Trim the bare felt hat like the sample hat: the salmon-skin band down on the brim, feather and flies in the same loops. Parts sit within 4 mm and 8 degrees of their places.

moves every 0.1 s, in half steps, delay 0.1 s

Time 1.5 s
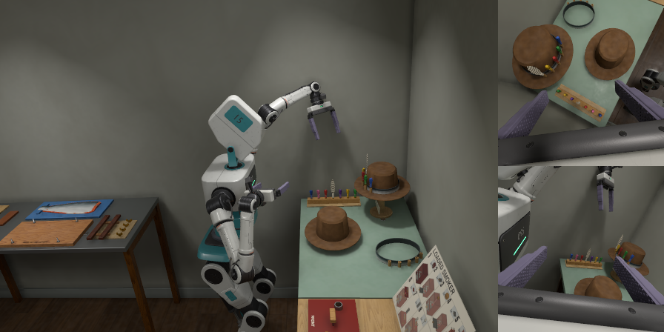C524 R503716679543517589590486459128e460777605 L583703777521590462412500453128e505659767

hold
B500500498
B500500493
B500500487
B500500480
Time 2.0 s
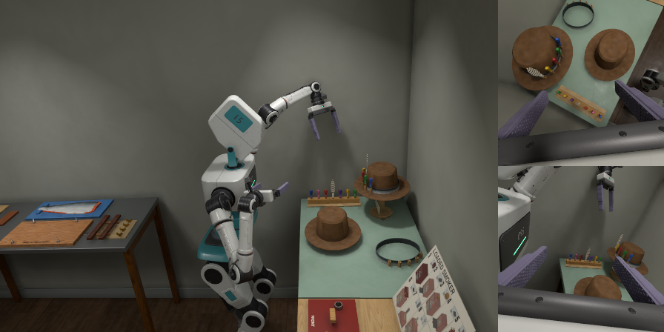C524 R502716678544517588589486458128e459777605 L583703776520590462411500454128e505659767

B500500473
L500500497 B500500466
R499500498 B500500460
B500500454
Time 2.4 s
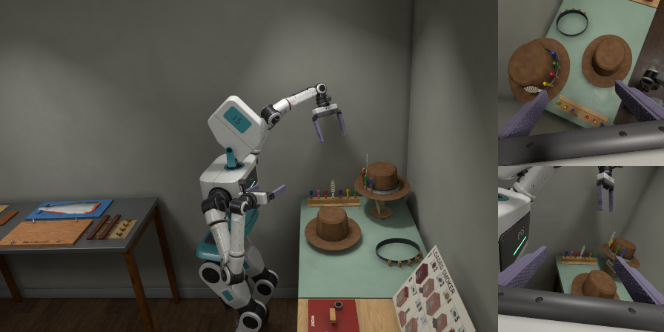C524 R498716673552517584585486450128e450777604 L588703762517590460408500462128e508659762

B500500449
B500500444
B500500439
L500500497 B500500434
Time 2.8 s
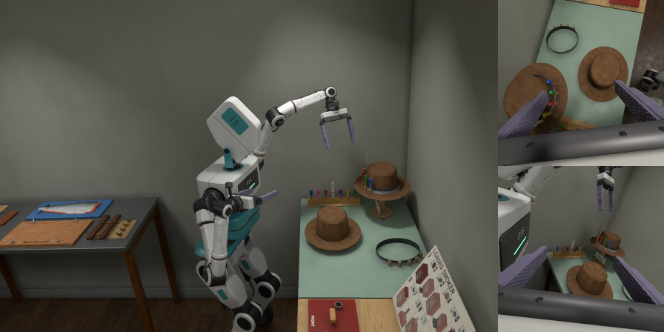C524 R489716664565517574576486437128e432777604 L593703738510590458403500477128e514659751

B500500430
B500500426
B500500423
B500500421
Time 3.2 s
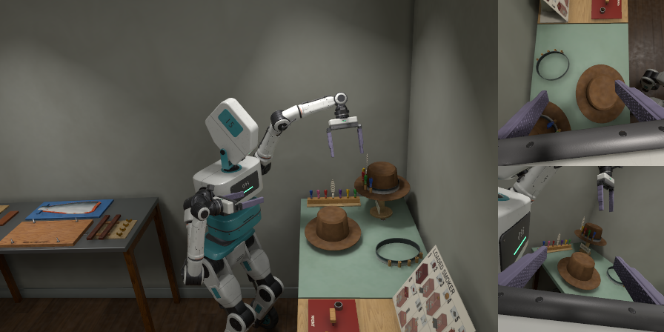C524 R476716655579517558561486422128e407777608 L593703705501590457400500499128e518660734

B500500419
B500500417
B500500416
B500500416
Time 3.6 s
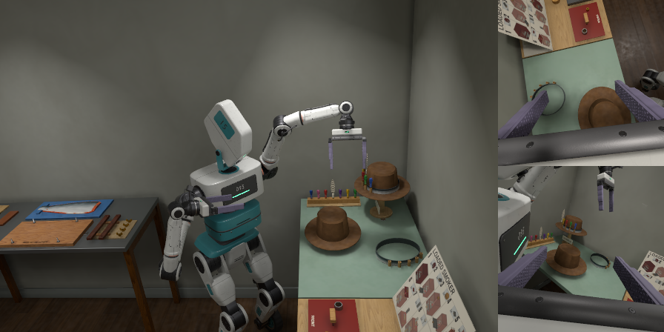C524 R458716648591517537539486409128e381777620 L584703667490590458403500523128e519660715

B500500416
B500500417
B500500418
B500500419
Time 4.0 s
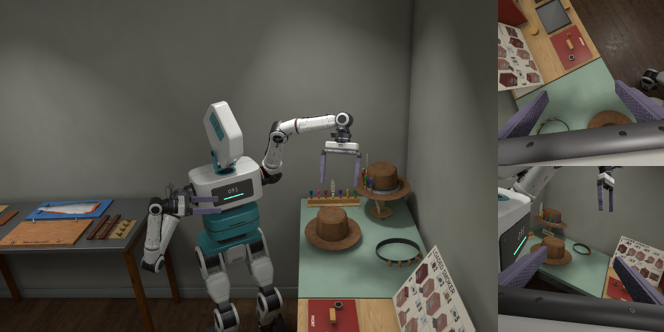C524 R439716646598517513515486402128e357777638 L566703633480590462412500547128e515660695

B500500421
B500500425
B500500428
R500500500 B500500432
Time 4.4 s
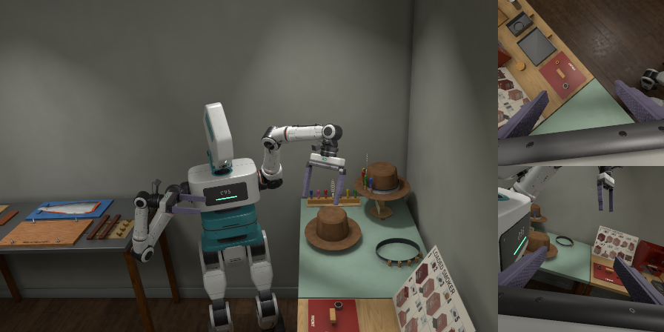C524 R422716648598517489492486401128e340777660 L541703606472590468425500567128e507660678

B500500436
B500500441
B500500446
L501500502 B500500451
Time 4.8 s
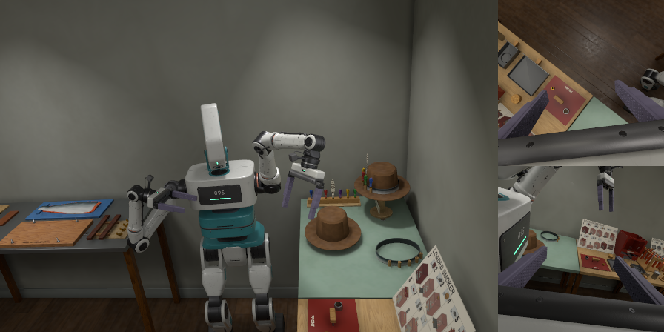C524 R407716653594517469471486405128e328777686 L515703587466590474441500581128e495660663

B500500456
B500500463
B500500469
L503500500 B500500476
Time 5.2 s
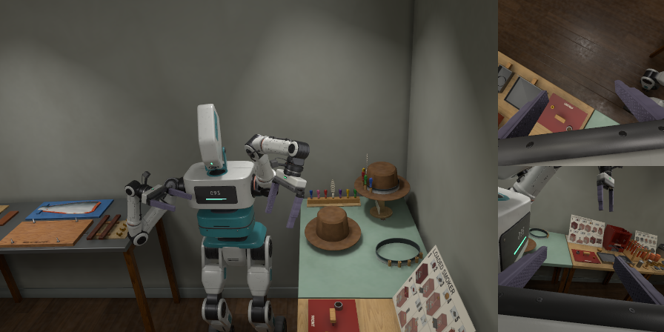C524 R400716657590517459461486409128e325777697 L500703580463590478450500587128e489659658

R502500499 B500500482
L503500500 B500500489
hold
B507500500
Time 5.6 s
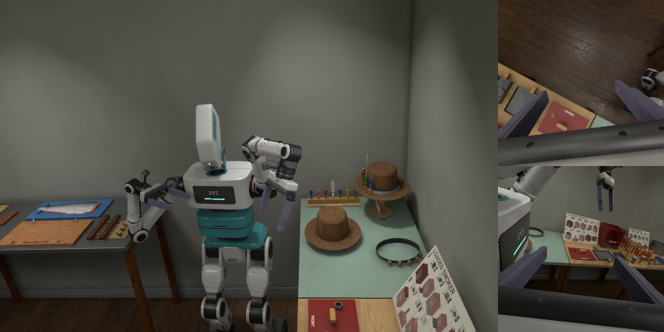C524 R397716659588517455457486411128e324777703 L494703578462590480454500589128e485659656

B519500501
B532500500
B543500500
B552500500
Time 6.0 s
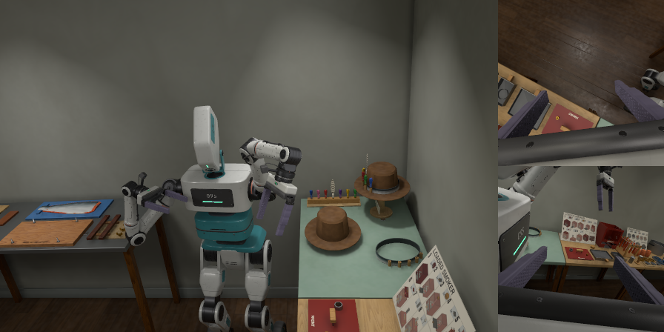C524 R395716650588517455457486411128e322777696 L492703569462590480454501589128e484659649

B559500500
B562500500
B562500500
B559500500
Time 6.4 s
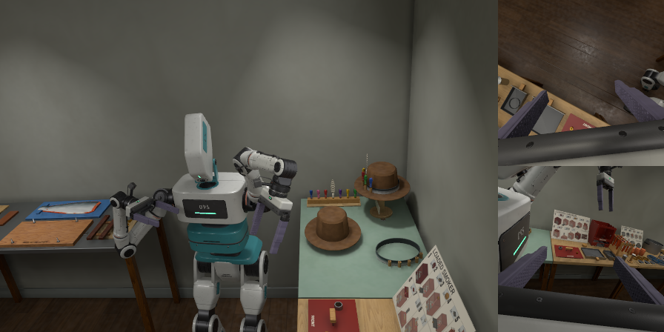C524 R388716625588517455457486411128e316777672 L486703543462590480454500589128e477659625

B554500500
B546500500
B535500500
B522500500
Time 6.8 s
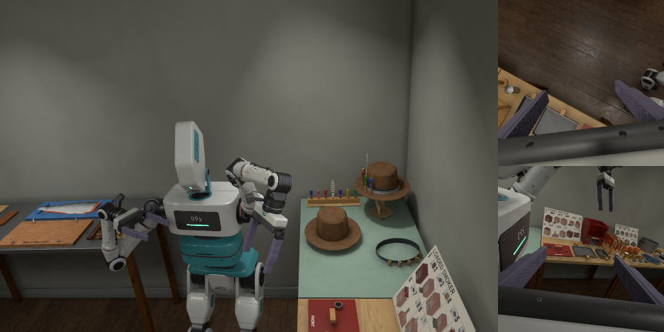C524 R383717603588517456457486411128e310777649 L480703521462590480454500589128e472659602

B509500500
B501500506
B498500518
R503500500 L503500500 B499500533
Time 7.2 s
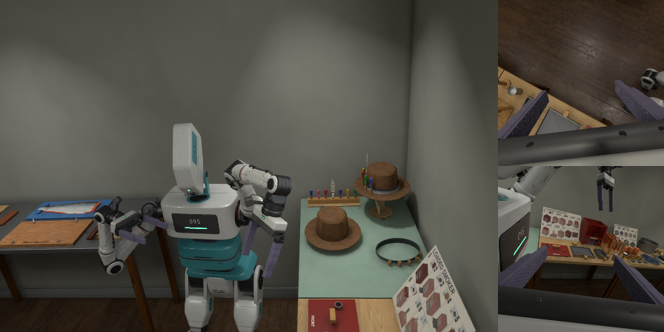C524 R382716599588517457459486410128e309777643 L481703519462590479453500588128e470659596

L504500499 B500500547
B501500557
B501500565
L501500502 B501500570
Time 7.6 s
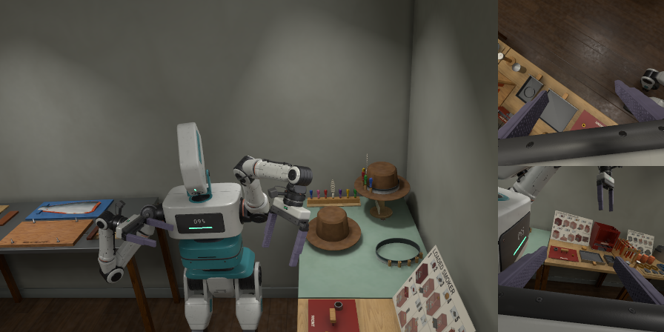C524 R393716594594517470472486405128e312777628 L502703529466590474440500580128e479659603

R502500499 B500500573
B500500572
B500500568
B500500561
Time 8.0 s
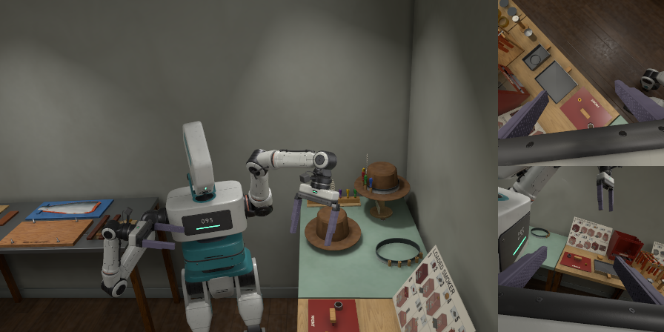C524 R408716588598517491494486401128e322777604 L529703549472590467424500565128e490659616

B500500552
B500500540
R497500500 L499500498 B500500526
L498500497 B500500512
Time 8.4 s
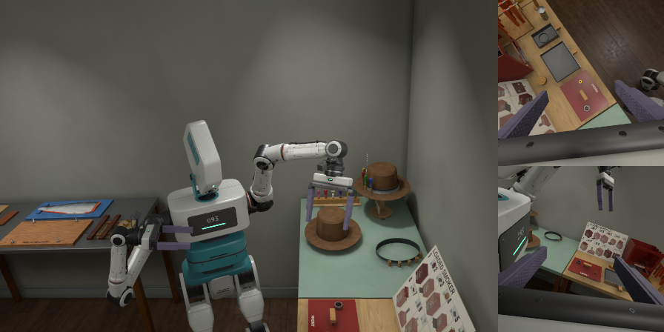C524 R419716586598517506508486401128e333777588 L544703565477590463416500554128e497659627

R497500500 L496500495
hold
hold
hold
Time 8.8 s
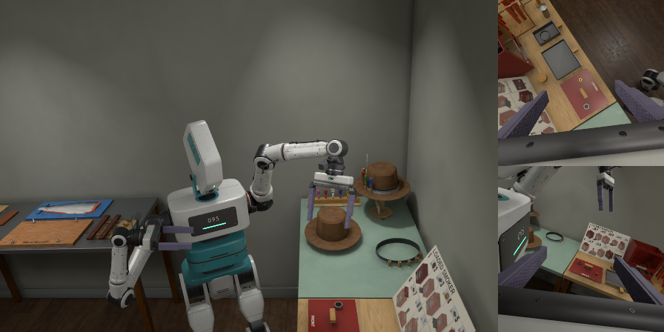C524 R420716586598517507509486401128e334777587 L545703566478590463415500553128e497660628

hold
L504498499499500498500
L520494497495500494500
L546488499489498488500
L574480500485496479500
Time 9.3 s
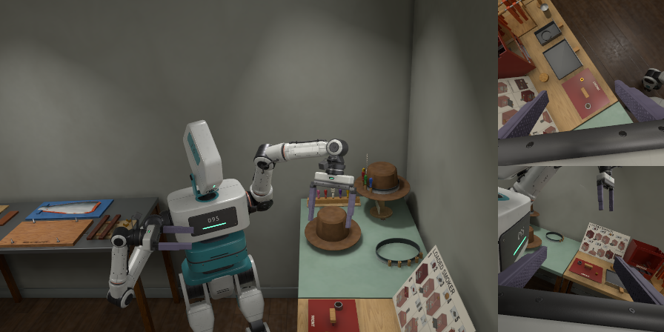C524 R420716586598517507509486401128e334777587 L547702566479590462415503553128e498660628

L602468505480496470500e523494518
L627458511476494460500e528494524
L654446524476492453500e533494528
L677434542477488445500e537496530
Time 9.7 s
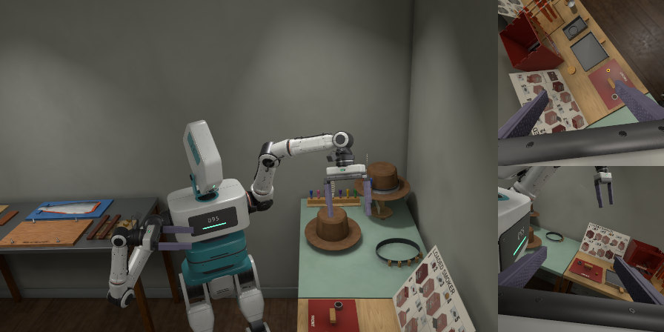C524 R420716586598517507509486401128e334777587 L572695567504585447418533547128e505659633

L694422566480486435500e536496533
L703410595487482428500e539498536
L708398626493476423500e541500539
L705392660504470420500e543504543
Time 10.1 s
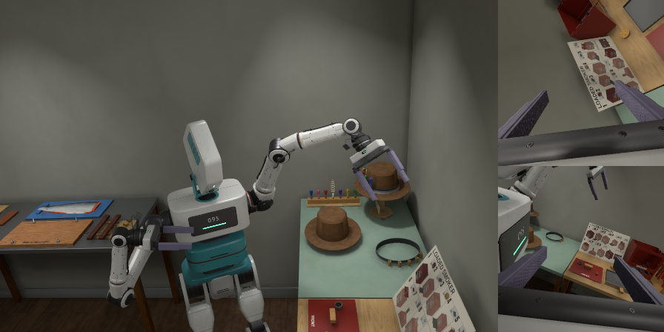C524 R420716586598517507509486401128e334777587 L608680580541568440436569534128e512658639

L693390691513464419500e543506545
L672388716521460420500e543508545
L645388736532454425500e542512544
L613392747541448431500
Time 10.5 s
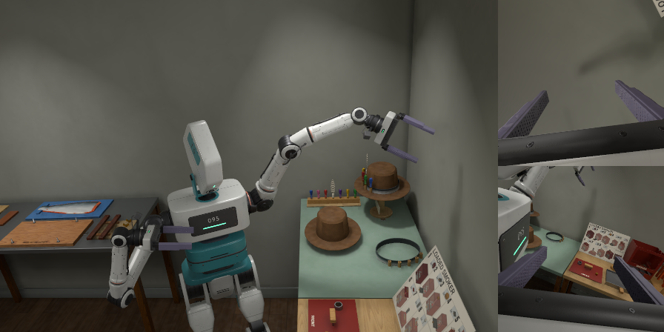C524 R420716586598517507509486401128e334777587 L650657619584535459477592531128e523660649

L580400746546446437500
L550408738550444443500
L522418724552442452500
L499426702551442461500
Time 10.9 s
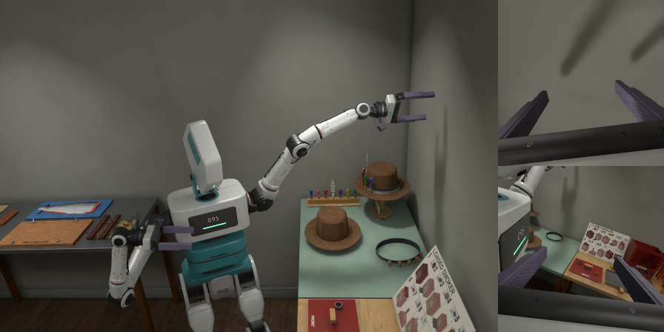C524 R420716586598517507509486401128e334777587 L669635671600498500502582557128e533664659

L480436676550442466500
L470446648547446473500
L462454622542452479500
L462464597535456484500e522524516
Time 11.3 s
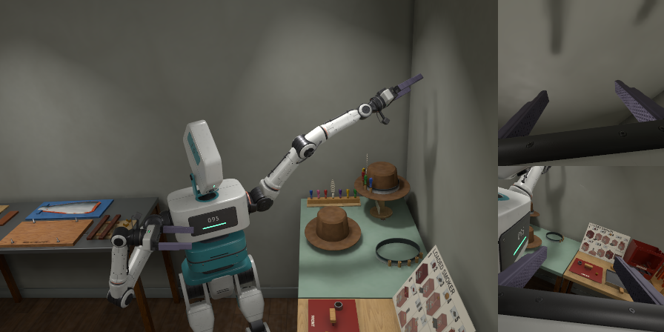C524 R420716586598517507509486401128e334777587 L667622709589467532491556582128e539669667

L464472573529462486500e518520514
L469480552522470489500e513516511
L476486535515480494500
L485492521509488496500
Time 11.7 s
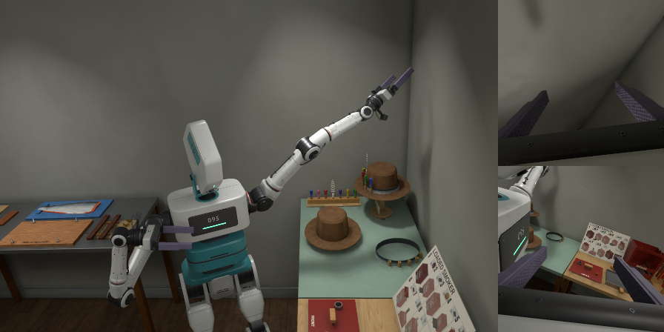C524 R420716586598517507509486401128e334777587 L660615726574450545472538588128e543673671

hold
hold
L499500498
hold
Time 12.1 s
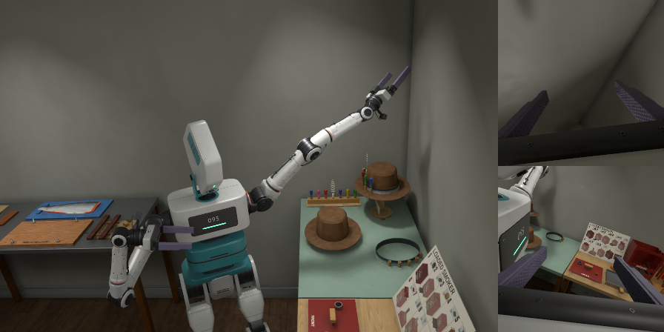C524 R420716586598517507509486401128e334777587 L658614729571447547468535588128e544674672

hold
L500500500
L495496504502498499500
L489488508503496498500
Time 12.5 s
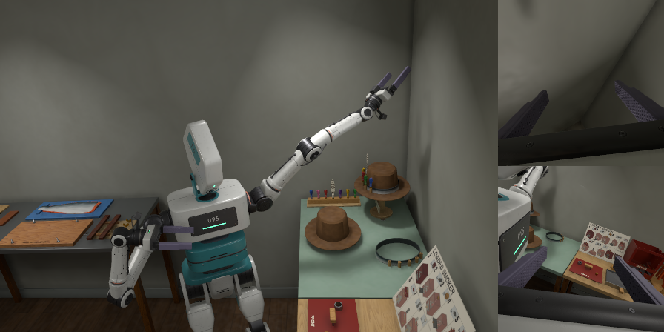C524 R420716586598517507509486401128e334777587 L658614729571447547468535588128e544674672

L483482510506494495500
L475474513508492494500e501502494
L468466514509492491500e503502490
L459458512512492489500e501500492
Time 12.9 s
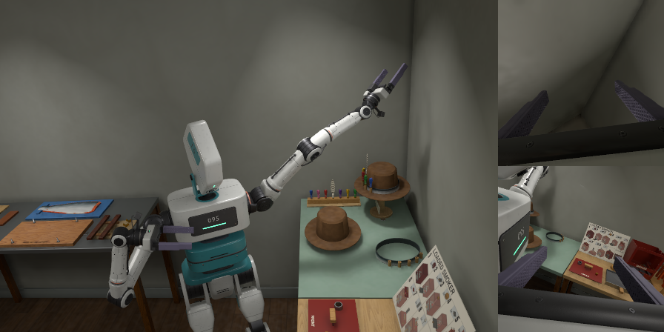C524 R420716586598517507509486401128e334777587 L653609731566442547465531588128e544674671

L451450511515490489500e500500493
L444438504518488487500e500500490
L436428494521490485500e500500490
L432422485523490484500e502500489
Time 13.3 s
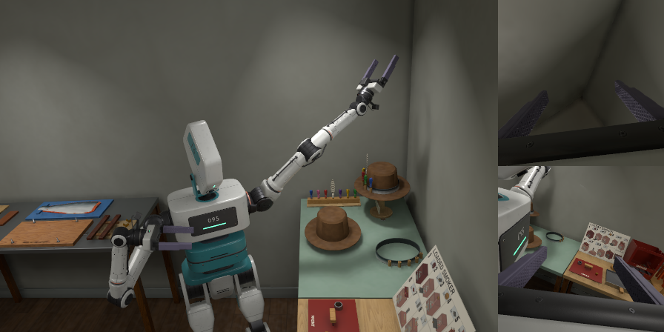C524 R420716586598517507509486401128e334777586 L642597733557431544461524589128e544674670

L426416473526490481500e501500487
L421412456529492482500e499500486
L418408438531494482500e500500483
L417406420534496482500e500500483
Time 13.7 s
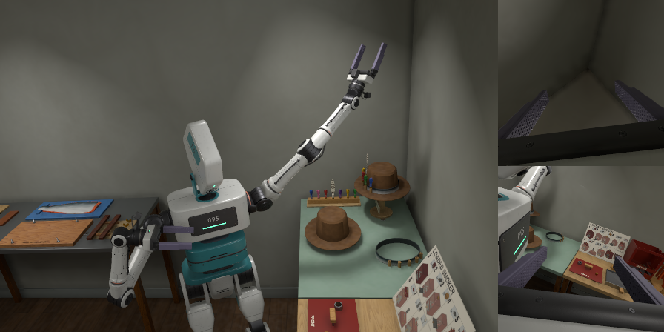C524 R420716586598517507509486401128e334777587 L624576724543415529458509590128e544674666

L418410401538498485500e500502483
L421418385539498486500e501502482
L426426368541500488500e500502480
L430436353543502491500e500502480
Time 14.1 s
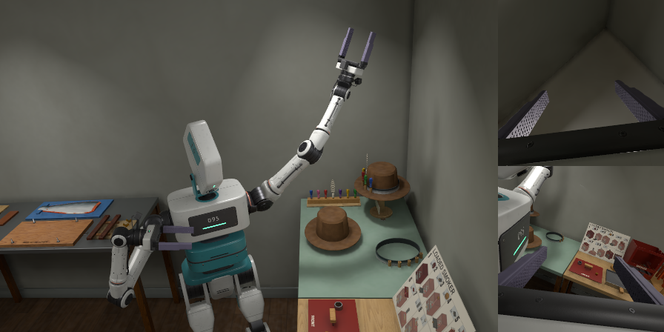C524 R420716586598517507509486401128e334777587 L608559703535407507457490590128e544674663

L437448346542502494500e500504480
L445462337542502497500e500504480
L455476333542502499500e500504480
L461490335540502501500e500504480
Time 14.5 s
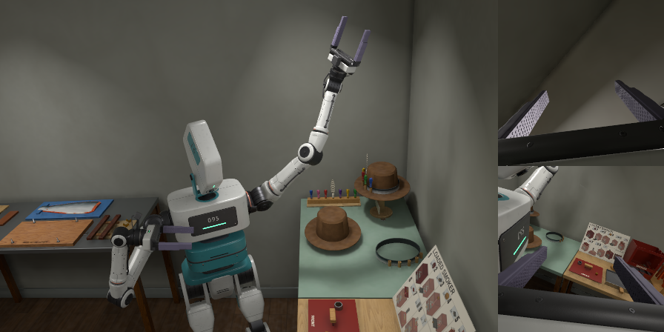C524 R420716586598517507509486401128e334777587 L595549669532408477457464583128e544674658

L469504339537502503500e500506480
L478514348535502504500e500506483
L482522357534500505500e501504484
L489528372530500508500e501506484
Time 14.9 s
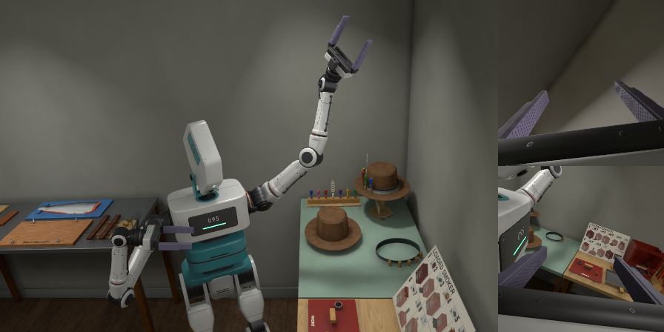C524 R420716586598517507509486401128e334777587 L589550634534419453460442571128e544675654

L494534386526500508500e501506487
L497534401522498506500e502506489
L499532417519498506500e500504490
L499528434516500505500e499502491
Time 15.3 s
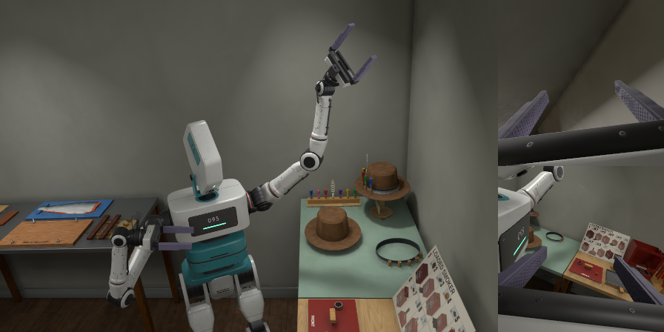C524 R420716586598517507509486401128e334777587 L588557610539431439462428558128e544677651

L500522453512500503500e500500493
L501514467507498502500e500500497
L501508484504500502500
hold
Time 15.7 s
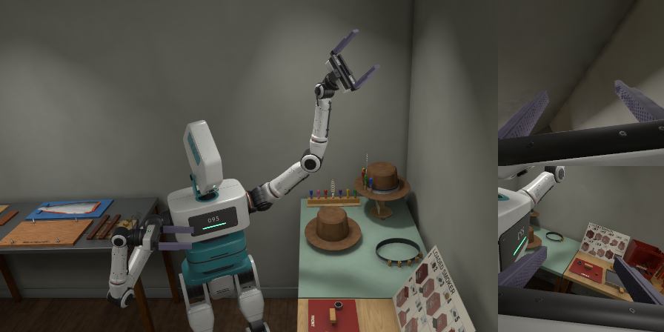C524 R420716586598517507509486401128e334777587 L588561600542437435464423552128e544677649

L498500501
hold
hold
hold
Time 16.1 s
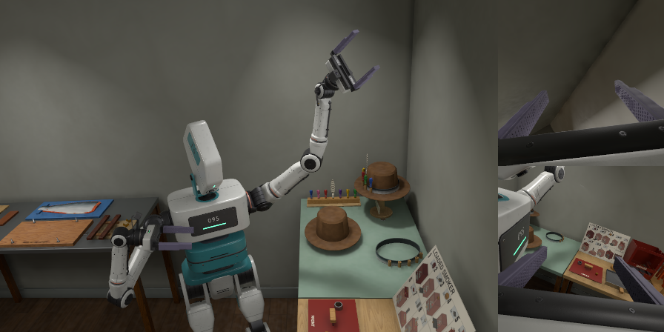C524 R420716586598517507509486401128e334777586 L587561600541437434465422552128e544677649

hold
L502502499
L504506495503498500500
L509514489508498501500
L513524481511498502500e506504508
L518536474515500504500e509508513
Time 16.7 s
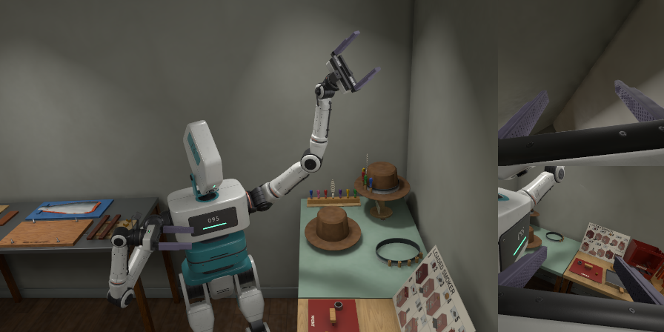C524 R420716586598517507509486401128e334777586 L588563599542439433464421549128e544677649

L526550468519498506500e512508516
L533560464522498506500e513510518
L538574460526498508500e513512518
L548590457531498512500e513512521
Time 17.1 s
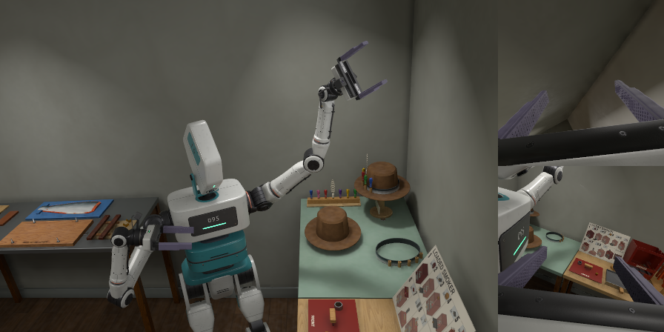C524 R420716586598517507509486401128e334777587 L594573592545450426467414538128e546679653

L555606457533498515500e515514524
L562622462535500517500e516518525
L567640466537500520500e516520525
L570656471538500525500e517520527
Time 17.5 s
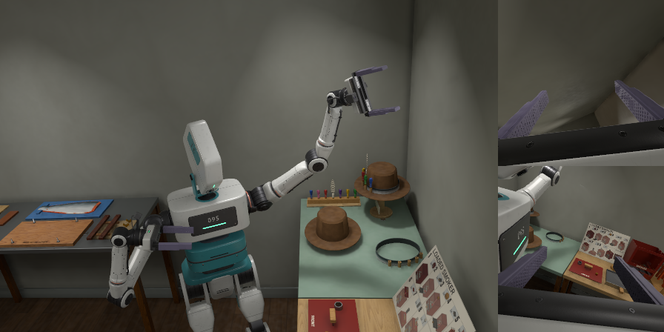C524 R420716586598517507509486401128e334777587 L607599582551478417478403512128e551684659

L567666481538500529500e517522527
L565678490540500531500e516524525
L562688500539502533500e515526524
L554694510538502535500e516528525
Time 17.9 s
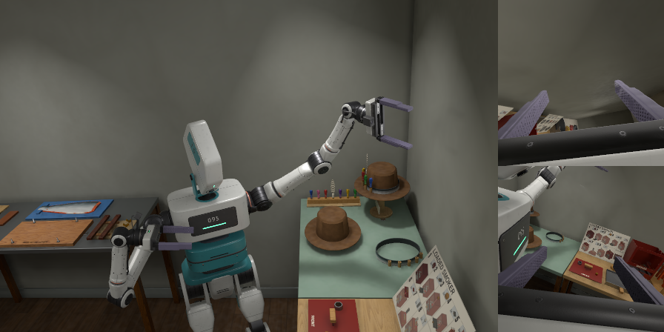C524 R420716586598517507509486401128e334777587 L620631578552509415496401487128e554688663

L544694520534502537500e516530525
L530690528533504538500e515530521
L519684533531504539500e511528519
L511680539529502540500e510528517
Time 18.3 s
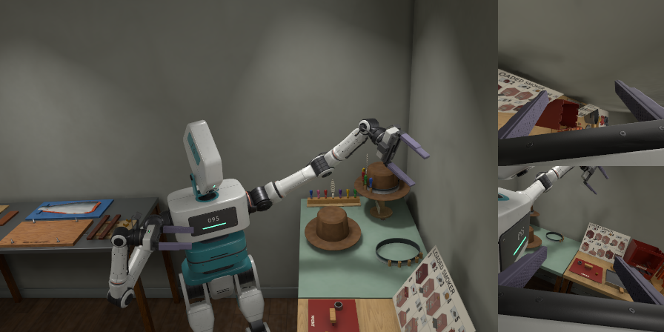C524 R420716586598517507509486401128e334777587 L630678583541547422524412459128e558697670

L513716569541490549500e512536513
L512754612557474558500
L501752640564464557500
L484712648562464551500
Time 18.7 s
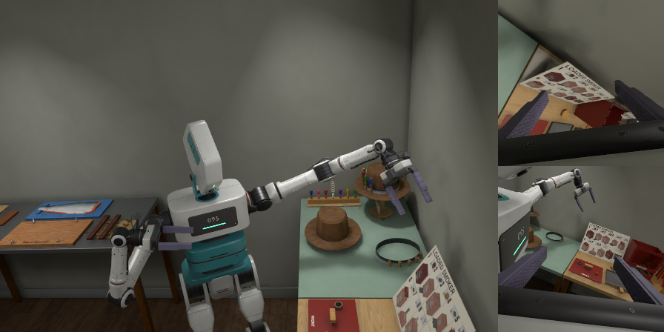C524 R420716586598517507509486401128e334777587 L633721598526578443554439442128e561704673

L471664640553468543500
L468622622545472534500
L470586598536476526500
L476554569527484517500
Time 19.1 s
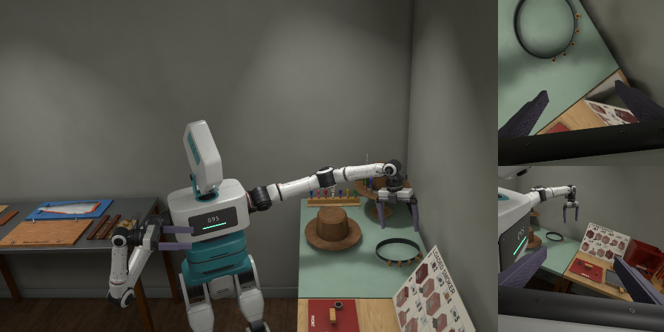C524 R420716586598517507509486401128e334777587 L628759627506598483581486443128e562714676

L485528541517492510500
L495510516
hold
hold
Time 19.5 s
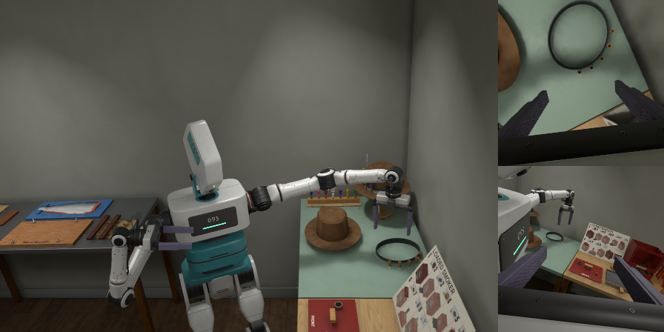C524 R420716586598517507509486401128e334777587 L625767638498600497586500449128e563716676

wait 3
L499500498
hold
hold
L499526498505498496474
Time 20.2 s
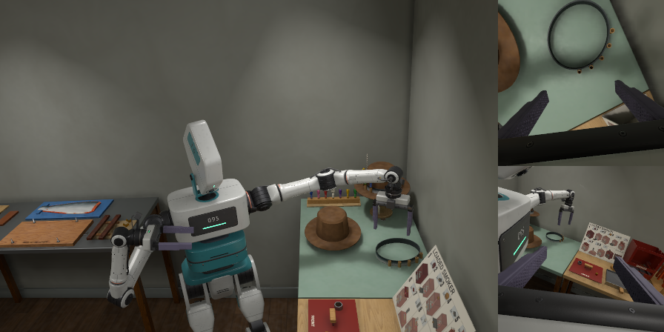C524 R420716586598517507509486401128e334777587 L625767638498600497586500449128e563716677

L496554495511496495460
L495580496517496493460
L494594495519496489460
Re500502500 L493600498517496490460e501530504
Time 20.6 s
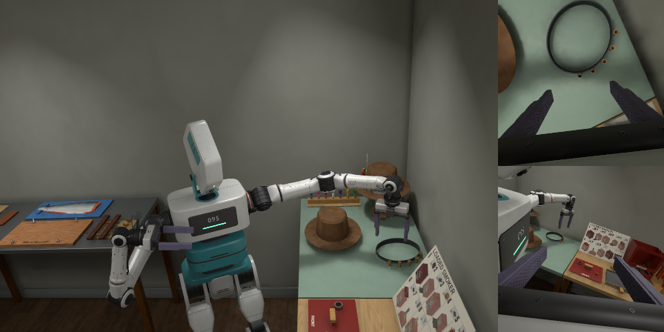C524 R420716586598517507509486401128e334777587 L624777637502600505587501451099e563719678

L494594499512496493460
L500580503506498495473
L502558503
L502528503500500500500
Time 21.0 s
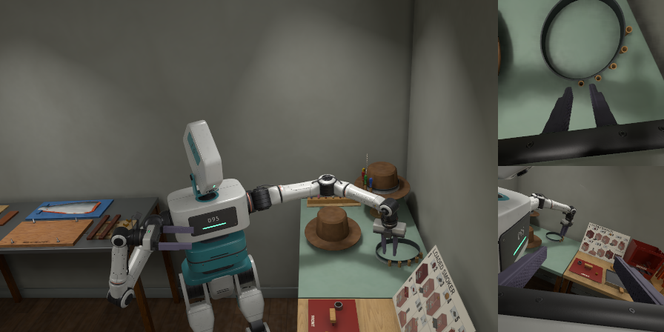C524 R420716586598517507509486401128e334777587 L623798637508599515588500453032e563724678

hold
L500500500
hold
L500500500
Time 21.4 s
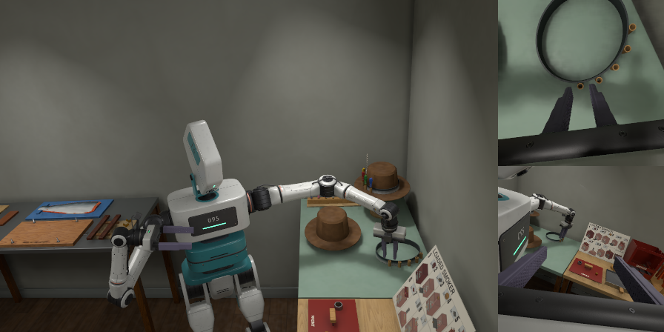C524 R420716586598517507509486401128e334777587 L623801637508598515588500453032e563724677

hold
L499510498
L498532497
L498542497500502500500
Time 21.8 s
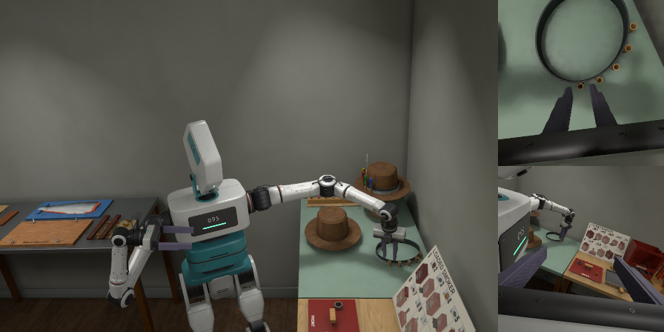C524 R420716586598517507509486401128e334777587 L623802637508599515588500453032e563724677

L499540498
L500534500
L501528502
L501520502
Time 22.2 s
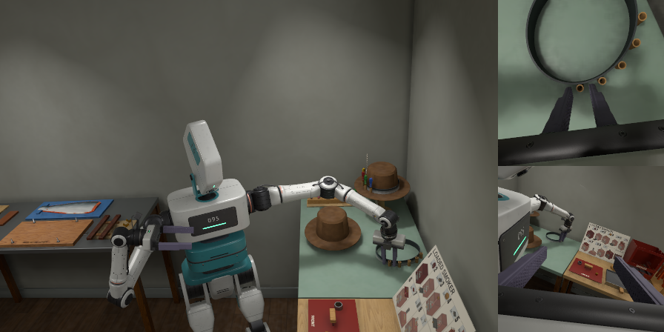C524 R420716586598517507509486401128e334777587 L623811637508598515588500452032e564725675

L501510502
hold
hold
L500500500500500500468
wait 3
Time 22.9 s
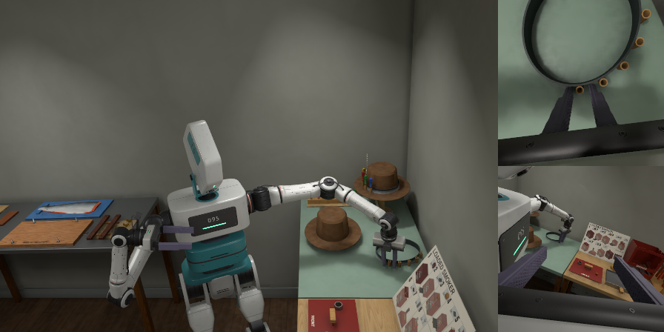C524 R420716586598517507509486401128e334777587 L623813637508599515588500452032e564725674

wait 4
Le498508507
Le499512508
Le499514508
Le499514508
Le499514508
Le499514508
Le499514508
Le499514508
Le499514508
Le499514508
Le499514508
Le499514508
Le499514508
Le499514508
Le499514508
Le499514508
Le499514508
Le499514508
Le499514508
Le499514508
Le499514508
Le499514508
Le499514508
Le499514508
Le499514508
Le499514508
Le499514508
hold
hold
L494476499500502500500
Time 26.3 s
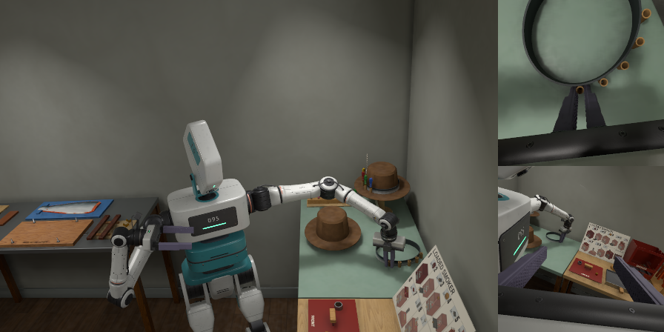C524 R420716586598517507509486401128e334777587 L623813637508599515588500452013e564725674

L489450498500506500500
L476432495500514500500
L461424491500524500500
L450416489500530500500
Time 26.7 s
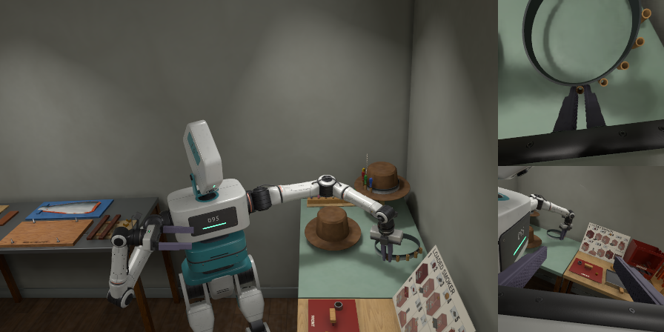C524 R420716586598517507509486401128e334777587 L619801636510599514584500445013e563726680

L446410490501534502500
L445408493501536502500
L445408493501536502500
L446406494503536500500
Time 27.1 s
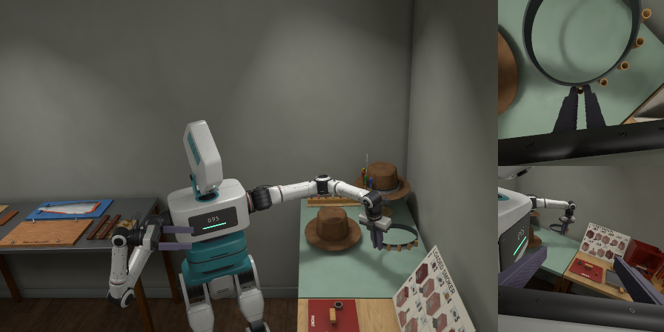C524 R420716586598517507509486401128e334777587 L608782634513599510567499426013e561729689

L451410494503534500500
L465436496502524503500
L480464497502516503500
L489478498501510502500e503490500
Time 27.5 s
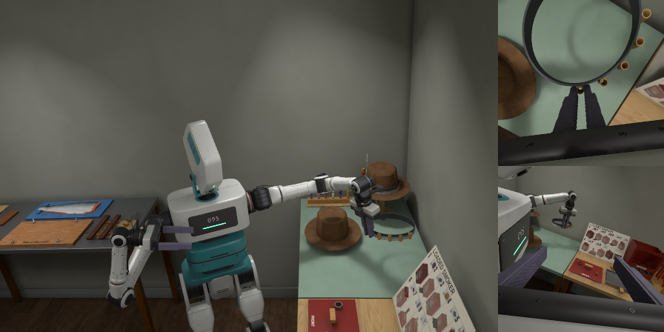C524 R420716586598517507509486401128e334777587 L599765633515598509550500413013e560729691

Re500500503 L489476498500508500500e498484504
Re497500500 L487476499500508500500e498480507
Re498500497 L489478498500510500500e499480506
L490478497500510500500e498480504
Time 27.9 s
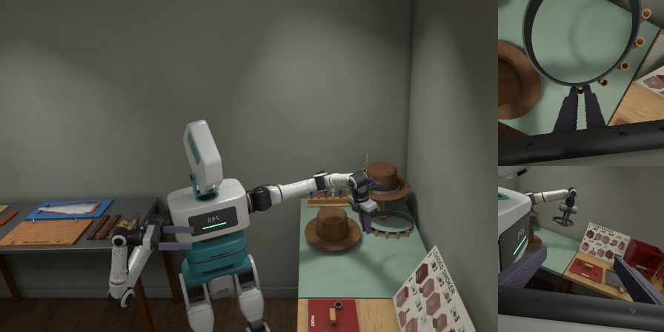C524 R420716586598517507509486401128e334777587 L597761633515598508544500410013e560726691

Re501500504 L489476498500508500500e496478505
Re498500501 L487470499500510500500e496474508
L486466501500514500500e493472508
L484460499500514500500e494468505
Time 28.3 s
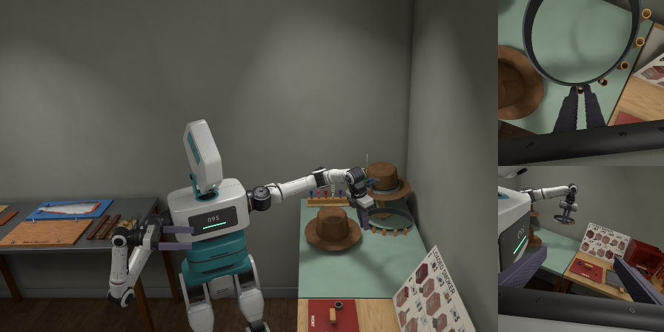C524 R420716586598517507509486401128e334777587 L594754633516599506535500406013e559719693

L483460497500514500500e494466505
L484460499500514500500e492464506
L480446500500520500500e489456508
L470422500500530500500e480432510
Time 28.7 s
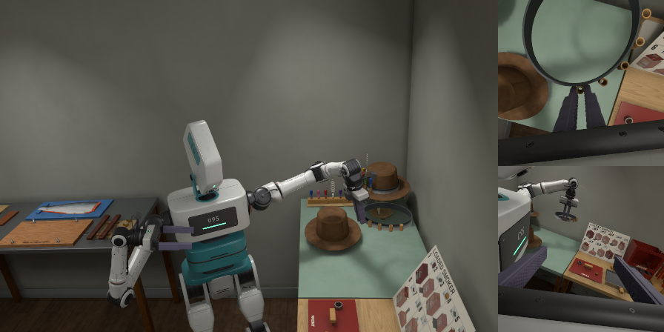C524 R420716586598517507509486401128e334777587 L591746633517598505526500403013e558714693

L463410497500536500500e466410515
L461414491497538500500e455402516
L458428483497538500500e454412511
L455444479500536500500e458428503
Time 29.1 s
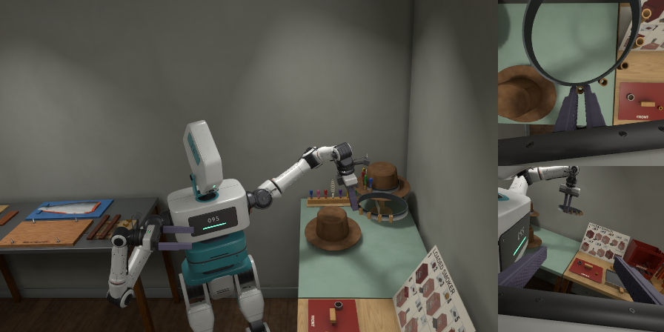C524 R420716586598517507509486401128e334777587 L583728631517598500499500400013e551696696

L450464469500536500500e462440498
L447480462498538501500e463448497
L445494458498538501500e470458497
L447510457498536501500e487480492
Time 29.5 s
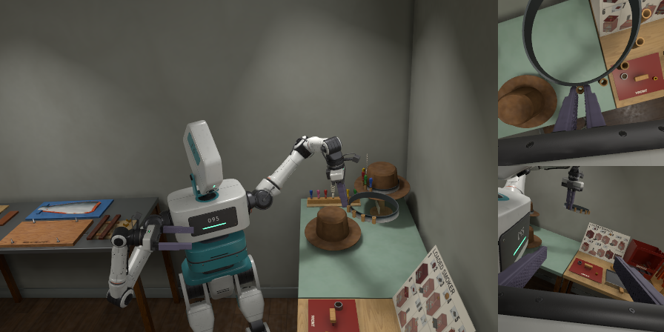C524 R420716586598517507509486401128e334777587 L571721624517598496471501404013e543681696

L451526457498536501500
L458538459500538500500
L463550463500538500500
L467562465498536501500
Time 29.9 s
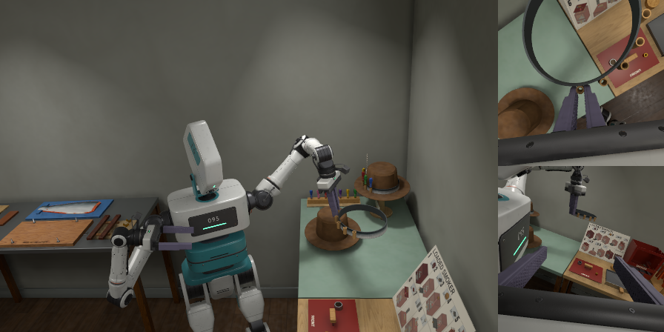C524 R420716586598517507509486401128e334777587 L561727615515598491445501416013e542680694

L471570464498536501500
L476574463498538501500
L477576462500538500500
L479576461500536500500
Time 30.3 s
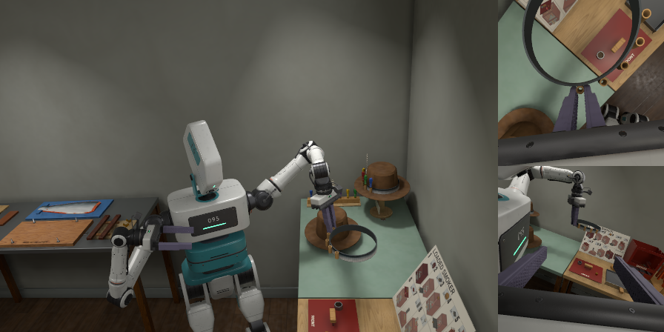C524 R420716586598517507509486401128e334777587 L555743608511599487424500435013e548686691

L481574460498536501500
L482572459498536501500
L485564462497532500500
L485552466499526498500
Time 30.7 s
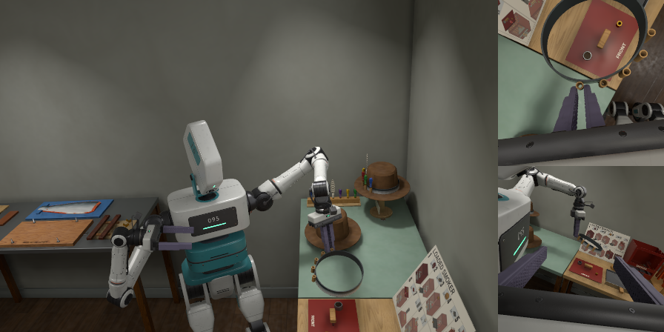C524 R420716586598517507509486401128e334777587 L551759599507599485409500458006e553691685

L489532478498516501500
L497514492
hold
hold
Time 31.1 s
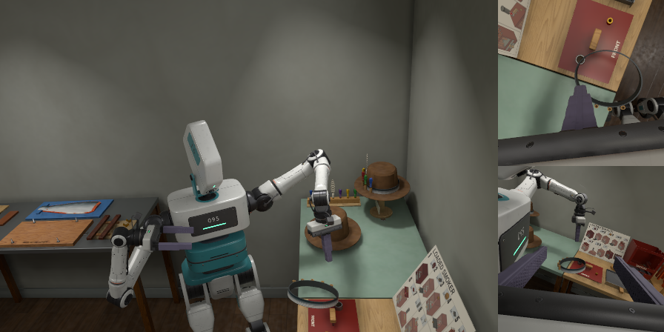C524 R420716586598517507509486401128e334777587 L549765595505599484406500467000e555693680

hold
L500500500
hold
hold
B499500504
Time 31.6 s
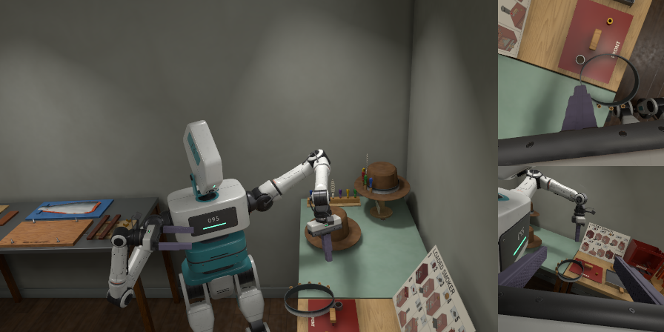C524 R420716586598517507509486401128e334777587 L549765595505599484406499467000e555693681

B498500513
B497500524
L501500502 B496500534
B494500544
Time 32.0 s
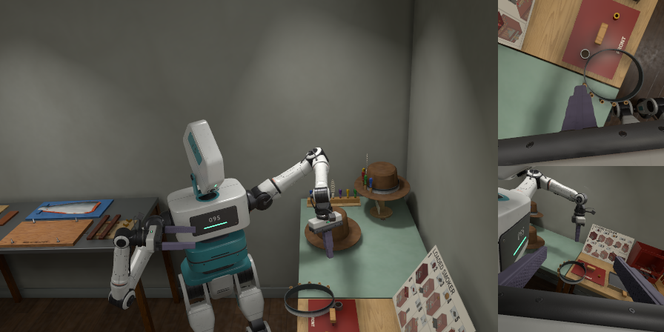C524 R423716587598517512514486402128e336777584 L552765603506599484407500462000e554693686

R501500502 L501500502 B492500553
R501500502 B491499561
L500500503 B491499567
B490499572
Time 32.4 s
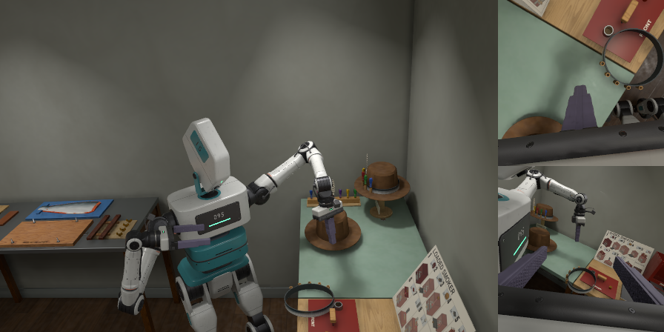C524 R435716591594517528530486406128e348777574 L559765628509599485415499447000e548694709

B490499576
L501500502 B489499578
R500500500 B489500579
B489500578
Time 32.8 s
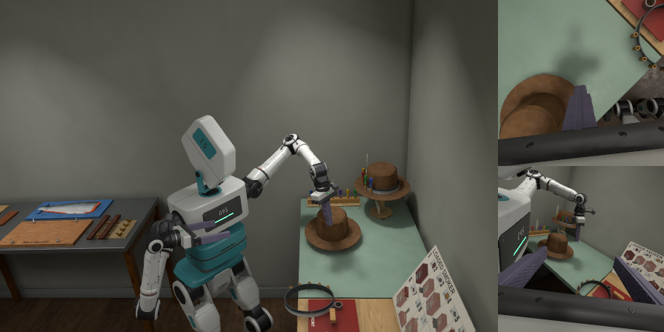C524 R449717599585517549551486415128e368777563 L561765664512599487430499429000e532694740

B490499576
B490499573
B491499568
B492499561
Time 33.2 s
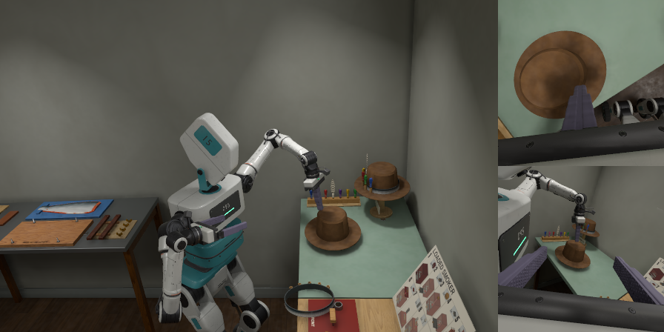C524 R461716610572517567569486429128e391777557 L555765699514598490448499415000e509694767

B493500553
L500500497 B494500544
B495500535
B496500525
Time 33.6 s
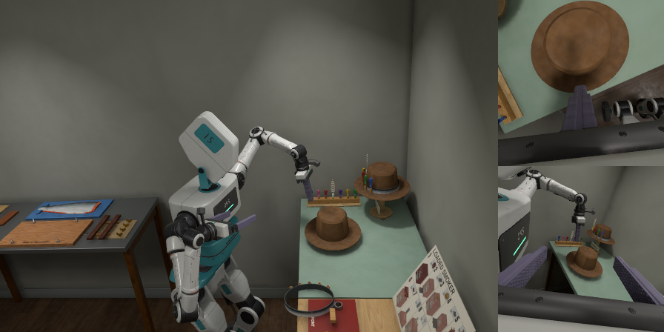C524 R467716619561517577579486441128e407777556 L547765721516598493461499408000e489694782

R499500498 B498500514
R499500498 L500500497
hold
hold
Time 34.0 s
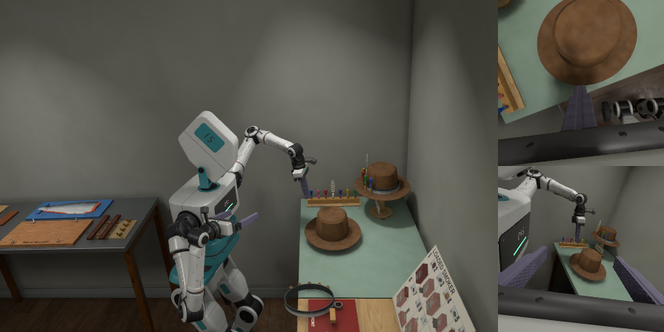C524 R468716621558517579581486443128e412777556 L544765726516599493465499407000e483693786

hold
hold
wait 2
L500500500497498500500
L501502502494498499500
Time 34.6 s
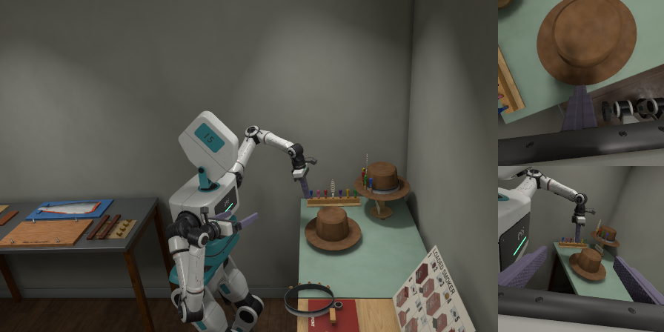C524 R468716621558517579581486443128e412777556 L545765726516599493465499406000e483693786

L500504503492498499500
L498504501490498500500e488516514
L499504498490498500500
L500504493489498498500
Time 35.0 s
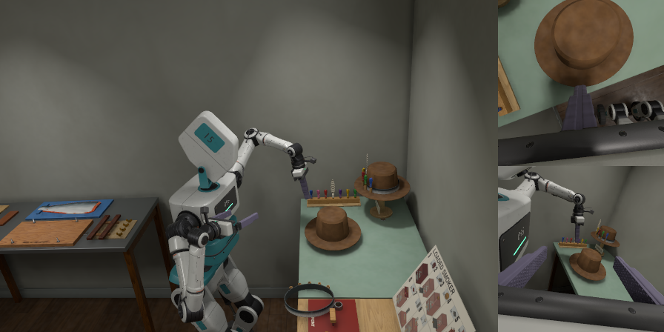C524 R468716621558517579581486443128e412777556 L544766726516598487466493406000e481697789

L499506488486498498500
L499508486484498499500
L497508480482500499500e495546516
L496508471482502499500e499554516
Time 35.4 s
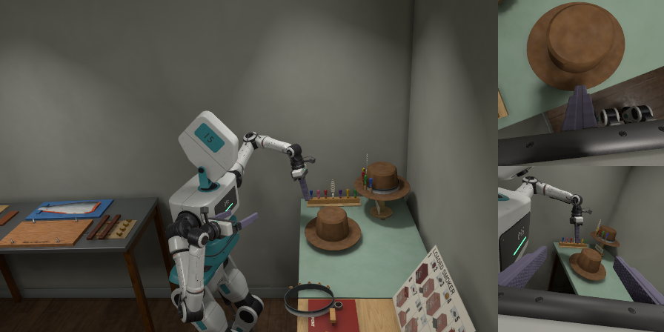C524 R468716621558517579581486443128e412777556 L544767723518596477467483407000e480704792

L497508462480504500500e505554511
L497506452480506500500e510554507
L496502444479510498500e516552501
L493500433479512498500e520552497
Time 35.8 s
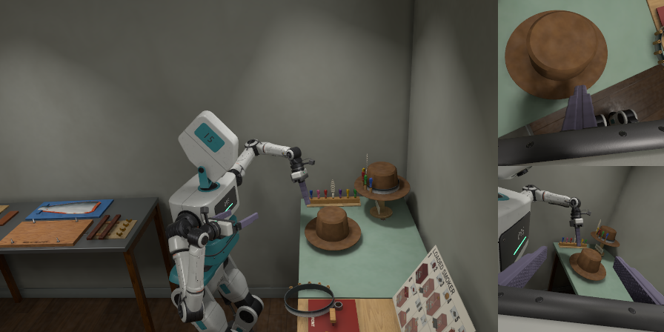C524 R468716621558517579581486443128e412777556 L543768714517591462464470412000e480715795

L490496425480514497500
L488492419482518496500e532548486
L486486413481520494500e542546479
L480482408482522493500e544534475
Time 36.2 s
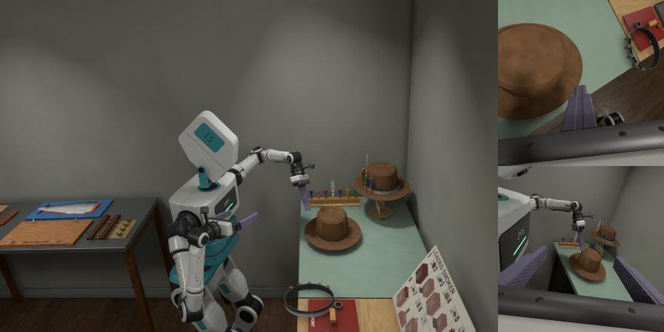C524 R468716621558517579581486443128e412777556 L541767698514584447453458422000e486727792

L476478406487526492500e551518468
L472472407489528491500e551506465
L468470409490528490500e552502459
L462472414493528488500e549496459
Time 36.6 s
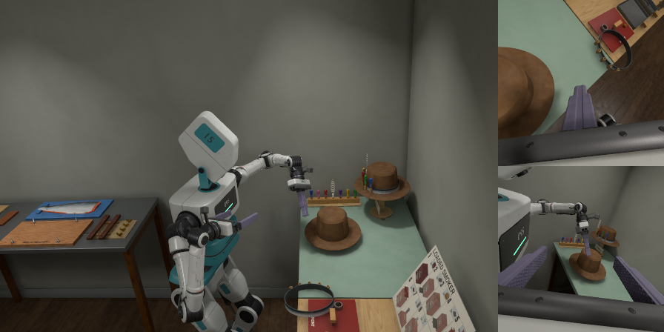C524 R468716621558517579581486443128e412777556 L534761675506577436434455439000e500732783

L458474419495528486500e547486459
L456474426499528486500e547476453
L456476433501526484500e545470453
L459480441503524483500e534462455
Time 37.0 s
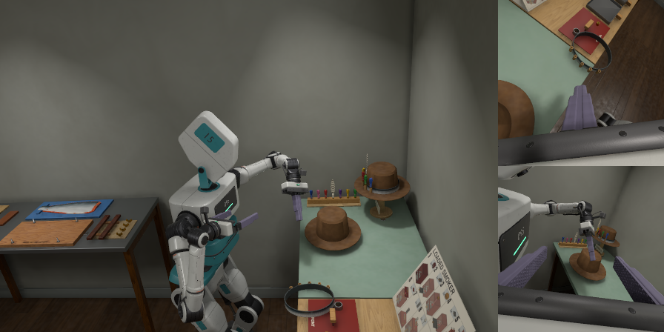C524 R468716621558517579581486443128e412777556 L526756660501576435420462453000e508729775

L461486449504524482500e529456459
L462488458507522482500e525452460
L466492468509520481500e519450459
L471496474510518483500e515450462
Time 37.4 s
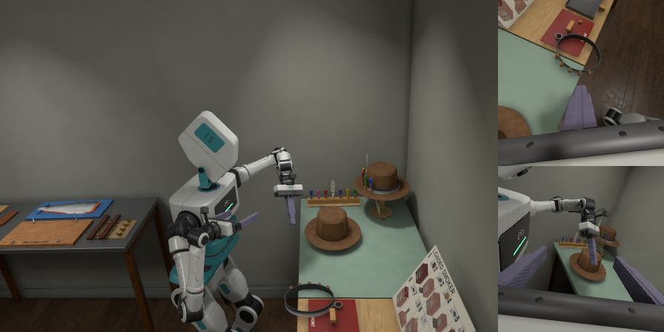C524 R468716621558517579581486443128e412777556 L517754649501579439408477468000e516717763

L477498479510516483500e510450466
L482500486510512483500e503450470
L487500489510510483500e501454474
L490500493509510486500e498458477
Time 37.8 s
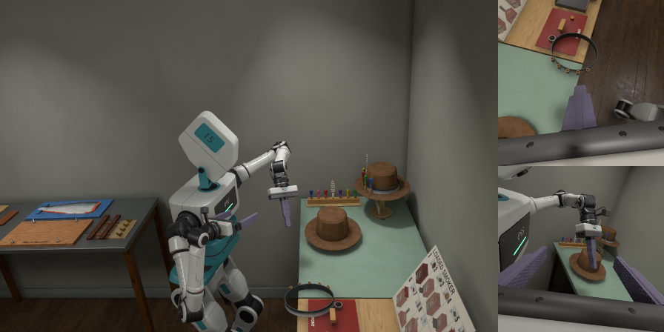C524 R468717621558517579581486443128e412777556 L513754646505583445404490475000e517709758

L494502495509508489500e497462482
L496502498507506490500e497470485
L497502500506504491500
L497502500505502494500e497480492
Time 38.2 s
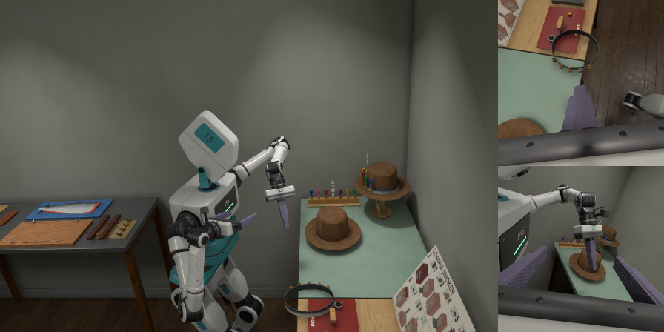C524 R468716621558517579581486443128e412777556 L512754645510586449402500481000e517700754

L500502500502502496500
L500500500
L500500500500500500500
hold
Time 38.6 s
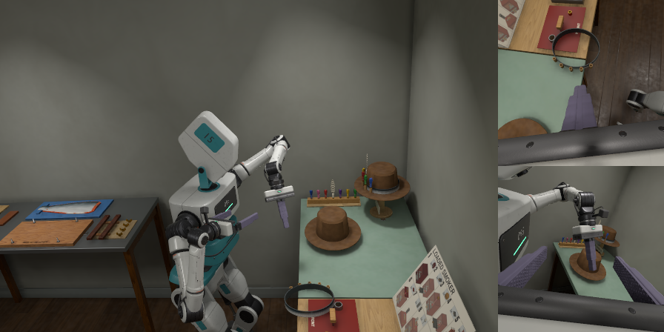C524 R468716621558517579581486443128e412777556 L511754645512586450402503482000e516698753

hold
hold
L503522490497500500510
L506546478494500499512
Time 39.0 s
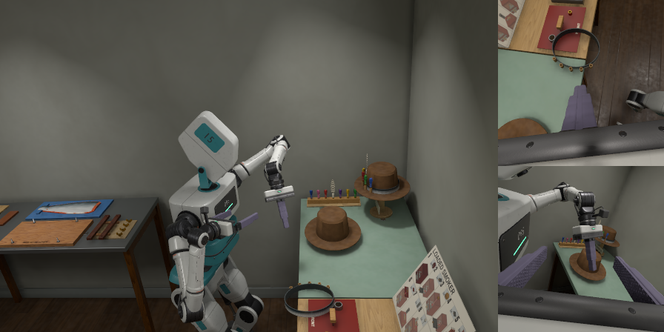C524 R468716621558517579581486443128e412777556 L511754645512586450402503482000e516698752

L508566464492500499500e518524477
L511580457488500497520e520528473
L511590455488500497500e525544467
L510592453486500498528e527556466
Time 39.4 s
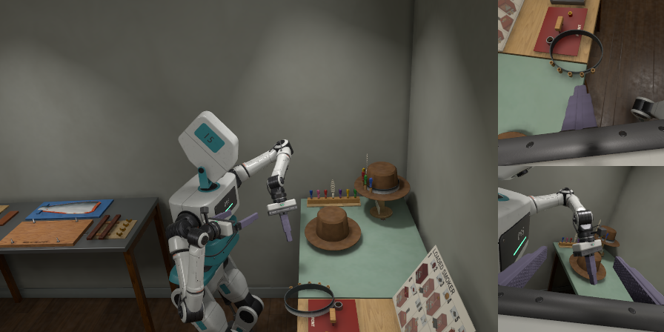C524 R468716621558517579581486443128e412777556 L513770637513582445402503481000e520703748

L512592452486500498500
L512592452488500497509
L511588455488500497500
L511580457490500497500e511570465
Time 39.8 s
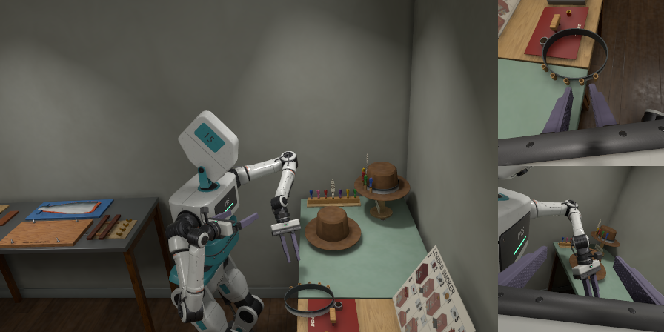C524 R468716621558517579581486443128e412777556 L516792625514576437402503481032e526721738

L508564467e509548469
L507546475e504532475
L505524489
hold
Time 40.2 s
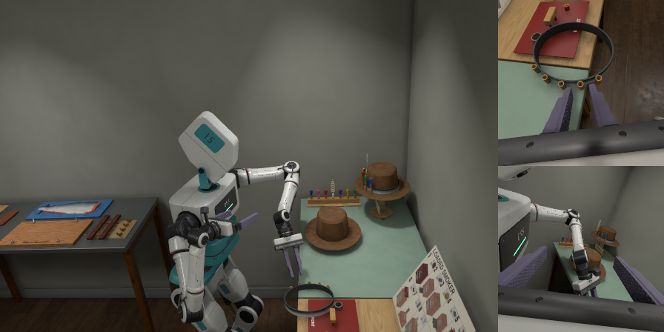C524 R468716621558517579581486443128e412777556 L517803620515575435402503481032e527728732

L500500500
hold
L500502497
L504514492
L505528486498500501500
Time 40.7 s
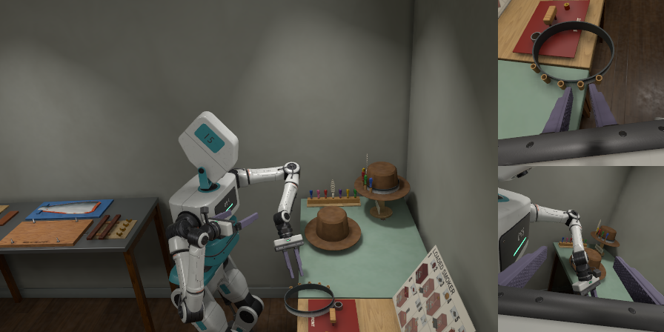C524 R468716621558517579581486443128e412777556 L517803620515575435402503481032e527729732

L504530485
L502526486
L505522486
L503518488
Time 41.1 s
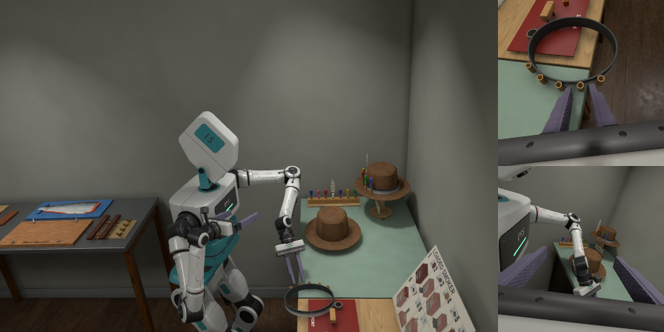C524 R468716621558517579581486443128e412777556 L518809617515574435402503481032e527733729

L501510492
hold
hold
L501500502500500500468
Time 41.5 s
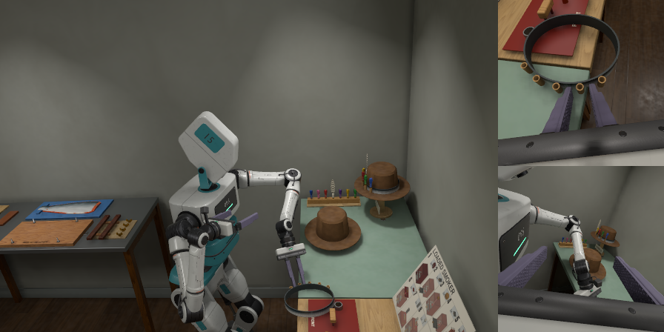C524 R468716621558517579581486443128e412777556 L519811615514574435402503481032e527735727

hold
L500500500
hold
hold
hold
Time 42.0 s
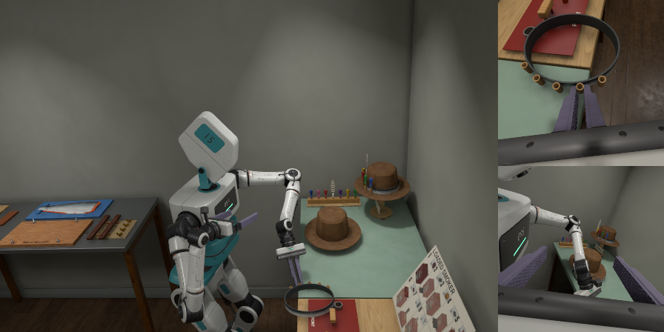C524 R468716621558517579581486443128e412777556 L519811615514574435402503481012e527735727

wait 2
L500476500e502478499
L501450504500498500500e502464506
L501438519500490500500e501460519
L501438539500480500500
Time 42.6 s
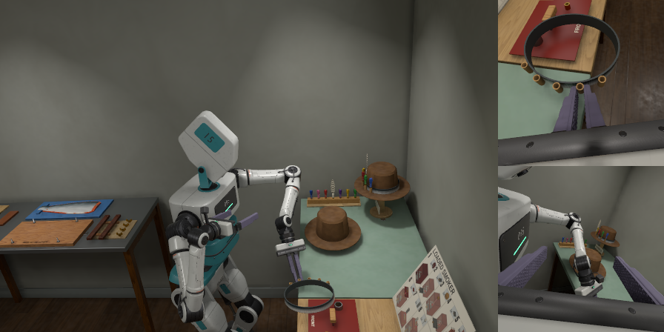C524 R468716621558517579581486443128e412777556 L519804616515574435402503480012e527731728

L502436558500472500500
L505434568501466502500
L505434571501462502500e494466539
L506434570501462502500e491462529
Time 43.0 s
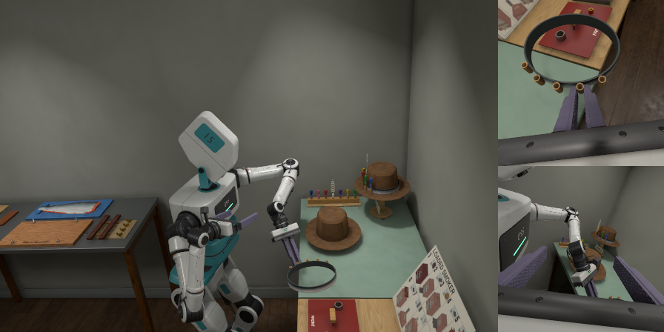C524 R468716621558517579581486443128e412777556 L520790628529575440409502458012e526726736

L509436567501462502500e492464526
L511436566501460502500e493464520
L512434563501460502500e492456516
L512436563501462502500e488454514
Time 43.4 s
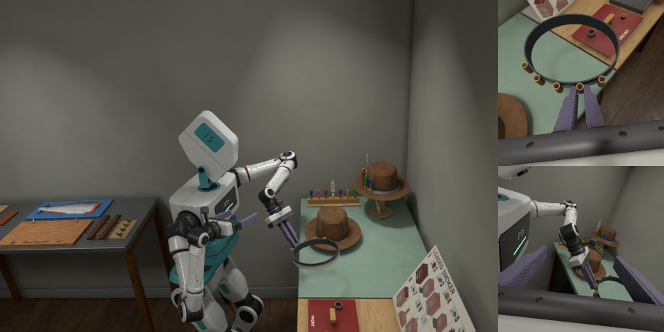C524 R468716621558517579581486443128e412777556 L521776643544576451425501434012e525717743

L516438563501462502500
L519442563501460502500
L523452565501460502500
L525464568501462502500
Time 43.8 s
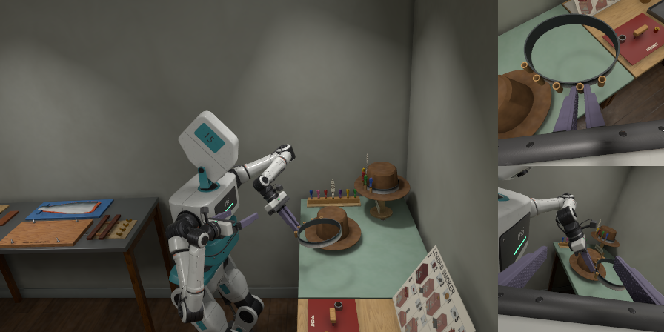C524 R468716621558517579581486443128e412777556 L525763657555576466447501415012e522709746

L530486572501462502500
L533504572501460502500e490498527
L535518571501460502500e492504526
L536524570500462500500
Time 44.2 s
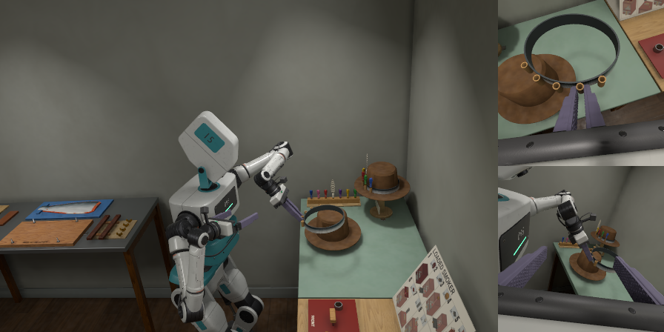C524 R468716621558517579581486443128e412777556 L532761672561577484474500404012e519707752

L539528571500462500500
L541530569500462503500
L542530568500462503500
L542528564500464500500
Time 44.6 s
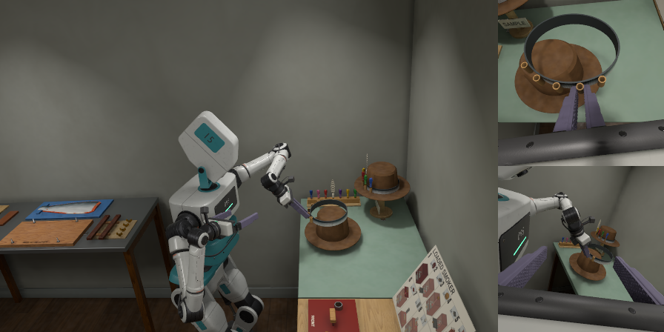C524 R468716621558517579581486443128e412777556 L540768687562579501502500400012e518711759

L535522551500472500500
L527518540500480500500e492508516
L515508521500488500500e496498508
L505502506
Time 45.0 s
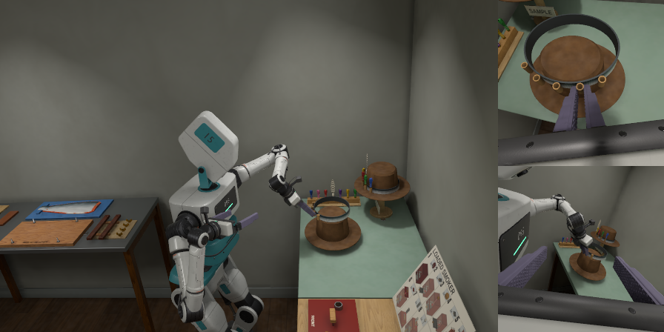C524 R468716621558517579581486443128e412777556 L547772698560579513522500402012e516715763

hold
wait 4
L499500498
hold
hold
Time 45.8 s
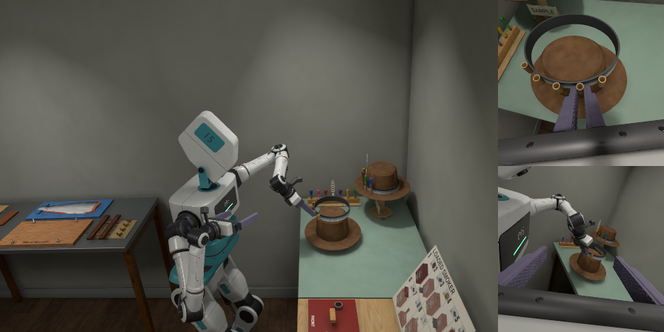C524 R468716621558517579581486443128e412777556 L547772698560579513522500402012e516715763

hold
L498520504502502499500
L499544508
L500562507
L501568504
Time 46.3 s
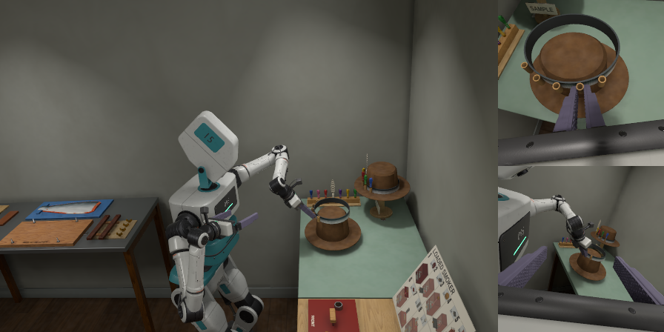C524 R468716621558517579581486443128e412777556 L547777699560579513521500402012e516717764

L500572503
L498572501e506524495
L499562498
L499550498500502500500
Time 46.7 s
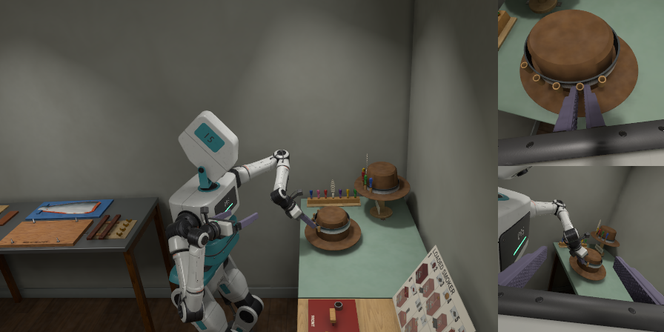C524 R468716621558517579581486443128e412777556 L547792700560579513521500402012e517723763

L500536500
L501522502
L500516500
L499516498
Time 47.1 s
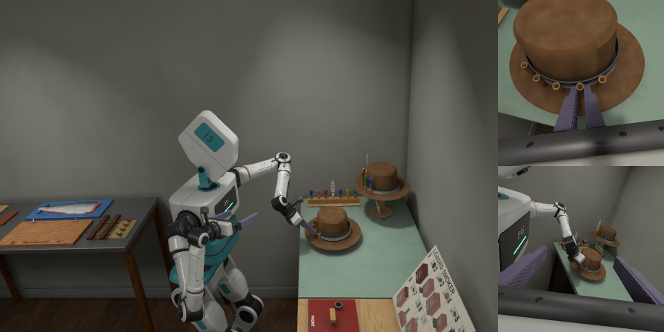C524 R468716621558517579581486443128e412777557 L547801699560579513521500402012e517727762

L500510500
hold
L498502501500500500500
hold
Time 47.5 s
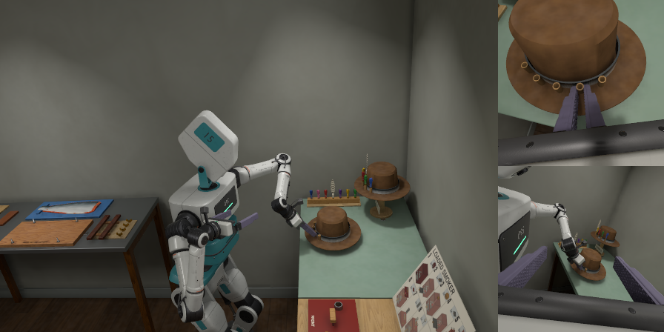C524 R468716621558517579581486443128e412777557 L547803699561579513521500402012e518728762

hold
L500502500500500500513
hold
hold
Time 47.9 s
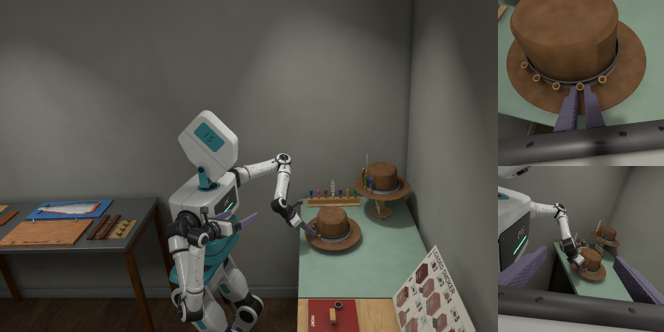C524 R468716621558517579581486443128e412777557 L547803699561578513521500402012e518728762

hold
hold
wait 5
L501498502
hold
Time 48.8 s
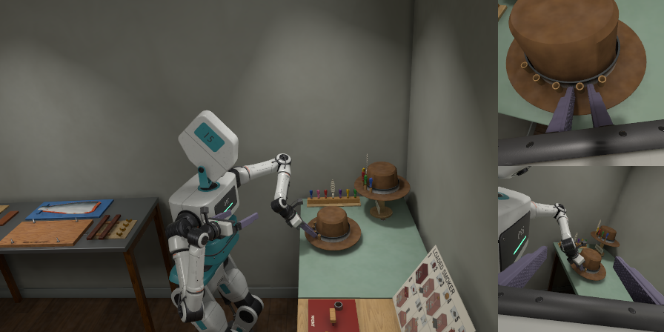C524 R468716621558517579581486443128e412777557 L547803699561578513521500402025e518728762

hold
hold
L497476500
L495448504500496500500
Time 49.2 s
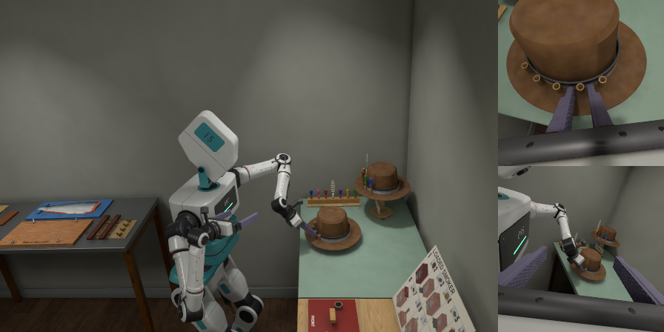C524 R468716621558517579581486443128e412777557 L547801699561578513521500402025e517727762

L498426511500490503500
L508414524501484502500e490460517
L515408538500478500500e485456516
L522412553502472499500
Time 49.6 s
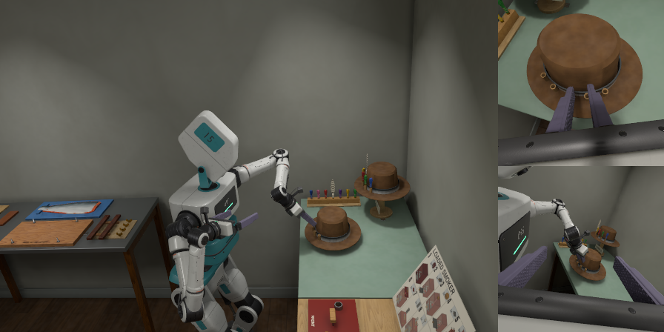C524 R468716621558517579581486443128e412777556 L548786703559579518529500404025e516722764

L531434574502470499500
L539462591503470498500
L543494600503472498500
L546514600502474496500
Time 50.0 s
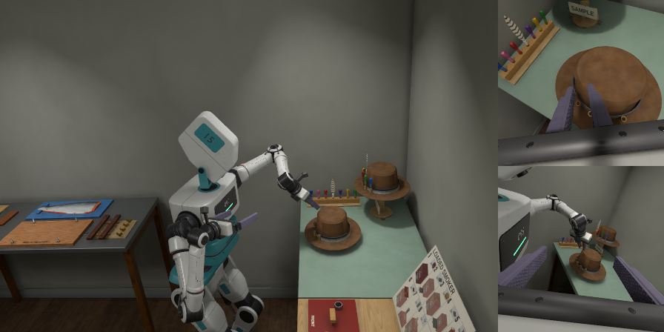C524 R468716621558517579581486443128e412777556 L555774720554578531549500413025e510718772

L546524600504476495500
L545526599505476496500
L544526597505476496500e475508523
L544526597502476496500
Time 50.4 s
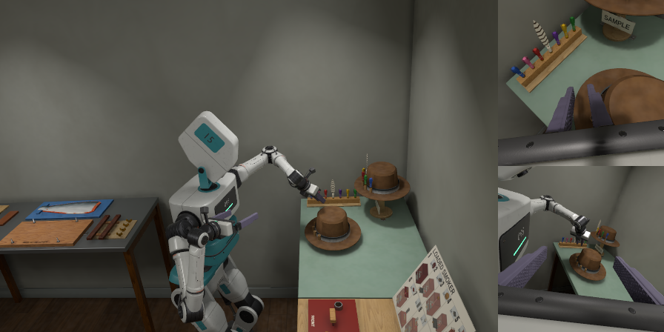C524 R468716621558517579581486443128e412777556 L565779742549576542564501424025e502722781

L545524599502476496500
L543526600503478498500
L544526597504478495500
L542526595504478495500
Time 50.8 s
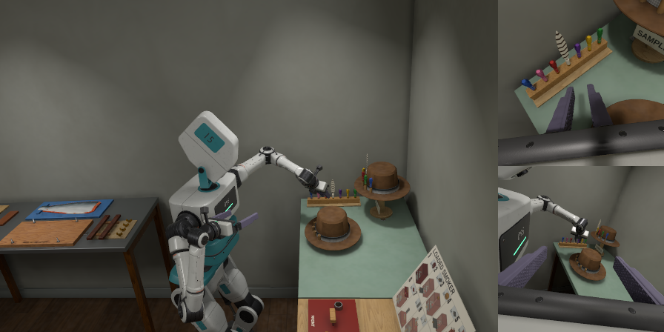C524 R468716621558517579581486443128e412777556 L575784763542574552577501436025e498724785

L540530589502480496500
L537532577502484496500
L527536554502490499500
L518536531
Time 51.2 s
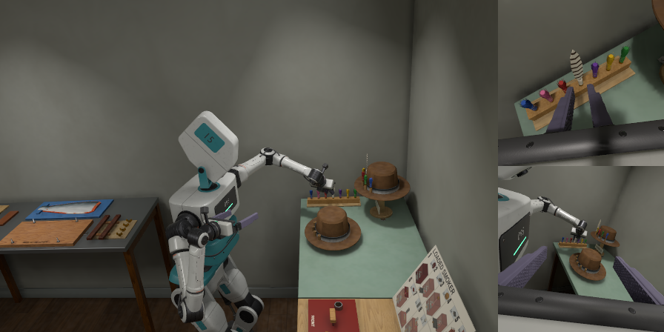C524 R468716621558517579581486443128e412777556 L583791782536572559585500448025e499726784

L511522512
hold
L500500497
hold
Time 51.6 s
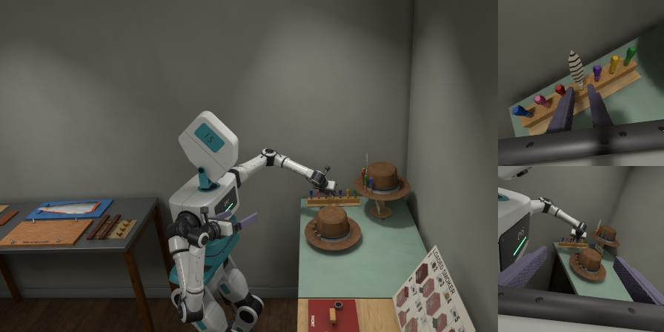C524 R468716621558517579581486443128e412777556 L585795784535572559586500448025e500727783

hold
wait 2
L499500498e503494500
Le503494500
hold
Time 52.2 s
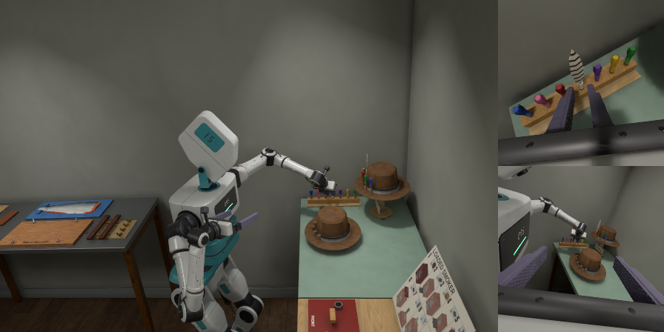C524 R468716621558517579581486443128e412777556 L585795784536572559586500448025e500726783

L500502500
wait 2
L501498502502498499500
hold
L501500502
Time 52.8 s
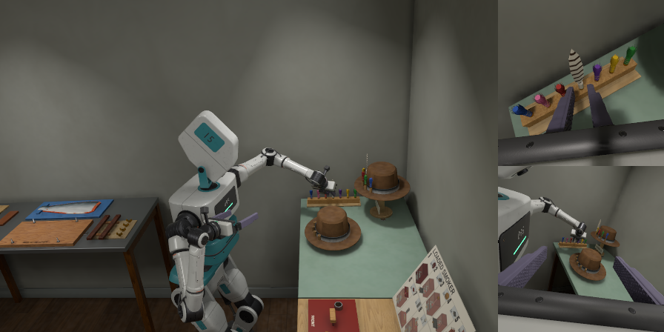C524 R468716621558517579581486443128e412777556 L585795784536572560586500449025e500726783

hold
hold
hold
L503512508
L505524514
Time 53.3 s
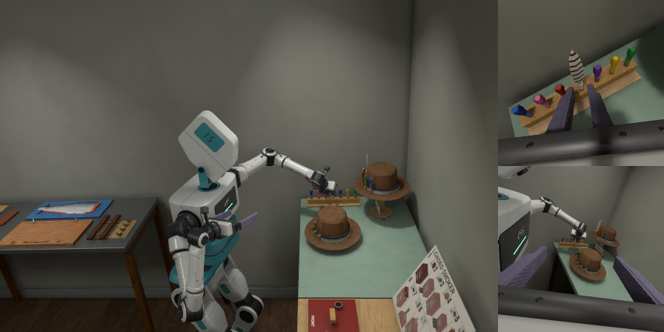C524 R468716621558517579581486443128e412777556 L585795784535572560586500449025e500726783

L506526515
L508522514
L509518513
L508516511
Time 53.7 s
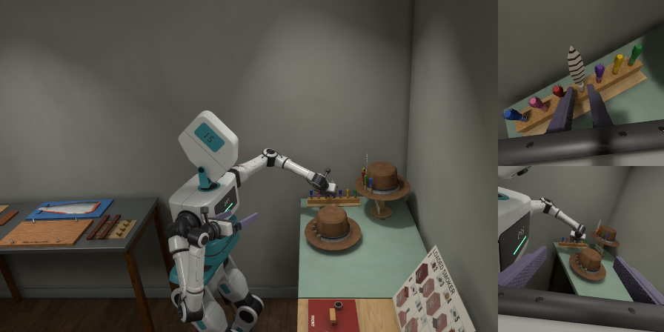C524 R468716621558517579581486443128e412777556 L586800788535572560586500449025e501727782

L505510506
hold
hold
L500500500499502498483
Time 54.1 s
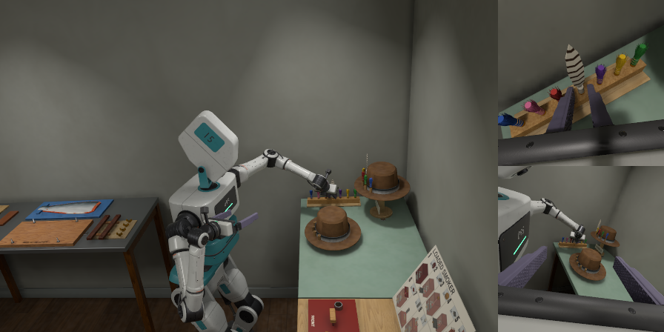C524 R468716621558517579581486443128e412777556 L587803789535572560586500449025e501728782

hold
L500500500500500500500
hold
hold
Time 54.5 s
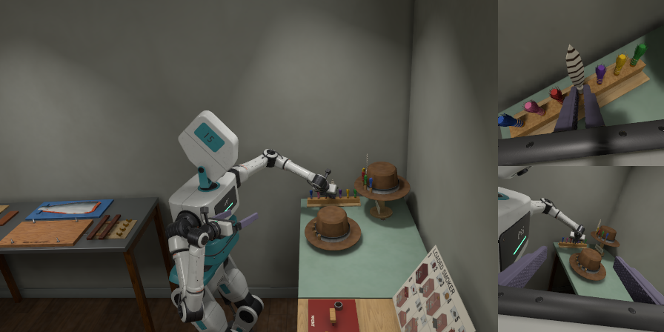C524 R468716621558517579581486443128e412777556 L587803789536572560586500448011e501728782

hold
hold
hold
L500476500
L499454498
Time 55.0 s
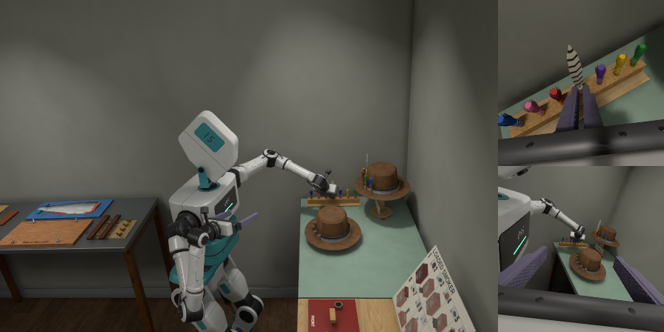C524 R468716621558517579581486443128e412777556 L587802789536572560586500449008e501728782

L495448489500508500500
L490456480500516500500
L485472469500524500500
L482484459500530500500
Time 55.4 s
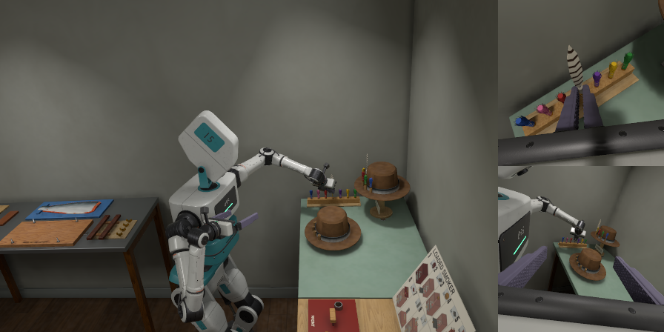C524 R468716621558517579581486443128e412777556 L586792786541572556581500442009e497726786

L480492453500534500500
L479494451500536500500
L479494451500536500500
L480492453500536500500
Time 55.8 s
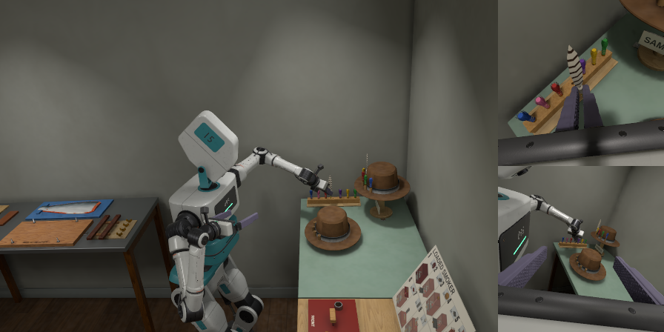C524 R468716621558517579581486443128e412777556 L581790776554572544563500423009e488727791

L479492454500536500500e457508519
L479494454500536503500e456510517
L479494454500536503500e458512513
L480492453500536500500
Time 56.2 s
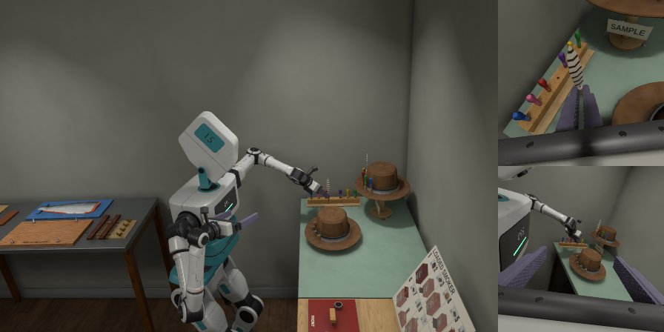C524 R468716621558517579581486443128e412777556 L577788765564572528540500408009e479728796

L477494452499536498500
L477496452500536500500
L477494452500536500500
L476494453498536501500
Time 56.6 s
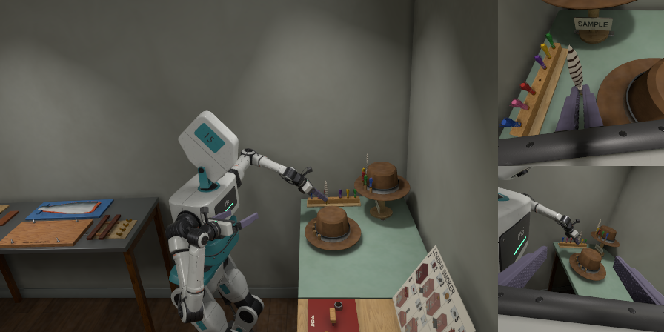C524 R468716621558517579581486443128e412777556 L572787755569572510514500401009e471730799

L476494453498538501500
L476492453500538500500
L475492452500536500500
L473492450500536500500e480504503
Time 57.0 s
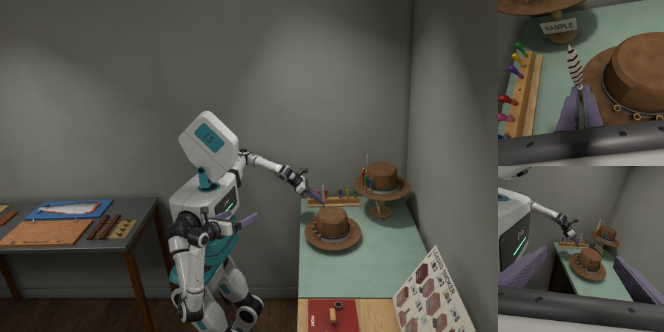C524 R468716621558517579581486443128e412777556 L566785745569572490486500401009e464730800

L471494450500536500500e480506503
L472494451500536500500e484504502
L474500454500532500500
L479508461498526501500
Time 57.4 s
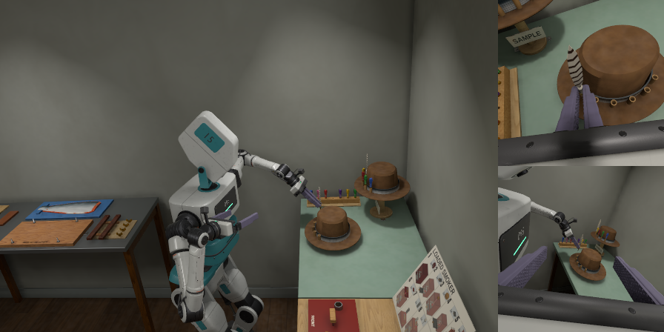C524 R468716621558517579581486443128e412777556 L560783734564571473460500408009e460731801

L484522475500518503500
L492532489501510502500
L496524495500504500500
hold
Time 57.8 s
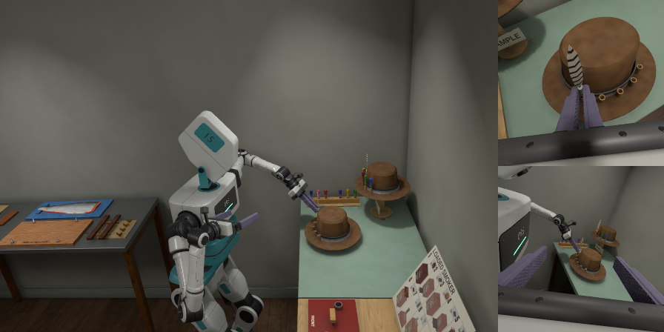C524 R468716621558517579581486443128e412777556 L557788729560572465450500413009e460730801

hold
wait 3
L500504500500498500500
L502510499
L502512499
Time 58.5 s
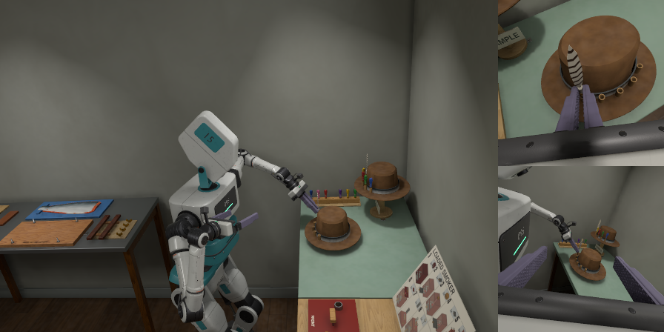C524 R468716621558517579581486443128e412777556 L557789729560572465451500413009e460730801

L500512500
L500512500
L500512500
L500510500
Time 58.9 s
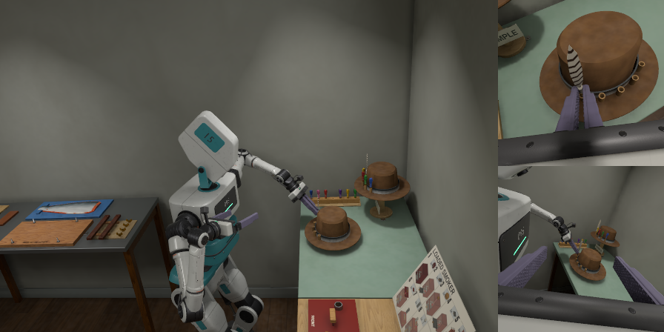C524 R468716621558517579581486443128e412777556 L557792729560572466451500413009e461730801

L500510500
L499512498
L499512498
L499510498
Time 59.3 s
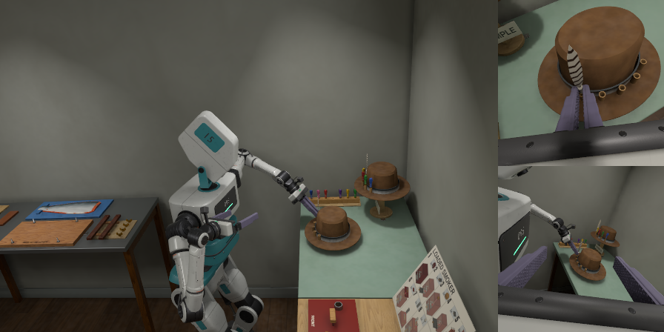C524 R468716621558517579581486443128e412777556 L557794729560572466451500413009e461730801

L499510498
hold
hold
L500502500500500500510
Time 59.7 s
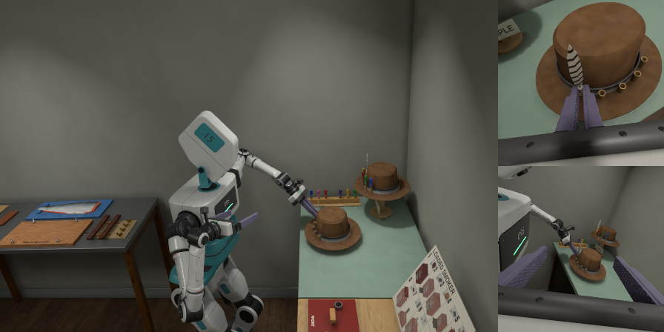C524 R468716621558517579581486443128e412777556 L557796729561572466451500413009e462730801

hold
hold
hold
hold
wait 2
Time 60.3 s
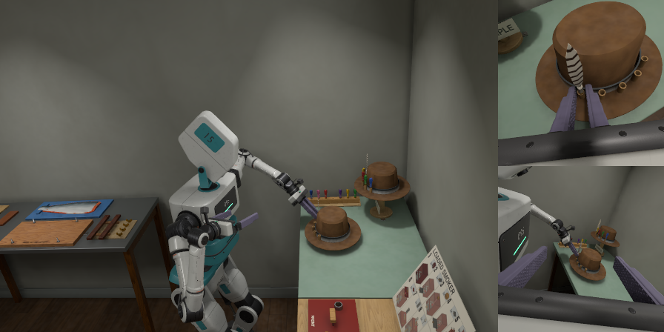C524 R468716621558517579581486443128e412777556 L557796729561572466451500413019e462730801

hold
L488484511500498500500
L481468529500496500505
L496468555501490502500
L518478579502482503500e471504501
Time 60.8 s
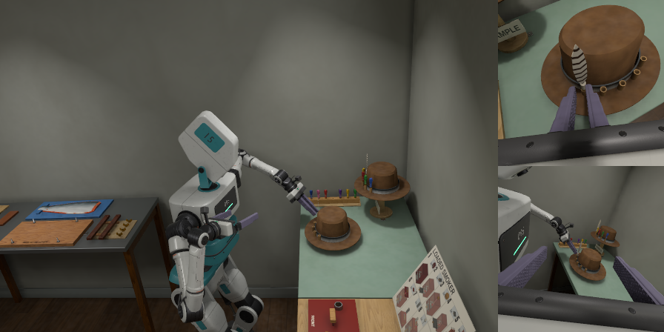C524 R468716621558517579581486443128e412777556 L555792733561572467453500412019e457730801

L533484592502478503500e477508502
L536482600502476503500e484504502
L535482603501476504500e491498501
L537484602501476504500e504500499
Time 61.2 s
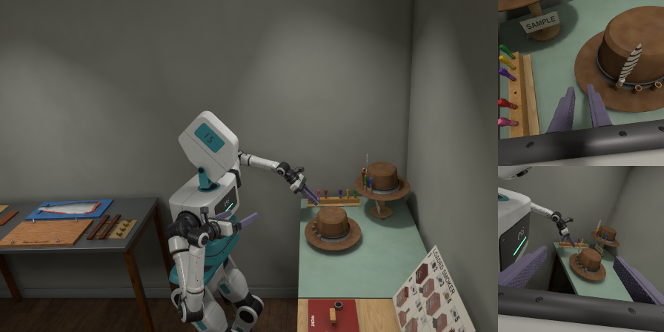C524 R468716621558517579581486443128e412777556 L562788753564574478468500405024e452730802

L550484589502472503500
L565486576502470503500
L582488562502468506500
L591488550502466506500
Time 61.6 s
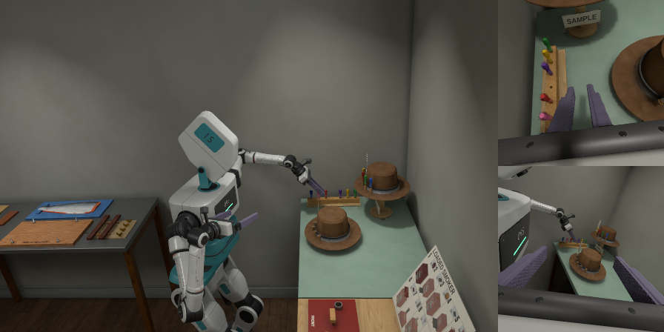C524 R468716621558517579581486443128e412777556 L574785772564576492488500401024e457729801

L595486545501464504500
L593486543501464504500
L585494539502466503500
L575506532502472503500
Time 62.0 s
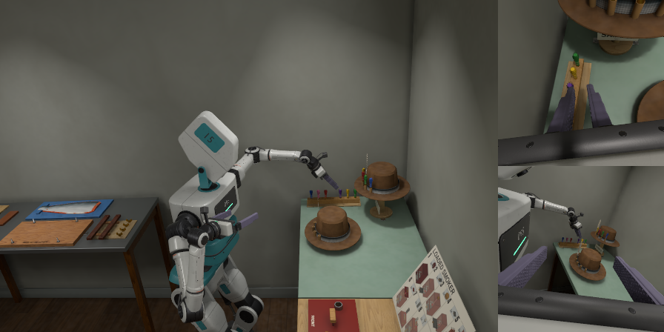C524 R468716621558517579581486443128e412777556 L594782781560579508514499401024e478727796

L553522521501484502500
L531532509
L512524503
hold
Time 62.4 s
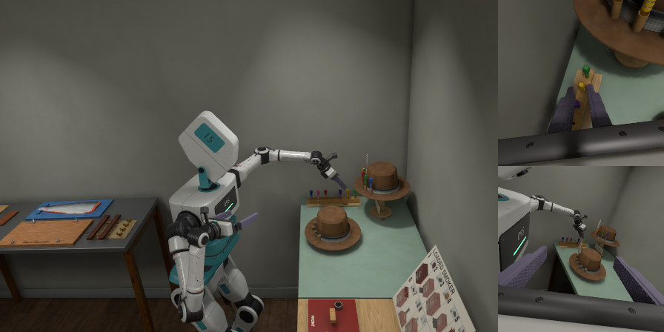C524 R468716621558517579581486443128e412777556 L604787785558580514524500403024e491727790

hold
hold
L508514501
L514526502
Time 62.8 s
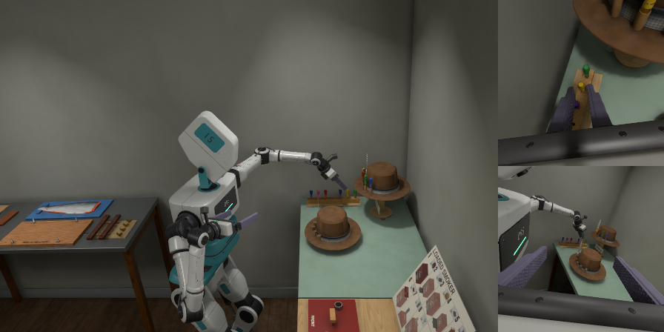C524 R468716621558517579581486443128e412777556 L604787785558580514524500403024e491727790

L516528501
L514524502
L514520505500498500500
L512518503
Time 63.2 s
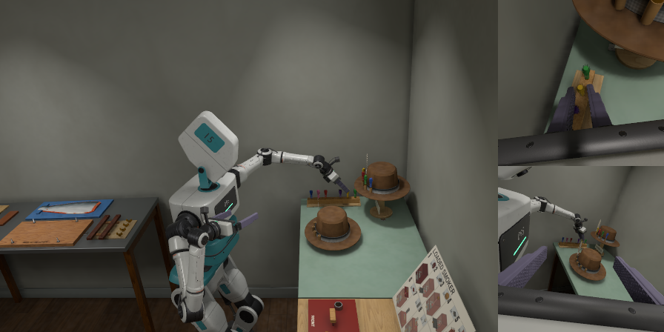C524 R468716621558517579581486443128e412777556 L608794786558580515524500403024e495728787

L507512502
hold
hold
L500498500500500500486
hold
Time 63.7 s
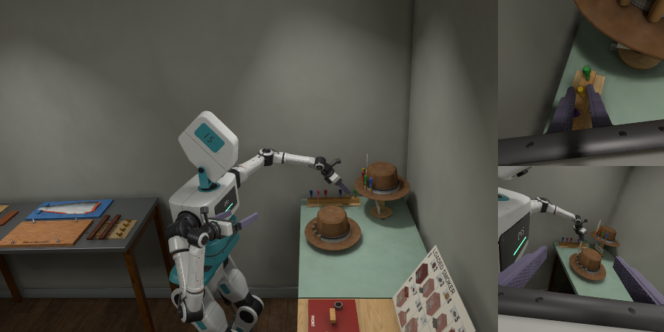C524 R468716621558517579581486443128e412777556 L609795786558580515524500403024e496728786

hold
hold
hold
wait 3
L499476498
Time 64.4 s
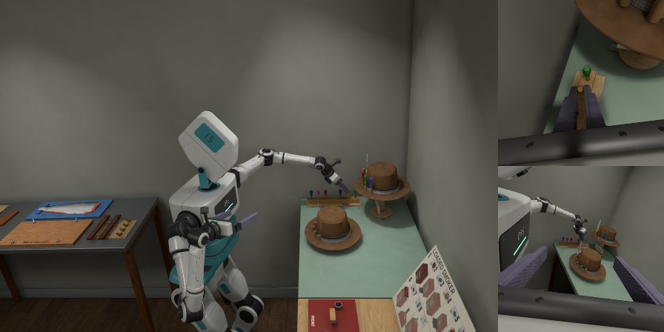C524 R468716621558517579581486443128e412777556 L609795786558580515524500403013e496728786

L498452497
L489440488500504500500
L478442474500510500500
L460446452500516500500
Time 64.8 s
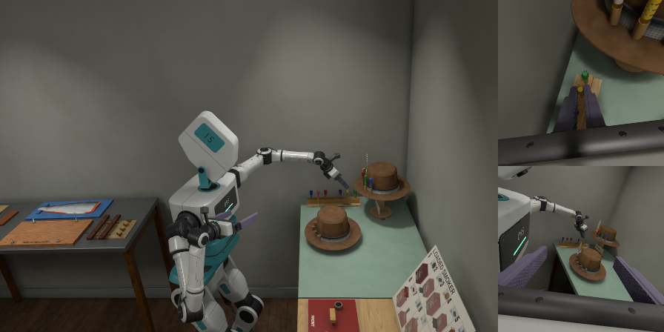C524 R468716621558517579581486443128e412777556 L607785784559580514522500402013e494727788

L444448434500520500500
L437448427500522500500
L435450424500524503500
L435450424500524503500
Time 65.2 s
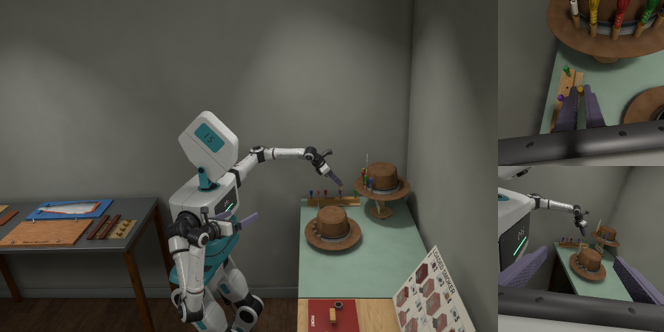C524 R468716621558517579581486443128e412777556 L595773771560579505507501400013e485726793

L436450423500524503500
L436450423500526503500e480506510
L433450422500526503500e485506506
Re499500498 L433450422500524503500e492506503
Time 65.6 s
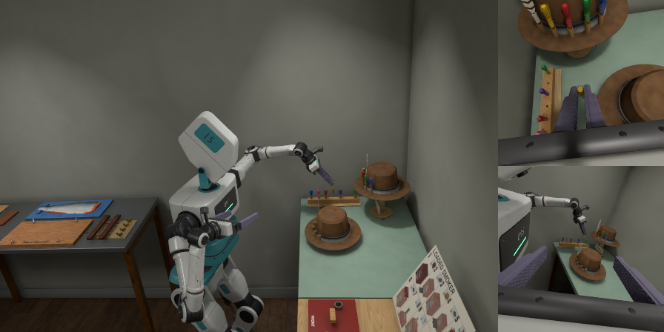C524 R468717621558517579581486443128e412777556 L581762754560580495489501401013e479726796

L433450422500524503500
L433450422500524503500
L433452422500526503500
L434460420500528503500
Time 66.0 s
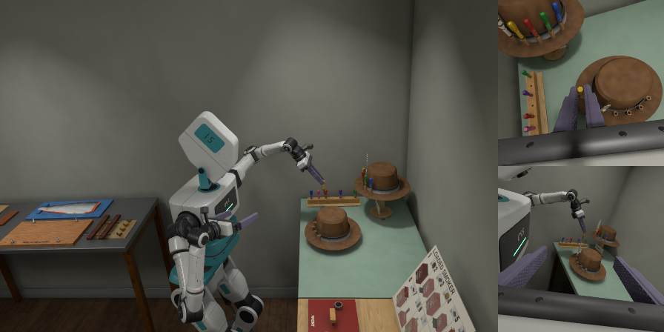C524 R468716621558517579581486443128e412777556 L566751738557581485472502404013e478727796

L434478420500532503500
L444522434500534500500
L461566454499534498500
Re498500501 L480596475497532500500e452522515
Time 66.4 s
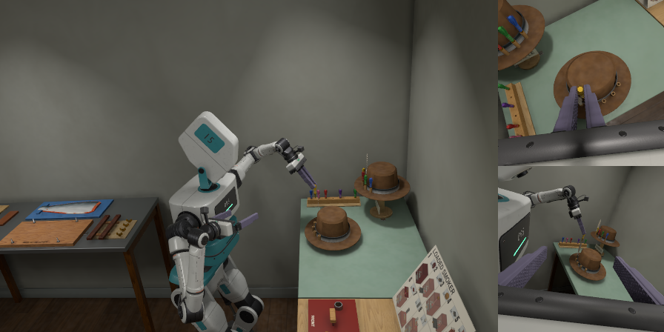C524 R468716621558517579581486443128e412777556 L553751723552581473450503413013e478727796

L492604489497526500500
L498596494497520500500
L499582498499514498500
L500564500499508498500
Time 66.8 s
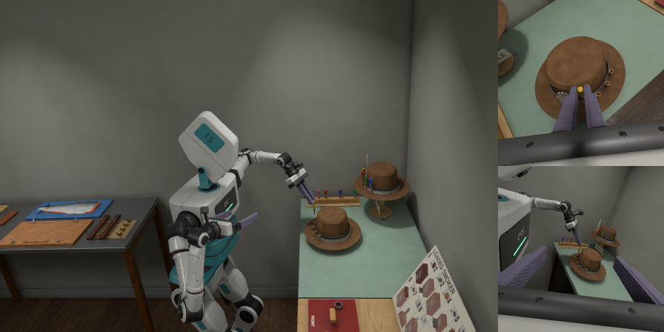C524 R468716621558517579581486443128e412777556 L551772720547580462435502424013e469730799

L498548501500504500500
L500526500
hold
L500500500
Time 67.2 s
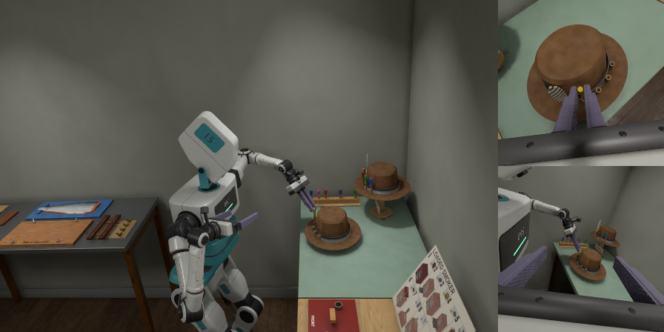C524 R468716621558517579581486443128e412777556 L551781720546580461433502426013e467729800

hold
L500500500
L500504500
L500508500
L500510500
L500510500
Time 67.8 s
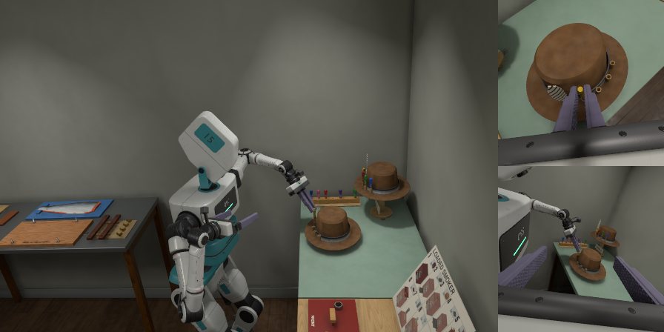C524 R468716621558517579581486443128e412777556 L551782720546580461433502426013e467729800

L500510500
L500510500
L500510500
L500510500
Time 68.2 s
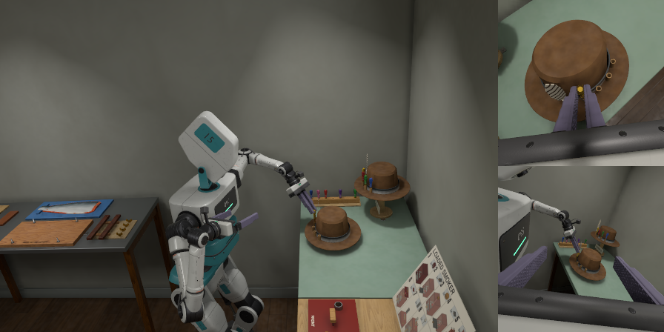C524 R468716621558517579581486443128e412777556 L551784720546580461433502426013e467729800

L499512498
L499512498
L500510500
L500508500
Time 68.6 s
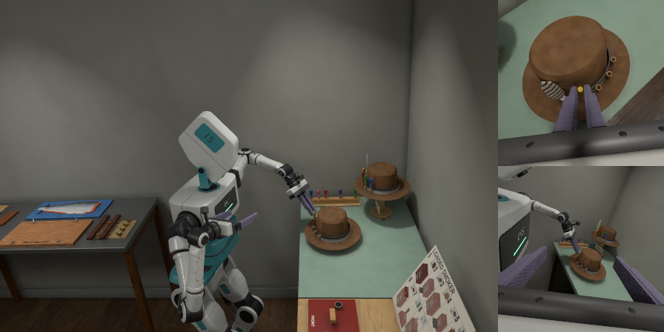C524 R468716621558517579581486443128e412777556 L551787720546580461433502426013e467729800

L500510500
L499510498
hold
L500502500
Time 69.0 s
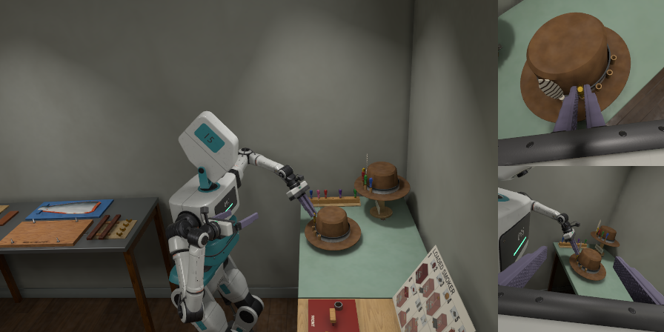C524 R468716621558517579581486443128e412777556 L551788720546580461433502425013e467729800

hold
hold
L500502500502500499510
L500502500502500499509
Le500510497
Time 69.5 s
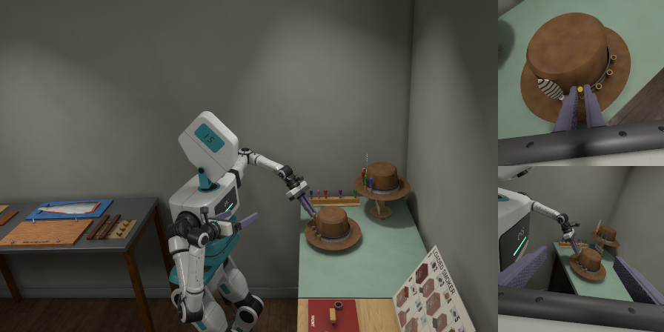C524 R468716621558517579581486443128e412777556 L551788720546580461433503426016e467729800

hold
L502498499
L500500500
hold
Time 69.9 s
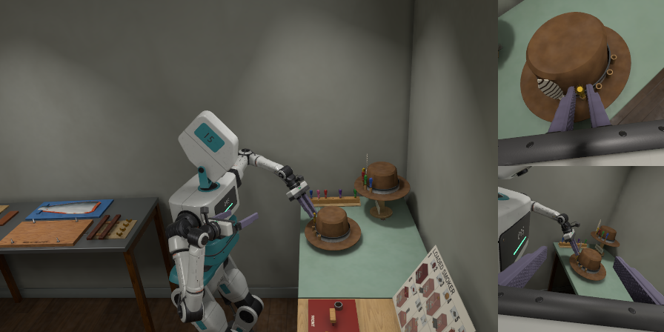C524 R468717621558517579581486443128e412777556 L551789720546580461433502426022e467730800

hold
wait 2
L495476506500496500500
L488456514500492500500
L482460526500482503500
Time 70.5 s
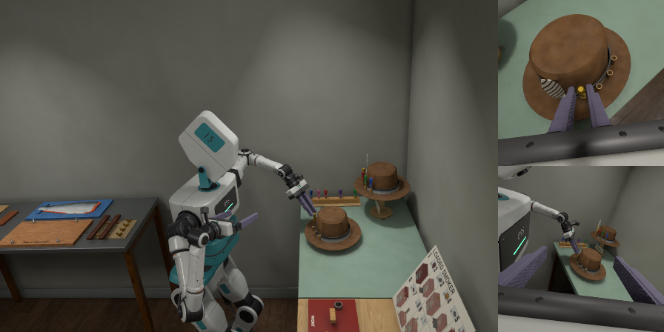C524 R468716621558517579581486443128e412777556 L550785721547580462435503424022e466730800

L480476537500470503500
L483488545501464502500
L488492548501462502500
L497496547500462503500
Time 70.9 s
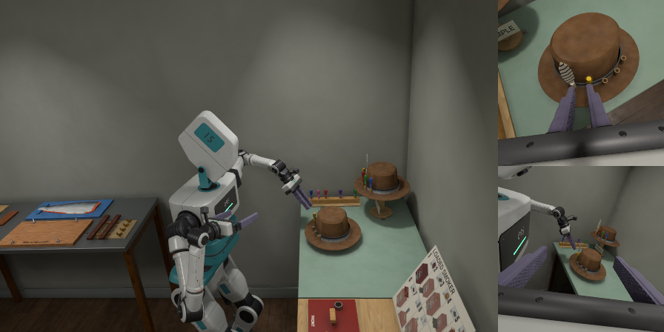C524 R468716621558517579581486443128e412777556 L546780729553581474453502412022e459731801

L505498548500462503500
L514498549501462502500
L521500549500460500500
L525500548500460500500e523502498
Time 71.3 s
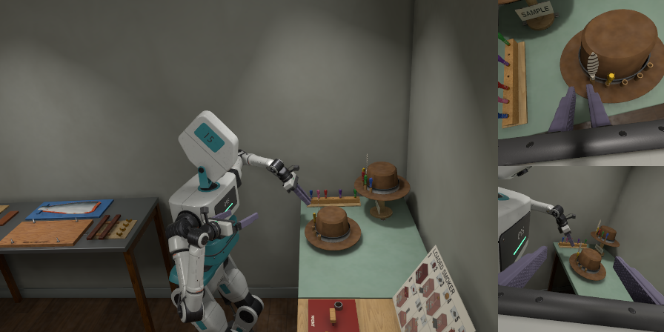C524 R468716621558517579581486443128e412777556 L549780741558581492484501401022e458731801

L528502549501462502500
L531500549500462500500
L529500550500462500500
L527502550500462500500
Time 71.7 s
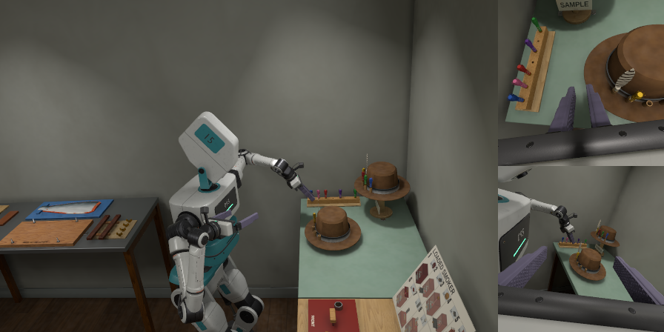C524 R468716621558517579581486443128e412777555 L555780751558581506510501400022e463731800

L528502549502462499500
L528502549502462499500
L528502549500462497500
L528500549500460497500
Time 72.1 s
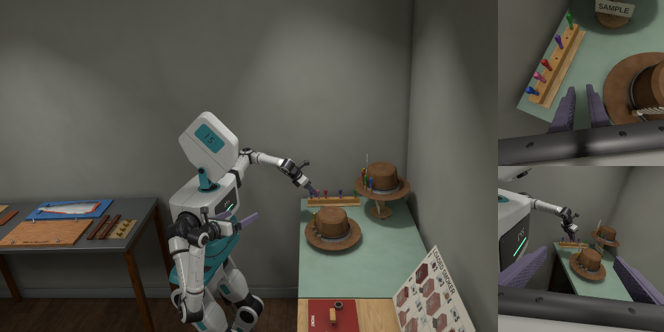C524 R468716621558517579581486443128e412777555 L561780761554581523538501407022e470729799

L528500549502460499500
L527500547502462499500
L525502548500462497500
L525500548500462497500
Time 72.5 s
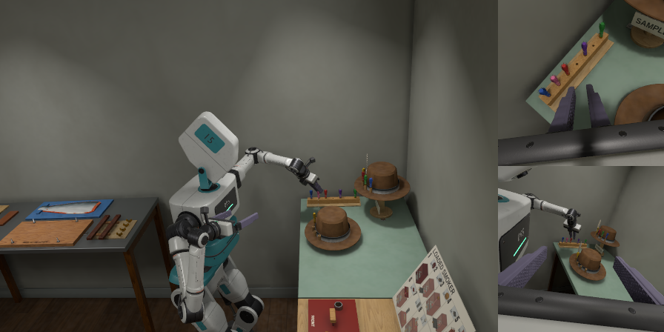C524 R468716621558517579581486443128e412777555 L568781773545580539566500425022e480728795

L525502548502462499500
L524508547502464499500
L523514545502468499500
L520526537500480500500e521494487
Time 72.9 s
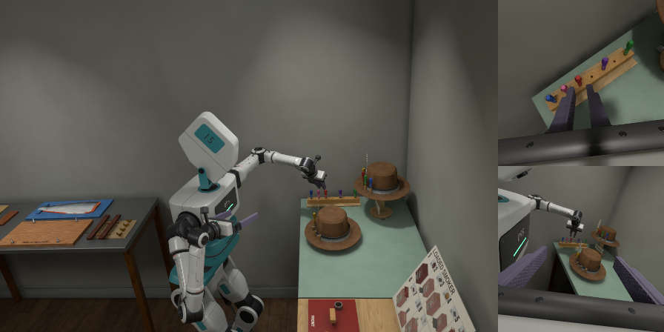C524 R468716621558517579581486443128e412777555 L572782782534580549582500443022e487727792

L516534525500492500500e509496496
L508524514e502500499
Le498502501
L500500500
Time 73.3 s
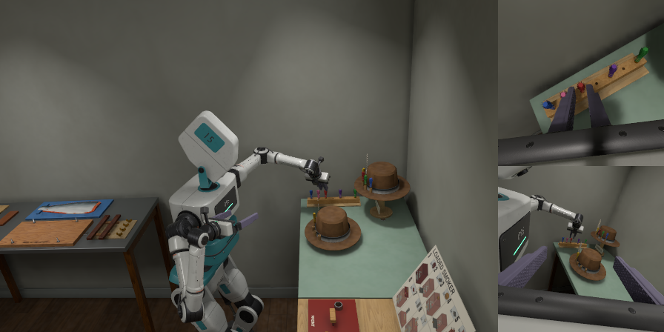C524 R468717621558517579581486443128e412777556 L575787787531580552586500449022e490727790

hold
L500502500
L504512505
L505524511499502498500
L507526512
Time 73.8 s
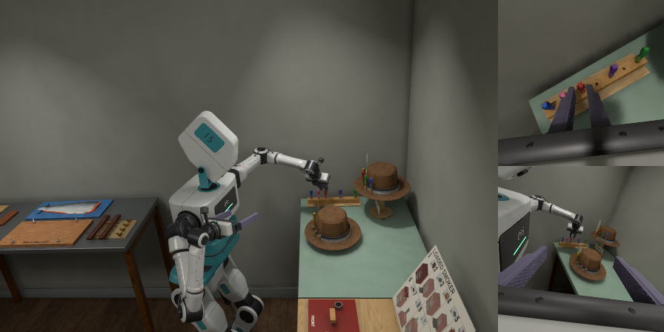C524 R468716621558517579581486443128e412777556 L576789788531580551586500448022e490727790

L507524512
L508522511
L507518510
L504510505
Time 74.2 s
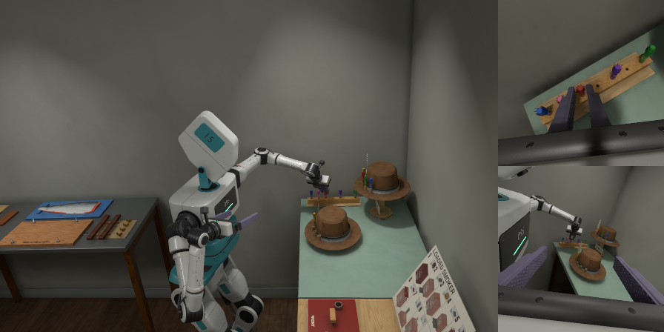C524 R468716621558517579581486443128e412777556 L577795791532580551585500448022e490727790

L501502502
hold
L500500500500500500488
L500500500
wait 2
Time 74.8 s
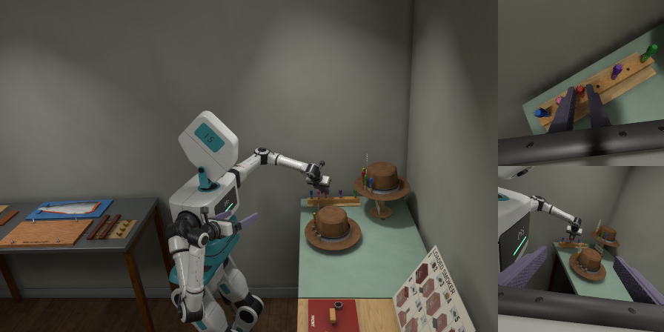C524 R468716621558517579581486443128e412777556 L577795791532580551585499448022e490727790

hold
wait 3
L500478500
L499454498
L496442488500502500500
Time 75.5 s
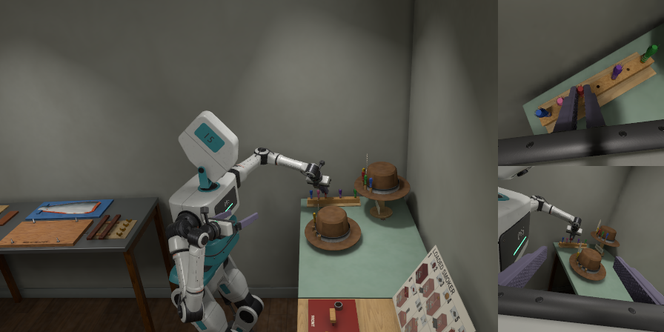C524 R468716621558517579581486443128e412777556 L577793791532580551585500448013e490727790

L492442476500506500500
L483442453500512500500
L476444433501518502500
L472444421501522502500
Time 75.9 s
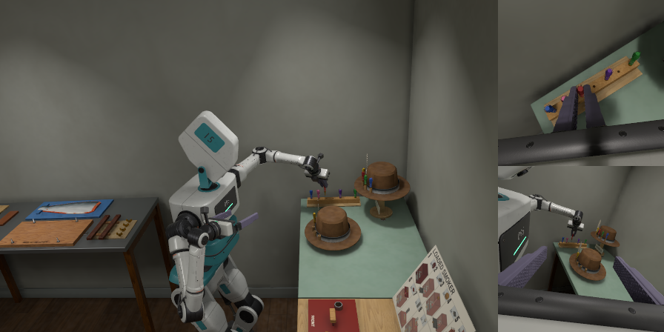C524 R468716621558517579581486443128e412777556 L575779783535580548581499442013e488726792

L470442418498522501500
L470442418498522501500
L472444417498522501500
L470444415500522503500
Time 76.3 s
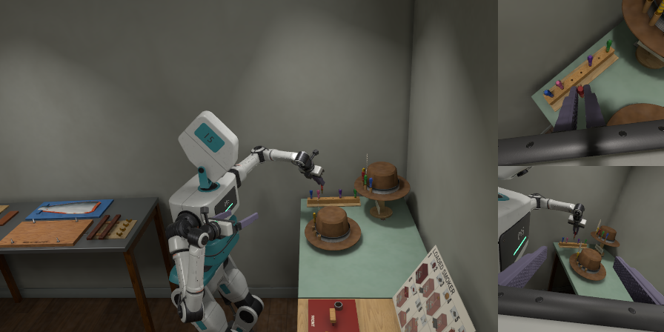C524 R468716621558517579581486443128e412777556 L569768768542580543572499430013e488725792

L470442415500522503500e524482482
L472442417498522501500e526476481
L470444418498522501500e527476480
L469450414498524501500e531474475
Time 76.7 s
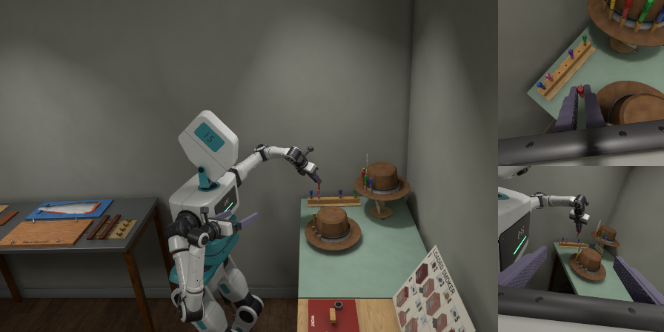C524 R468716621558517579581486443128e412777556 L561754748549581533557499418013e494720787

L468460409498524501500
L467488408498528501500
L468522412500530500500
L473556426500528500500
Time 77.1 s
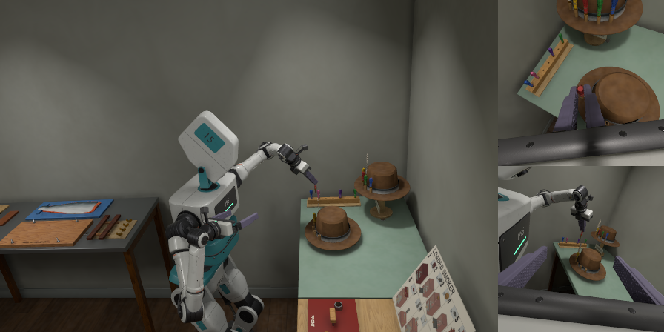C524 R468716621558517579581486443128e412777556 L555747731553581524542499409013e500717783

L480578438500524500500
L484590447499524498500
L485590452499522498500
L485580462499518498500
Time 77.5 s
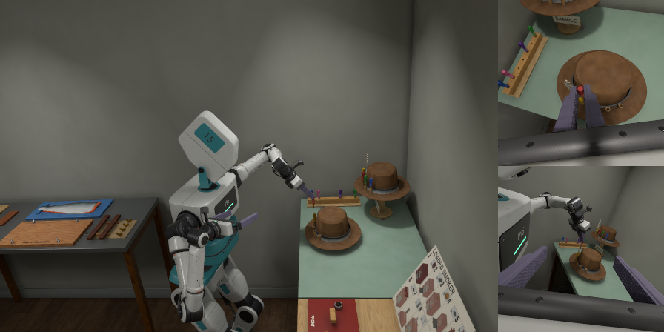C524 R468716621558517579581486443128e412777556 L550763716558580514524499403013e502719781

L489568471500514500500e504512499
L494554485e503506500
L498542494
L499524498498502501500
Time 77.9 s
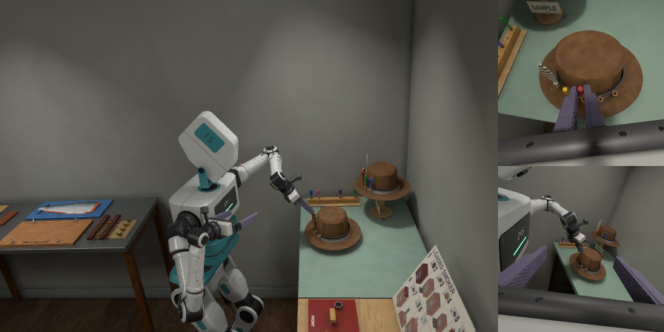C524 R468716621558517579581486443128e412777556 L548778710560580508514499401013e504723780

L500508500
L500500500500500500500
hold
L500500500
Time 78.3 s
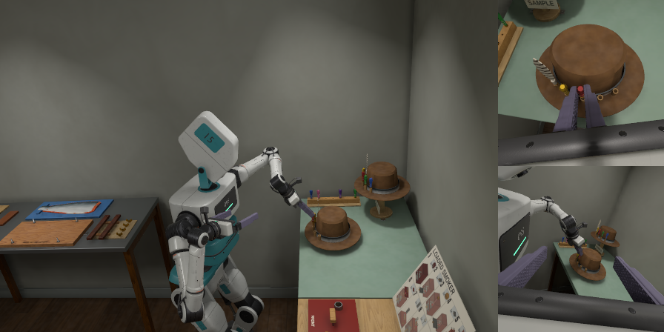C524 R468716621558517579581486443128e412777556 L547781710559580507514499401013e504724780

hold
hold
hold
L500500503
hold
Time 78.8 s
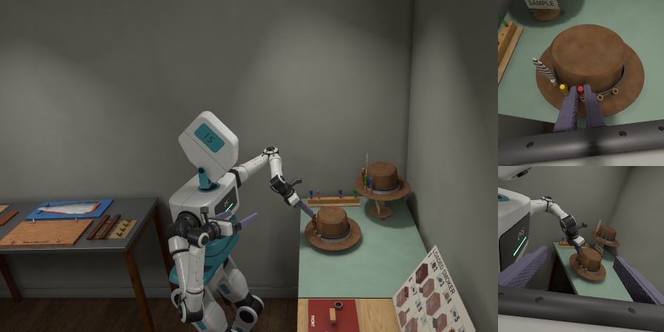C524 R468716621558517579581486443128e412777556 L547781710559580508514499401013e504724780

hold
hold
L502502499
L502506499
L500510500
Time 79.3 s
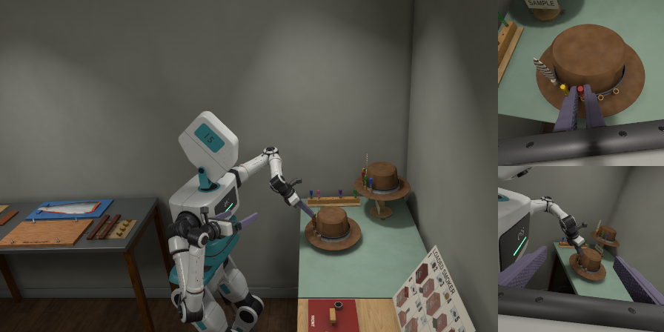C524 R468716621558517579581486443128e412777556 L548781710559580508514499401013e504724780

L500510500
L500510500
L500510500
L500510500
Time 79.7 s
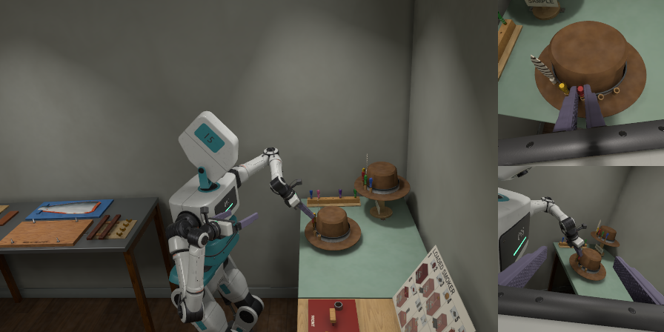C524 R468716621558517579581486443128e412777556 L547784710559580508514499401013e504724780

L500510500
L500510500
L500510500
L500510500
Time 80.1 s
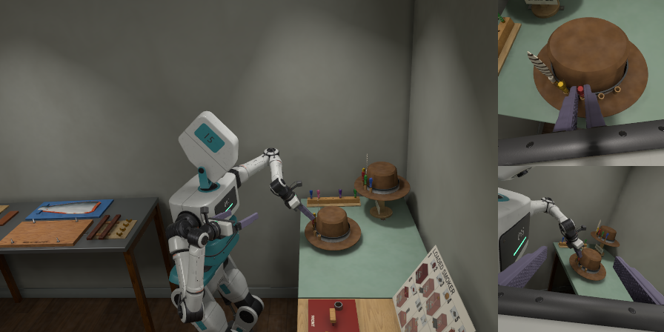C524 R468716621558517579581486443128e412777556 L547786710559580508514499401013e504725780

L500510500
L500510500
L500510500
L500508500
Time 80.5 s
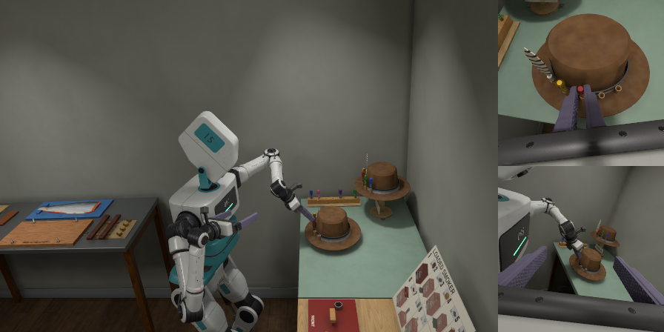C524 R468716621558517579581486443128e412777556 L547788710559580508514499401013e504726780

L500504500
hold
hold
L500502500500500500510
L500502500500500500509
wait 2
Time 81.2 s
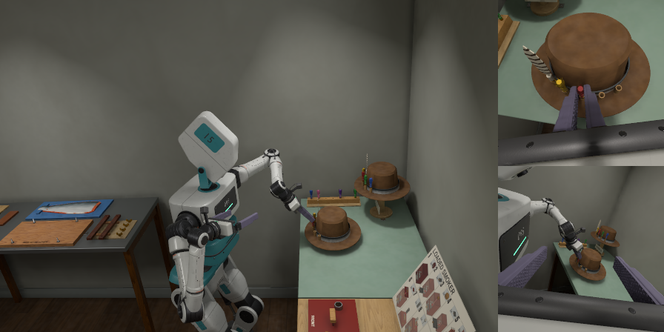C524 R468716621558517579581486443128e412777556 L547788710560580508514499401013e504726779

hold
hold
hold
hold
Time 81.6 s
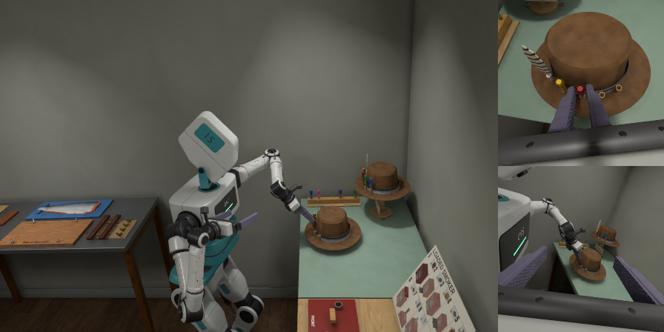C524 R468716621558517579581486443128e412777556 L547789710560580508514499401022e504726779

hold
hold
L498476501
L498450504
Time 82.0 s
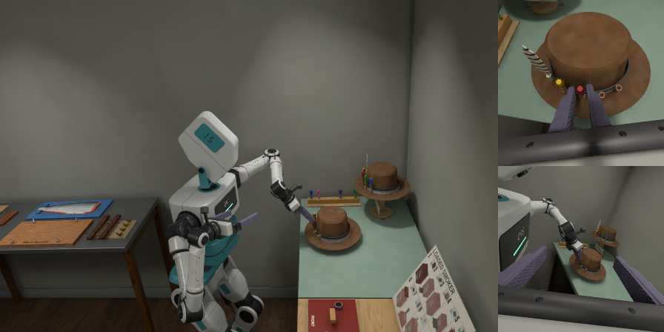C524 R468716621558517579581486443128e412777556 L547788710560580508514499401022e504726779

L509434519
L524426532500502500500
L537420545
L543420553500500497500
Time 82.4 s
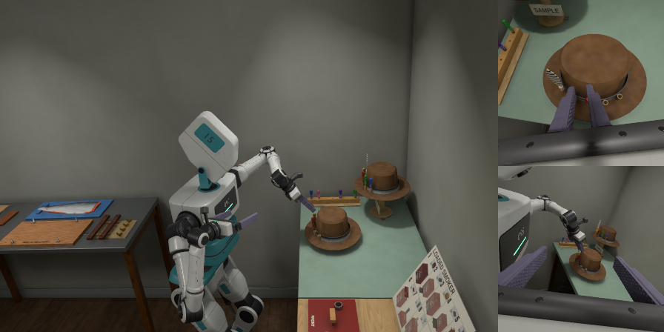C524 R468716621558517579581486443128e412777556 L551773715560580507513499401022e500723783

L551432559502500496500
L557446568
L563472573502502496500
L567496578501502494500
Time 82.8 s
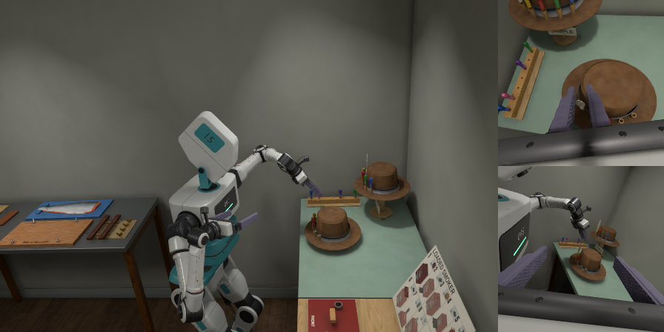C524 R468716621558517579581486443128e412777556 L562760728561579507513499401022e491723789

L568518579501500494500
L565530579501500494500
L564538577501502494500
L563538576502502493500
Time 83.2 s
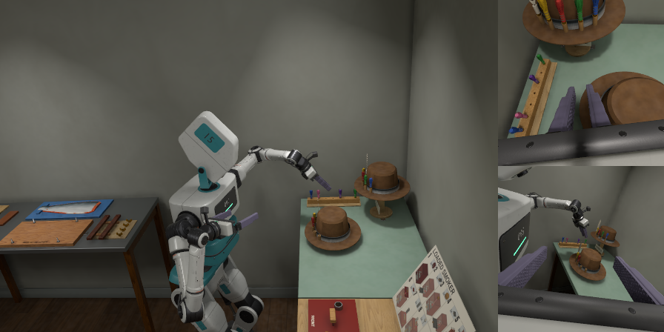C524 R468716621558517579581486443128e412777556 L577764745564577507512499401022e484726794

L564540574502500493500
L564540574501500494500
L564538574501500494500
L564538574501502494500
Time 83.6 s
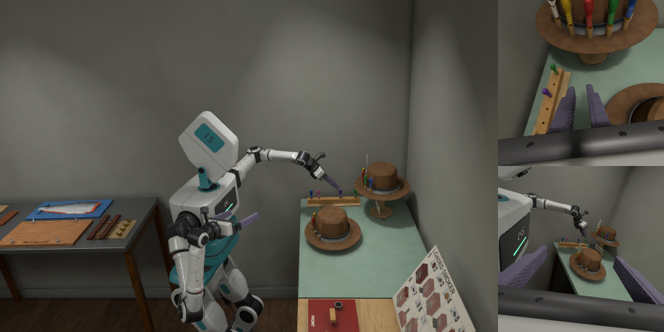C524 R468716621558517579581486443128e412777556 L591772762567574507511500401022e481727795

L565540572501502494500
L565540572501500494500
L562542564
L556544553502500496500
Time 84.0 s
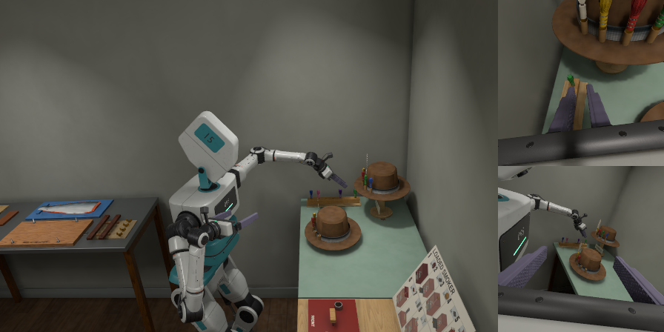C524 R468716621558517579581486443128e412777556 L605780778569572507510500401022e485727793

L544544530e535498480
Re502500503 L530538510e530496480
L517522500
hold
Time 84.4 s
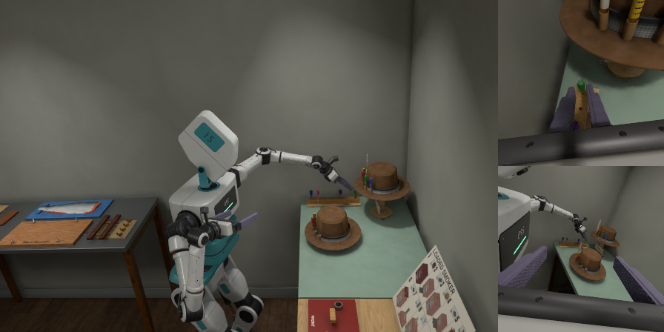C524 R468717621558517579581486443128e412777556 L614789784570571507510500401022e493727788

hold
L499502498
L502504499
L507514500
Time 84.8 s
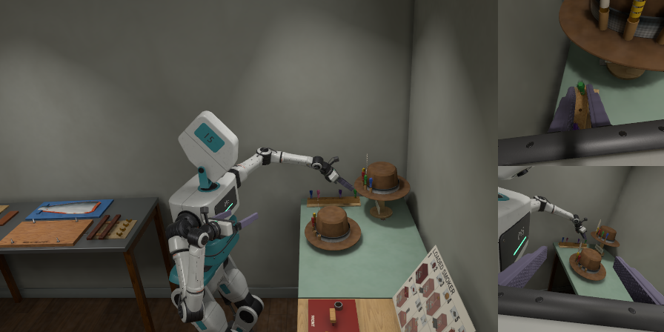C524 R468716621558517579581486443128e412777556 L614789784570571507510500401022e493727788

L514524499
L516526501500502500500
L516522501
L516520501
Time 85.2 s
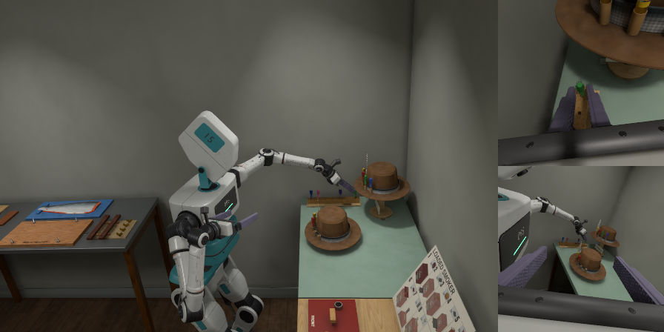C524 R468716621558517579581486443128e412777556 L617794784570571507510500400022e496728786

L516516501
L508510501
hold
hold
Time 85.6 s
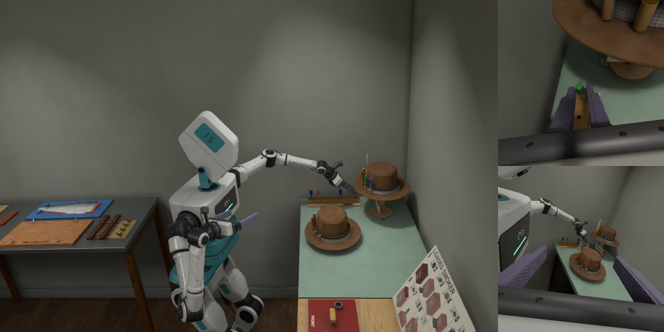C524 R468716621558517579581486443128e412777556 L619797785570571507510500400022e499729784

L500500500500500500488
hold
hold
hold
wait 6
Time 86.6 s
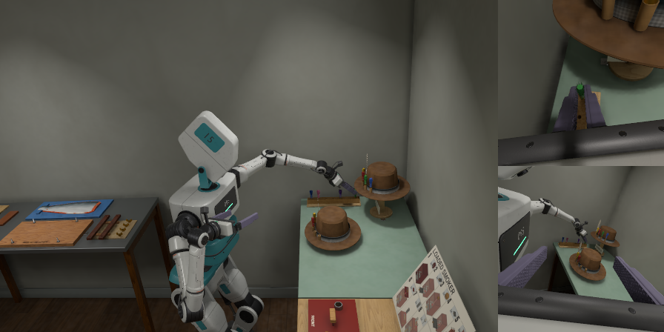C524 R468716621558517579581486443128e412777556 L619797785570571507510500400012e499729784

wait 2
L500476500
L498452497
L487440489
L473444480
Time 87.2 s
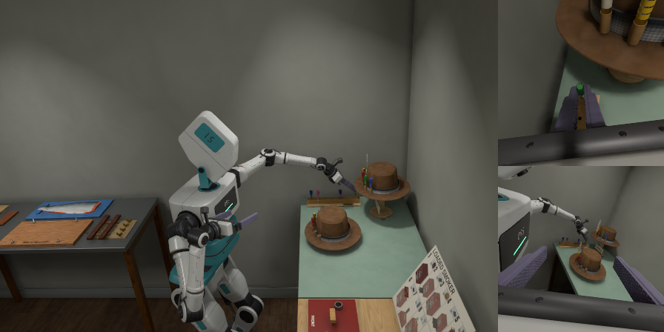C524 R468716621558517579581486443128e412777556 L619790784570571507509500400012e498728785

L453448463
L436452446498500501500
L426454440
L425456438
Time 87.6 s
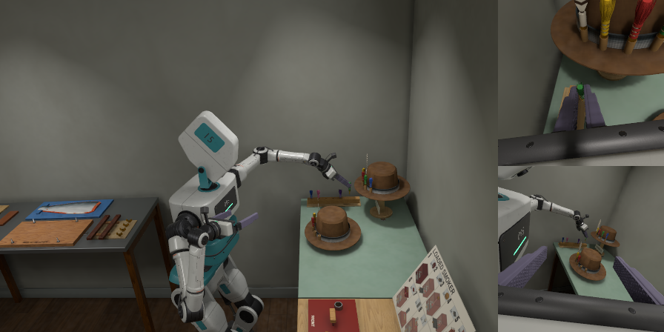C524 R468716621558517579581486443128e412777556 L607779775570571507510500400012e489726791

L424456437
L424456437
L423458435
L424460434
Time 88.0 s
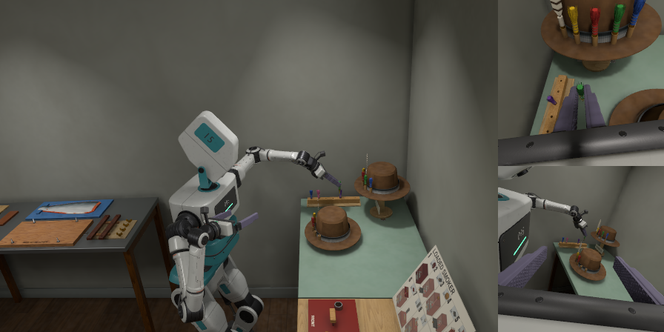C524 R468716621558517579581486443128e412777556 L590769762570571507510500400012e480727796

L428464429e493504500
L431470422e506502495
L435478414500502503500e521496492
L438486409
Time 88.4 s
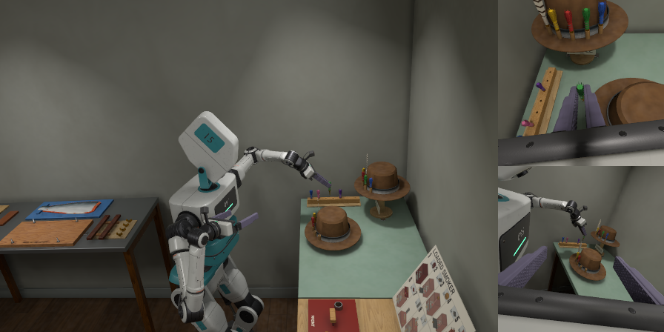C524 R468716621558517579581486443128e412777556 L575761746571571507510500400012e477728797

L443494405
L446500403
L448502402
L449504403e577470446
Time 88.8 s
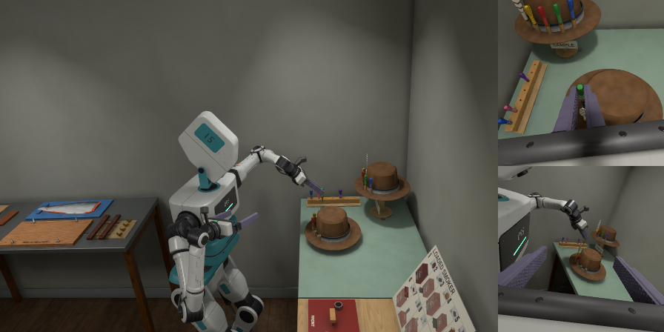C524 R468716621558517579581486443128e412777556 L562759726570571506509500400012e487725792

L452508404e582466435
L453516408e580470427
L458544419e571490431
L468566436e557506439
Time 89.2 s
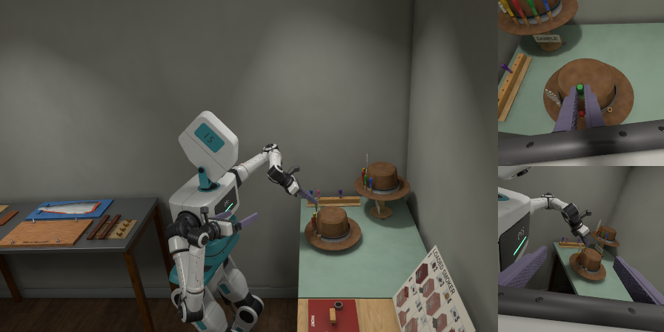C524 R468716621558517579581486443128e412777556 L552762705570571506509500400012e505719778

L481578464500500500500e536520461
L493574488499500498500e515526487
L499562498e504524495
L498548501
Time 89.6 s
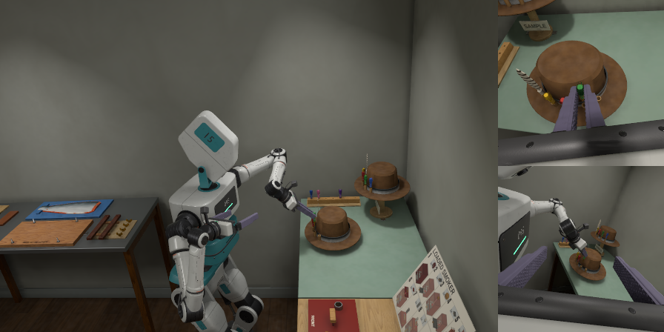C524 R468716621558517579581486443128e412777556 L548778699570571506509500400012e513722768

L500524500
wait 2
L500500500
L500502500
L500504500500502500500
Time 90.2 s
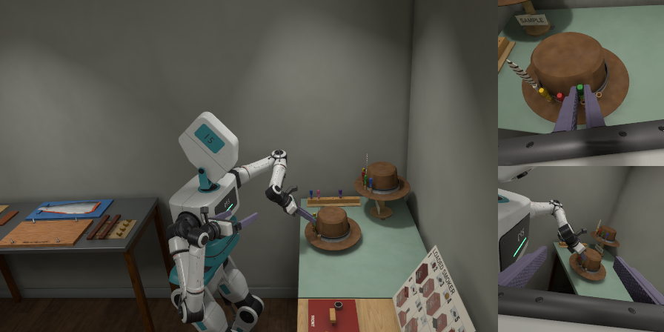C524 R468716621558517579581486443128e413777555 L548783699570571506509500400012e514725768

L500508500
L500510500
L500510500
L500510500
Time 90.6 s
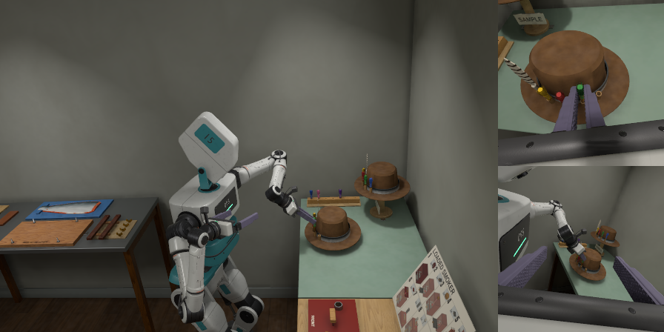C524 R468716621558517579581486443128e413777555 L548784699570571505508500400012e513725769

L500512500
L500512500
L500510500
L500508500
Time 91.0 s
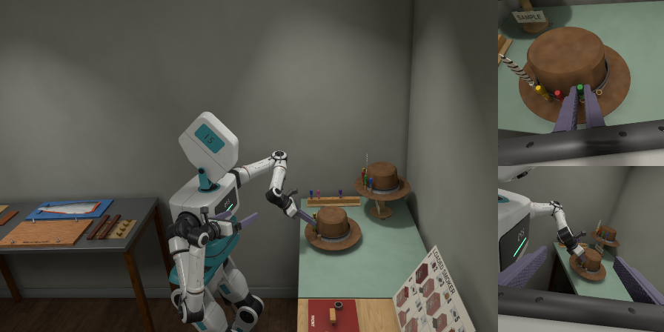C524 R468716621558517579581486443128e413777555 L548787699570571506508500400012e514726768

L500510500
L500510500
L500510500
L500510500
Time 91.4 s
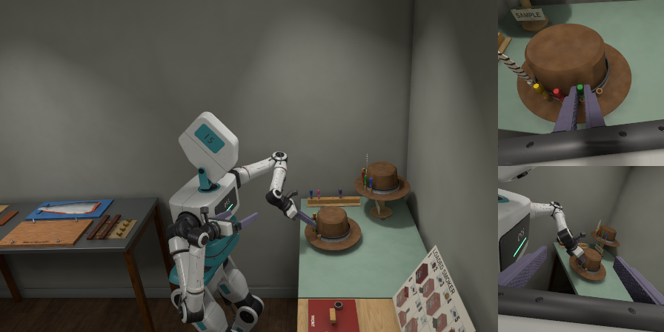C524 R468716621558517579581486443128e413777555 L548789699570571506508500400012e514727768

L500510500
L500506500
hold
hold
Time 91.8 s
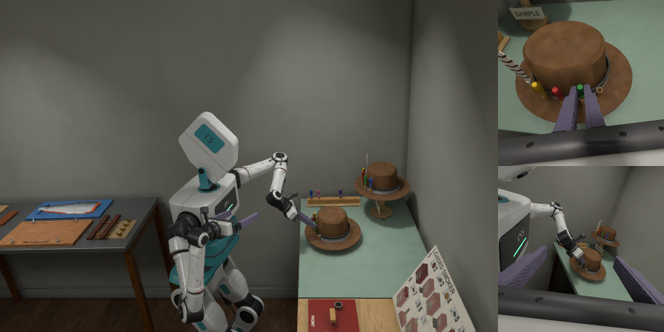C524 R468716621558517579581486443128e413777555 L548790699571571506508500400012e514728768

L500504500501500502509
hold
hold
hold
hold
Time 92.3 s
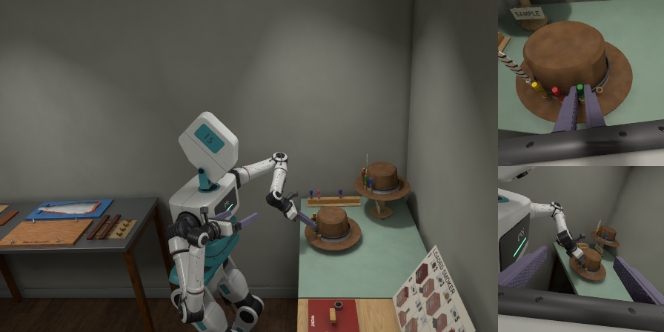C524 R468716621558517579581486443128e413777555 L548790699570571506508500400022e514728768

hold
hold
L500498500
hold
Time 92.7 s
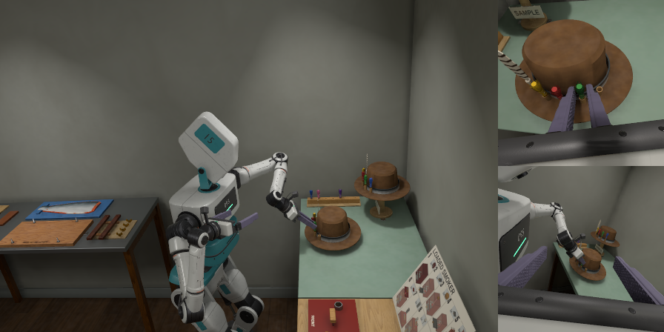C524 R468716621558517579581486443128e413777555 L548791699570571506508500400021e514728768

hold
hold
L496476501
L492450506500498500500
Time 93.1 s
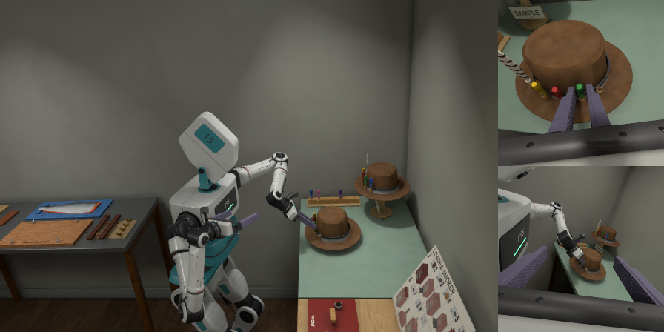C524 R468716621558517579581486443128e413777555 L548790699570571506508500400021e514728768

L493428518500494503500
L497420537499492506500e472464530
L500420557500490507500e457464549
L500428574499486508500
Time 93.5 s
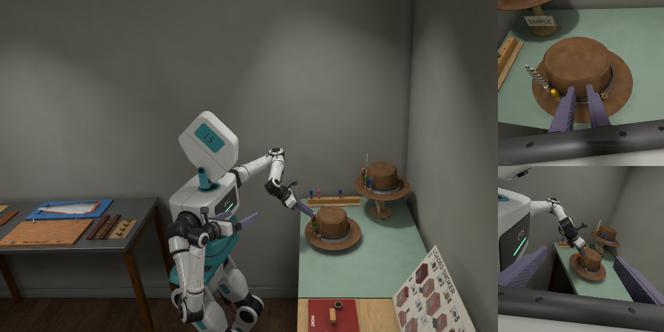C524 R468716621558517579581486443128e412777556 L547774705568573509512500401021e511723772

L502448590498486507500
L504466601499486506500
L503486609499486506500
L503500609499486506500
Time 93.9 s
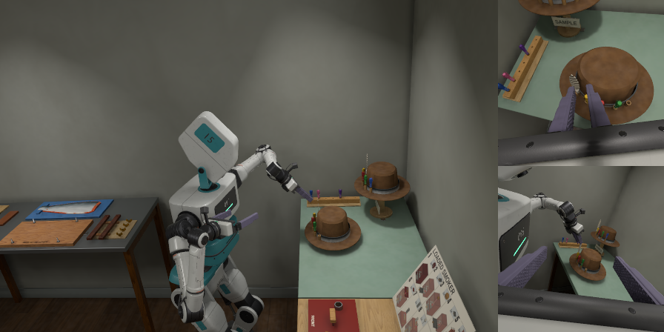C524 R468716621558517579581486443128e412777556 L548764725563577514522500403021e495722787

L503508609501486504500
L503516609501488504500
L503522609500488503500
L502526608500486503500e414530521
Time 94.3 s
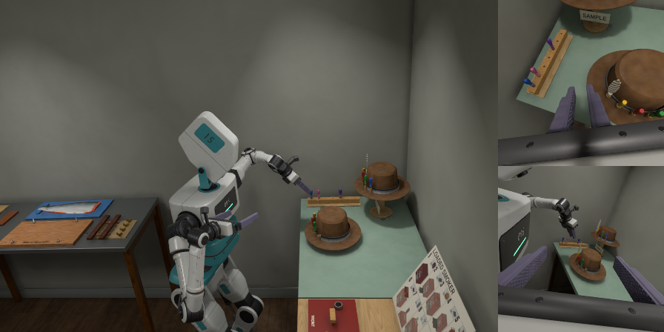C524 R468716621558517579581486443128e412777556 L548767749558579519531500405021e474729798

L502532605500486503500
L504536604501488502500
L502536605501488502500
L503538602498488501500e447512499
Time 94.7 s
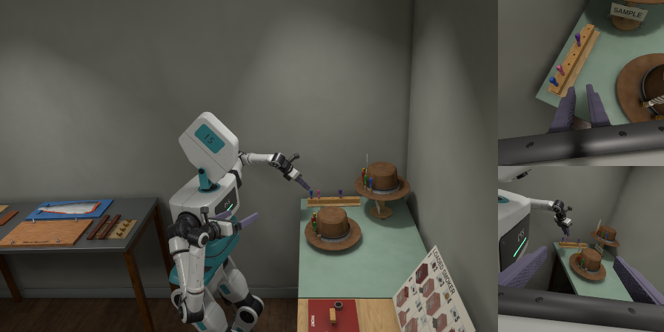C524 R468716621558517579581486443128e413777555 L549774772555580524540500408021e456734801

L507540594498488501500e463516497
L509544580500490500500
L513544552
L513540525
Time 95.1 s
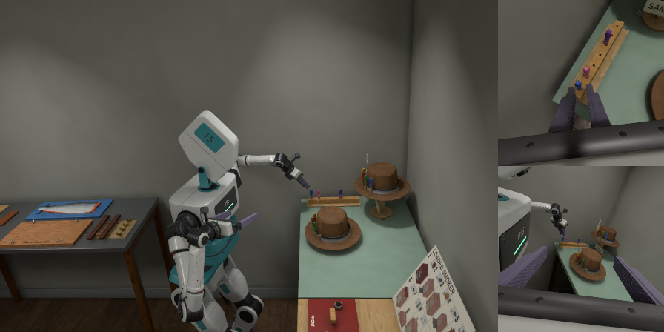C524 R468716621558517579581486443128e412777556 L551783791552581528547500412021e447736801

L510522507
hold
L500500500
hold
L500502500
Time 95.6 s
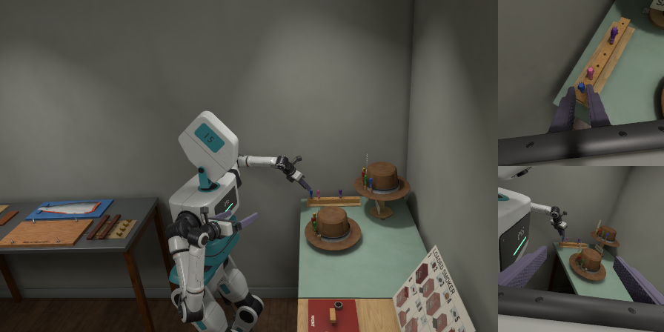C524 R468716621558517579581486443128e412777556 L553787793552581528547500412021e447735801

L506514501
L511526505
L513528508501500502500
L512524506
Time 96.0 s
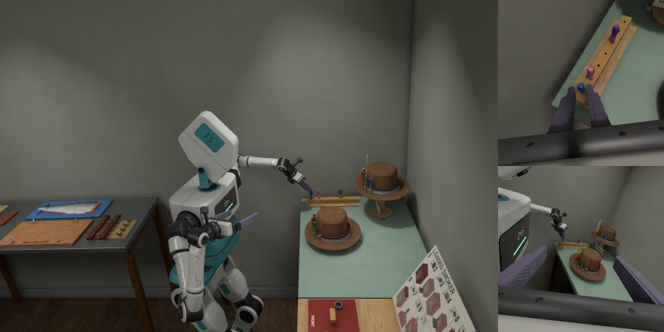C524 R468716621558517579581486443128e412777556 L554791793552581528547500412021e448735801

L512520506
L511518505
L507510502
hold
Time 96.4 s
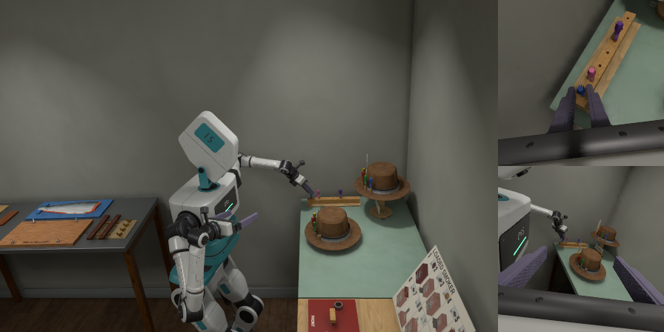C524 R468716621558517579581486443128e412777556 L557795795551581528547501412021e451734801

hold
L500500500500500500488
hold
hold
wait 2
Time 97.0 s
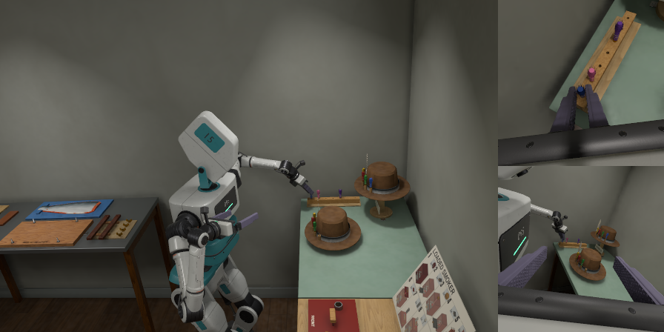C524 R468716621558517579581486443128e412777556 L557795795551581528547501412013e452734801

hold
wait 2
L500476500e497508500
L499452498
L498442487
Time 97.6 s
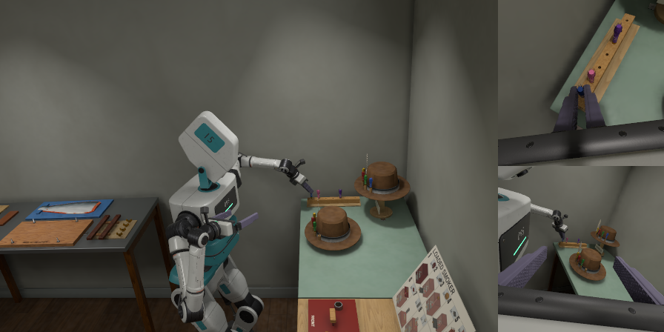C524 R468716621558517579581486443128e412777556 L557792795552581528547501412012e451735801

L499440471500502500500
L500440446498504501500
L499442424498506501500
L498442412498506501500e551492495
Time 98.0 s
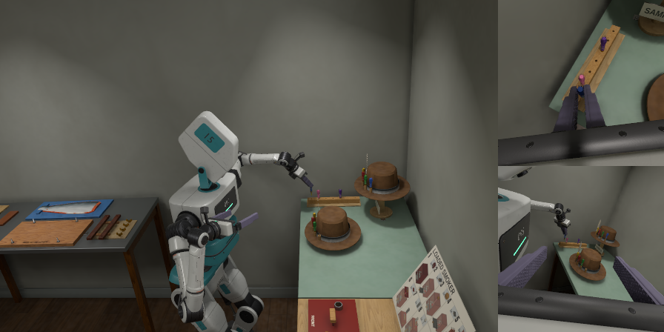C524 R468716621558517579581486443128e412777556 L556779786552581526545500411012e454734801

L497440411500506503500e560494494
L497440411500506503500
L497440411500506500500
L497442411500506500500
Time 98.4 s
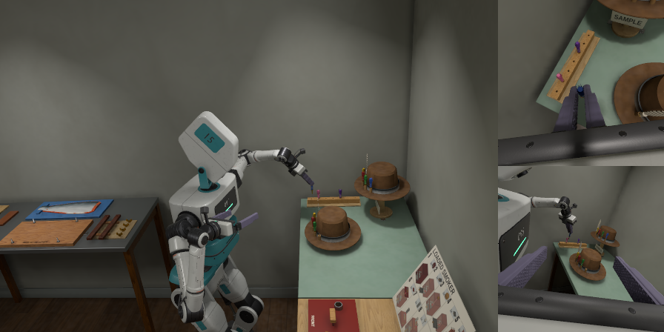C524 R468716621558517579581486443128e412777556 L555765766552582524541500409012e466732800

L498444410500508503500
L498450405500508503500
L497456401498506501500
L497466398498506501500
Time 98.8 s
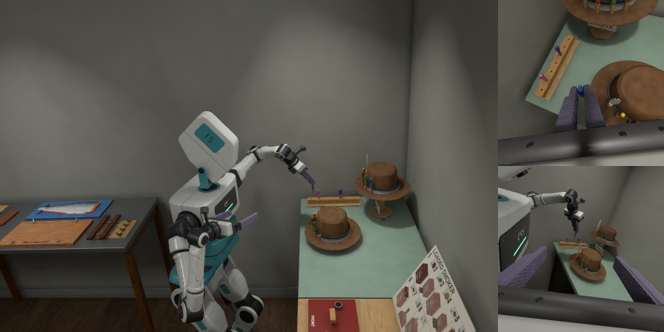C524 R468716621558517579581486443128e412777556 L554754746553582521536501407012e483726794

L498476395500508500500e575458450
L497488394500508500500
L497496394500508500500
L497508394500508500500
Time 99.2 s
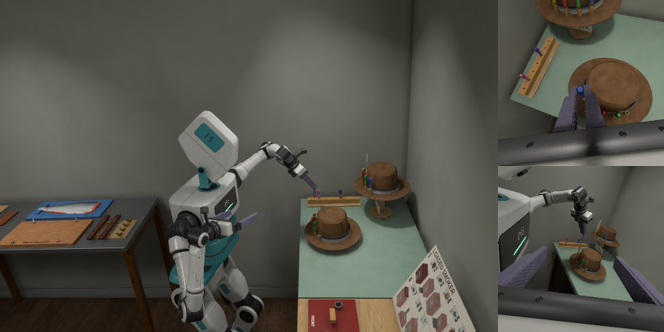C524 R468716621558517579581486443128e412777556 L553749720554582518531501405012e504715779

L498518395499508498500
L496538404499508498500e549486432
L498560415499508498500e540496439
L499578431499508498500
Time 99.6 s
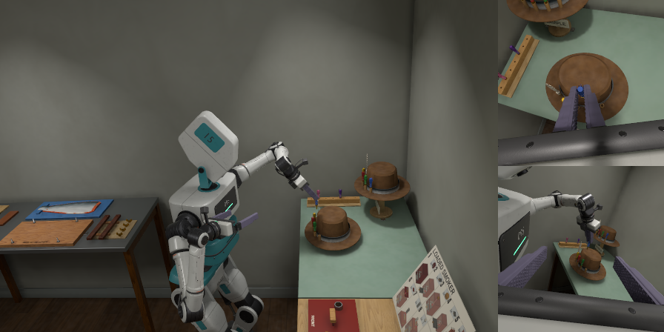C524 R468716621558517579581486443128e412777556 L553755701555582516526501403012e513712767

L500588446499508498500
L499584461499508498500
L498572474
L498558487
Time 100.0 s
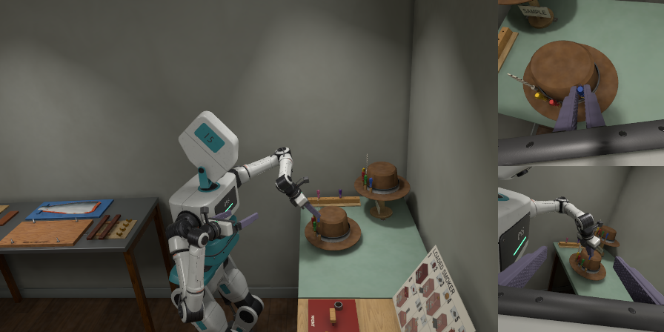C524 R468716621558517579581486443128e412777556 L552773691557581513521501402012e519717757

L499546496500502500500
L500526500
L500508500
hold
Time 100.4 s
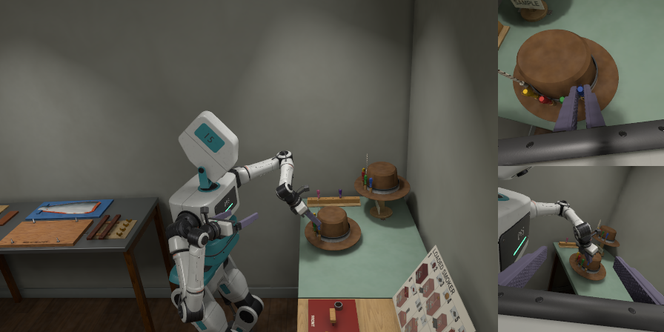C524 R468716621558517579581486443128e412777556 L552781689557581513520501402012e521721756

hold
L500502500
L501506502
L501508502
L501510502
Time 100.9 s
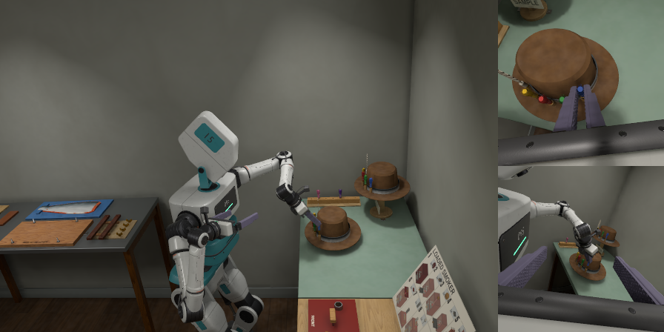C524 R468716621558517579581486443128e412777556 L552782690557581512520501402012e520722756

L500510500
L500510500
L500510500
L500510500
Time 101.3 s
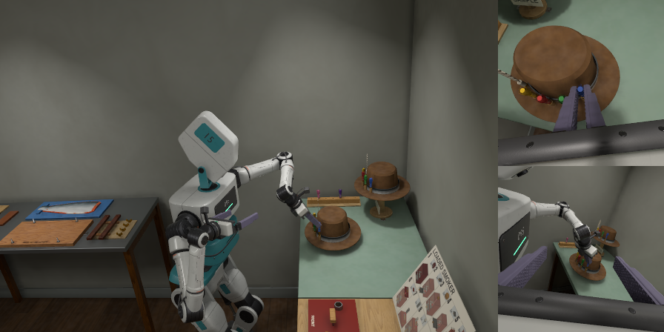C524 R468716621558517579581486443128e412777556 L552784690557581513520501402012e521723756

L500510500
L500510500
L500510500
L500510500
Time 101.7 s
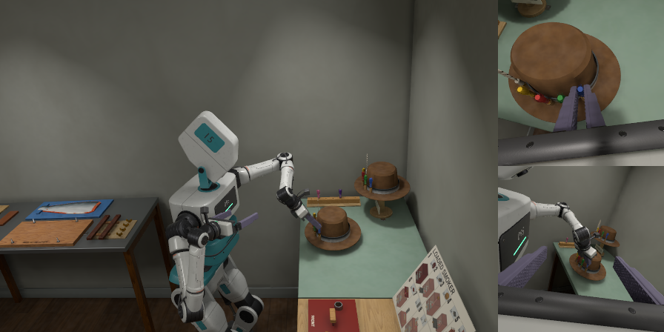C524 R468716621558517579581486443128e412777556 L552787690557581513520501402012e521724756

L500510500
L500510500
L500508500
hold
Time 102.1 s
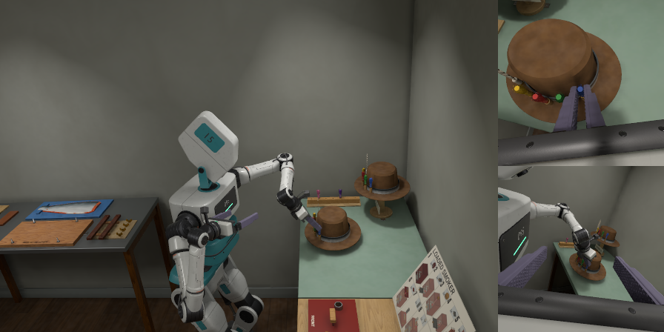C524 R468716621558517579581486443128e412777556 L552789690557581512520501402012e521725756

hold
L500504500500500500509
hold
hold
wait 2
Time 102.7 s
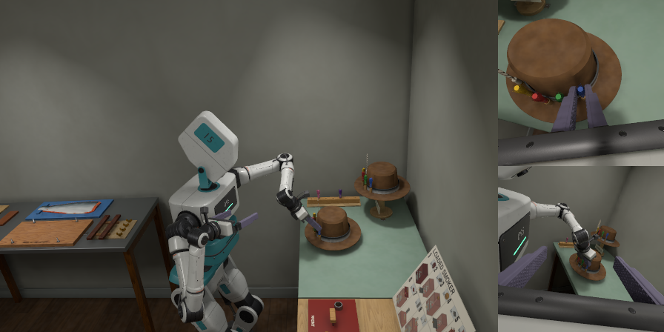C524 R468716621558517579581486443128e412777556 L552789690557581513520501402022e521725755

hold
hold
hold
L485480496e502484499
L471458494500500500520e502476493
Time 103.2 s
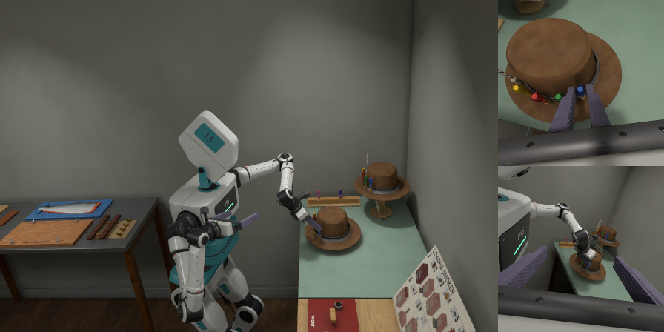C524 R468716621558517579581486443128e412777556 L552789690557581513521501402021e521725755

L461442491e503472488
L455436489500500500540e504466482
L452428488500500500540e501438477
L452428488500500500540e495418476
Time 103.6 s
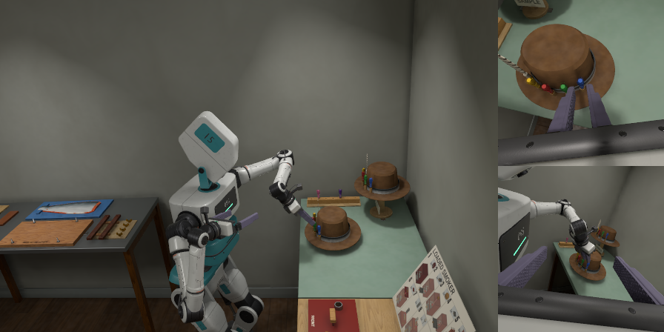C524 R468716621558517579581486443128e412777556 L543776688557581512520500402034e521719753

L460440489500500500540e490424480
L471458494501500502527e489444485
L486478498e492470493
hold
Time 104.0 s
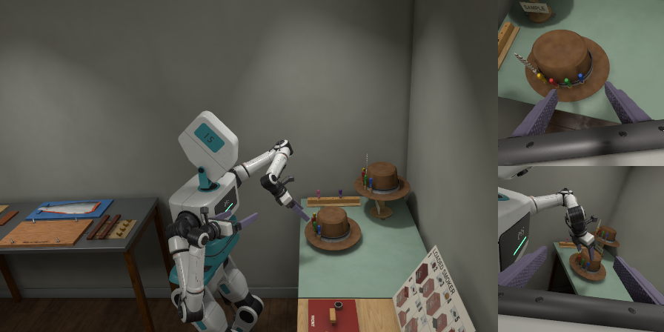C524 R468716621558517579581486443128e412777556 L535764686558581512520501402090e519703749

hold
hold
hold
L500500500
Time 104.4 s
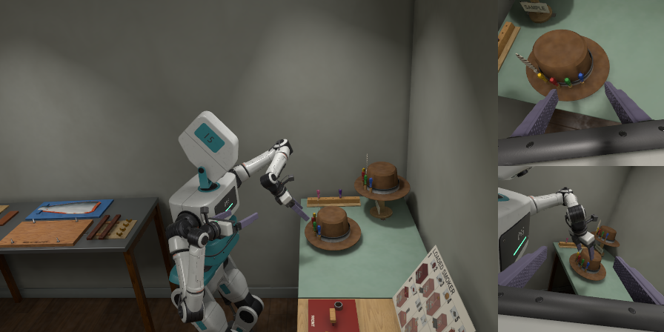C524 R468716621558517579581486443128e412777556 L535764686557581512520501402090e519703749

hold
hold
hold
hold
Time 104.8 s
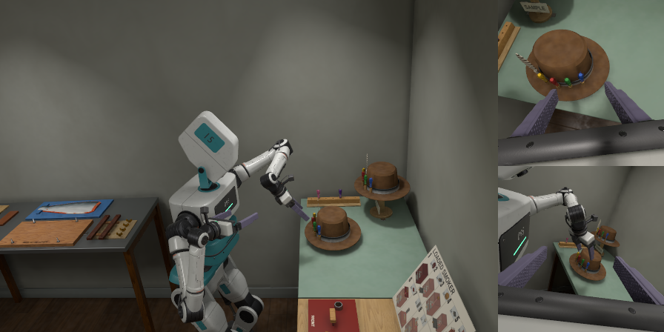C524 R468716621558517579581486443128e412777556 L535764686557581512520501402090e519703749

hold
hold
hold
hold
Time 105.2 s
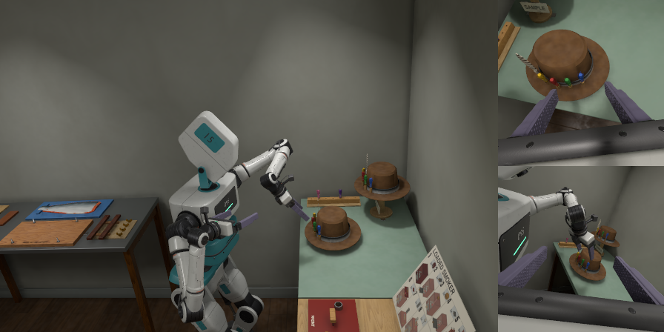C524 R468716621558517579581486443128e412777556 L535764686557581512520501402090e519703749

done
